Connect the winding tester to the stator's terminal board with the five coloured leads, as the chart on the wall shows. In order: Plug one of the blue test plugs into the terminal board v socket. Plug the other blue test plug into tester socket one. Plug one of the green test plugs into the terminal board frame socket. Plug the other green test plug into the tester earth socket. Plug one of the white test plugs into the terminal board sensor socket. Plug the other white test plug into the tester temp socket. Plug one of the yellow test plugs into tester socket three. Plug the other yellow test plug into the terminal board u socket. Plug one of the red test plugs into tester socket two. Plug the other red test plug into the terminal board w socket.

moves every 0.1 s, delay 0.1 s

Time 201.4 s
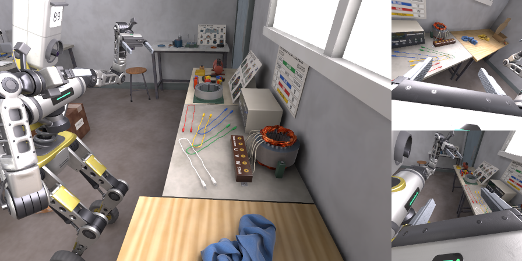C531 R404553419527522594591462482110e390610348 L434555528558540430427489433110e380600578

hold
R500497500 L500497500
R500490500e500490500 L500490500e500490500
R500482500e499483500 L500482500e500482500
R500477500e500478500 L499477500e500478500
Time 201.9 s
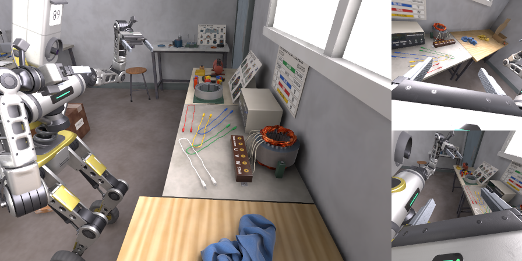C531 R404548419527522594591462482110e390606348 L434550528558540430427489433110e380596578

R500476500e501476500 L500476500e500476501
R500478500e500477500 L500477500e500477500
R500483500e498483501 L500483500e499483499
R500491500 L500492500
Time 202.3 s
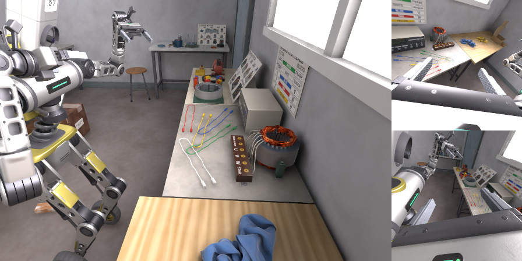C531 R404539419527522594591462482110e390596348 L434541528558540430427489433110e380586578

hold
R500500500
hold
hold
hold
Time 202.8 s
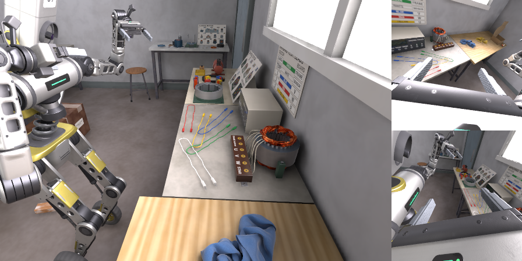C531 R404539419527522594591462482110e390596348 L434541528558540430427489433110e380586578

B503500495
B511500482
B522499466
L503500498 B531499452
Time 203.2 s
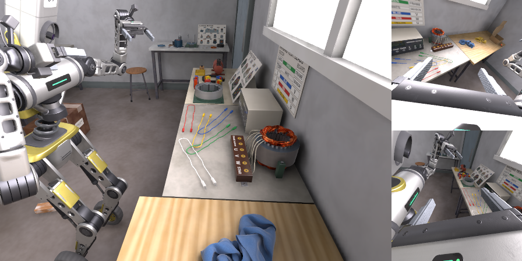C531 R406538415532522592590462478110e388596345 L442540522555540427423489437110e390586575

B538498441
R500500499 L501500499 B542498434
B544497431
B543497433
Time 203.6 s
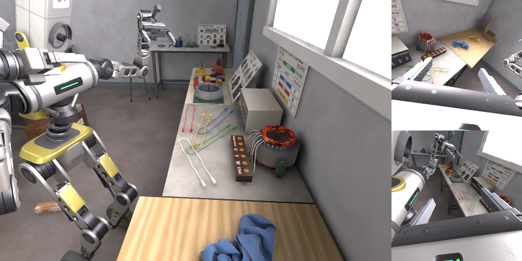C531 R414539398550522584584462461110e383596333 L470540496539540417413489453110e430586558

B539497438
B533498447
B525499459
B516500473
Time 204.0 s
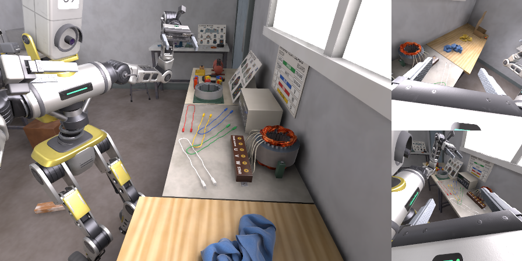C531 R418539383563522575576462447110e377596323 L490541470525541412406489468110e460586538

B507500490
L498499503 B503500506
B504500521
R501500501 B509500534
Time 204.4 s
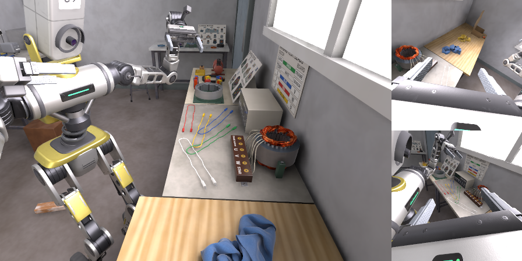C531 R420538382562522575577462448110e380596322 L491540470526540412406489467110e461586537

L501501500 B514501547
B517501557
R501500501 B519501565
L500500501 B520501570
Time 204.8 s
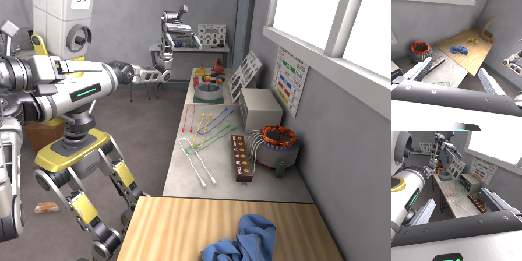C531 R436539386549522584584462462110e405596320 L490540485540540418413489452110e450586546

B520501573
B520501573
B519502569
B517501562
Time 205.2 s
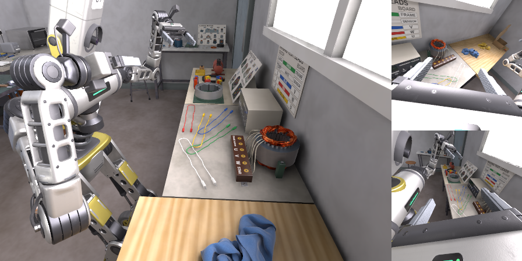C531 R454539396529522593591462481110e438596325 L485540504557540429426489434110e432586555

B515501553
B512500541
L500500499 B508500528
B503500515
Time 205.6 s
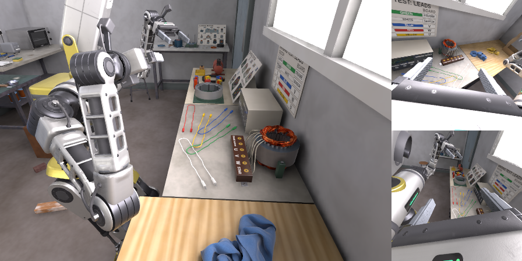C531 R463539404516522596592462493110e458596331 L481540515566540437435489425110e421586558

R499500499 L500500499
hold
hold
hold
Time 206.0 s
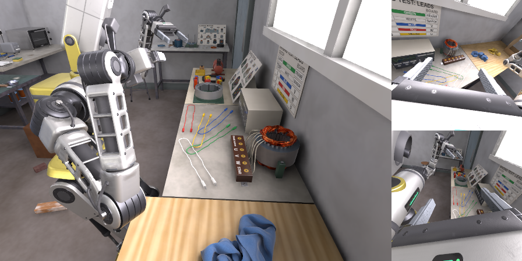C531 R463539404516522596592462494110e458596331 L480540515567540437436489424110e420586558

hold
R501503496500501501500 L505511498502503498496
R502507491499502502500 L510525496504506495489
R504511485499503503500 L515537495506510492500
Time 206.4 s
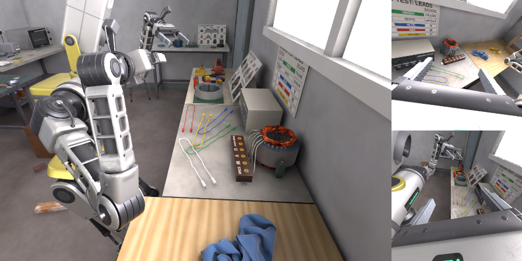C531 R464540402517523596593464492110e457597330 L482546514565540436432493427099e420590557

R505513482499505504500 L519545494508512490493
R505512483498505505500 L521549493508513489500
R504510486498504505500 L520550493507513489493
R504509487499504504500 L520549494506513488500
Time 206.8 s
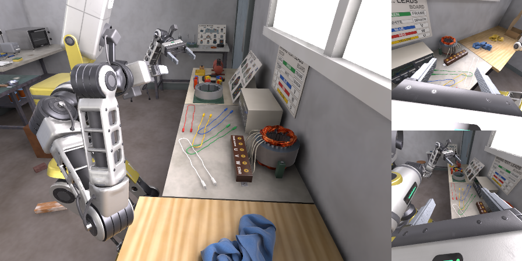C531 R466545395522526594594470487110e451601327 L491566511558537428420512442085e418605550

R503509487499504503500 L520549493506513488492
R503510488499504504500 L519548493506513488500
R503510488499504504500 L519548494506513488493
R503509487499504504500 L521548496507513489500
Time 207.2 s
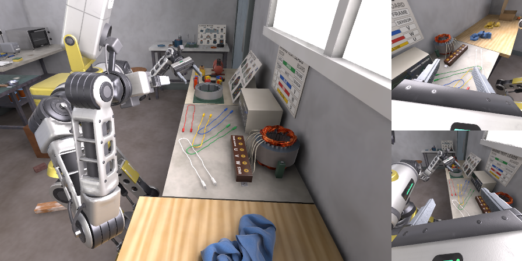C531 R467549389526529592595475481110e445604325 L500588508549533420414532460070e418616542

R504509487499504504500 L523547498509513491492
R504509488499504504500 L525545501511512494500
R503509488499504504500 L527543505514510496495
R503509487499504504500 L527537509517507499500
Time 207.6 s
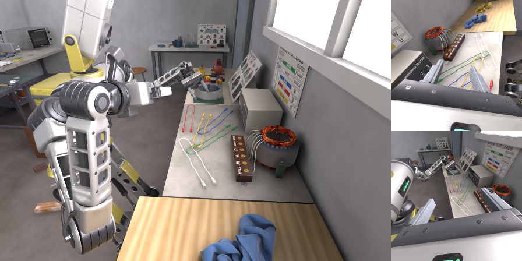C531 R468553384530531590595480476110e441606324 L511608508538542418413545483057e426615542

R503509487499504504500 L525530513518504501495
R503509487499504504500 L523523515519502502500
R503510488499504504500 L522518516520501502497
R504509487500504504500e487504496 L520513516520500503500
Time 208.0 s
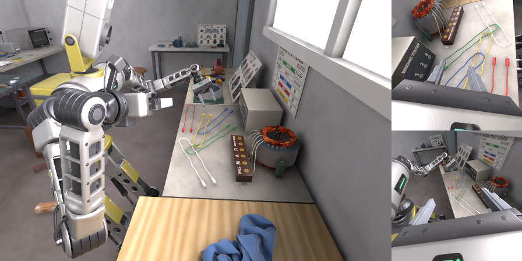C531 R470557378533534588594486470110e437609323 L521619514533564431411546501049e435608545

R503509487500504504500e486502495 L518510517519500503500
R503509487499504504500e483501492 L517508517519499502500
R503510487499504505500e480499490 L516506517519499502495
R504511485500505506500e481501493 L516505516519499502500
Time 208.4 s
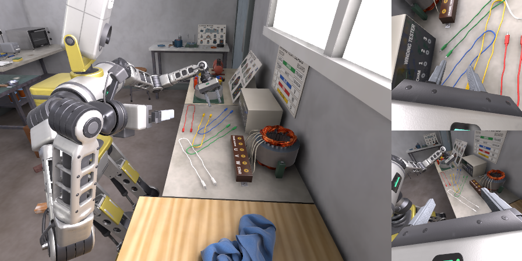C531 R471561372536537586593492464110e429609319 L529623521530583452409540513044e444601546

R504513482500506506500e480500494 L516504516519500502500
R504511485499505505500 L515504516519500501500
R503508489500504504500 L515504516519501500495
R502505494500502503500 L516504517519501499500
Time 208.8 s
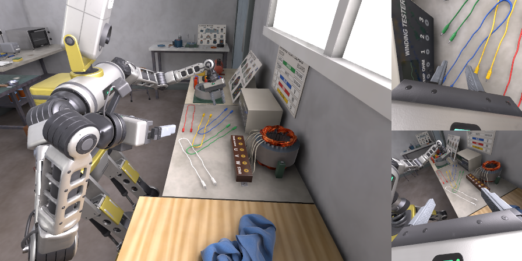C531 R473566366539540583591499457110e423610318 L535625528528593477409533524039e452596544

R501502497 L516503516519501499500
L515503516519501499500
L515503516519502498495
L516503516519502497500
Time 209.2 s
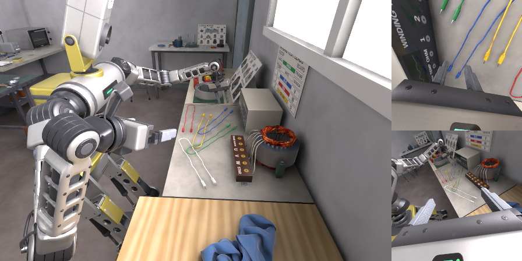C531 R473567365539541583590500457110e422610318 L542626535530595504410526535034e457594541

L516503516518502497500
L516504515518503496500
L516504515518504496496
L516504515518504495500
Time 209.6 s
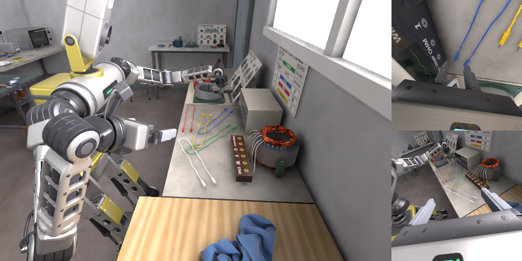C531 R473566365539541583590500457110e422610318 L549628542535589528413520545030e460593539

L516505514518503495500
L514510513517503495500
L512513511514503495500
L506516506508502497500
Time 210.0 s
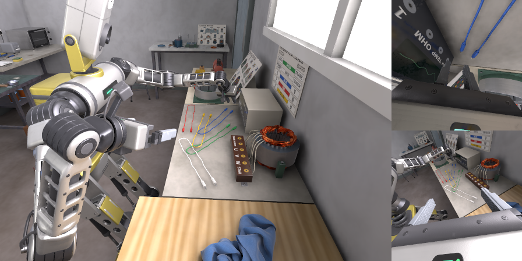C531 R473566365539541583590500457110e422610318 L556632548543577547417514554030e461595537

L502516502502501499497e499502500
L501513500500500500497
L500508500500500500500
L500505499
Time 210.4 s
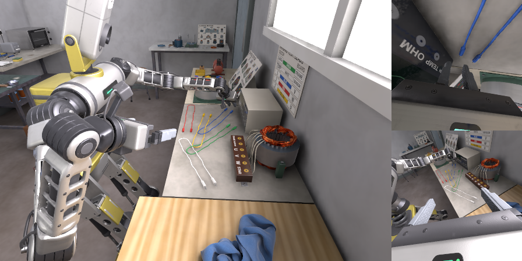C531 R473566365539541583590500457110e422610318 L556637548544575548417514554027e461596537

hold
hold
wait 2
L497509498500498500490e500500500
L495518497500497500500
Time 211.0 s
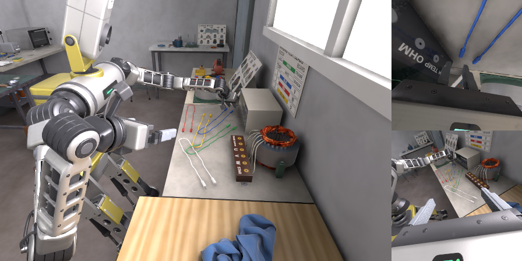C531 R473566365539541583590500457110e422610318 L556638548544575548417514554024e461596536

L497520498e500502499
L499517499
L500509501
L500503500
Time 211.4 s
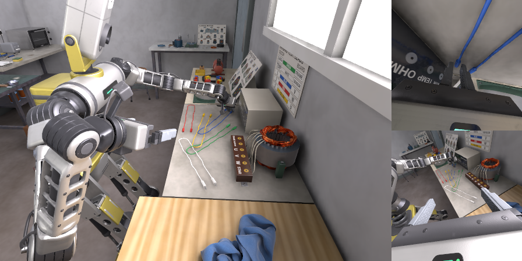C531 R473567365539541583590500457110e422610318 L555646548543575550416514552017e461597536

hold
L500500500500500500483
hold
hold
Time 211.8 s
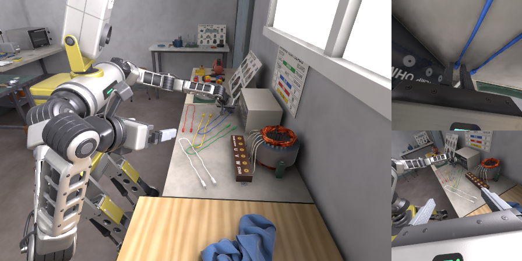C531 R473566365539541583590500457110e422610318 L555646548543575549416514552010e461597536

hold
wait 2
L499493500499498501500
L499485500498495501500
L498475497496491503500
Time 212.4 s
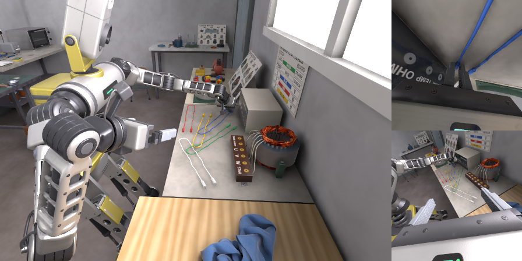C531 R473566365539541583590500457110e422610318 L555643548541576550414514549010e462596536

L495470492494488504500e512483497
L491470482492486505500
L488473474491486505500
L487476467490486505500e513486492
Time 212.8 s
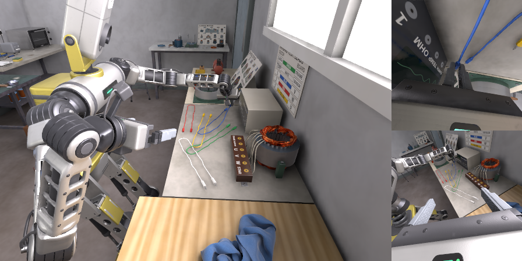C531 R473566365539541583590500457110e422610318 L551631541526584547405512530010e467590533

L486479465490485504500e512486492
L485480464489486504500e511487493
L485482463488486503500e509489494
L485483462488486502500e508488495
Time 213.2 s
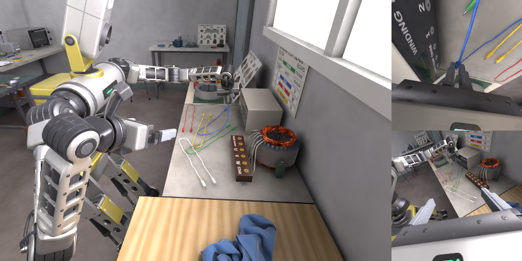C531 R473567365539541583590500457110e422610318 L545622525512592537401510507010e472585531

L486484460488487502500e506487496
L487485460487488501500e506487497
L489486459486487500500e504489498
L490487458486487500500e505488497
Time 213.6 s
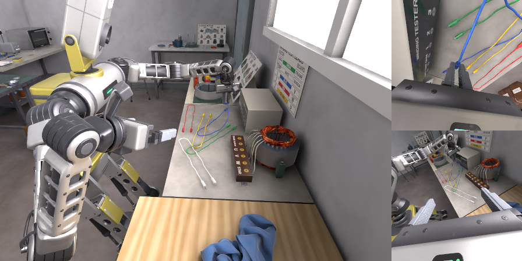C531 R473567365539541583590500457110e422610318 L539615508505598521401508486010e474579529

L492489457487488499500e505487497
L495491456486488498500e503489498
L497494456486488497500e503491498
L499496455486489496500
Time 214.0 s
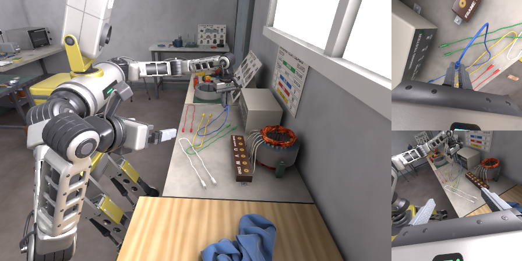C531 R473567365539541583590500457110e422610318 L536611489506600502406506467010e476574528

L501498455486489496500
L504500455486489495500
L506502456487489494500
L508504456487489494500
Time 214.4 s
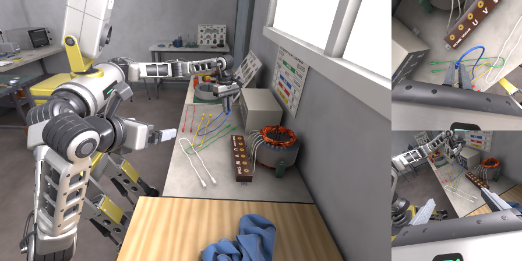C531 R473566365539541583590500457110e423610318 L537610469514598483413504451010e478578524

L510507457487489493500
L512508457487489492500
L512509458488489491500
L512510459488490491500
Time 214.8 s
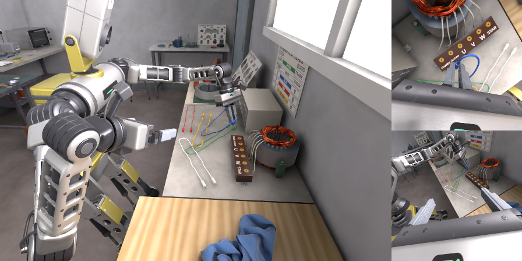C531 R473566365539541583590500457110e423610318 L542614450529591469423502436010e480584519

L512511460488490491500
L513514462489490490500
L512517465490490489500
L510522474490489488500
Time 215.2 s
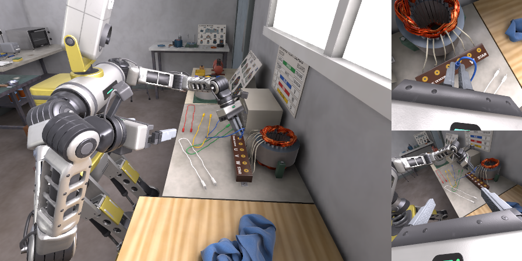C531 R473567365539541583590500457110e423610318 L547620433546579460434501425010e480591512

L508525485490490489500
L504522494492492490500
L502516499494494492500
L501510500
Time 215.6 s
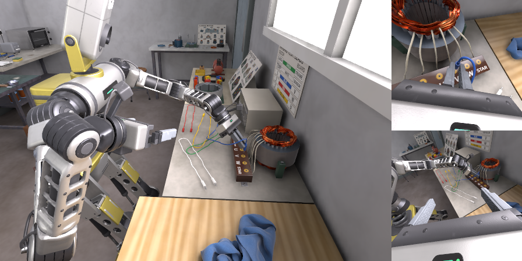C531 R473566365539541583590500457110e423610318 L550629429562566458444500417010e475601512

L501506501499499499500
hold
hold
L500500500
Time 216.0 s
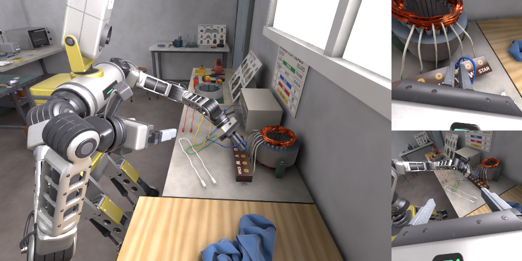C531 R473566365539541583590500457110e423610318 L550630429563565458445499416010e475602512

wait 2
L499501500500500499500
L497502501
L497503501
L499503501
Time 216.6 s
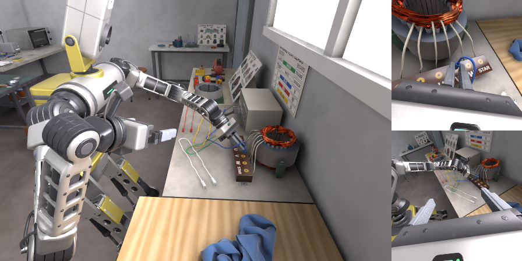C531 R473566365539541583590500457110e423610318 L549631429564565458445500416010e474603513

L500504500
L500505500
L500505500499500500500
L500505500
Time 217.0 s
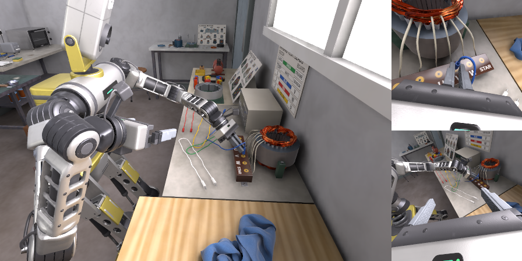C531 R473566365539541583590500457110e423610318 L549633429564564458445499416010e474604513

L500507500
L500508500
L500510500
L499509501
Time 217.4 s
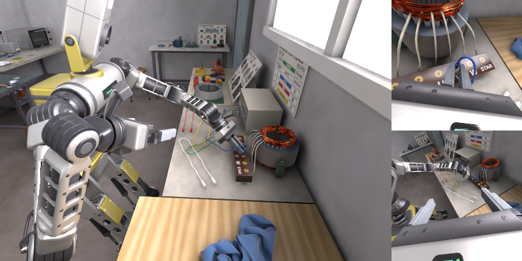C531 R473566365539541583590500457110e423610318 L549634430564563457445499416010e473605513

L499511501
L499513501
L499515501
L499517501
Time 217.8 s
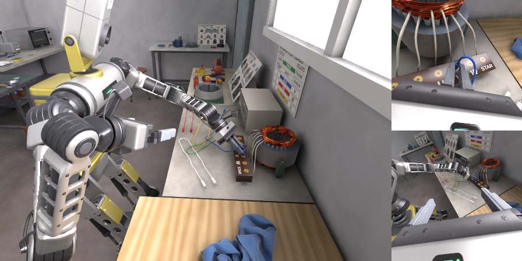C531 R473566365539541583590500457110e422610318 L549635430565562457445499417010e472606513

L499517501
L498517501
L498520501
L498522501
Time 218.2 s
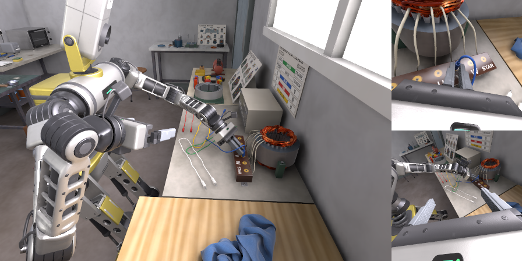C531 R472566365539541583590500457110e423610318 L549636429566561456445500417010e472607513

L501501500500500501500
hold
hold
hold
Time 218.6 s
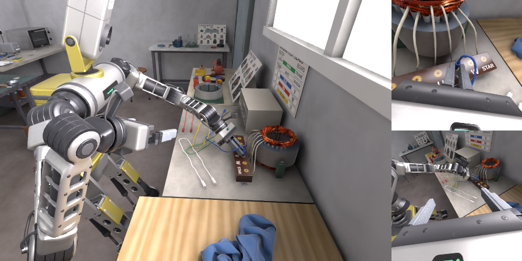C531 R473567365539541583590500457110e423610318 L549636429566561456445499417010e472607513

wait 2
L501498500
L501497500
L501496500
hold
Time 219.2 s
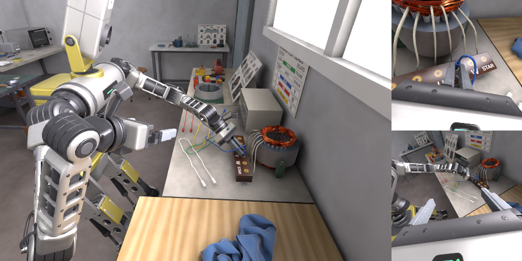C531 R473566365539541583590500457110e423610318 L549636429565562456445499417010e472606513

hold
L500500500500500500500
hold
hold
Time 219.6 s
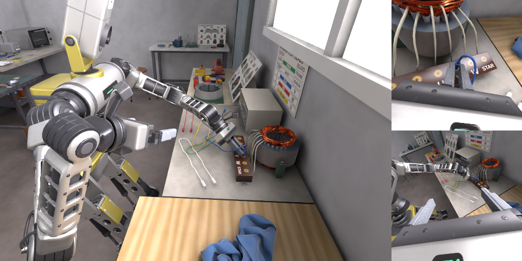C531 R473566365539541583590500457110e423610318 L549636429565562456445499417010e472606513

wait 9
L500500500500500500512
hold
hold
hold
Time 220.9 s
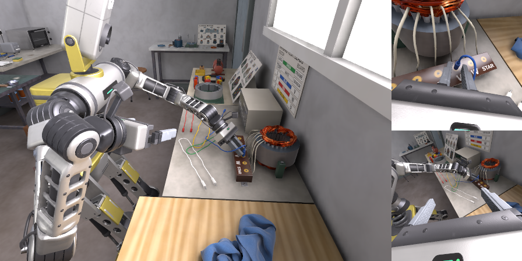C531 R473566365539541583590500457110e423610318 L549636429565562456445499417022e472606513

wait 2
L495494504500498499500
L490487508500495499500
L486483515500490500500
L483481522501486501500
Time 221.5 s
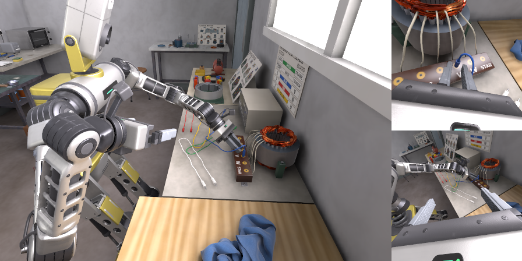C531 R473566365539541583590500457110e423610318 L545631433569562461451499413022e470607515

L484481534501483502500
L488482544501481503503
L491484549501481503500
L493486551501481502500
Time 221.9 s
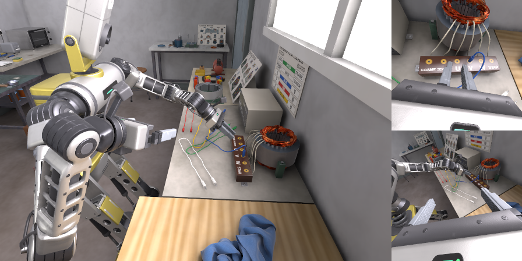C531 R473566365539541583590500457110e423610318 L540623450574564481476499403025e467606523

L495488552500481502500
L496489552500481503500e492489520
L497490553500481503500e492487519
L498491553500481502500
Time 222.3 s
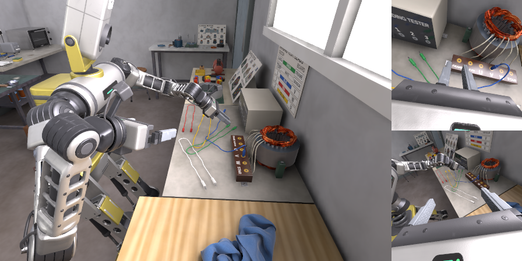C531 R473566365539541583590500457110e423610318 L538618473574567502504499400025e462602532

L499494553500481503500
L500496553500481503500
L501499553500481503500
L502501553499481502503
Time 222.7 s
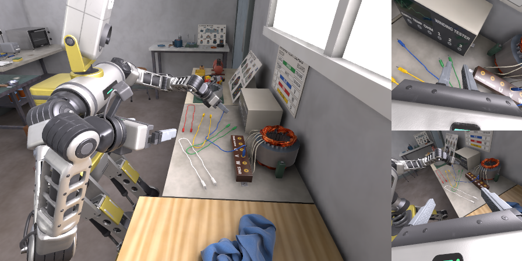C531 R473566365539541583590500457110e423610318 L538616496568570522533499405025e458598539

L504503552499482502500
L505505552499482502500
L506508551499481502500
L506510550499481502500
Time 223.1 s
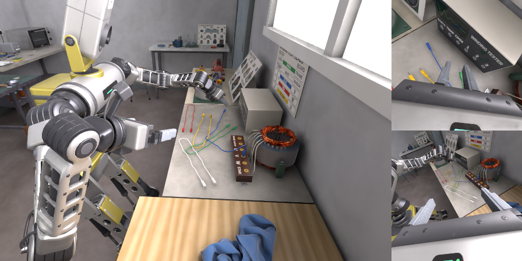C531 R473566365539541583590500457110e423610318 L540619519557572539557498418028e454596542

L507512549499481502500
L507513549499482502500
L507515547499482501500
L506518544498481501500e507494498
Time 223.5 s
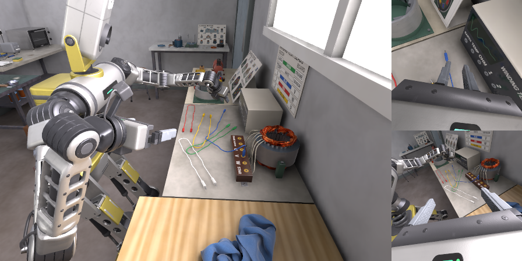C531 R473566365539541583590500457110e423610318 L543625541542575551578499438028e455596542

L505522534498482501500e511493495
L502524523498483501500e513496492
L500522510499486501500e512497492
L499517502499489500500e510497493
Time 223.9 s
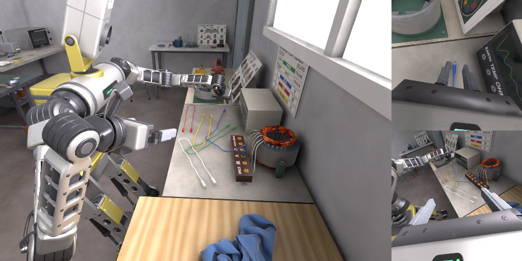C531 R473567365539541583590500457110e423610318 L544635552526577558591499459028e460593539

L499510499499494500500e506500495
L500505500500498500500e503500498
L500502500
L500500500500500500500
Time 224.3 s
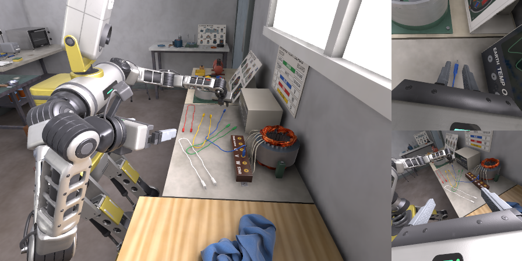C531 R473567365539541583590500457110e423610318 L544637551523577559594499465028e462593538

hold
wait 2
L501508499500500501494
L502515498500499501500
L502517499500499501500e504499496
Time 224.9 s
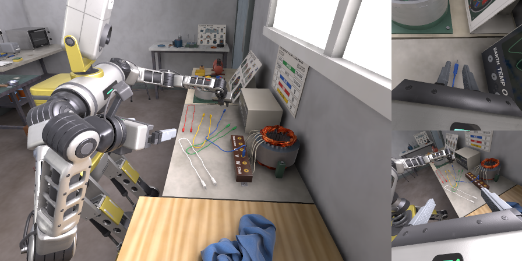C531 R473566365539541583590500457110e423610318 L544640551522578559594500465022e463594536

L501514500
L500512500
L500512499
L500507500
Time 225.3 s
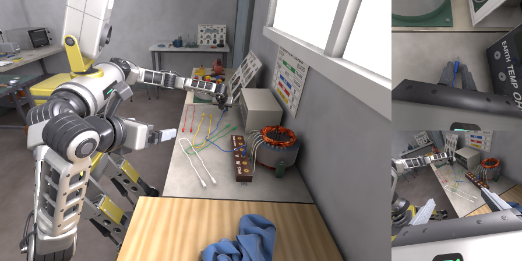C531 R473566365539541583590500457110e423610318 L545646551521578559594500466022e464594535

hold
hold
L500501500500500500478
hold
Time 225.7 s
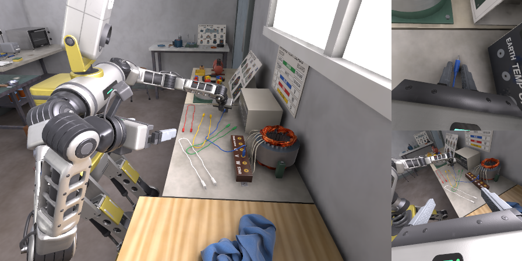C531 R473566365539541583590500457110e423610318 L545647551522578559594500466017e463595535

hold
hold
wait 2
L501493500500502500500
L501485500500505500500
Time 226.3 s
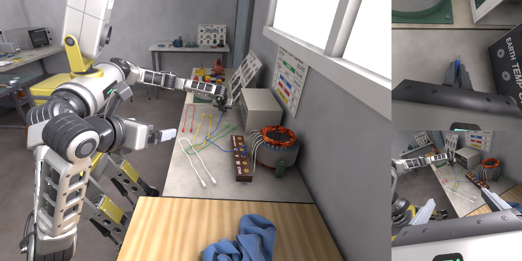C531 R473567365539541583590500457110e423610318 L545646551522578559594500465011e463594536

L501474499499510500500
L500468497499514500500
L499470494500516500500
L497477490500516500500
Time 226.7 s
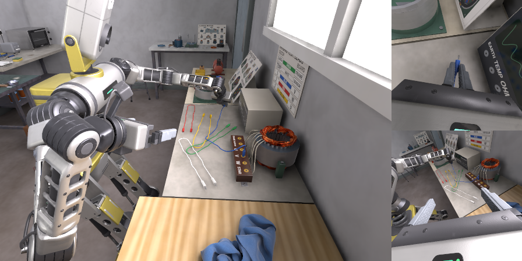C531 R473566365539541583590500457110e423610318 L545634549533578553585500448011e458589543

L494483487500517500500
L492485485500517500500
L491487483500517501500
L492489481500516501500
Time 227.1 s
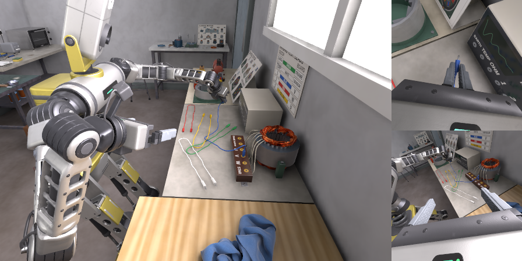C531 R473566365539541583590500457110e423610318 L542627543545578543569500428011e451585549

L495492479500516500500
L498496477500517500500
L501501476499517500500
L505505476499517500500
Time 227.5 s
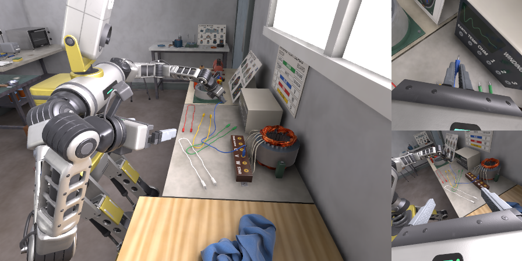C531 R473566365539541583590500457110e423610318 L540625533555578530549500413011e447583551

L509509478500517500500
L511511480500517500500
L513512482500517500500
L515513483500517500500
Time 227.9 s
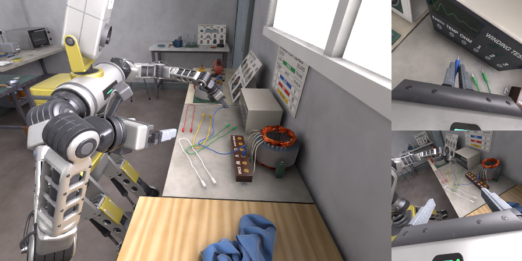C531 R473566365539541583590500457110e423610318 L545629524561578515525500403011e448585550

L519516486500517500500
L522519490500517500500
L520516494500515499500
L515510497500511499500
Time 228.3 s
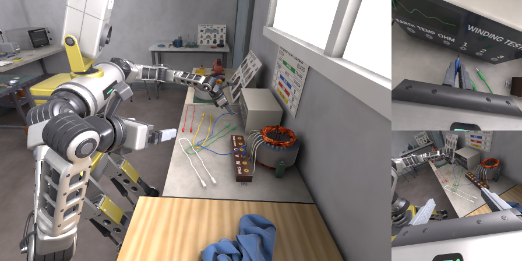C531 R473567365539541583590500457110e423610318 L554637519563578500500500400011e453589547

L508505498500506500500
L504503499
hold
hold
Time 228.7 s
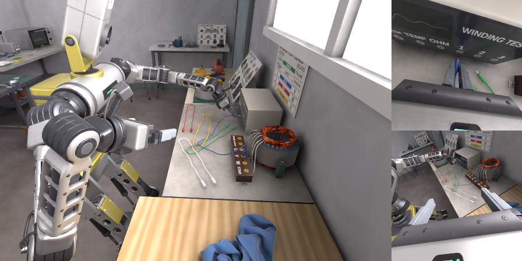C531 R473566365539541583590500457110e423610318 L556638519563578497495500400011e454589545

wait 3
L501500500
L502499500499501499500
L504499500
L504500500
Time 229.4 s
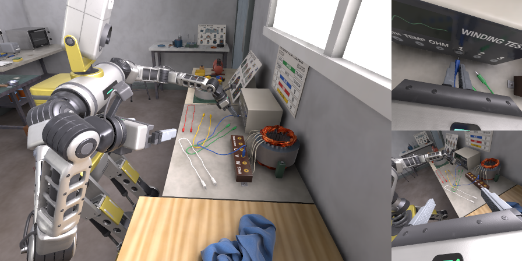C531 R473566365539541583590500457110e423610318 L557638519563577496494499400011e454589545

L504500499
L504499500
L505499500
L506500500
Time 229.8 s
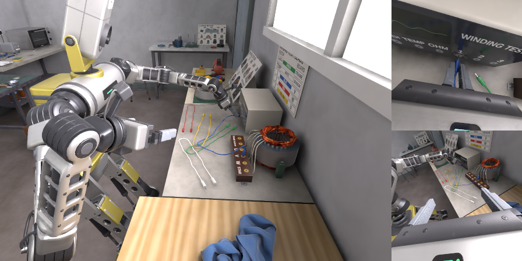C531 R473566365539541583590500457110e423610318 L559638519563578496494499400011e456590544

L507499500
L507499500
L508499500
L508498500
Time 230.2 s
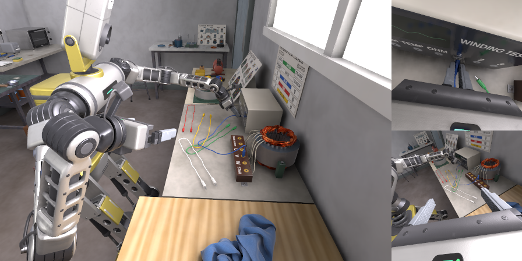C531 R473566365539541583590500457110e423610318 L560638518562578495494499400011e458590543

L510498500
L511498500
L512497499
L512497499
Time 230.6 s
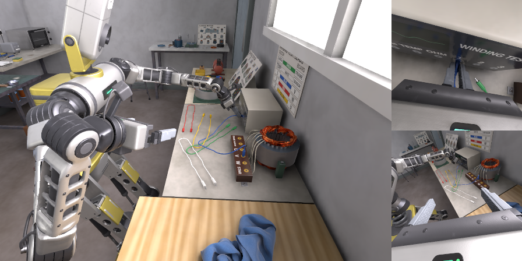C531 R473566365539541583590500457110e423610318 L562638518561579496494499400011e459590541

L514497499
L500501500500500500500
hold
L499501500
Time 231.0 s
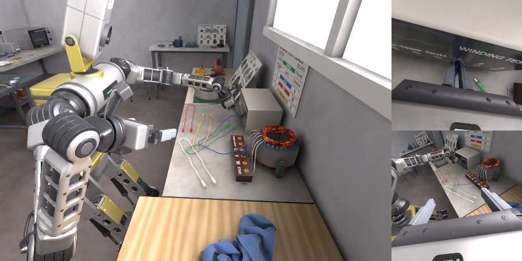C531 R473567365539541583590500457110e423610318 L562638518561579496494499400011e460590541

hold
hold
hold
L498501500
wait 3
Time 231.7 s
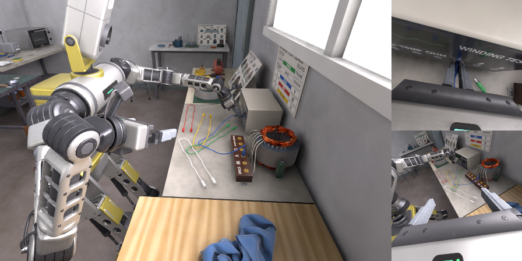C531 R473566365539541583590500457110e423610318 L562638518561579496494499400011e459590541

hold
L500500500500500500500
hold
hold
hold
L499500500500500500511
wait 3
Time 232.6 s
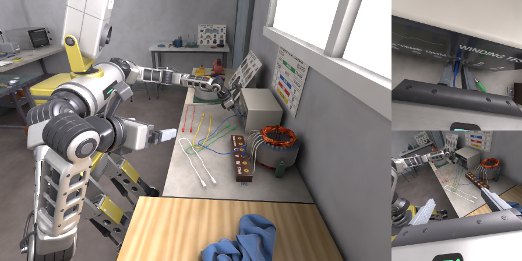C531 R473566365539541583590500457110e423610318 L562638518561579496494499400022e459590541

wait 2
L497497500500502502500
L492494500500505503500
L488489500501508505500
L486486500501511507500
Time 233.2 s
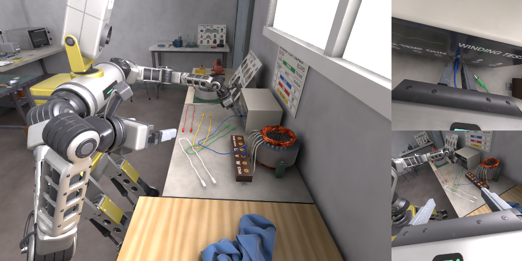C531 R473566365539541583590500457110e423610318 L559636518557582492487500401022e458589543

L487486499501514509500
L488490499502516510503
L489492497503517509500
L488493496503516509500
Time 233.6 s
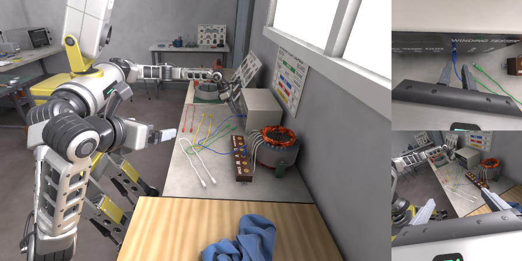C531 R473566365539541583590500457110e423610318 L554631518543589483465499406025e460585543

L487493496504516509500
L487494496505516509500
L487495496505516508500
L487495495505515508500
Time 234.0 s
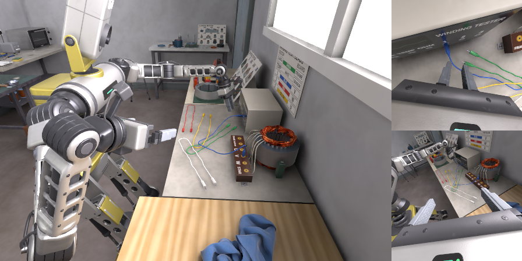C531 R473567365539541583590500457110e423610318 L548628516527594481443499418025e463582541

L487495495506515508500
L488496494506516508500
L488496495507516507500
L488497495507516506500
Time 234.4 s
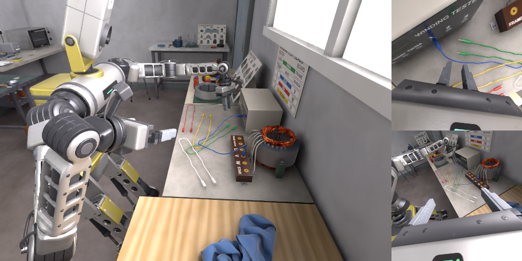C531 R473567365539541583590500457110e423610318 L542626514512598485425499433025e466580539

L488497494508516506500
L489497493508516506500
L490498492508516505500
L492498491508516504500
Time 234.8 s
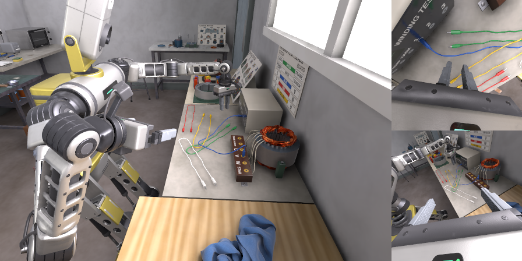C531 R473566365539541583590500457110e423610318 L537625511501600496411499454025e469579536

L495499491509516504500
L498500490509515504503
L502501490509515503500
L505502491509516502500
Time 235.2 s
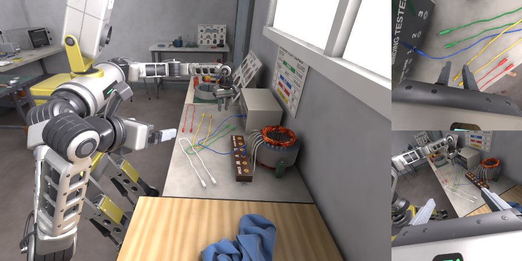C531 R473566365539541583590500457110e423610318 L536625506497599510403499476028e473578532

L507502492509516502500
L509502493509516501500
L510503493510516500500
L510503494510516500500
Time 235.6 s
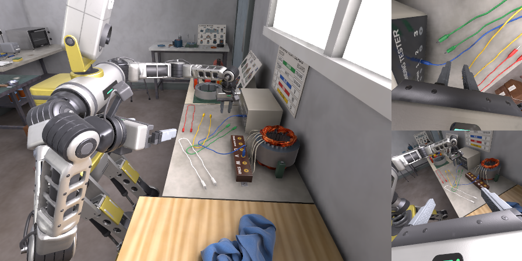C531 R473566365539541583590500457110e423610318 L540626503499597524400499500028e477577525

L511503494509516499500
L511503495509516499500
L511504494509516498500
L512505494509516497500
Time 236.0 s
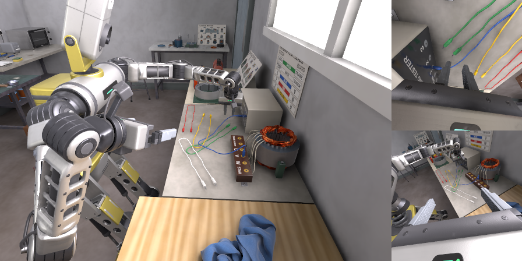C531 R473566365539541583590500457110e423610318 L545627501508593537403499524028e480576521

L511506494509516497500
L510506495509516497500
L509508496508516496500
L508510497508516495500
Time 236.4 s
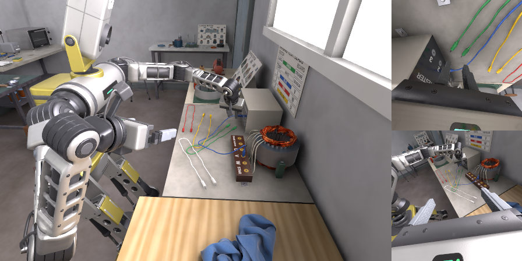C531 R473567365539541583590500457110e423610318 L549630498523586545412499547028e481577519

L506514498508515495500
L504517499507515495500
L503515500506513495500
L502510500504509496500
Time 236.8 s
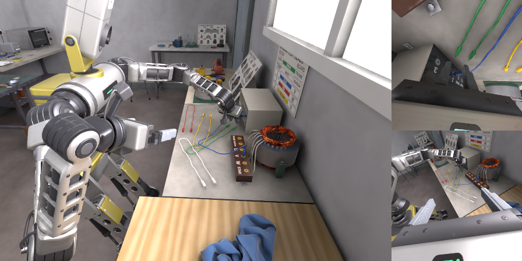C531 R473566365539541583590500457110e423610318 L551636498540579547424499565028e479580522

L501506499502505498500
L500503500501502499500
L500501501
hold
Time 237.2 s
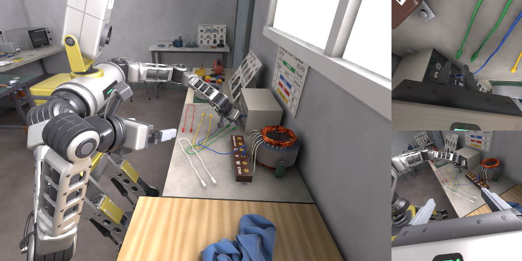C531 R473566365539541583590500457110e423610318 L552638498544577547427499569028e478580523

hold
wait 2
L500507500500500500494
L501514501
L501515501
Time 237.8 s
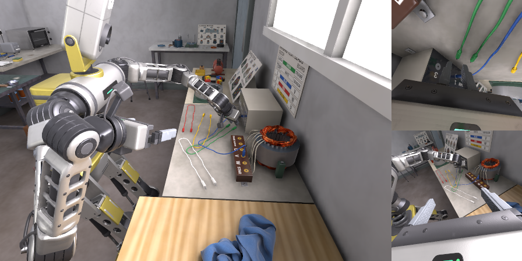C531 R473566365539541583590500457110e423610318 L552640498544577547427499569022e478582522

L500513501499500499500
L500512500
L500510500
L500506499
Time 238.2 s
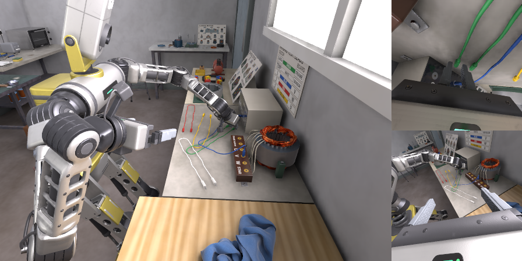C531 R473566365539541583590500457110e423610318 L552646499544577546427501569022e478584522

hold
hold
L500501500500500500478
hold
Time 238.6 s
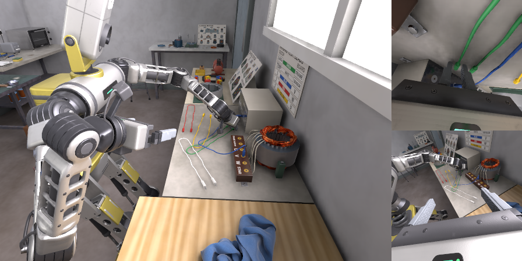C531 R473566365539541583590500457110e423610318 L552647499544577547427500569011e478584522

hold
hold
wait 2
L500494500499498501500
L499486500498496502500
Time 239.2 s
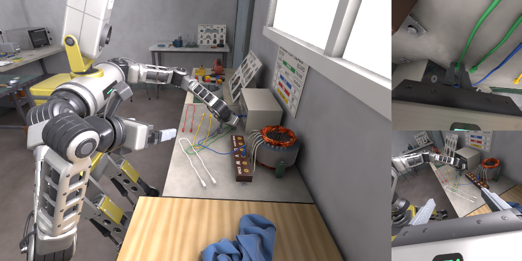C531 R473567365539541583590500457110e423610318 L552647498544577547427500568010e478584521

L498475499496492503500
L495470498494488505500
L492473496492486506500
L490480494491485506500
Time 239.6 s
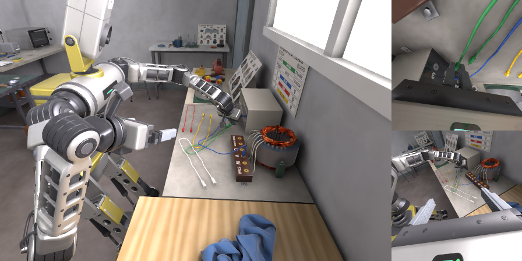C531 R473566365539541583590500457110e423610318 L550636498533582546418501558010e480579521

L487484492491485506500
L486485490490485506500
L485487489488485505500
L484488488488485505500
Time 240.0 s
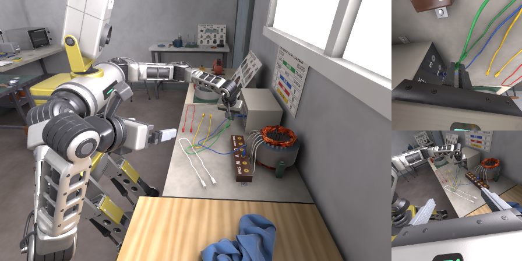C531 R473566365539541583590500457110e423610318 L544629494515591538407500538010e481577520

L484489487488486504500
L485489486487487503500
L487489485486487503500
L491488483486487503500
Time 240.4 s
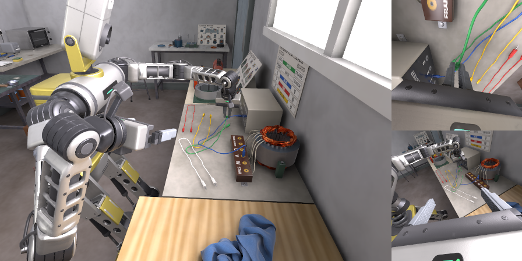C531 R473566365539541583590500457110e423610318 L538624488504597522402500517010e480576522

L496488481486487502500
L501489480486487500500
L506490480485488500500
L511491481485488499500
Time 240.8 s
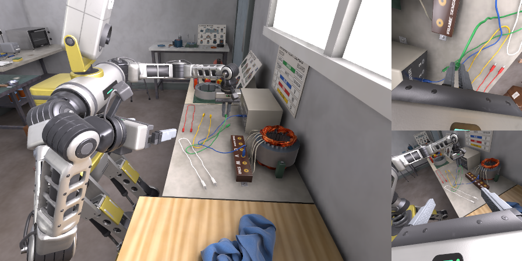C531 R473566365539541583590500457110e423610318 L536618480500600501400500498010e480577521

L515493482485488498500
L517495483485489498500
L518496484485489497500
L519497484485489496500
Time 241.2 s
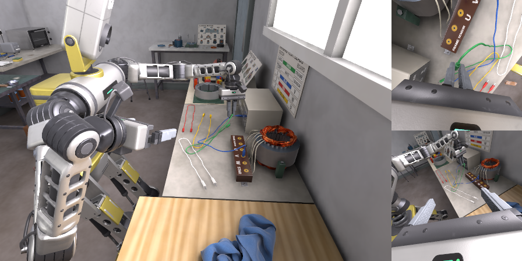C531 R473566365539541583590500457110e423610318 L543616472503598478402499480010e480578519

L519500485485489495500
L518504485485489495500
L515510488485489494500
L512515492485489493500
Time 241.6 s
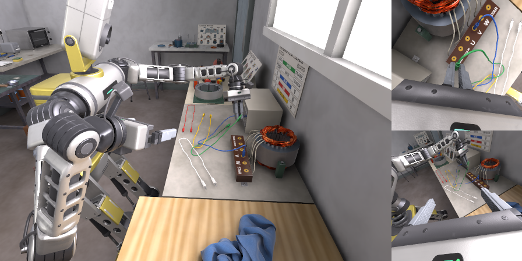C531 R473566365539541583590500457110e423610318 L551616465515590458407499464010e479584520

L508517495485489493500
L504519497485490492500
L503523497486490492500
L502526498487491492500
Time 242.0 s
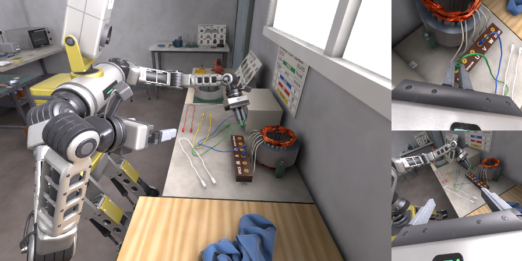C531 R473566365539541583590500457110e423610318 L554625463532576444413499450010e471594526

L497520499489492493500
L493510500492494494500
L493503501496497496500
L496501500
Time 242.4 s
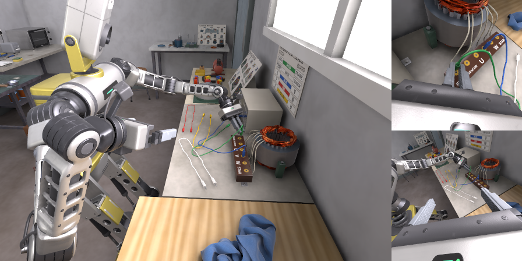C531 R473566365539541583590500457110e423610318 L553631463545564438419499441010e463601531

hold
hold
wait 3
L499501500499500500500
hold
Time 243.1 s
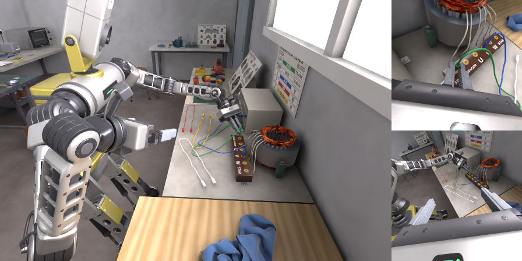C531 R473566365539541583590500457110e423610318 L552632463546563437419500441010e463601531

L499503501499500499500
L500504501
L500505500
L500505499
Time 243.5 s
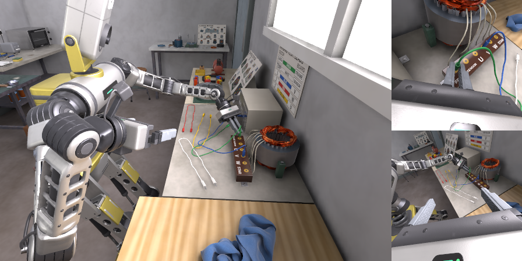C531 R473566365539541583590500457110e423610318 L552633463546562436419499441010e462602532

L500507500
L499508500500500501500
L499509500
L499510500
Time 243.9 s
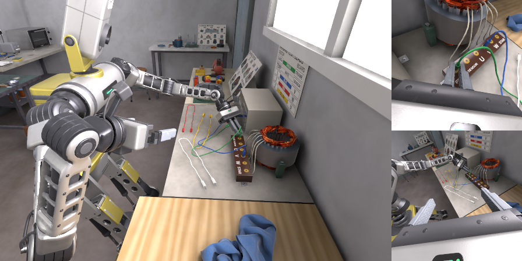C531 R473566365539541583590500457110e423610318 L552634463547561436420499441010e462603531

L498511501
L498513501
L498515501
L498517501
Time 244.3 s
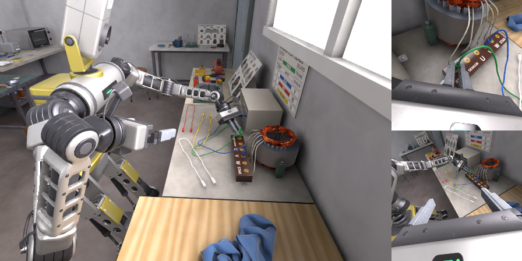C531 R473566365539541583590500457110e422610318 L552635463547560435420500441010e462603531

L498518501
L498517501
L498520501
L501501500500500500500
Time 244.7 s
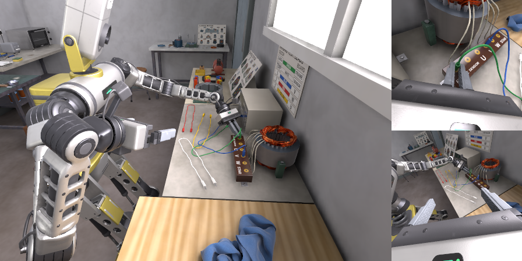C531 R472566365539541583590500457110e422610318 L552636463548559435419500441010e461604531

hold
hold
hold
hold
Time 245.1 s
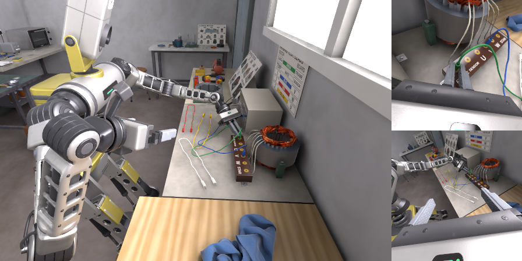C531 R473566365539541583590500457110e423610318 L552636463548559435419500441010e461604531

hold
L501499500
L501498500
L501497500
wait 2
L500500500500500500500
hold
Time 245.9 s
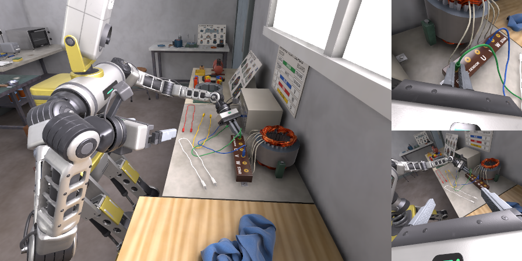C531 R473566365539541583590500457110e423610318 L552636463547560435419499441010e462604531

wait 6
L500500500500500500512
hold
hold
hold
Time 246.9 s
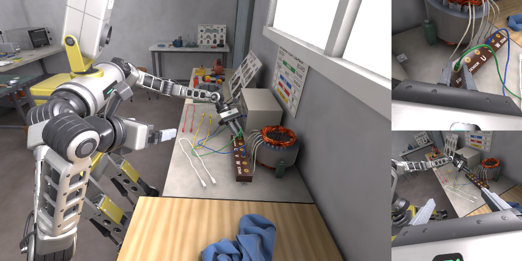C531 R473566365539541583590500457110e423610318 L552636463547560435419499441022e462604531

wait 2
L498496504500498500500
L496491509500495500500
L493487515501490500500
L490486518502486501500
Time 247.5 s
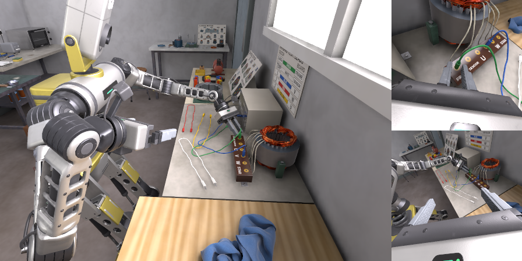C531 R473567365539541583590500457110e423610318 L550633466552560440425500434022e459602535

L490488517502484502500
L493490514501482502500
L494491513501482502500
L493492514501482503503
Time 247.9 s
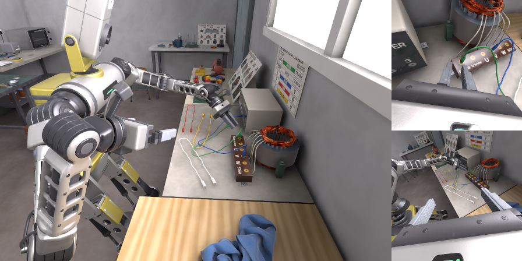C531 R473567365539541583590500457110e423610318 L547628473564563456444500417022e454599541

L493493515501482503500
L493492515501481502500
L492493515500481502500
L492493515500482503500
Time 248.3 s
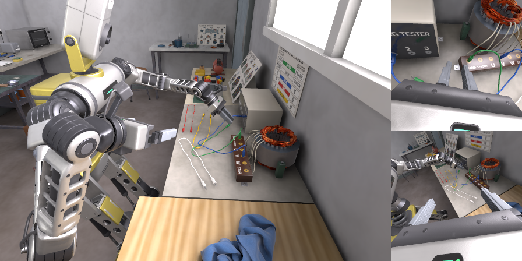C531 R473566365539541583590500457110e423610318 L543625480571566476469499405025e452599542

L492494515501482503500
L492494515501482502500
L493495517500482502500
L495496518500481503500
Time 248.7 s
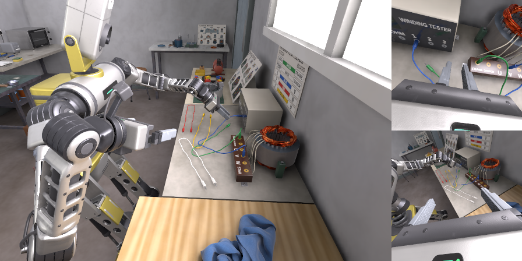C531 R473566365539541583590500457110e423610318 L540622487573569496496499400025e453600541

L498498519500481503500
L500499518500482503503
L503502518500482503500
L506504517499482503500
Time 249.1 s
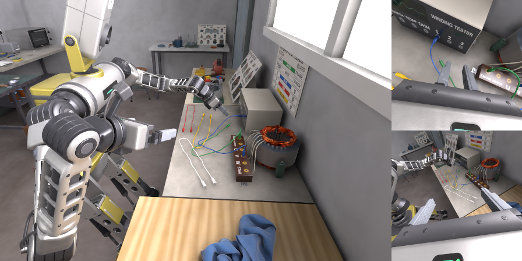C531 R473566365539541583590500457110e423610318 L540622495568572516524499403028e456602538

L508506516499482502500e512501489
L508507514499482502500e514496490
L508508513499482503500e515492491
L507509512499482503500e516489492
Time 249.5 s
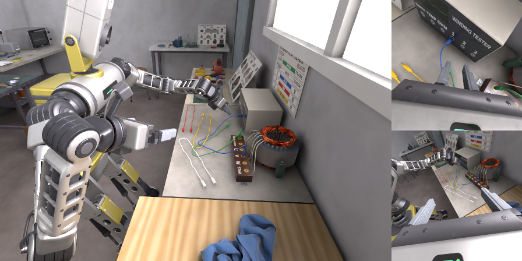C531 R473566365539541583590500457110e422610318 L543625501558575532549499413028e462600533

L506511511499482502500e515488493
L505513510499482502500e514489492
R500500500 L502518508498482502500e513493490
L500522504498483502500e511498488
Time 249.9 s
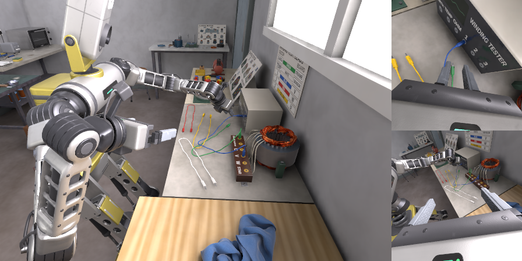C531 R473567365539541583590500457110e423610318 L545631506545577545571499430028e468596530

L499520502498486501500e509498490
L499514501499489501500e508495493
L499508501499494501500e505496496
L500504500e503496499
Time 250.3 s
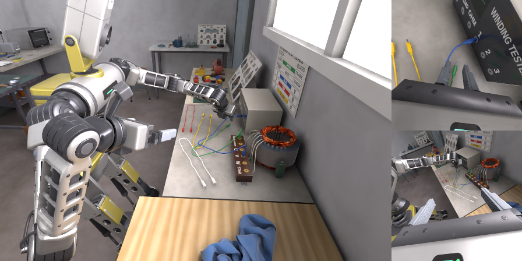C531 R473567365539541583590500457110e423610318 L545637507535579550582500443028e471595526

L500502499500500500500e501497500
hold
hold
hold
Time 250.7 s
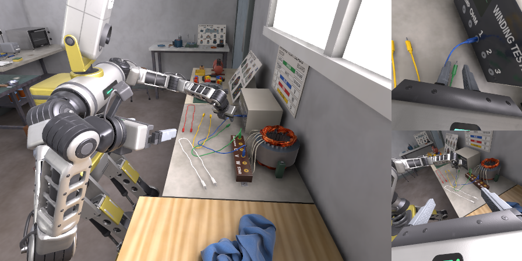C531 R473567365539541583590500457110e422610318 L545638506535579550582500443028e471594526

hold
L499507499500503500494e499497504
L498514497500506500500e498496506
L498516498500505500500
L499514499500503500500
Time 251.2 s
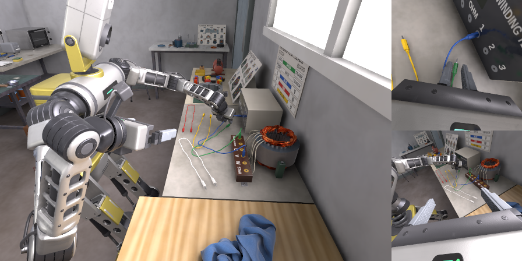C531 R473567365539541583590500457110e423610318 L545642505538579548579500438022e471593528

L499513499
L500511499
L500507500
hold
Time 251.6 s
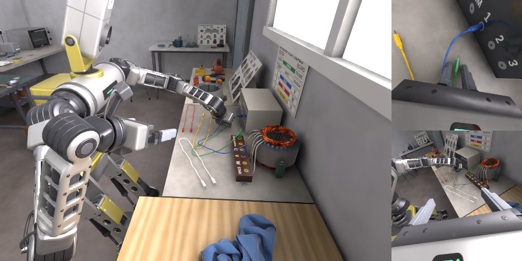C531 R473567365539541583590500457110e423610318 L545647505539579548578500437022e470595527

hold
L500501500500500501478
hold
hold
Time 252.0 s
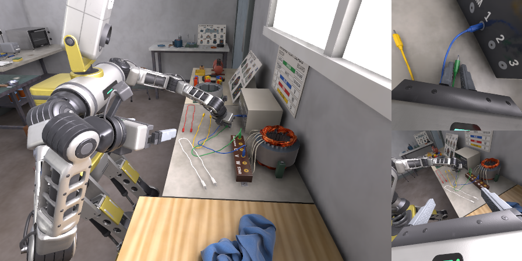C531 R473567365539541583590500457110e422610318 L545647505538579548578500437011e470595527

hold
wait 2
L500494500499502500500
L500485500499505500500
L501473502500510500500
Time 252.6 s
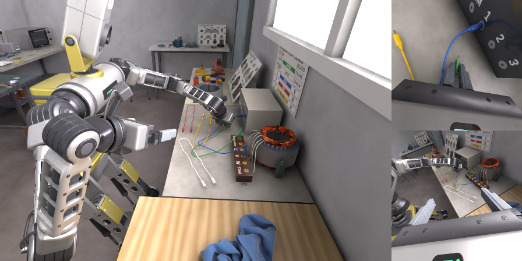C531 R473567365539541583590500457110e423610318 L544645505540579547577500436011e470594529

L500467505500514500500
L496464517500515500500
L492465530500515500500
L490470540500515500500
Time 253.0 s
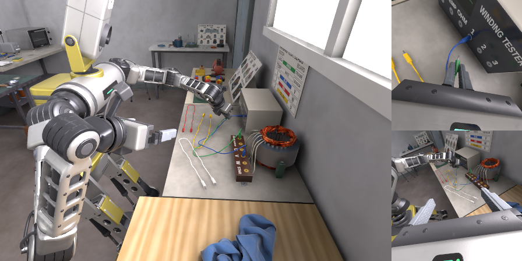C531 R473567365539541583590500457110e423610318 L543631510548579538562500421011e462586541

L490477545500515500500
L494486548500515500500
L500494550500514500500
L507505550500514500500
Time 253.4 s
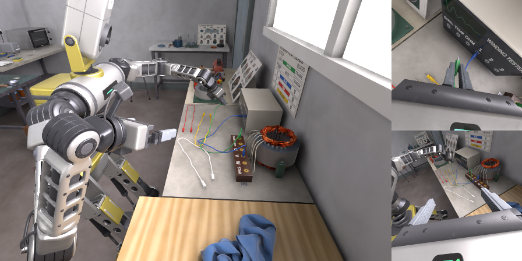C531 R473567365539541583590500457110e423610318 L540622530555579526543500410011e446578553

L513514547500515499500
L518521543500515499500
L523524538500516500500
L525525524501517500500
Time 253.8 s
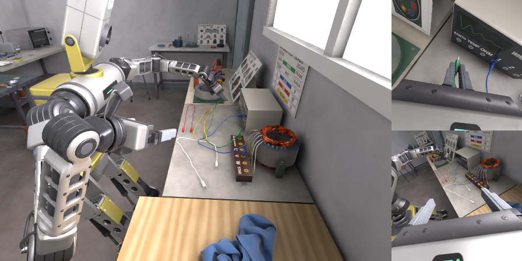C531 R473567365539541583590500457110e423610318 L547629550560579512522499402011e444578554

L525522510501517499500
L520517501501514500500
L515512498500511500500
L509507497500507500500
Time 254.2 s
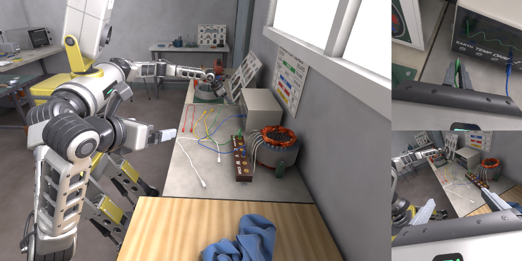C531 R473567365539541583590500457110e422610318 L556637554562579499499499400011e452583549

L504504499
hold
L501500499
hold
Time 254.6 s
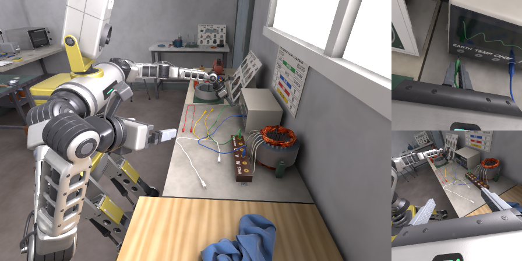C531 R473567365539541583590500457110e423610318 L558639554562579496495499400011e453584548

hold
hold
L501499500500501500500
L503498499
L504498498500501500500
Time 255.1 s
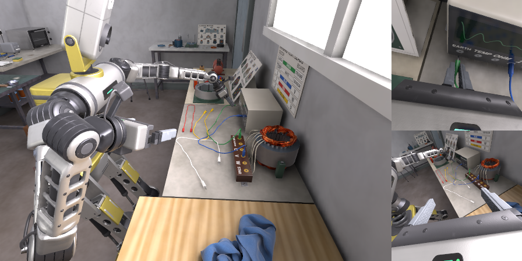C531 R473567365539541583590500457110e423610318 L559638554562579496494500400011e454584547

L504499499
L504500500
L505500500
L505500500
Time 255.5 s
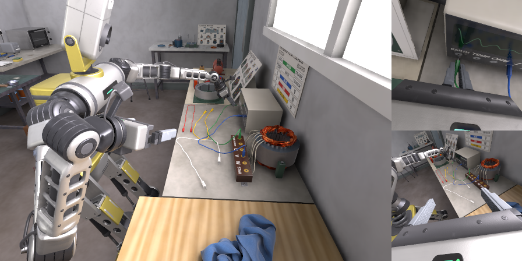C531 R473567365539541583590500457110e423610318 L560638553562579495493500400011e456585546

L505500499
L506500499
L507499499
L508499499
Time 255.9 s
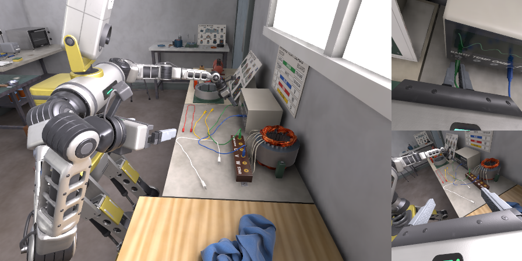C531 R473566365539541583590500457110e423610318 L562638554561579496493500400011e458585544

L508499499
L510499499
L511498498
L513498498
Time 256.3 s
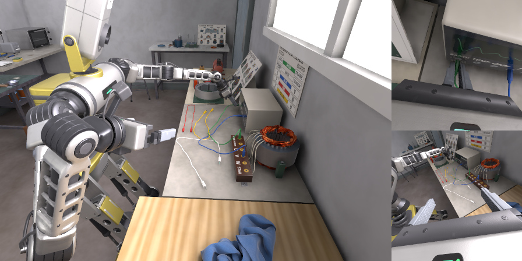C531 R473566365539541583590500457110e423610318 L563638554560580495493499400011e460585542

L501501500500500500500
hold
hold
hold
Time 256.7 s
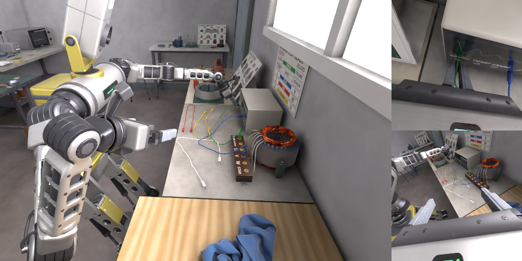C531 R473567365539541583590500457110e422610318 L564638554560580495493499400011e460585543

L500501500
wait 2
L499501501
L498501501
hold
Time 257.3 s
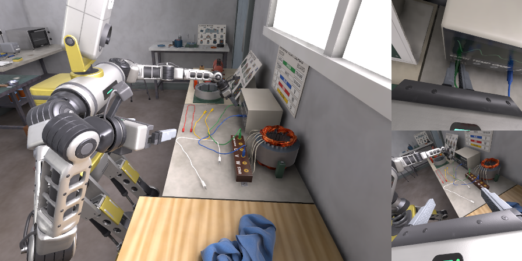C531 R473567365539541583590500457110e422610318 L564638554560580495493499400011e460585543

hold
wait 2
L499501501
L501500500
L503500500
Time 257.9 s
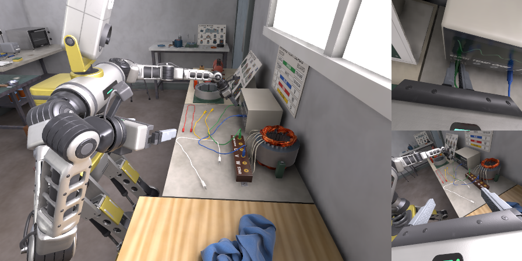C531 R473567365539541583590500457110e423610318 L564638554560580495493499400011e460585542

L505500500
L507499500
L510499500
L512499500
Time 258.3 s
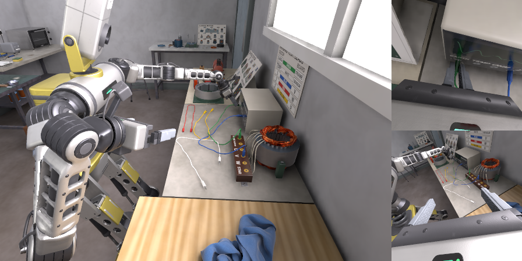C531 R473566365539541583590500457110e422610318 L564638553558581495493499400011e462585541

L512499500
L514498499
L516498499
L501502500500500500500
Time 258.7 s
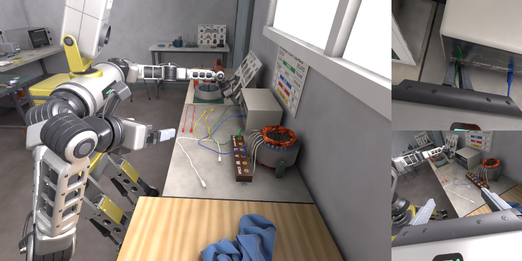C531 R472566365539541583590500457110e423610318 L565638553556583495493499400012e465584538

hold
hold
hold
L500502501
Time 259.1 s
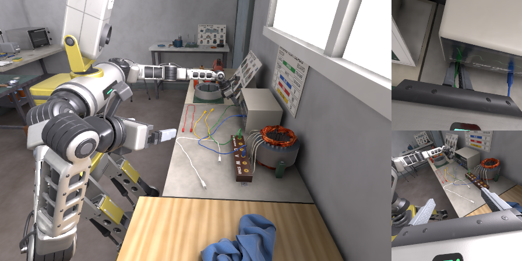C531 R473567365539541583590500457110e423610318 L565638553557582495493499400011e464585539

hold
L499502501
hold
L498501501
hold
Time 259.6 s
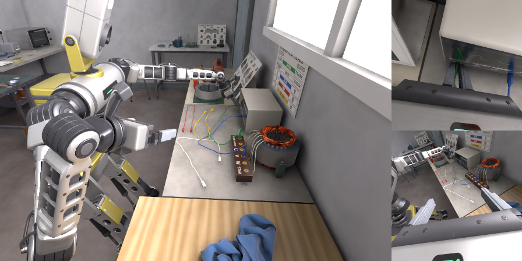C531 R473567365539541583590500457110e422610318 L565638553557582495493499400011e464585539

hold
hold
L500500500500500500500
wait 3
L500500500500500500511
hold
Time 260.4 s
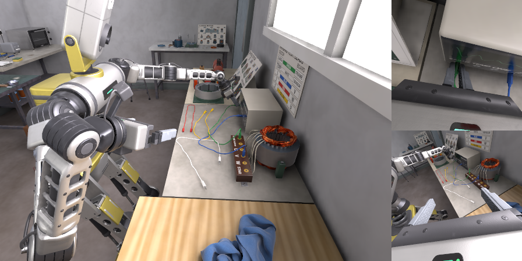C531 R473567365539541583590500457110e423610318 L565638553557582495493499400022e464585539

hold
hold
hold
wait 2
L494495501500498502500
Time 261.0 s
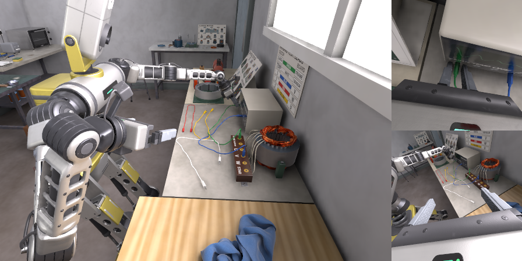C531 R473567365539541583590500457110e423610318 L565638553557582495493499400022e464585539

L488489502500496504500
L482481500500493507500
L479477494500490509503
L477477481500487510500
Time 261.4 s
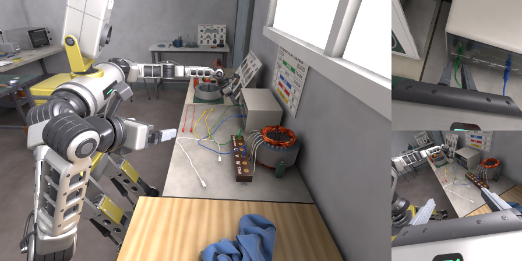C531 R473567365539541583590500457110e423610318 L559632553551586499501499400023e459580545

L477481468499486511500
L478485461498486512500
L479488458498486512500
L481491455497486512500
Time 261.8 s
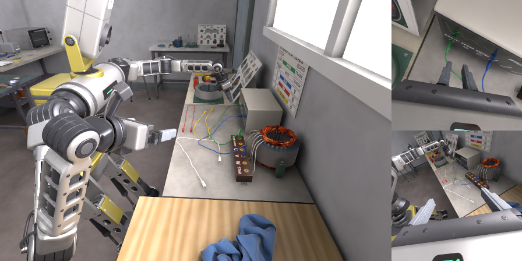C531 R473567365539541583590500457110e423610318 L549625540536593507522499402025e459576546

L482492454496486512500
L482492453495486511500
L482492453495486511500
L483494453495486511500
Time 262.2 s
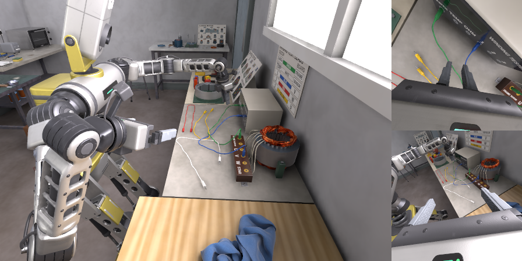C531 R473567365539541583590500457110e423610318 L541621520518598508542499409025e465576541

L485496452494486511500
L486497451493486510500
L486498451493486509500
L487500451493486509500
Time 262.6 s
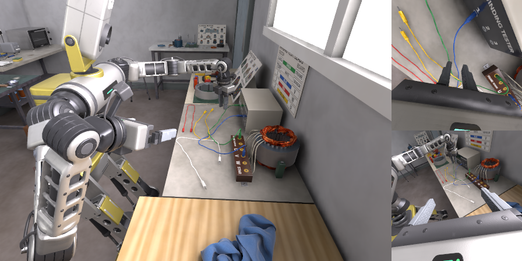C531 R473567365539541583590500457110e423610318 L534619499502600501561500420025e472577533

L489501451492486509503
L490502450491486509500
L491503450491486508500
L492505450491486507500
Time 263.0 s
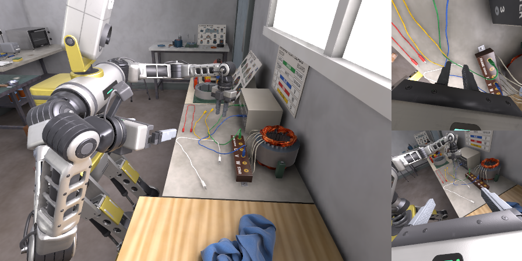C531 R473567365539541583590500457110e423610318 L529619478490599488576500435028e478580524

L493507450491486507500
L495508450490486506500
L496509450490486505500
L496509451490486505500
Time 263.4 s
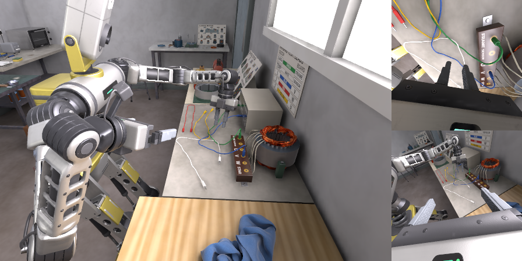C531 R473567365539541583590500457110e423610318 L526622456485595472588500453028e481585515

L496510451489486504500
L496513451489486503500
L497515454489487503500
L498518464489486503500
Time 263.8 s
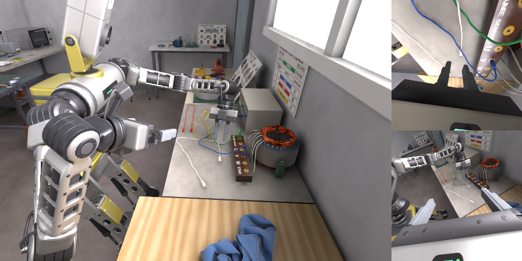C531 R473567365539541583590500457110e423610318 L524628434486588454596501472028e481593508

L500521475489486502500
L500520487490489501500
L501516496492492500500
L501510500496495500500
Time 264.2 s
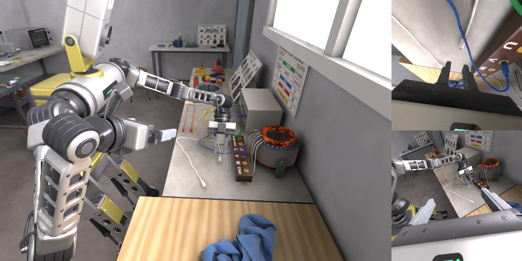C531 R473567365539541583590500457110e423610318 L524636425493580440600501490028e477601509

L501505500
L500502500
L500501500500500500500
hold
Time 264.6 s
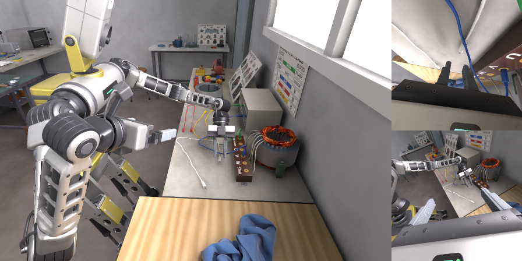C531 R473567365539541583590500457110e423610318 L524638425495578438600501493028e476602510

L500500500
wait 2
L500505499499503499489
L500511498499505499500
L500515499
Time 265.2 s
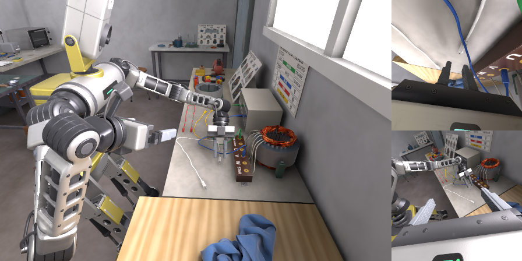C531 R473567365539541583590500457110e423610318 L524640424494578437600500491017e476603508

L501516501
L501513505
L501508510
L501503513
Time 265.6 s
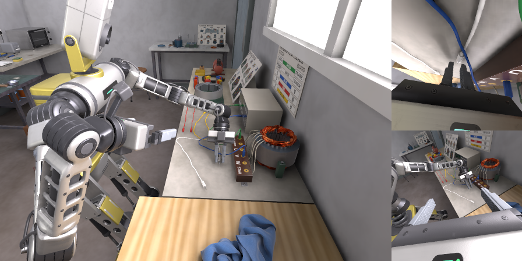C531 R473567365539541583590500457110e423610318 L525646425493578437599500489017e475605509

L501501514
L501502512
L501503510500501500500
L501502506
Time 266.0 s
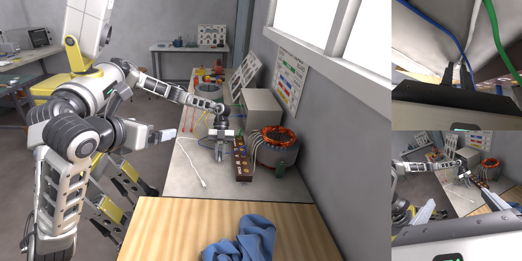C531 R473567365539541583590500457110e422610318 L525647431493578437599500489017e473605512

L501501503
hold
L500501501501500500483
hold
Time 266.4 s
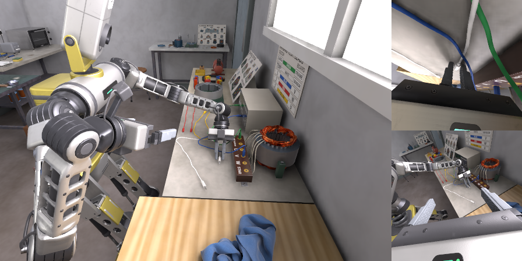C531 R473567365539541583590500457110e422610318 L525647432492577437599500488017e473604512

hold
hold
hold
hold
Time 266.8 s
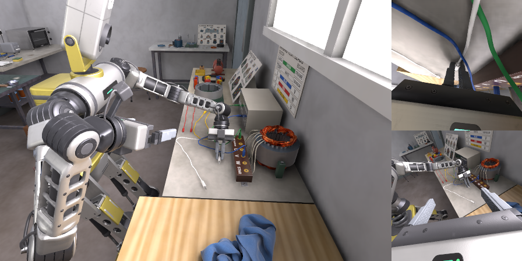C531 R473567365539541583590500457110e423610318 L525647432493578438599500488011e474604512

L499498495501502500500
L498493489502504499500
L497485482504509499500
R500500500 L496480481506513499500
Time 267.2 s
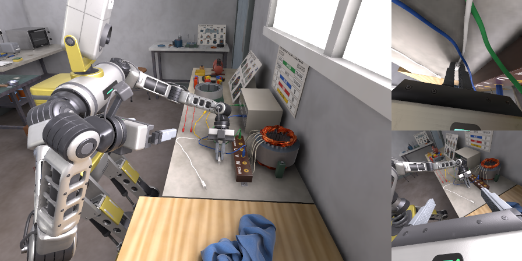C531 R473567365539541583590500457110e423610318 L525645429490579440599500484011e476602508

L496480486507515498500
L497481493508516497500
L498481498508517496500
L499482501508517496500
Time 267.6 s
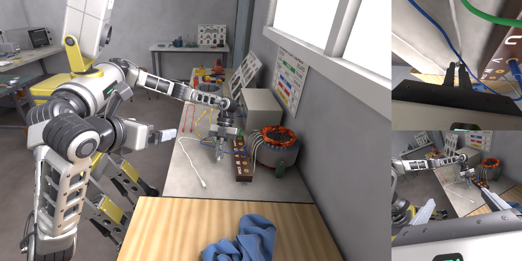C531 R473567365539541583590500457110e423610318 L523636424481586453592499461011e483594499

L501483505508517495500
L502483509509516494500
L503484513509516494500
L503486515509516494500
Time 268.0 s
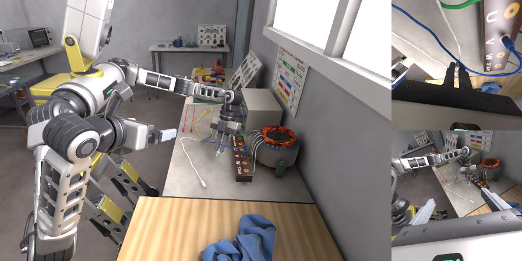C531 R473567365539541583590500457110e423610318 L524628427478593469579499439011e486586495

L504488517508515492500
L506488518508515491500
L508489518507515491500
L510490517507515491500
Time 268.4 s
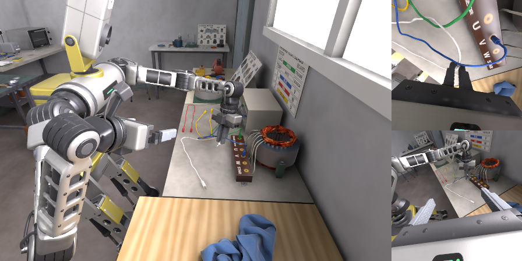C531 R473567365539541583590500457110e423610318 L526623434484598485563498422011e487580496

L511491516507515490500
L513491516507515489500
L515492515506514489500
L517492514505514488500
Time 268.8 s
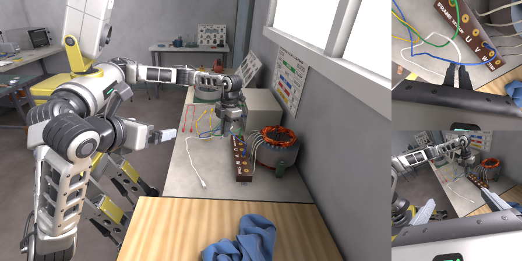C531 R473567365539541583590500457110e423610318 L531619441498600498543499410011e488575499

L518493513504514488500
L518494512504514487500
L519495512503514487500
L519495511502513487500
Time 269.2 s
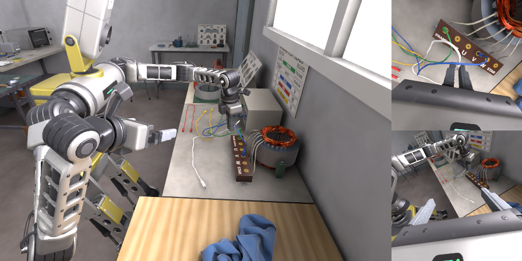C531 R473567365539541583590500457110e423610318 L539616447517599502523498403011e487573504

L520496510502513486500
L520498510502513486500
L518502509500513486500
L517507508499513486500
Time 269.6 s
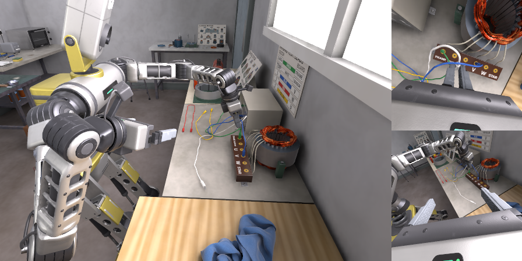C531 R473567365539541583590500457110e423610318 L548615451537593499502498400011e485573511

L513512505499513485500
L509516502499512485500
L505517500498512485500
L504518498496512486500
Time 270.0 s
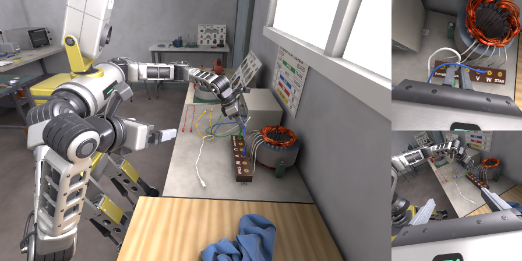C531 R473567365539541583590500457110e423610318 L553621453555583489483498401011e480579519

L503522498496512486500
L501525498496512487500
L495518498496510489500
L492509499497507492500
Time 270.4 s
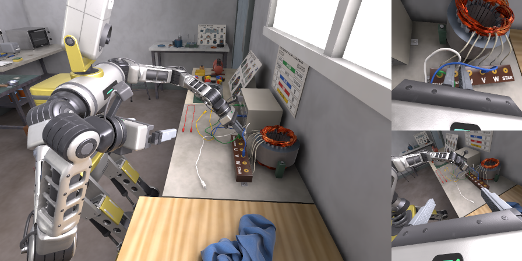C531 R473567365539541583590500457110e423610318 L553630452567569473465498406011e474587526

L493504499498503496500
L496502500499501499500
hold
hold
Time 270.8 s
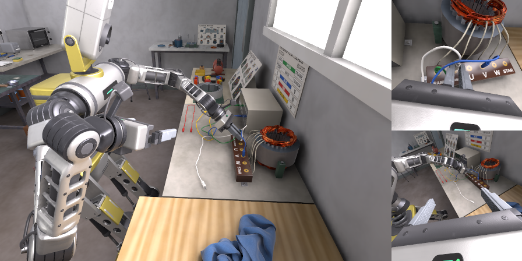C531 R473567365539541583590500457110e423610318 L551631452570564468460498408011e472588529

hold
hold
hold
L500501500500500499500
L500502500501500499500
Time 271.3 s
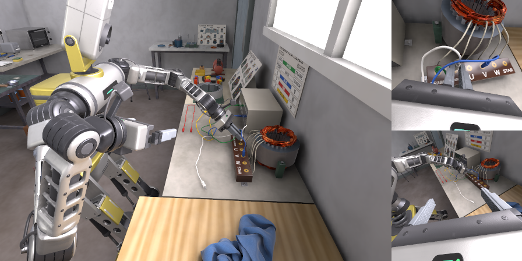C531 R473567365539541583590500457110e423610318 L551632452570564468460498408011e472588529

L500504500501500499500
L500505500
L500506500
L500506500
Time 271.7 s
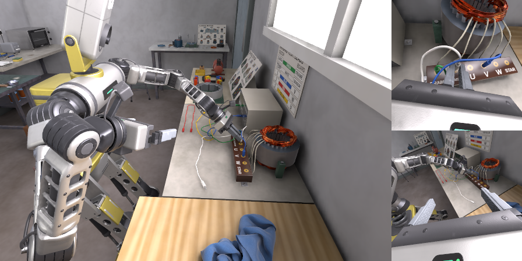C531 R473567365539541583590500457110e423610318 L551633452571564469460499408011e472589528

L500506500
L500507500
L499509501
L499510501
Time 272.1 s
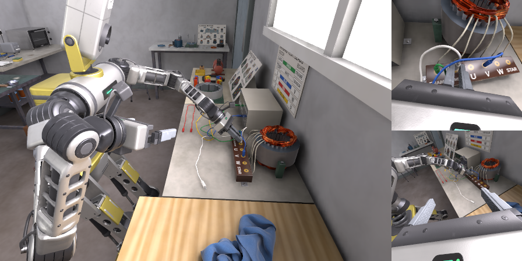C531 R473567365539541583590500457110e422610318 L551635452571563469460499408011e472591528

L499510501
L498512501
L498514501
L498516501
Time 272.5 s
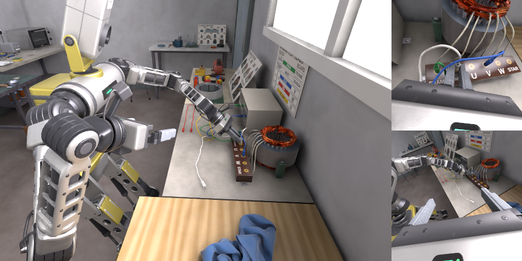C531 R473567365539541583590500457110e422610318 L551635452572561468460499408011e471592528

L498518501
L498520501e502501497
L501501500500500500500
hold
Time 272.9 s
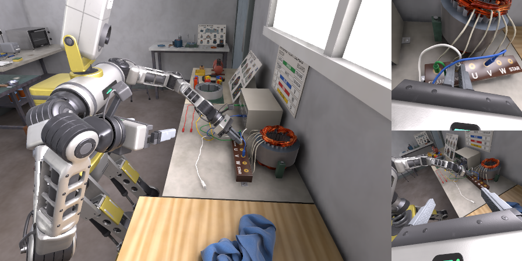C531 R473567365539541583590500457110e422610318 L551636452573561468460500408011e471592528

hold
hold
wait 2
L501499500
L501498500
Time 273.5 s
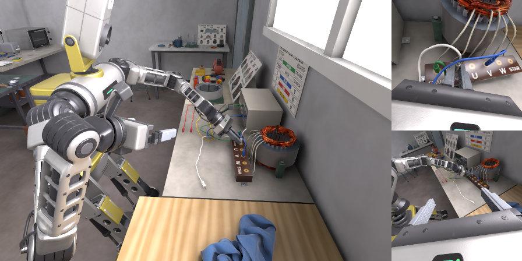C531 R473567365539541583590500457110e423610318 L551636452573561468460499408011e471591528

hold
hold
hold
L501498500500500500511
hold
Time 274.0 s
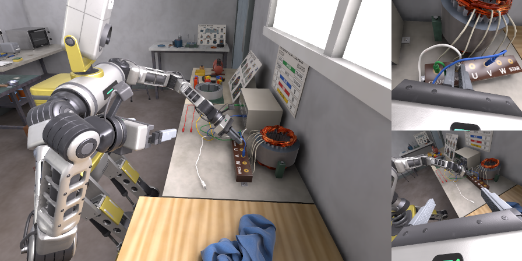C531 R473567365539541583590500457110e423610318 L551636452572561468460499408021e471591528

L499500501
hold
hold
L500501500
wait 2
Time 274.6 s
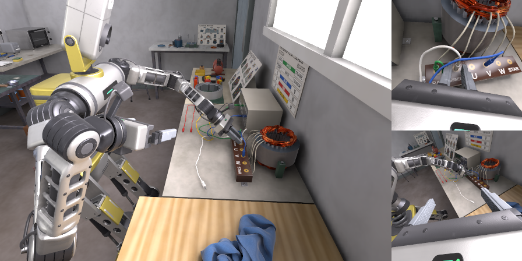C531 R473567365539541583590500457110e423610318 L551636452572561468460499408021e471591528

L493498500500502500500
L485494500500505501503
L475490500501509502503
L468487497502513503500
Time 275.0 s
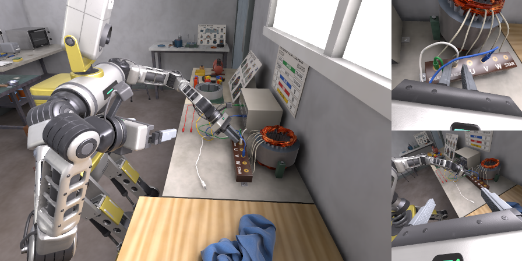C531 R473567365539541583590500457110e423610318 L545633452569563464454499411025e469589533

L465484488502514503500
L465480478502512503500
L469480468502511503500
L475481461502512503500
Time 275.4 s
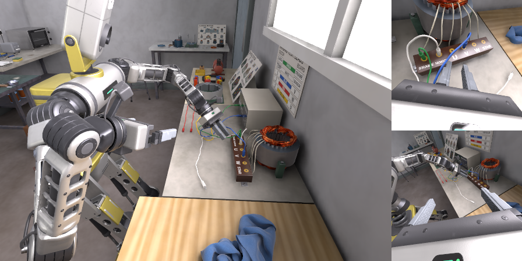C531 R473567365539541583590500457110e423610318 L530626443558567454438500421025e469584535

L479484457502512503500
L481487456502511503503e522492472
L481492455503511502500e521494471
L481498454503511502500e520497467
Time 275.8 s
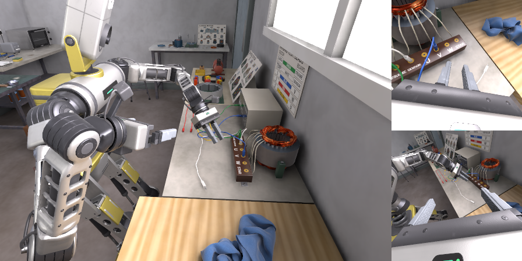C531 R473567365539541583590500457110e423610318 L521620424547571447425500433028e478581524

L480505454502511502500e517502466
L481510455502511502500e514505466
R500500500 L482516457502511502500e512505464
L483521460503512502500e509507466
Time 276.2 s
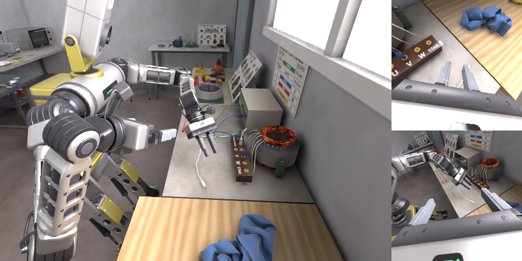C531 R473567365539541583590500457110e422610318 L513624405536574443415500447028e484582508

L486525471504514501500e505507474
L490527482504516501500
L495523492503514502500
L498518498502510501500
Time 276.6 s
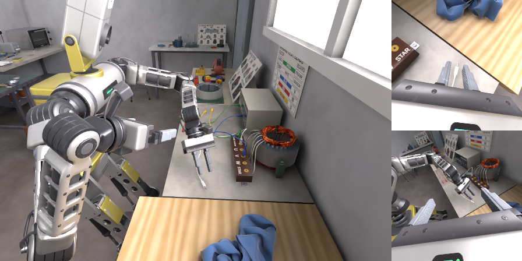C531 R473567365539541583590500457110e422610318 L508635395521578441406500466028e486585499

L499511501501506500500
L499505501501503500500
L500502501
hold
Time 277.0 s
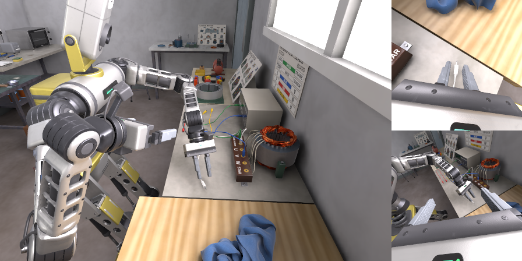C531 R473567365539541583590500457110e422610318 L508638396518579441404500472028e486586499

hold
L500500500
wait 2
L498507501500497501494
L497513502500494501500
L497515501500495500500
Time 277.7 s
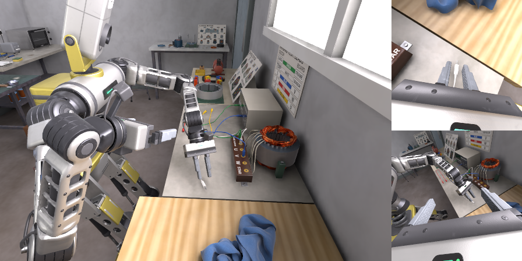C531 R473567365539541583590500457110e422610318 L507640396519579442405500469022e485588499

L498513501500497500500
L499512501
L500511500
hold
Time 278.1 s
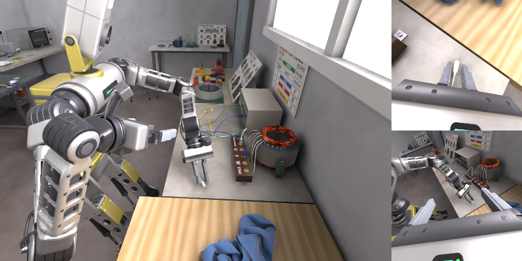C531 R473567365539541583590500457110e422610318 L507646396521579443406500465022e484591498

L500502500
L500501500500500500478
hold
hold
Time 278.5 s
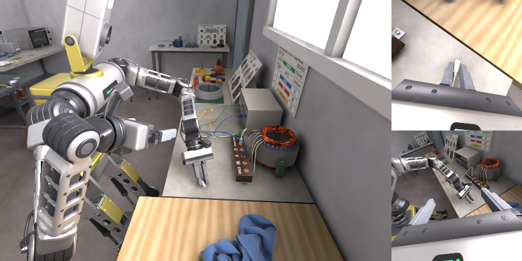C531 R473567365539541583590500457110e422610318 L507647396521579442406500465011e484591498

hold
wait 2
L500493500500498500500
L500485501500496500500
L503475504500493500500
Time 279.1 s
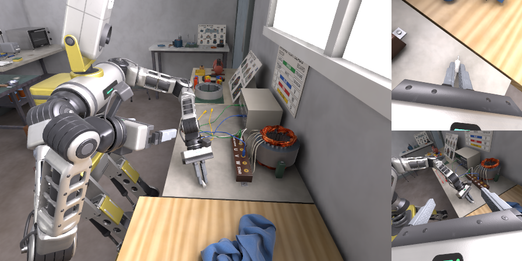C531 R473567365539541583590500457110e422610318 L507644396523579443407500462011e484590499

L504470510500490500500
L508468523500489500500e501483519
L511470537500490500500e497481532
L513474544500491500500e493482538
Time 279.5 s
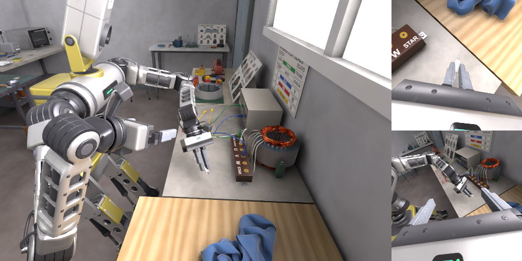C531 R473567365539541583590500457110e422610318 L510630406531579447414500449011e484584507

L513478546500492500500
L513480548500492500500
L513482549500492500500
L514483549501491500500
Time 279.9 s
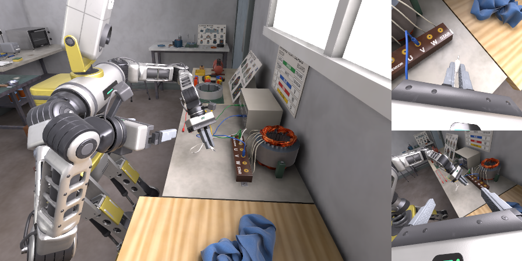C531 R473567365539541583590500457110e423610318 L516621427538579451421500438011e478578524

L514484549501491500500
L514486549500492501500e477486532
L514489550500492501500
L514491551500491500500
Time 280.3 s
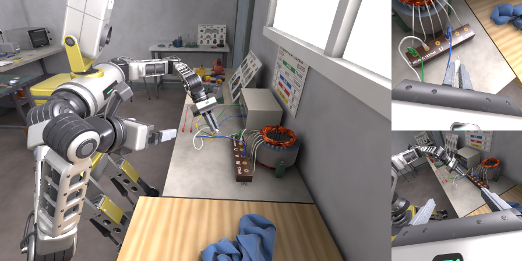C531 R473567365539541583590500457110e423610318 L522615449543579457430499429011e468573538

L514493551500491500500
L514496552501491500500
L515499552501491500500
L514502552500491500500
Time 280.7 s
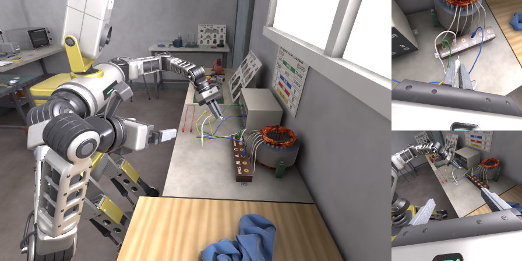C531 R473567365539541583590500457110e423610318 L528613472549579463440500420011e456571548

L514504552500491500500
L514507552500491500500
L514509551501492500500
L513512551501492500500e484497508
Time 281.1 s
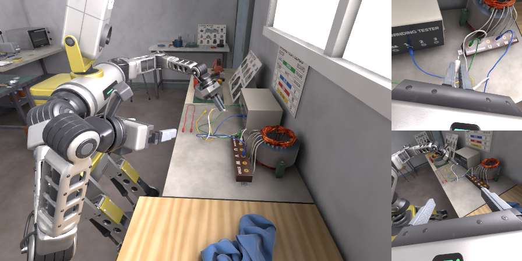C531 R473567365539541583590500457110e423610318 L535616494553579470451500413011e447571553

L513514550500491499500e487497506
L514515550500491499500
L514517550500491500500
L515517549500491500500
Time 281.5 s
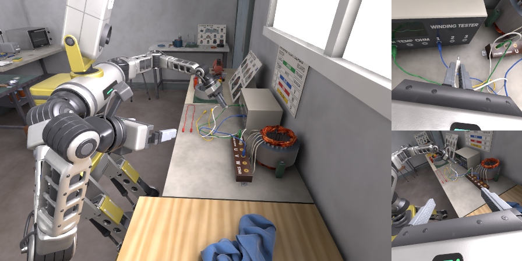C531 R473567365539541583590500457110e422610318 L541622516557579477463500407011e443571555

L515518548501491500500
L517519547501491500500
L519520544500491500500
L521520533500489500500
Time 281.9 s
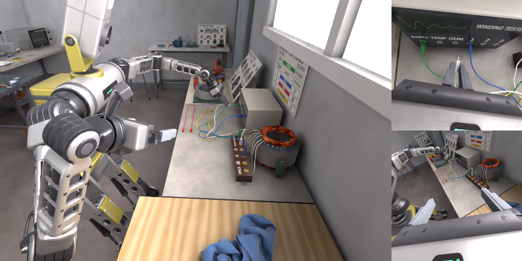C531 R473567365539541583590500457110e422610318 L548631537559579485476499403011e445574554

L521518520501487500500
L518515509501488500500
L515510503500491499500
L509506500500495499500
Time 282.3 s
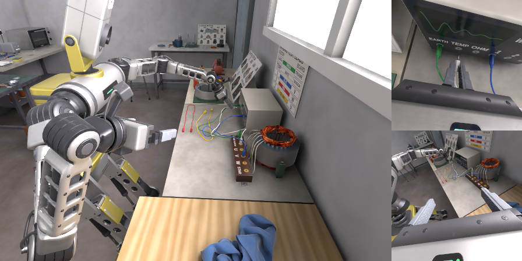C531 R473567365539541583590500457110e422610318 L557637542561579495492500400011e453577550

L504503499
hold
hold
L500501500
hold
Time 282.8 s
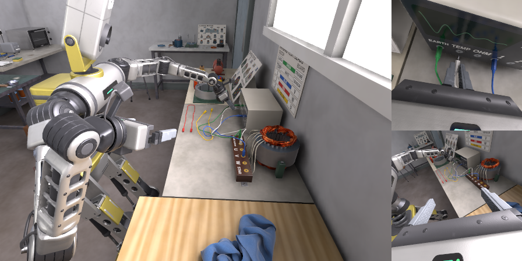C531 R473567365539541583590500457110e422610318 L558638542562579496494500400011e454578549

hold
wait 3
L501499500500499501500
L504498500
L505498499
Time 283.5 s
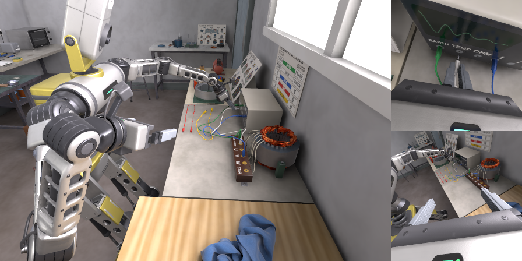C531 R473567365539541583590500457110e422610318 L558638542561579497495500400011e455578548

L504499500
L504499500
L505500500
L506500500
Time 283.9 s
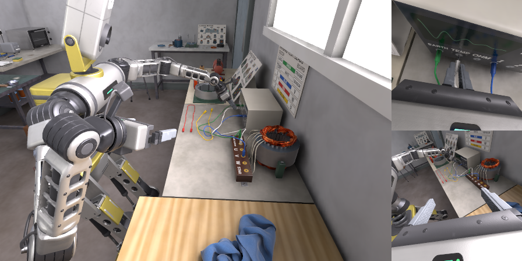C531 R473567365539541583590500457110e422610318 L560638542561579497495500400011e456578547

L506500500
L506499499
L507499499
L509499499
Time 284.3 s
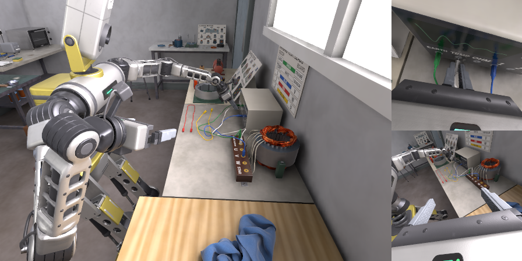C531 R473567365539541583590500457110e422610318 L562638542560580497495500400011e458579546

L508498499
L510498499
L512498499
L513498499
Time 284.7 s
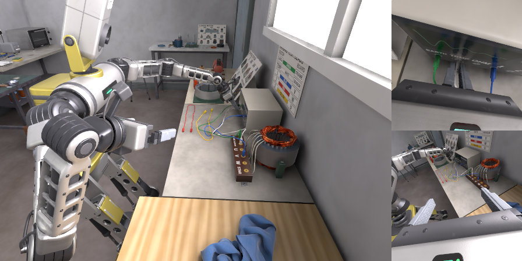C531 R473567365539541583590500457110e422610318 L563638542559581497495500400011e461579544

L512497499
L515497499
L501502500500500500500
hold
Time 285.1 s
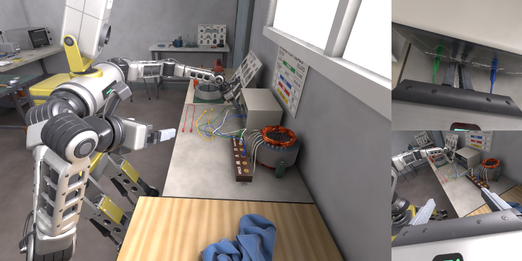C531 R473567365539541583590500457110e422610318 L564638542558581497494500400011e462579543

hold
hold
L499501500
hold
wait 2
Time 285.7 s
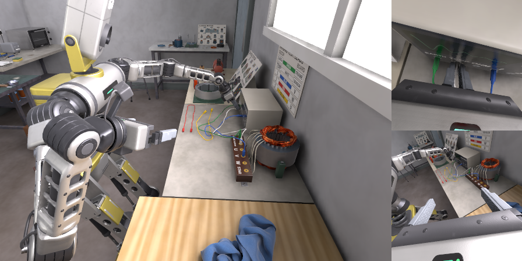C531 R473567365539541583590500457110e422610318 L564638542559581497495500400011e461579543

L498501501
L498501500
hold
hold
L500500500500500500500
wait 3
L500500500500500500511
hold
hold
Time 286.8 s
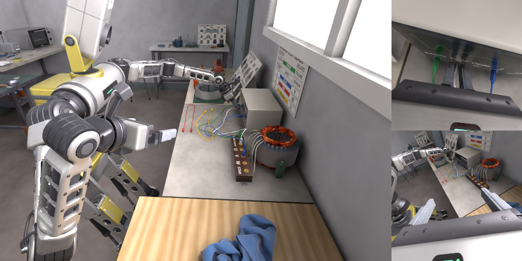C531 R473567365539541583590500457110e422610318 L564638542559581497495500400022e461579543

hold
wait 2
L495495501500498501500
L489490502500495501500
L484483503500490500500
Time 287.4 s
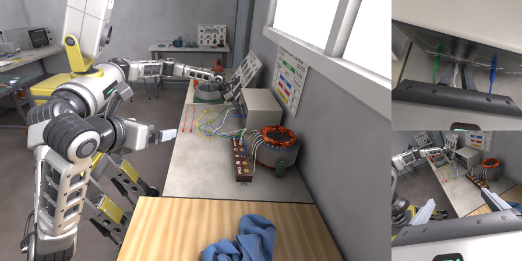C531 R473567365539541583590500457110e422610318 L562636542558581499498500400022e459578545

L483478503500486499503
L483480503500484500500
L485485504500483500500
L485489505500483500500
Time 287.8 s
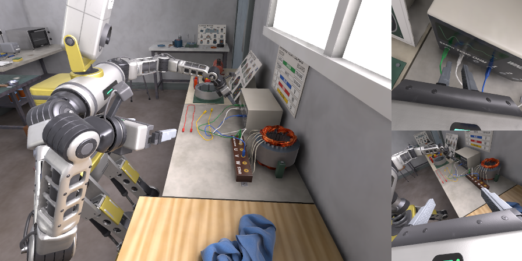C531 R473567365539541583590500457110e422610318 L555628544558581513521500402025e453573550

L484490505500483500500
L483490505500482500500
L483492505500482499500
L482494506500483499500
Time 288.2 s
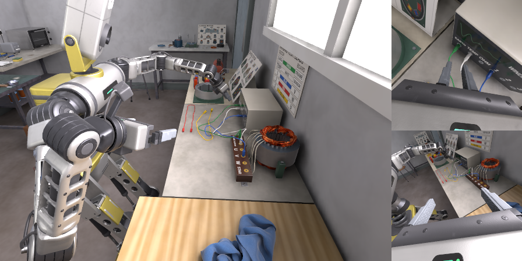C531 R473567365539541583590500457110e422610318 L547624546553580527546500411025e450572552

L481495506500483500503
L481496505500483500500
L480498506501482500500
L480501506501482501500
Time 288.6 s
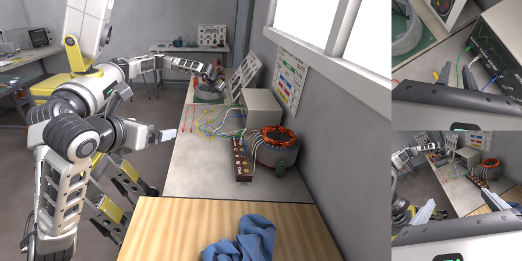C531 R473567365539541583590500457110e422610318 L539622549544580541568500426028e448572553

L480503506500483501500
L481506505500483500500
L482509506500483500500
L484512505501483500500
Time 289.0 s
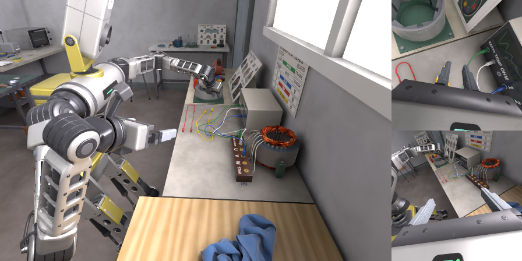C531 R473567365539541583590500457110e422610318 L530624551532580551584500446028e447572553

L486515504501482500500
L489521503500482500500e511504494
L492526502500483500500
L495522501501486500500
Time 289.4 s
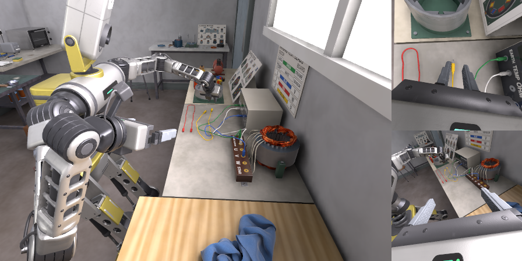C531 R473567365539541583590500457110e423610318 L525633553518579558596500471028e452575551

L497516501501489501500
L499509500500494500500
L499505500
L500502500500499500500
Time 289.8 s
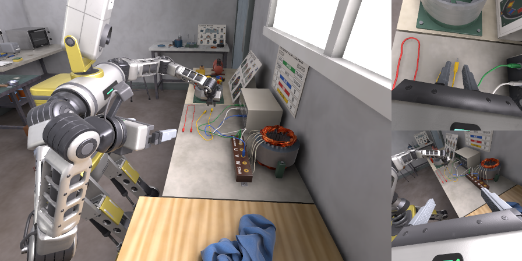C531 R473567365539541583590500457110e423610318 L525638553511579560598501481028e454577549

hold
hold
hold
hold
L501506502500501500494
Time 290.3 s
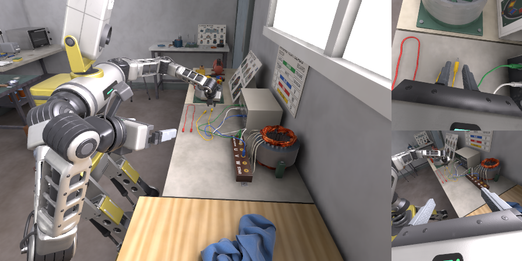C531 R473567365539541583590500457110e423610318 L525638553511579560598501482028e455577548

L502513503
L502515502499500499500
L501513501
L501512500
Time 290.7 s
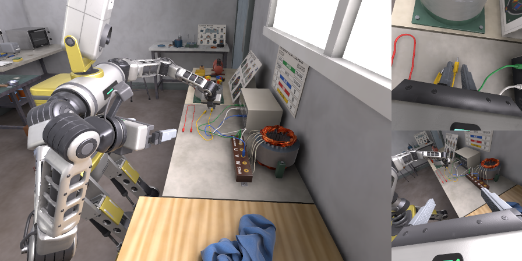C531 R473567365539541583590500457110e423610318 L525644554512579560598500481022e455579548

L500511499
hold
L500502500
hold
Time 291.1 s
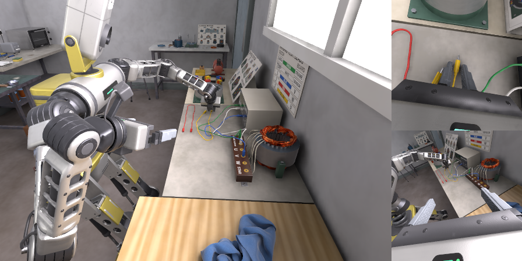C531 R473567365539541583590500457110e423610318 L525647554512579560598500481022e456580547

L500500500500500500478
hold
hold
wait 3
L501493500500503500500
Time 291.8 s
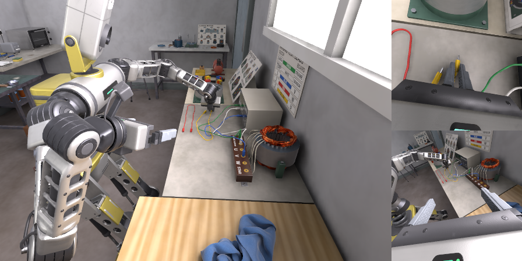C531 R473567365539541583590500457110e423610318 L525647554512579560598500481011e456580547

L501484500500505500500
L502474498500509500500
L504468494500514500500
L506469487500516500500
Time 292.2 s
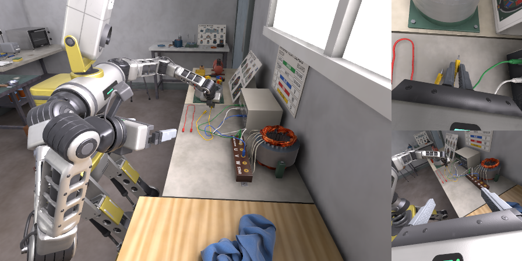C531 R473567365539541583590500457110e423610318 L526636552520579557595500467011e452576551

L508473481500517501500
L510477476500517501500
L511480472500517500500
L511484470500518500500
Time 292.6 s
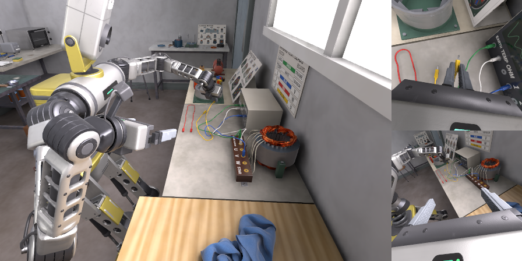C531 R473567365539541583590500457110e423610318 L530626542534579551583500444011e450573552

L511486468500518500500e506494497
L511489467500517500500
L512493466500517500500
L512498466500517500500
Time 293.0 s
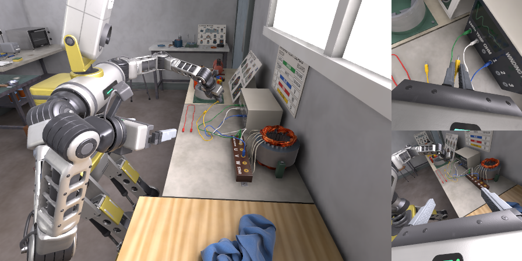C531 R473567365539541583590500457110e422610318 L535621528546579540565501424011e453572550

L511501466499517500500
L511506466499517500500
L511510466500518500500
L511514467500518500500
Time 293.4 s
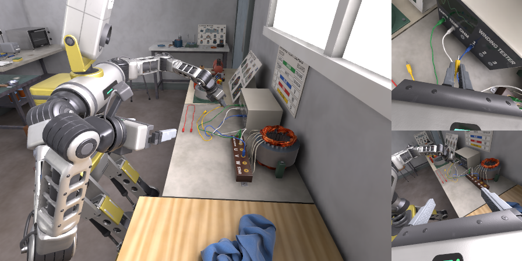C531 R473567365539541583590500457110e422610318 L540623513554580527543501410011e457573547

L511516468500517500500
L512516471500517500500e510504492
L514518473500517500500e510502492
L519519478499518499500e509505492
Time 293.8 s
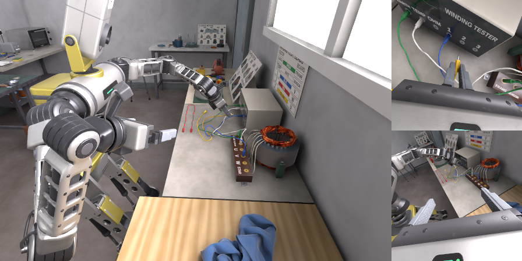C531 R473567365539541583590500457110e422610318 L545631500559580512518501402011e462575543

L522519485499518500500
L519515492500515500500
L514510496500511499500
L508506499
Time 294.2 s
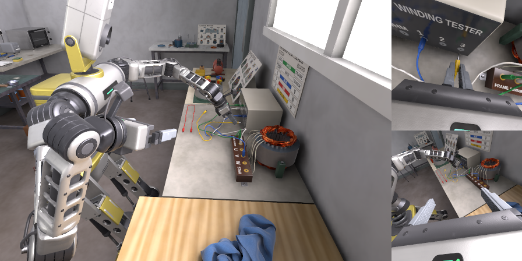C531 R473567365539541583590500457110e423610318 L554637495561579498496501400011e465578540

L504504500500502500500
hold
hold
hold
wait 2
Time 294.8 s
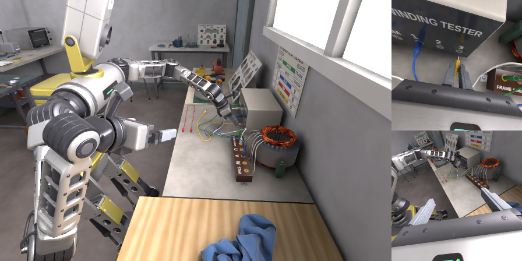C531 R473567365539541583590500457110e423610318 L555638495561579497494501400011e465578540

L501499500
L503499501
L504499501
L504499500
L504499499
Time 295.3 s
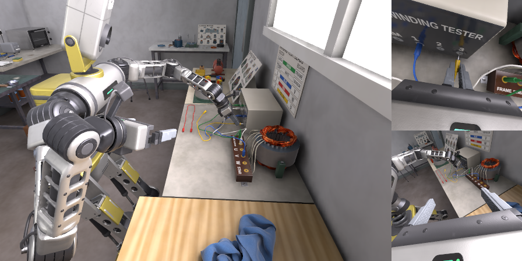C531 R473567365539541583590500457110e423610318 L556638495561579497494500400011e466578539

L505500499
L506500500
L506500500
L506499500
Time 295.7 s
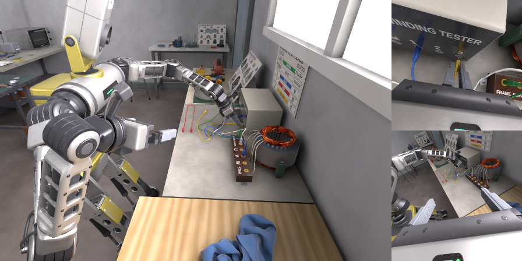C531 R473567365539541583590500457110e423610318 L558638495560580497494501400011e467579538

L507499500
L508499500
L508499500
L510498500
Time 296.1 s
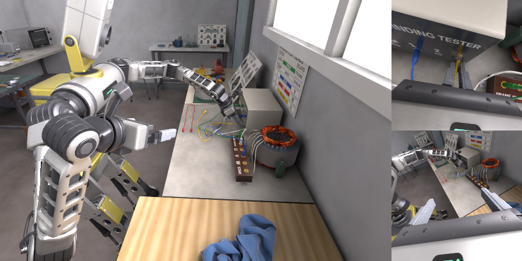C531 R473567365539541583590500457110e423610318 L559638495560580497494501400011e468579537

L512498500
L512498500
L512497500
L514497500
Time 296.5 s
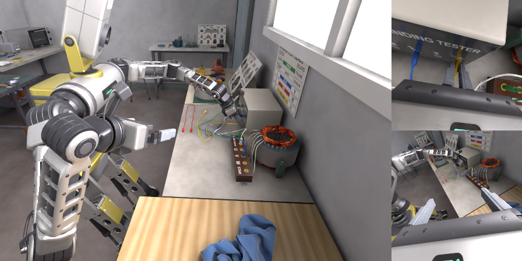C531 R472566365539541583590500457110e423610318 L560638495558581497494501400011e470579535

L501502500500500500500
hold
hold
hold
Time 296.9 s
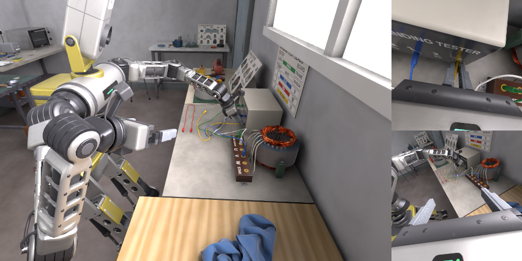C531 R473567365539541583590500457110e423610318 L561638495558581497494501400011e470579535

hold
hold
L500501500
L499501500
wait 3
L499501500500500500511
hold
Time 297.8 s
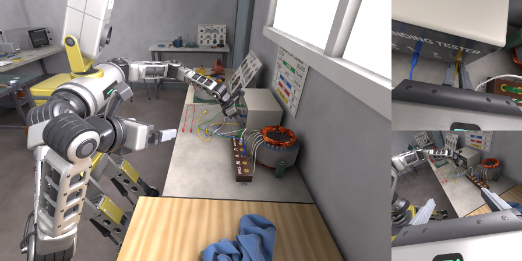C531 R473567365539541583590500457110e423610318 L561638495559581497494501400016e469579536

hold
hold
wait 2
L496495500500502502500
L491489500500504503500
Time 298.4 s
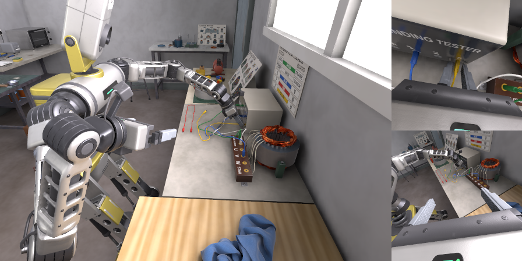C531 R473567365539541583590500457110e423610318 L560638495558581497494501400022e469578536

L485481500500508505500
L480478501501512508500
L481481504502514509500
L483487507502515510503
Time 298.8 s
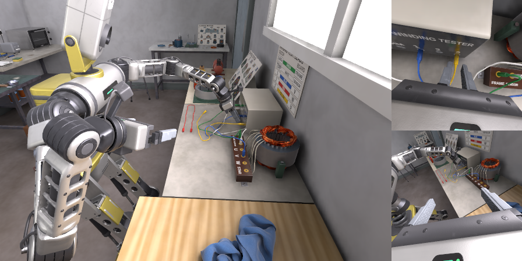C531 R473567365539541583590500457110e423610318 L553630495550586490480501402022e466574541

L485490509503516510500
L485491511503516510500
L485492512504516510500
L485494513505516509500
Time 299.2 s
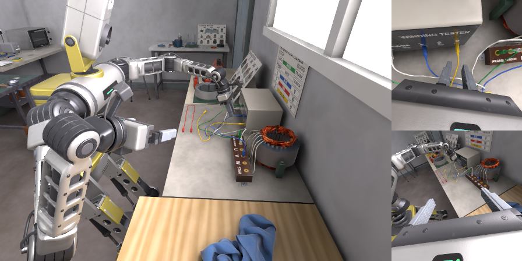C531 R473567365539541583590500457110e423610318 L546626500533593484457500410025e464571542

L486494515505515509500
L486494516505515509500
L486495516506516508500
L486496516507516508500
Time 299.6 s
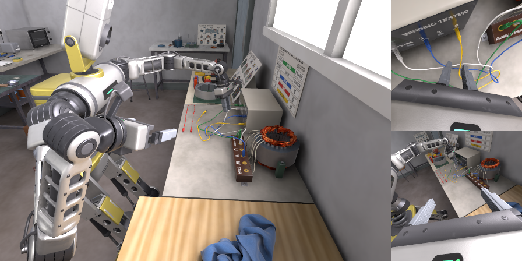C531 R473567365539541583590500457110e423610318 L540623506517597486437500422025e464569542

L486497517508515508500
L486497517508515507500
L486497518508516506500
L487498518508516506500
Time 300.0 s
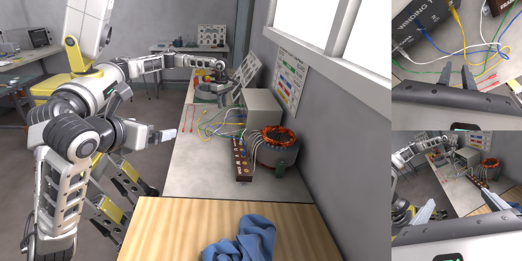C531 R473567365539541583590500457110e423610318 L534622514505600495420500439025e464567543

L487499518509515506500
L487500518509515505503
L487501519509515504500
L488502519509516504500
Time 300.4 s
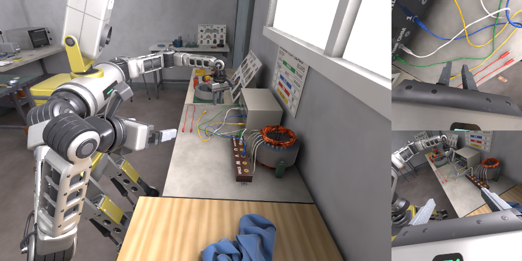C531 R473567365539541583590500457110e423610318 L528621522497600508408500460028e462566544

L488502518510516504500
L488503518510515503500
L489504518510515502500
L489504518510515502500e489497507
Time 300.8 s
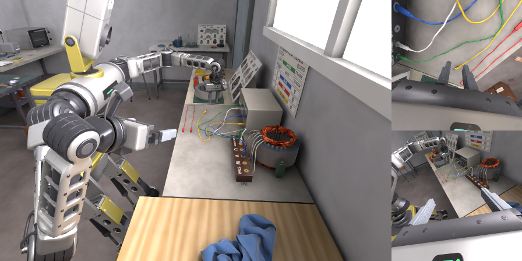C531 R473567365539541583590500457110e423610318 L523622530496597523402500483028e459566547

L490505517510516501500e488497508
L490506517510516500500
L490507517510515500500
L491507517510515499500
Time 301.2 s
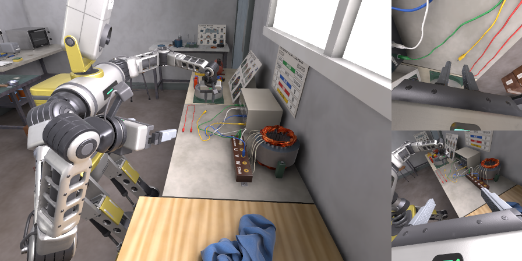C531 R473567365539541583590500457110e423610318 L519625538503592538400500507028e453566551

L492508516510516498500
L493510515510516498500
L494517512510515498500
L496523510509514497500
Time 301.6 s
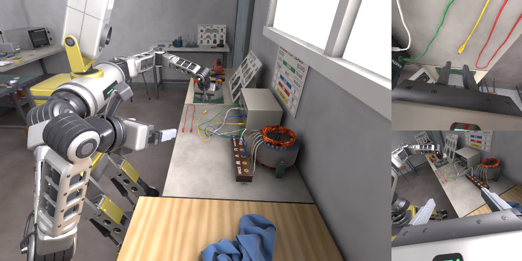C531 R473567365539541583590500457110e423610318 L515629545516585550405500530028e446568554

L498520506507512497500
L500515502505509498500
L501509500503505499500
L501505500501502499500
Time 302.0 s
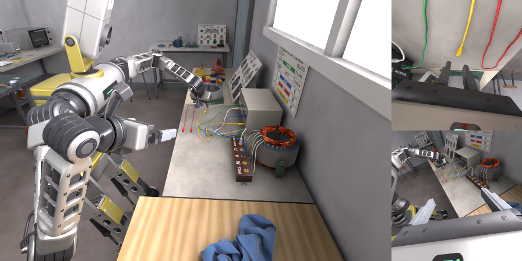C531 R473567365539541583590500457110e423610318 L515637547527580554411499545028e444570555

L500502500
L499501500500500500500
L500500500
hold
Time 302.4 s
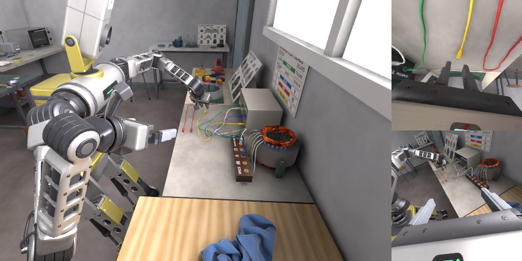C531 R473567365539541583590500457110e423610318 L515638547528579555411500546028e443570555

hold
L499507500500500500494
L499514501500499500500
L499515501
L499513501
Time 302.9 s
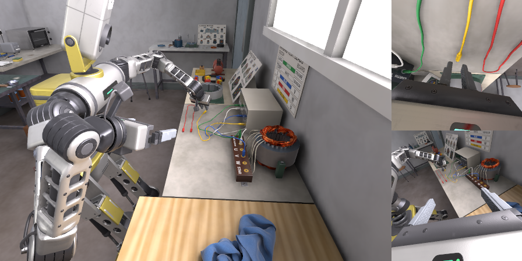C531 R473567365539541583590500457110e423610318 L515642547527579555411500545022e445571555

L499512500
L500511500
L500506500
L500502500
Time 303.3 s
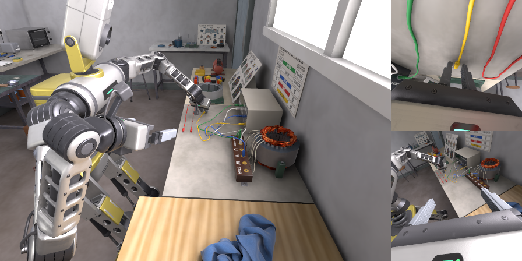C531 R473567365539541583590500457110e423610318 L514647547527579555411499545022e446572554

hold
L500500500500500500478
hold
hold
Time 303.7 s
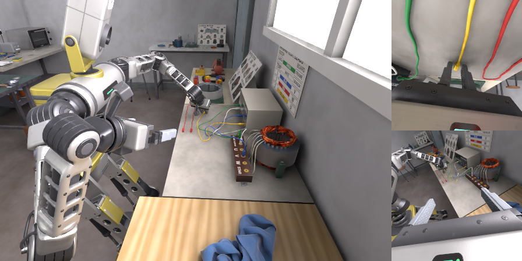C531 R473567365539541583590500457110e423610318 L514647547528579555411500545010e446572554

hold
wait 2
L500493500499498500500
L499485499498495501500
L499475497495491502500
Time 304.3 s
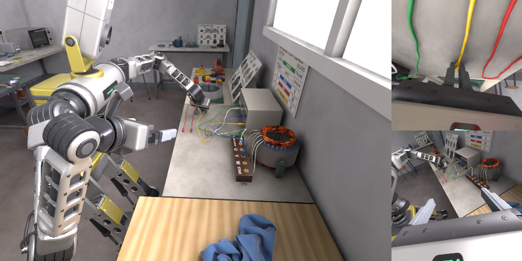C531 R473567365539541583590500457110e423610318 L514644547525580554409500542010e445571554

L500470493493488502500
L504469483492486503500
L507472473491486503500e522490490
L509475468490486503500
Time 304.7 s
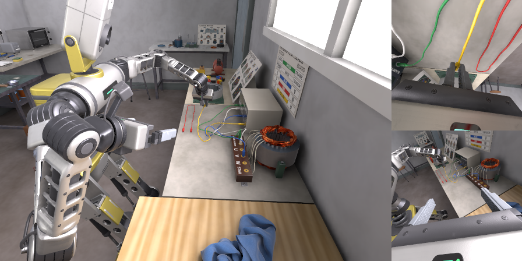C531 R473567365539541583590500457110e423610318 L515631540512587548403500524010e450568552

L510478466489486502500
L511480464489486501500
L512481463489486501500
L512482463488486500500
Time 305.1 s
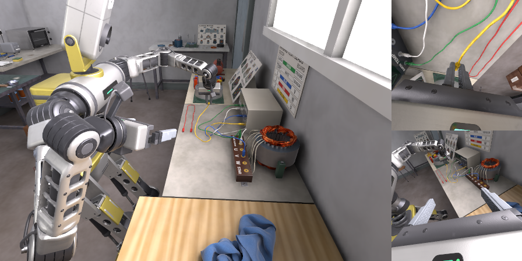C531 R473567365539541583590500457110e422610318 L520621524501594534400500502010e460565546

L513483462487487499500
L513484461487487499500
L513485461488487498500
L514487460488488497500
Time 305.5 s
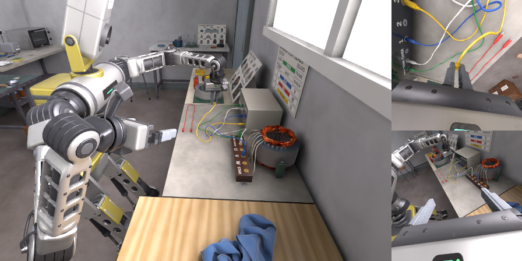C531 R473567365539541583590500457110e422610318 L525614507497599516402500482010e467564539

L515489459487488497500e514495485
L515491459487488496500
L516492459487488495500
L516494458487488495500
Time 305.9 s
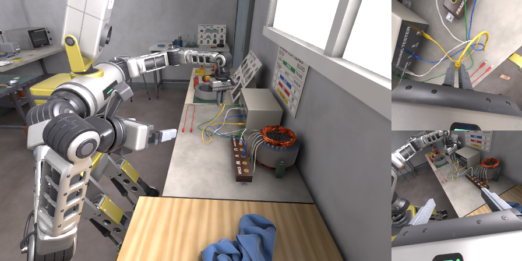C531 R473567365539541583590500457110e422610318 L532610489501600496407500464010e473563533

L516496458487489494500
L516499458487489493500
L517500458487489493500
L518502459487489492500
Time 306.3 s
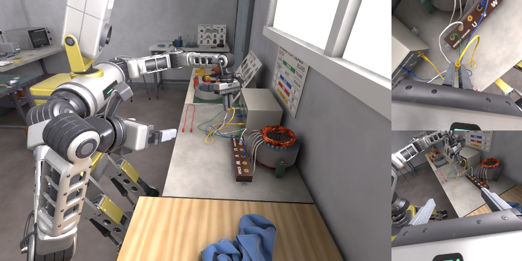C531 R473567365539541583590500457110e422610318 L539609470513597478414500449010e477565528

L518504460488489491500
L517506460488490491500
L517507460488490490500
L517511461489489490500
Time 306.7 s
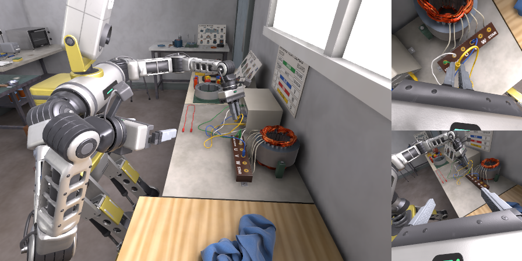C531 R473567365539541583590500457110e422610318 L547611453529589465424500436010e480570523

L516516464490490489500
L513525474490490489500
L509532485489490488500
L506534493490490488500e492524507
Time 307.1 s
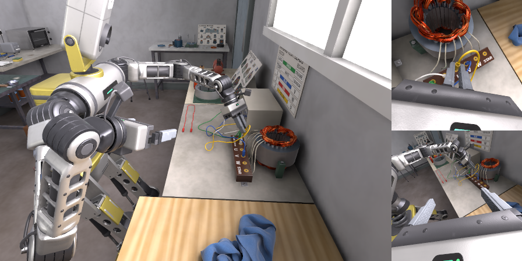C531 R473567365539541583590500457110e422610318 L552621441549576458435500424010e480578520

L503531498491491488500e490525508
L497521501493492490500e489523509
L493511501494494492500e490518508
L494504501497497495500
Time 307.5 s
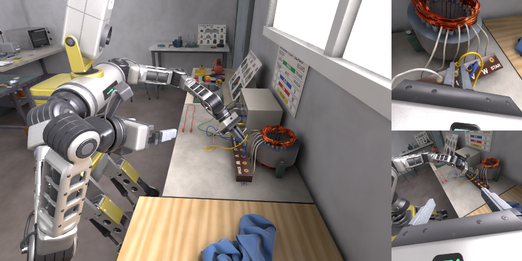C531 R473567365539541583590500457110e423610318 L552631440565563456444500417010e476587524

L496501500499499498500
L498500500
hold
hold
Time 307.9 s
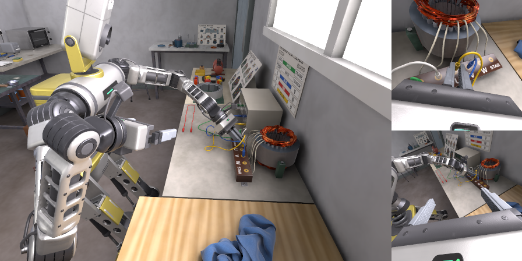C531 R473567365539541583590500457110e423610318 L551631440566561456445500417010e475589524

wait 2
L500501501
L499502501
L499504501499500500500
L499505500
L500505500
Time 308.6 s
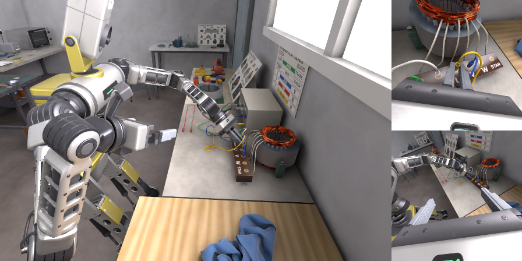C531 R473567365539541583590500457110e423610318 L550632441566561456445499417010e474589525

L500505500
L500507501
L499508501
L499509501
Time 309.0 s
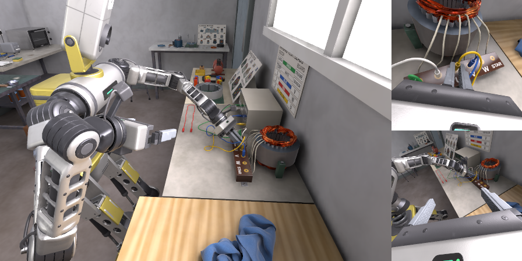C531 R473567365539541583590500457110e423610318 L550634440566560455445499417010e474591525

L499510501
L499511501
L498513502
L498514502
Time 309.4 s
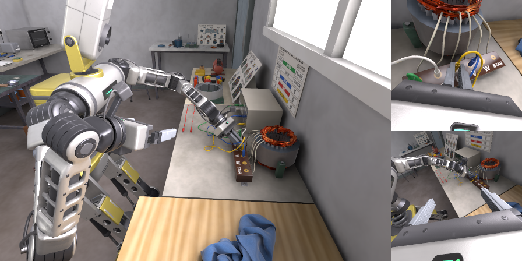C531 R473567365539541583590500457110e423610318 L550635440567559455445499417010e474592525

L498517502
L499519502
L498517502
L498520502
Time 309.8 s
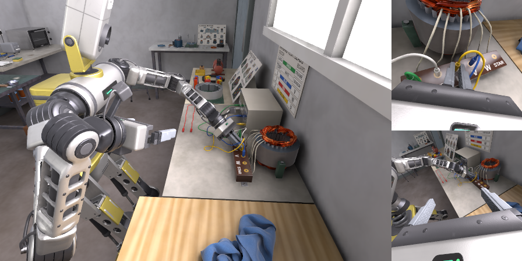C531 R473567365539541583590500457110e423610318 L550636440567558454444499417010e473593524

L498522502
L501501500500500500500
L501501500
hold
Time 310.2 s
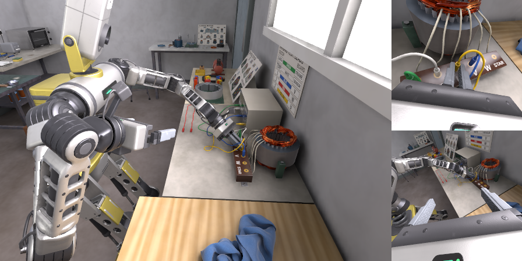C531 R473567365539541583590500457110e423611318 L550636440568557454444499417011e473594525

hold
hold
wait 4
L501501500500500500511
hold
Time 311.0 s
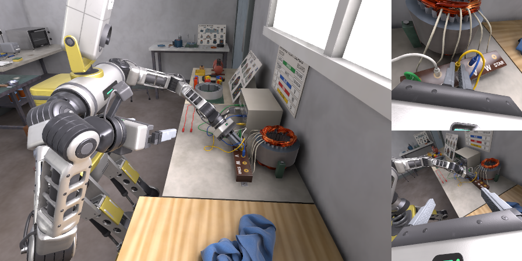C531 R473567365539541583590500457110e423610318 L550636440568557454444499417011e473594525

hold
hold
hold
hold
L494496503501502501500
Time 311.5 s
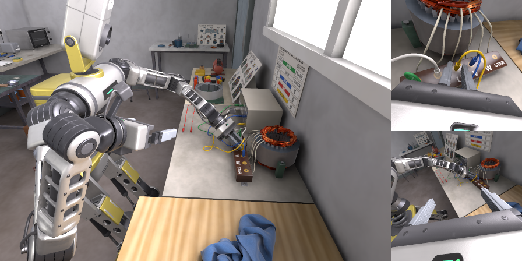C531 R473567365539541583590500457110e423610318 L551636440568557454444499417022e473594524

L488491507501505502503
L482486511502509503503
L475483515503513504500
L470480521503515504500
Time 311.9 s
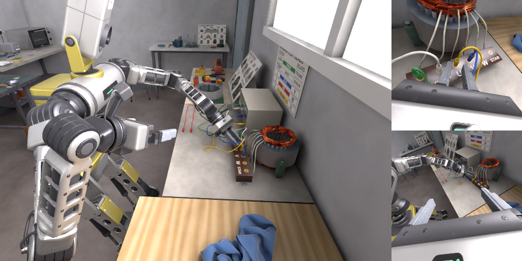C531 R473567365539541583590500457110e423610318 L545632444561561449436499423025e470585533

L467480526504515504500e480466531
L467480529504516504500
L467482531504516504500
L466485533505516503500
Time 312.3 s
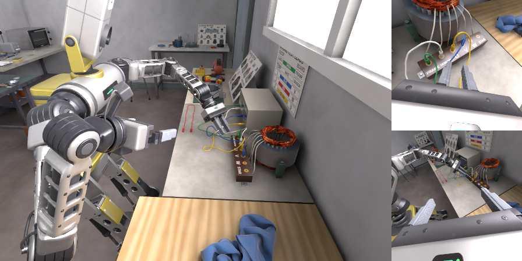C531 R473567365539541583590500457110e423610318 L531623456545567441421499439025e460573546

L465488534505516503503
L465494534505516503500
L465500535505516503500
L465506536505516503500
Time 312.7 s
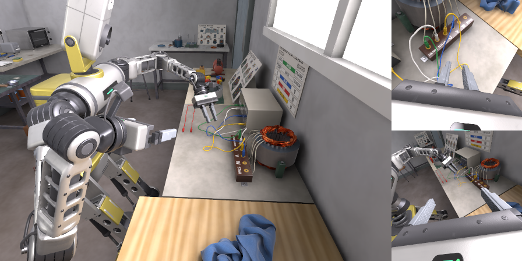C531 R473567365539541583590500457110e423610318 L516619471528573438409500459028e445571554

L465511536505516502500
L467517534506516502500
L469522532506516502500
L476526525506516501500
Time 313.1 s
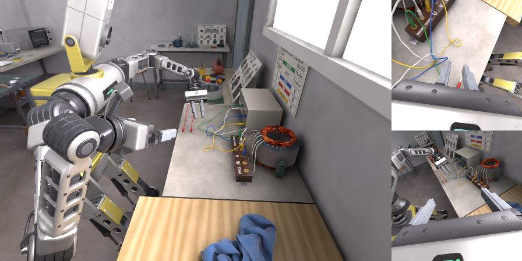C531 R473567365539541583590500457110e423610318 L501625486511578439402500481028e434570559

L484528516506516501500
L492525508506514501500
L497519503504511500500
L499511501502506500500
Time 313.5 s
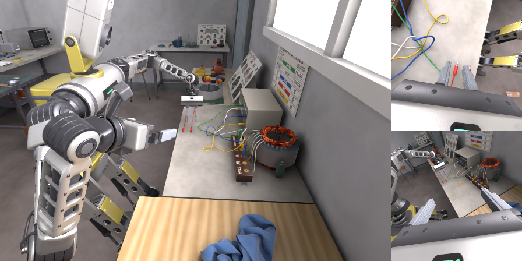C531 R473567365539541583590500457110e423610318 L495636492498583444400499503028e436572558

L500506500
L500502500501500500500
L500501500
hold
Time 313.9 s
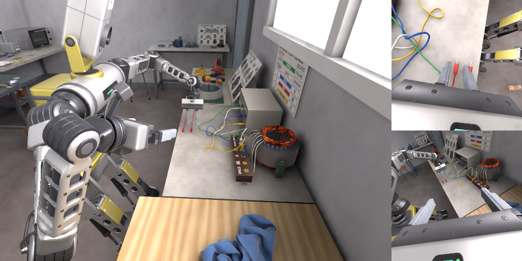C531 R473567365539541583590500457110e423610318 L495638492496584446400499507028e437572557

hold
hold
L499507501500500500494
L498513503
L499515503
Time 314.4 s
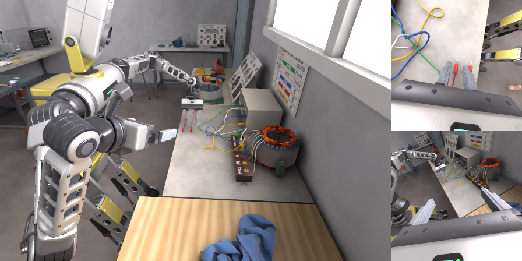C531 R473567365539541583590500457110e423610318 L495640493496584446400499507022e437573557

L499514501
L499512500500499499500
L500511500
L500506501500500500500
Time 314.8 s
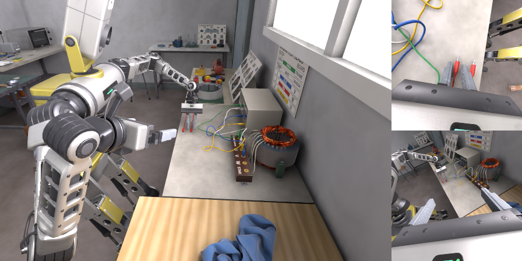C531 R473567365539541583590500457110e423610318 L494646493497584446400500506022e438574557

L500502500
hold
L500500500500500500478
hold
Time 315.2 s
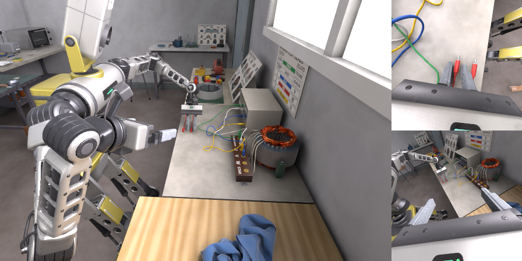C531 R473567365539541583590500457110e423610318 L494647493497584446400500506022e438574557

hold
hold
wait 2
L500493500500498500500
L501484500500495500500
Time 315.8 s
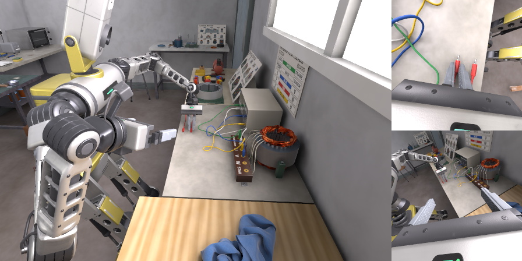C531 R473567365539541583590500457110e423610318 L494647493497584446400500506011e438574557

L503474500500490500500
L506469501500486500500
L512470502500484500500
L517475503499483500500
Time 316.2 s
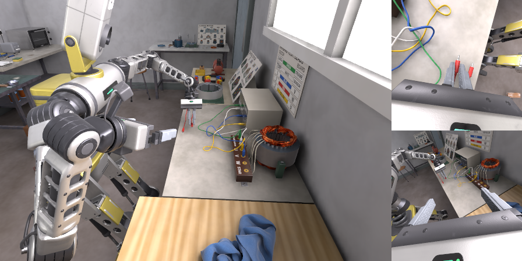C531 R473567365539541583590500457110e423610318 L496635494506584446401500489011e433570559

L521480505499483500500
L523482506500483500500
L525484506500482500500
L525486506500482500500
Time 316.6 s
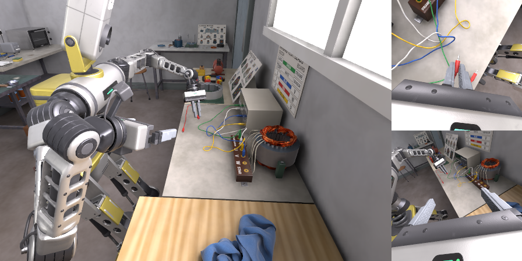C531 R473567365539541583590500457110e423610318 L506626496519584449407500464011e433570559

L526488507500483499500e509497499
L528490507500483499500e511496497
L529494507500483500500
L528499508500483500500
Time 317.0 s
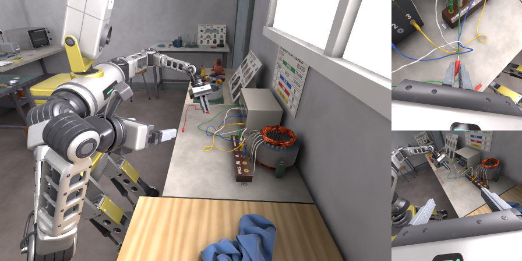C531 R473567365539541583590500457110e422610318 L517621499532584456420500440011e438569557

L529502508500482500500
L528505508500482500500
L527509508501483500500
L526511508501483499500
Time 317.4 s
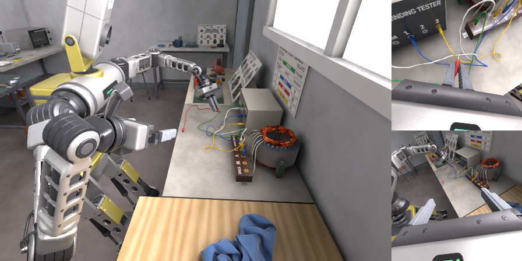C531 R473567365539541583590500457110e422610318 L530623502542584466438499421011e444570555

L525512507500482499500
L524513507500482500500
L524514507500483500500
L525515506500483500500
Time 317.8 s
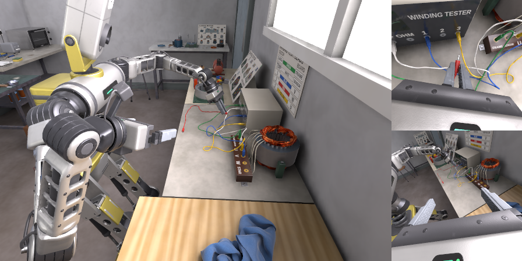C531 R473567365539541583590500457110e422610318 L541628505550584478461500408011e452572551

L526517505500482500500e523505485
L526518503500482500500e524504483
L522514502500485499500
L515510501501489499500
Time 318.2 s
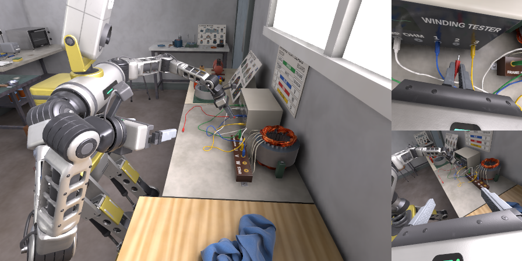C531 R473567365539541583590500457110e422610318 L552636507554584492486499401011e461574544

L508506501501494500500
L504503500500498500500
hold
L500501500500500500500
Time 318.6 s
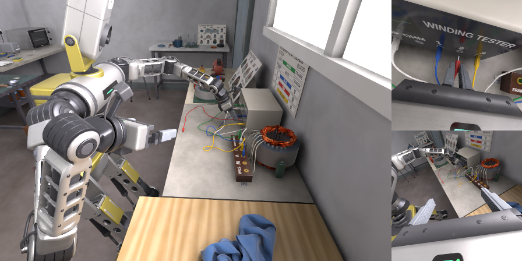C531 R473567365539541583590500457110e422610318 L556638507555584497494500400011e464575542

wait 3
L501499499
L503499499
L504500499500499500500
L504500500
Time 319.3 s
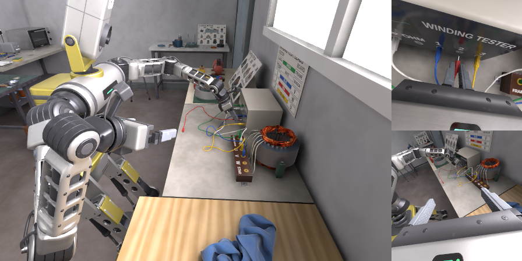C531 R473567365539541583590500457110e422610318 L556638507554584497494500400011e464575541

L504500500
L505500500
L506500500
L506500500
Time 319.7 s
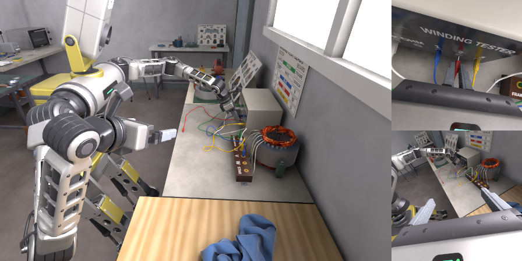C531 R473567365539541583590500457110e422610318 L558638507554584497495500400011e466576540

L506499500
L507499500
L508499499
L508499499
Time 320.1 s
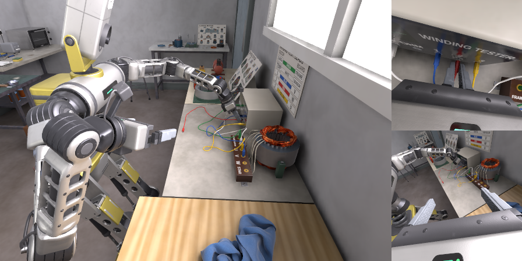C531 R473567365539541583590500457110e422610318 L560638507554584497495500400011e467576539

L510498500
L512498500
L513498499
L512497499
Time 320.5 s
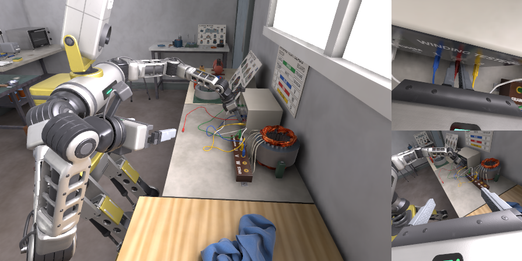C531 R473567365539541583590500457110e422610318 L561638507552585497495500400011e469576537

L514498499
L501502500500500500500
hold
hold
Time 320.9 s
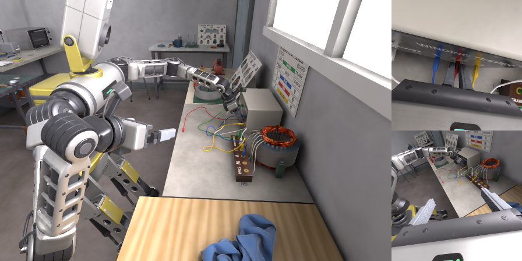C531 R473567365539541583590500457110e423610318 L562638507552586498495500400011e469576537

hold
hold
hold
L500501500
L499501500
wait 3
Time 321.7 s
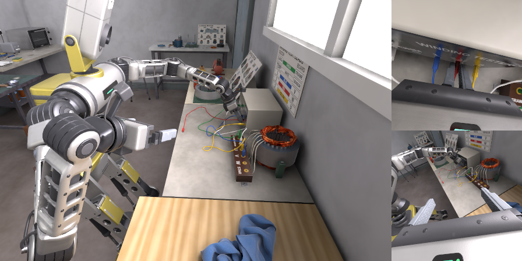C531 R473567365539541583590500457110e422610318 L562638507552585497495500400011e469576537

L499501500500500500511
hold
hold
hold
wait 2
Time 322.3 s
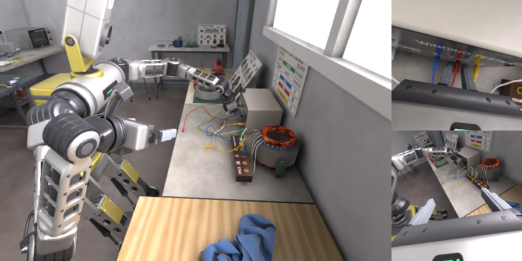C531 R473567365539541583590500457110e422610318 L561639507552585497495500400022e468576537

L496494500500498502500
L491487501500496503500
L485479501500492505500
L479476502500489508503
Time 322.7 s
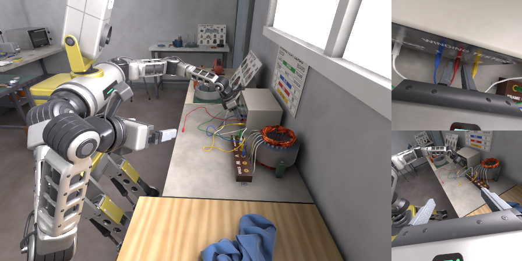C531 R473567365539541583590500457110e423610318 L558634507548588501501500400022e467574539

L475478500499487510500
L474484499498485511500
L473488498498484512500
L471490497498485512500
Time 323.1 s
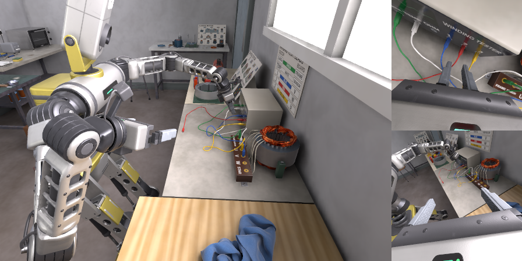C531 R473567365539541583590500457110e422610318 L546626507533594508523500403025e466569540

L470491497497485511500
L470492496496485511500
L470493496495485511500
L470494495495485511500
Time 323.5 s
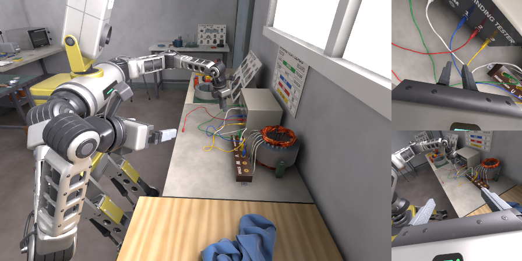C531 R473567365539541583590500457110e422610318 L533622505516598508544500410025e465568542

L470495495494485510500e494496506
L470497494494485509500e491497508
L470498495493485509500e490499509
L470499494493485509503e488500510
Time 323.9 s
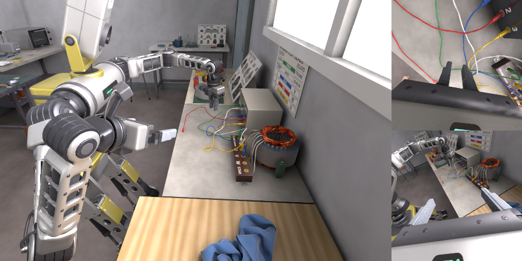C531 R473567365539541583590500457110e422610318 L520620503501600500563500422025e461567545

L470500494492485509500
L471502493492485508500
L471503493491485508500
L471505493491485507500
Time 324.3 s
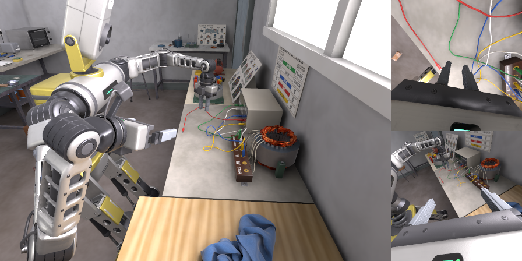C531 R473567365539541583590500457110e422610318 L507621500490599487579500439028e454568550

L472506494491485506500
L473506493490485506500
L474507493490485505500
L474509493490485505500
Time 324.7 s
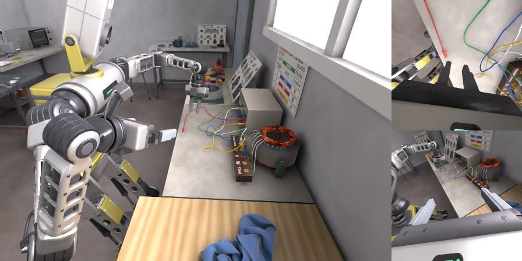C531 R473567365539541583590500457110e422610318 L495624497487595471591500459028e443569555

L475510494489486504500
L476512494489486503500
L480518494489485503500
L485523495490486502500
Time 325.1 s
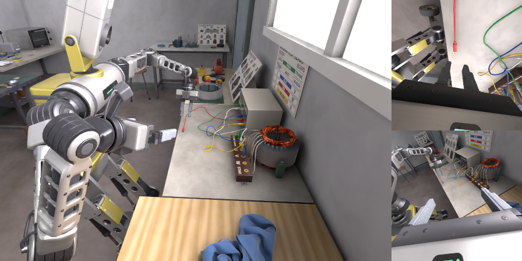C531 R473567365539541583590500457110e422610318 L485630495491588453598500480028e431569559

L493522497491489501500
L499517498493491501500
L501511500
L500505500499498500500
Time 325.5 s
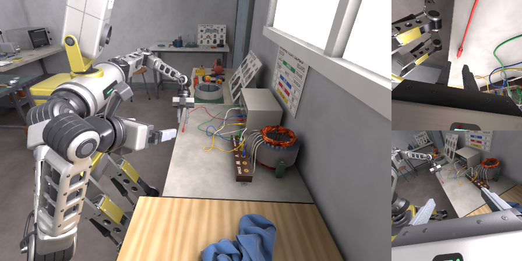C531 R473567365539541583590500457110e422610318 L483637494496583444600501494028e427569560

hold
hold
L500500500
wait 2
L501508500500501500494
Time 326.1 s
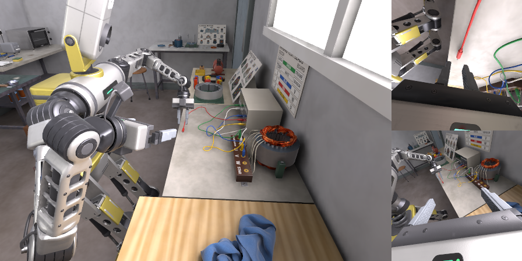C531 R473567365539541583590500457110e422610318 L483638494497582443600500494028e427569560

L502515501
L501516500
L500514500
L500513500
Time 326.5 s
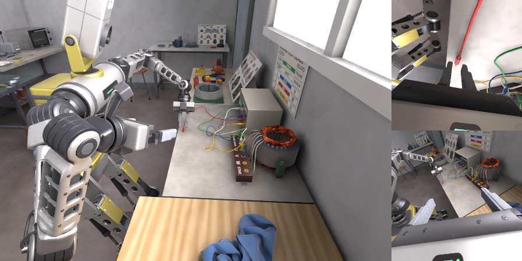C531 R473567365539541583590500457110e422610318 L484644494496582443600500493022e429570560

L500511500
L500506500
hold
L500501501
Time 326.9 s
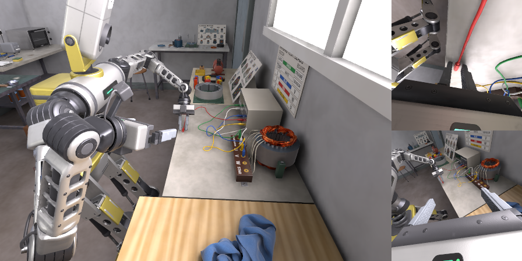C531 R473567365539541583590500457110e422610318 L484647494496582443600500493022e430571559

L500501501500500500478
hold
L500501500
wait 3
L500494500501502500500
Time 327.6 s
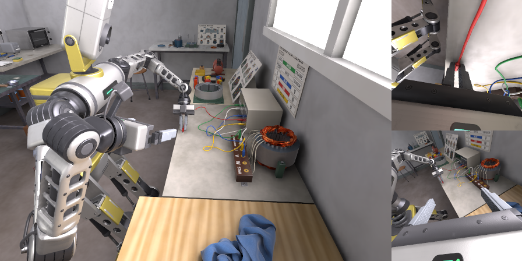C531 R473567365539541583590500457110e422610318 L484647494496582443600500493011e430571559

L500486500503504500500
L501476499506508499500
L503469497508511498500
L509469489510513498500
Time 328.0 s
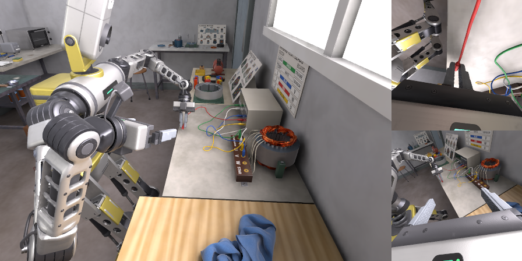C531 R473567365539541583590500457110e422610318 L484639493492586449599500485011e431570559

L514473482511514498500
L517476478511514497500e542497486
L519478476511513496500e544493482
L521479476512512495500e544496478
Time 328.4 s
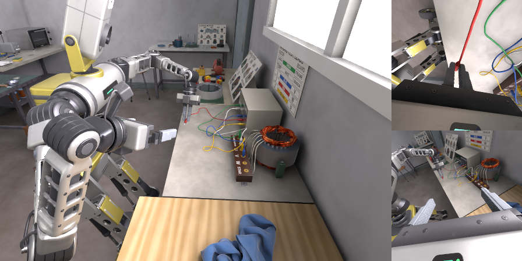C531 R473567365539541583590500457110e423610318 L490627486487593466594500465011e448569553

L521481475512512495500e544495474
L522482474511512494500
L522483474511512493500
L523485473512511493500
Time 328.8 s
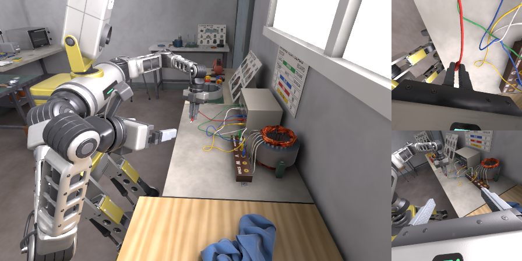C531 R473567365539541583590500457110e423610318 L499619475491599485585500448011e466566541

L524486472512511492500
L525488472511511491500
L525490472510511491500
L525493471510511490500
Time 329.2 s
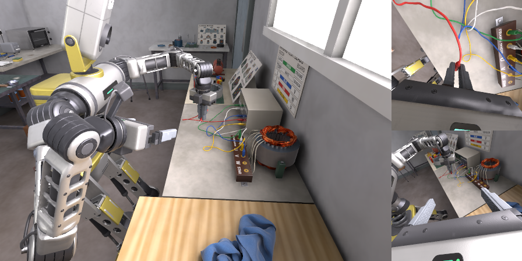C531 R473567365539541583590500457110e423610318 L510613462502600503575501434011e479561524

L526495470510510489500
L527497469510510489500
L527499470510510489500
L527502470509510488500
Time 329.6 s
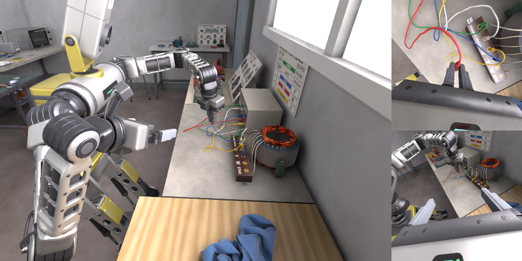C531 R473567365539541583590500457110e423610318 L521611449519597517564501423011e486558505

L527505469508510487500
L526507469508510487500
L526509469508510487500
L526510470508509486500
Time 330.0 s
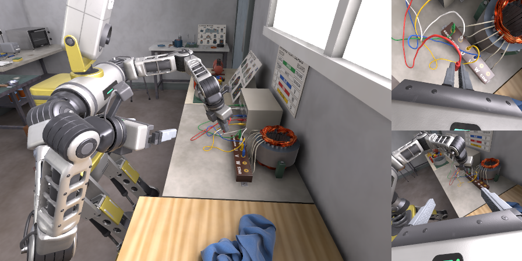C531 R473567365539541583590500457110e423610318 L533613436540588525553501415011e489558488

L526512470507509486500
L526514471506509486500
L524517473506509485500
L518523480506510485500
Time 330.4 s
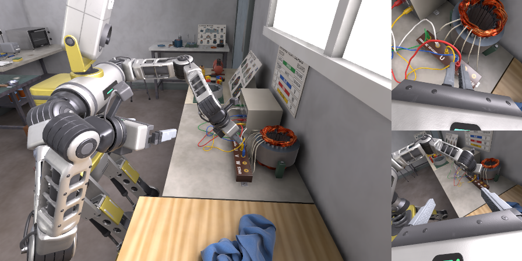C531 R473567365539541583590500457110e423610318 L544619423560575528541501409011e488563472

L512526488505509486500
L507523495504507488500e498512492
L503518498503506491500e499509495
L501511500501503495500e500506498
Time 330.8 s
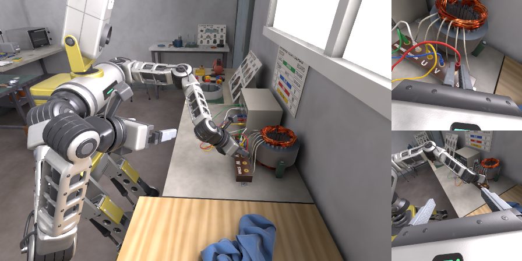C531 R473567365539541583590500457110e423610318 L549628418577559525530501405011e487568468

L500506501500501498500
hold
L500500500
hold
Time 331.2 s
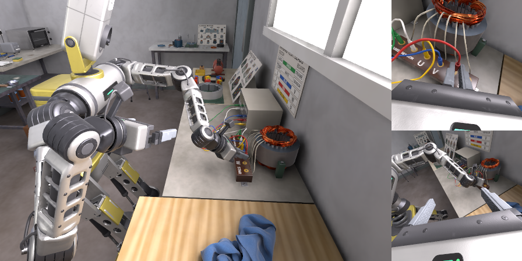C531 R473567365539541583590500457110e423610317 L549630418579556524528500404011e487569468

hold
L500500500
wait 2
L500501500
L500502501501500500500
L500504501
L500504500
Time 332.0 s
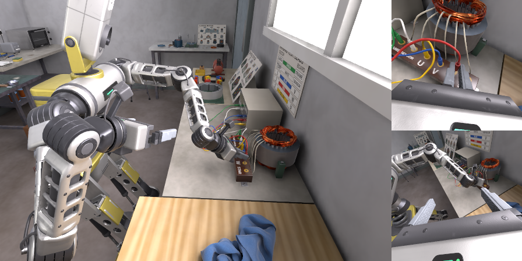C531 R473567365539541583590500457110e423610317 L549631418579556524528501404011e487570467

L500504500
L500504500
L500505500
L500506500
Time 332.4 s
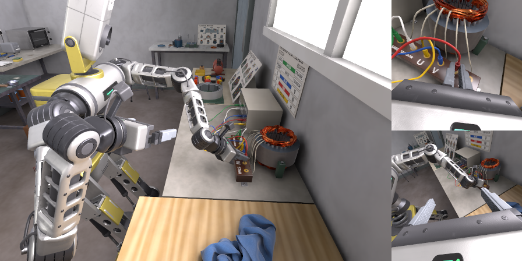C531 R473567365539541583590500457110e423610317 L549633418579556524528501404011e486571467

L499507500
L499508500
L499509500
L499509500
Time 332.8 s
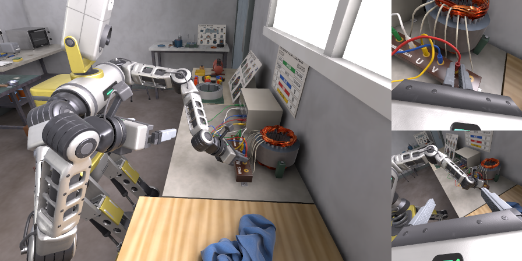C531 R473567365539541583590500457110e423610317 L549634418580555524528501404011e486572466

L498511500
L498512500
L498514500
L498514500
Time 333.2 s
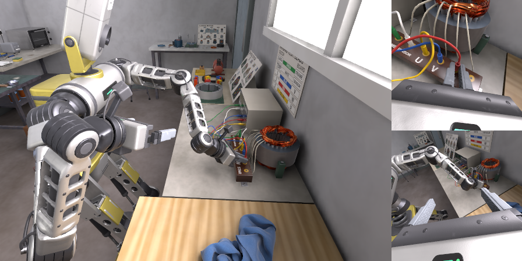C531 R473567365539541583590500457110e423610317 L549636418580554524528501404011e486573466

L498515500
L498518500
L501501500500500501500
L501501500
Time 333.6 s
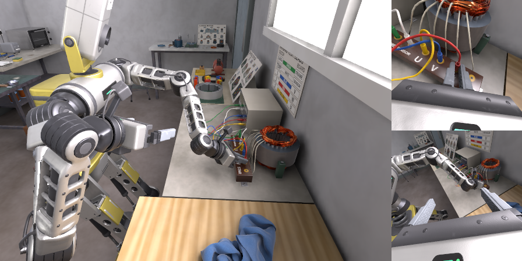C531 R472567365539541583590500457110e423611317 L549636418581552525529500404011e486574466

hold
hold
hold
hold
L501499500
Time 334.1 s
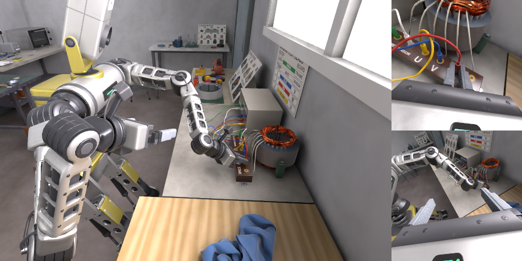C531 R473567365539541583590500457110e423610317 L549636418581554525529501404011e486573466

L501498500
hold
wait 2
L500500500500500500500
hold
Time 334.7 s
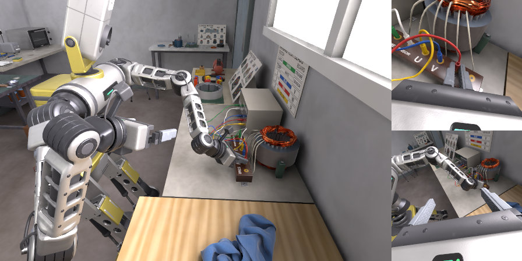C531 R473567365539541583590500457110e423610317 L549636418580555524529501404011e486573466

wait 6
L500500500500500500511
hold
hold
hold
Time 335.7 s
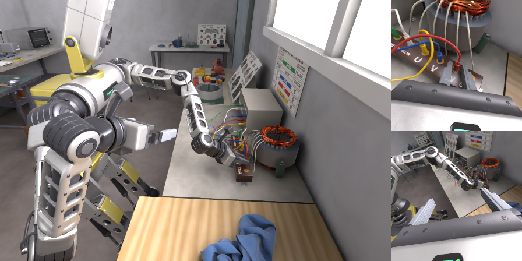C531 R473567365539541583590500457110e423610317 L549636418580555524529501404022e486573466

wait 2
L494495498500500500506
L487490496500500500512
L480484494499500501500
L475481493499500503505
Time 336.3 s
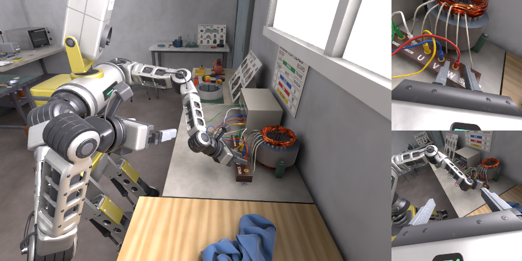C531 R473567365539541583590500457110e423610317 L544632416580555524528500404034e486570467

L474476494499500503500
L475473496499500503506
L477470498500500503500
L479469499500499503505
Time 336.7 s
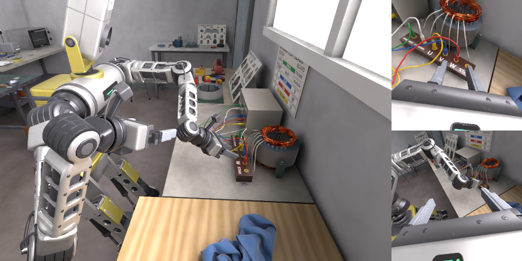C531 R473567365539541583590500457110e423610317 L533620415577559523528500404045e487562469

L481469500499499503500
L483471501499500504500
L487478501499500504500
L491485500
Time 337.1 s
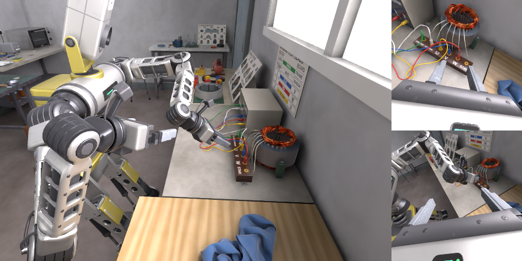C531 R473567365539541583590500457110e423610317 L526608415574563522528500404050e487555472

L495491500
L498495500500500501500
hold
hold
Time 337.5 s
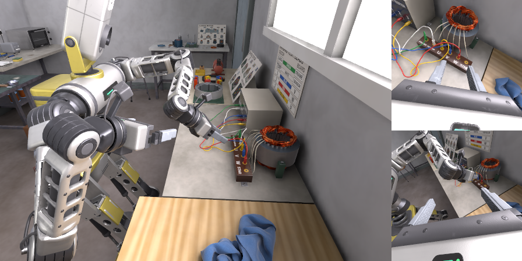C531 R473567365539541583590500457110e423610317 L524606415573564522528501404050e487553473

hold
hold
hold
hold
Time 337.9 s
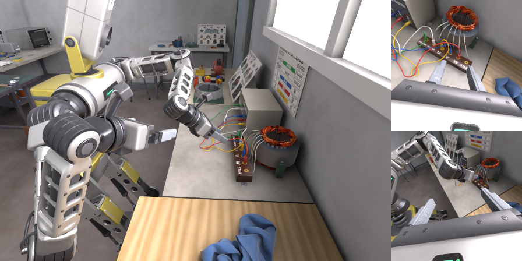C531 R473567365539541583590500457110e423610317 L524606415573564522528501404050e487553473

hold
hold
hold
hold
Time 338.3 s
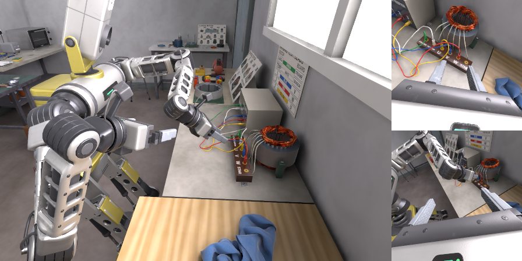C531 R473567365539541583590500457110e423610317 L524606415573564522528501404050e487553473

done
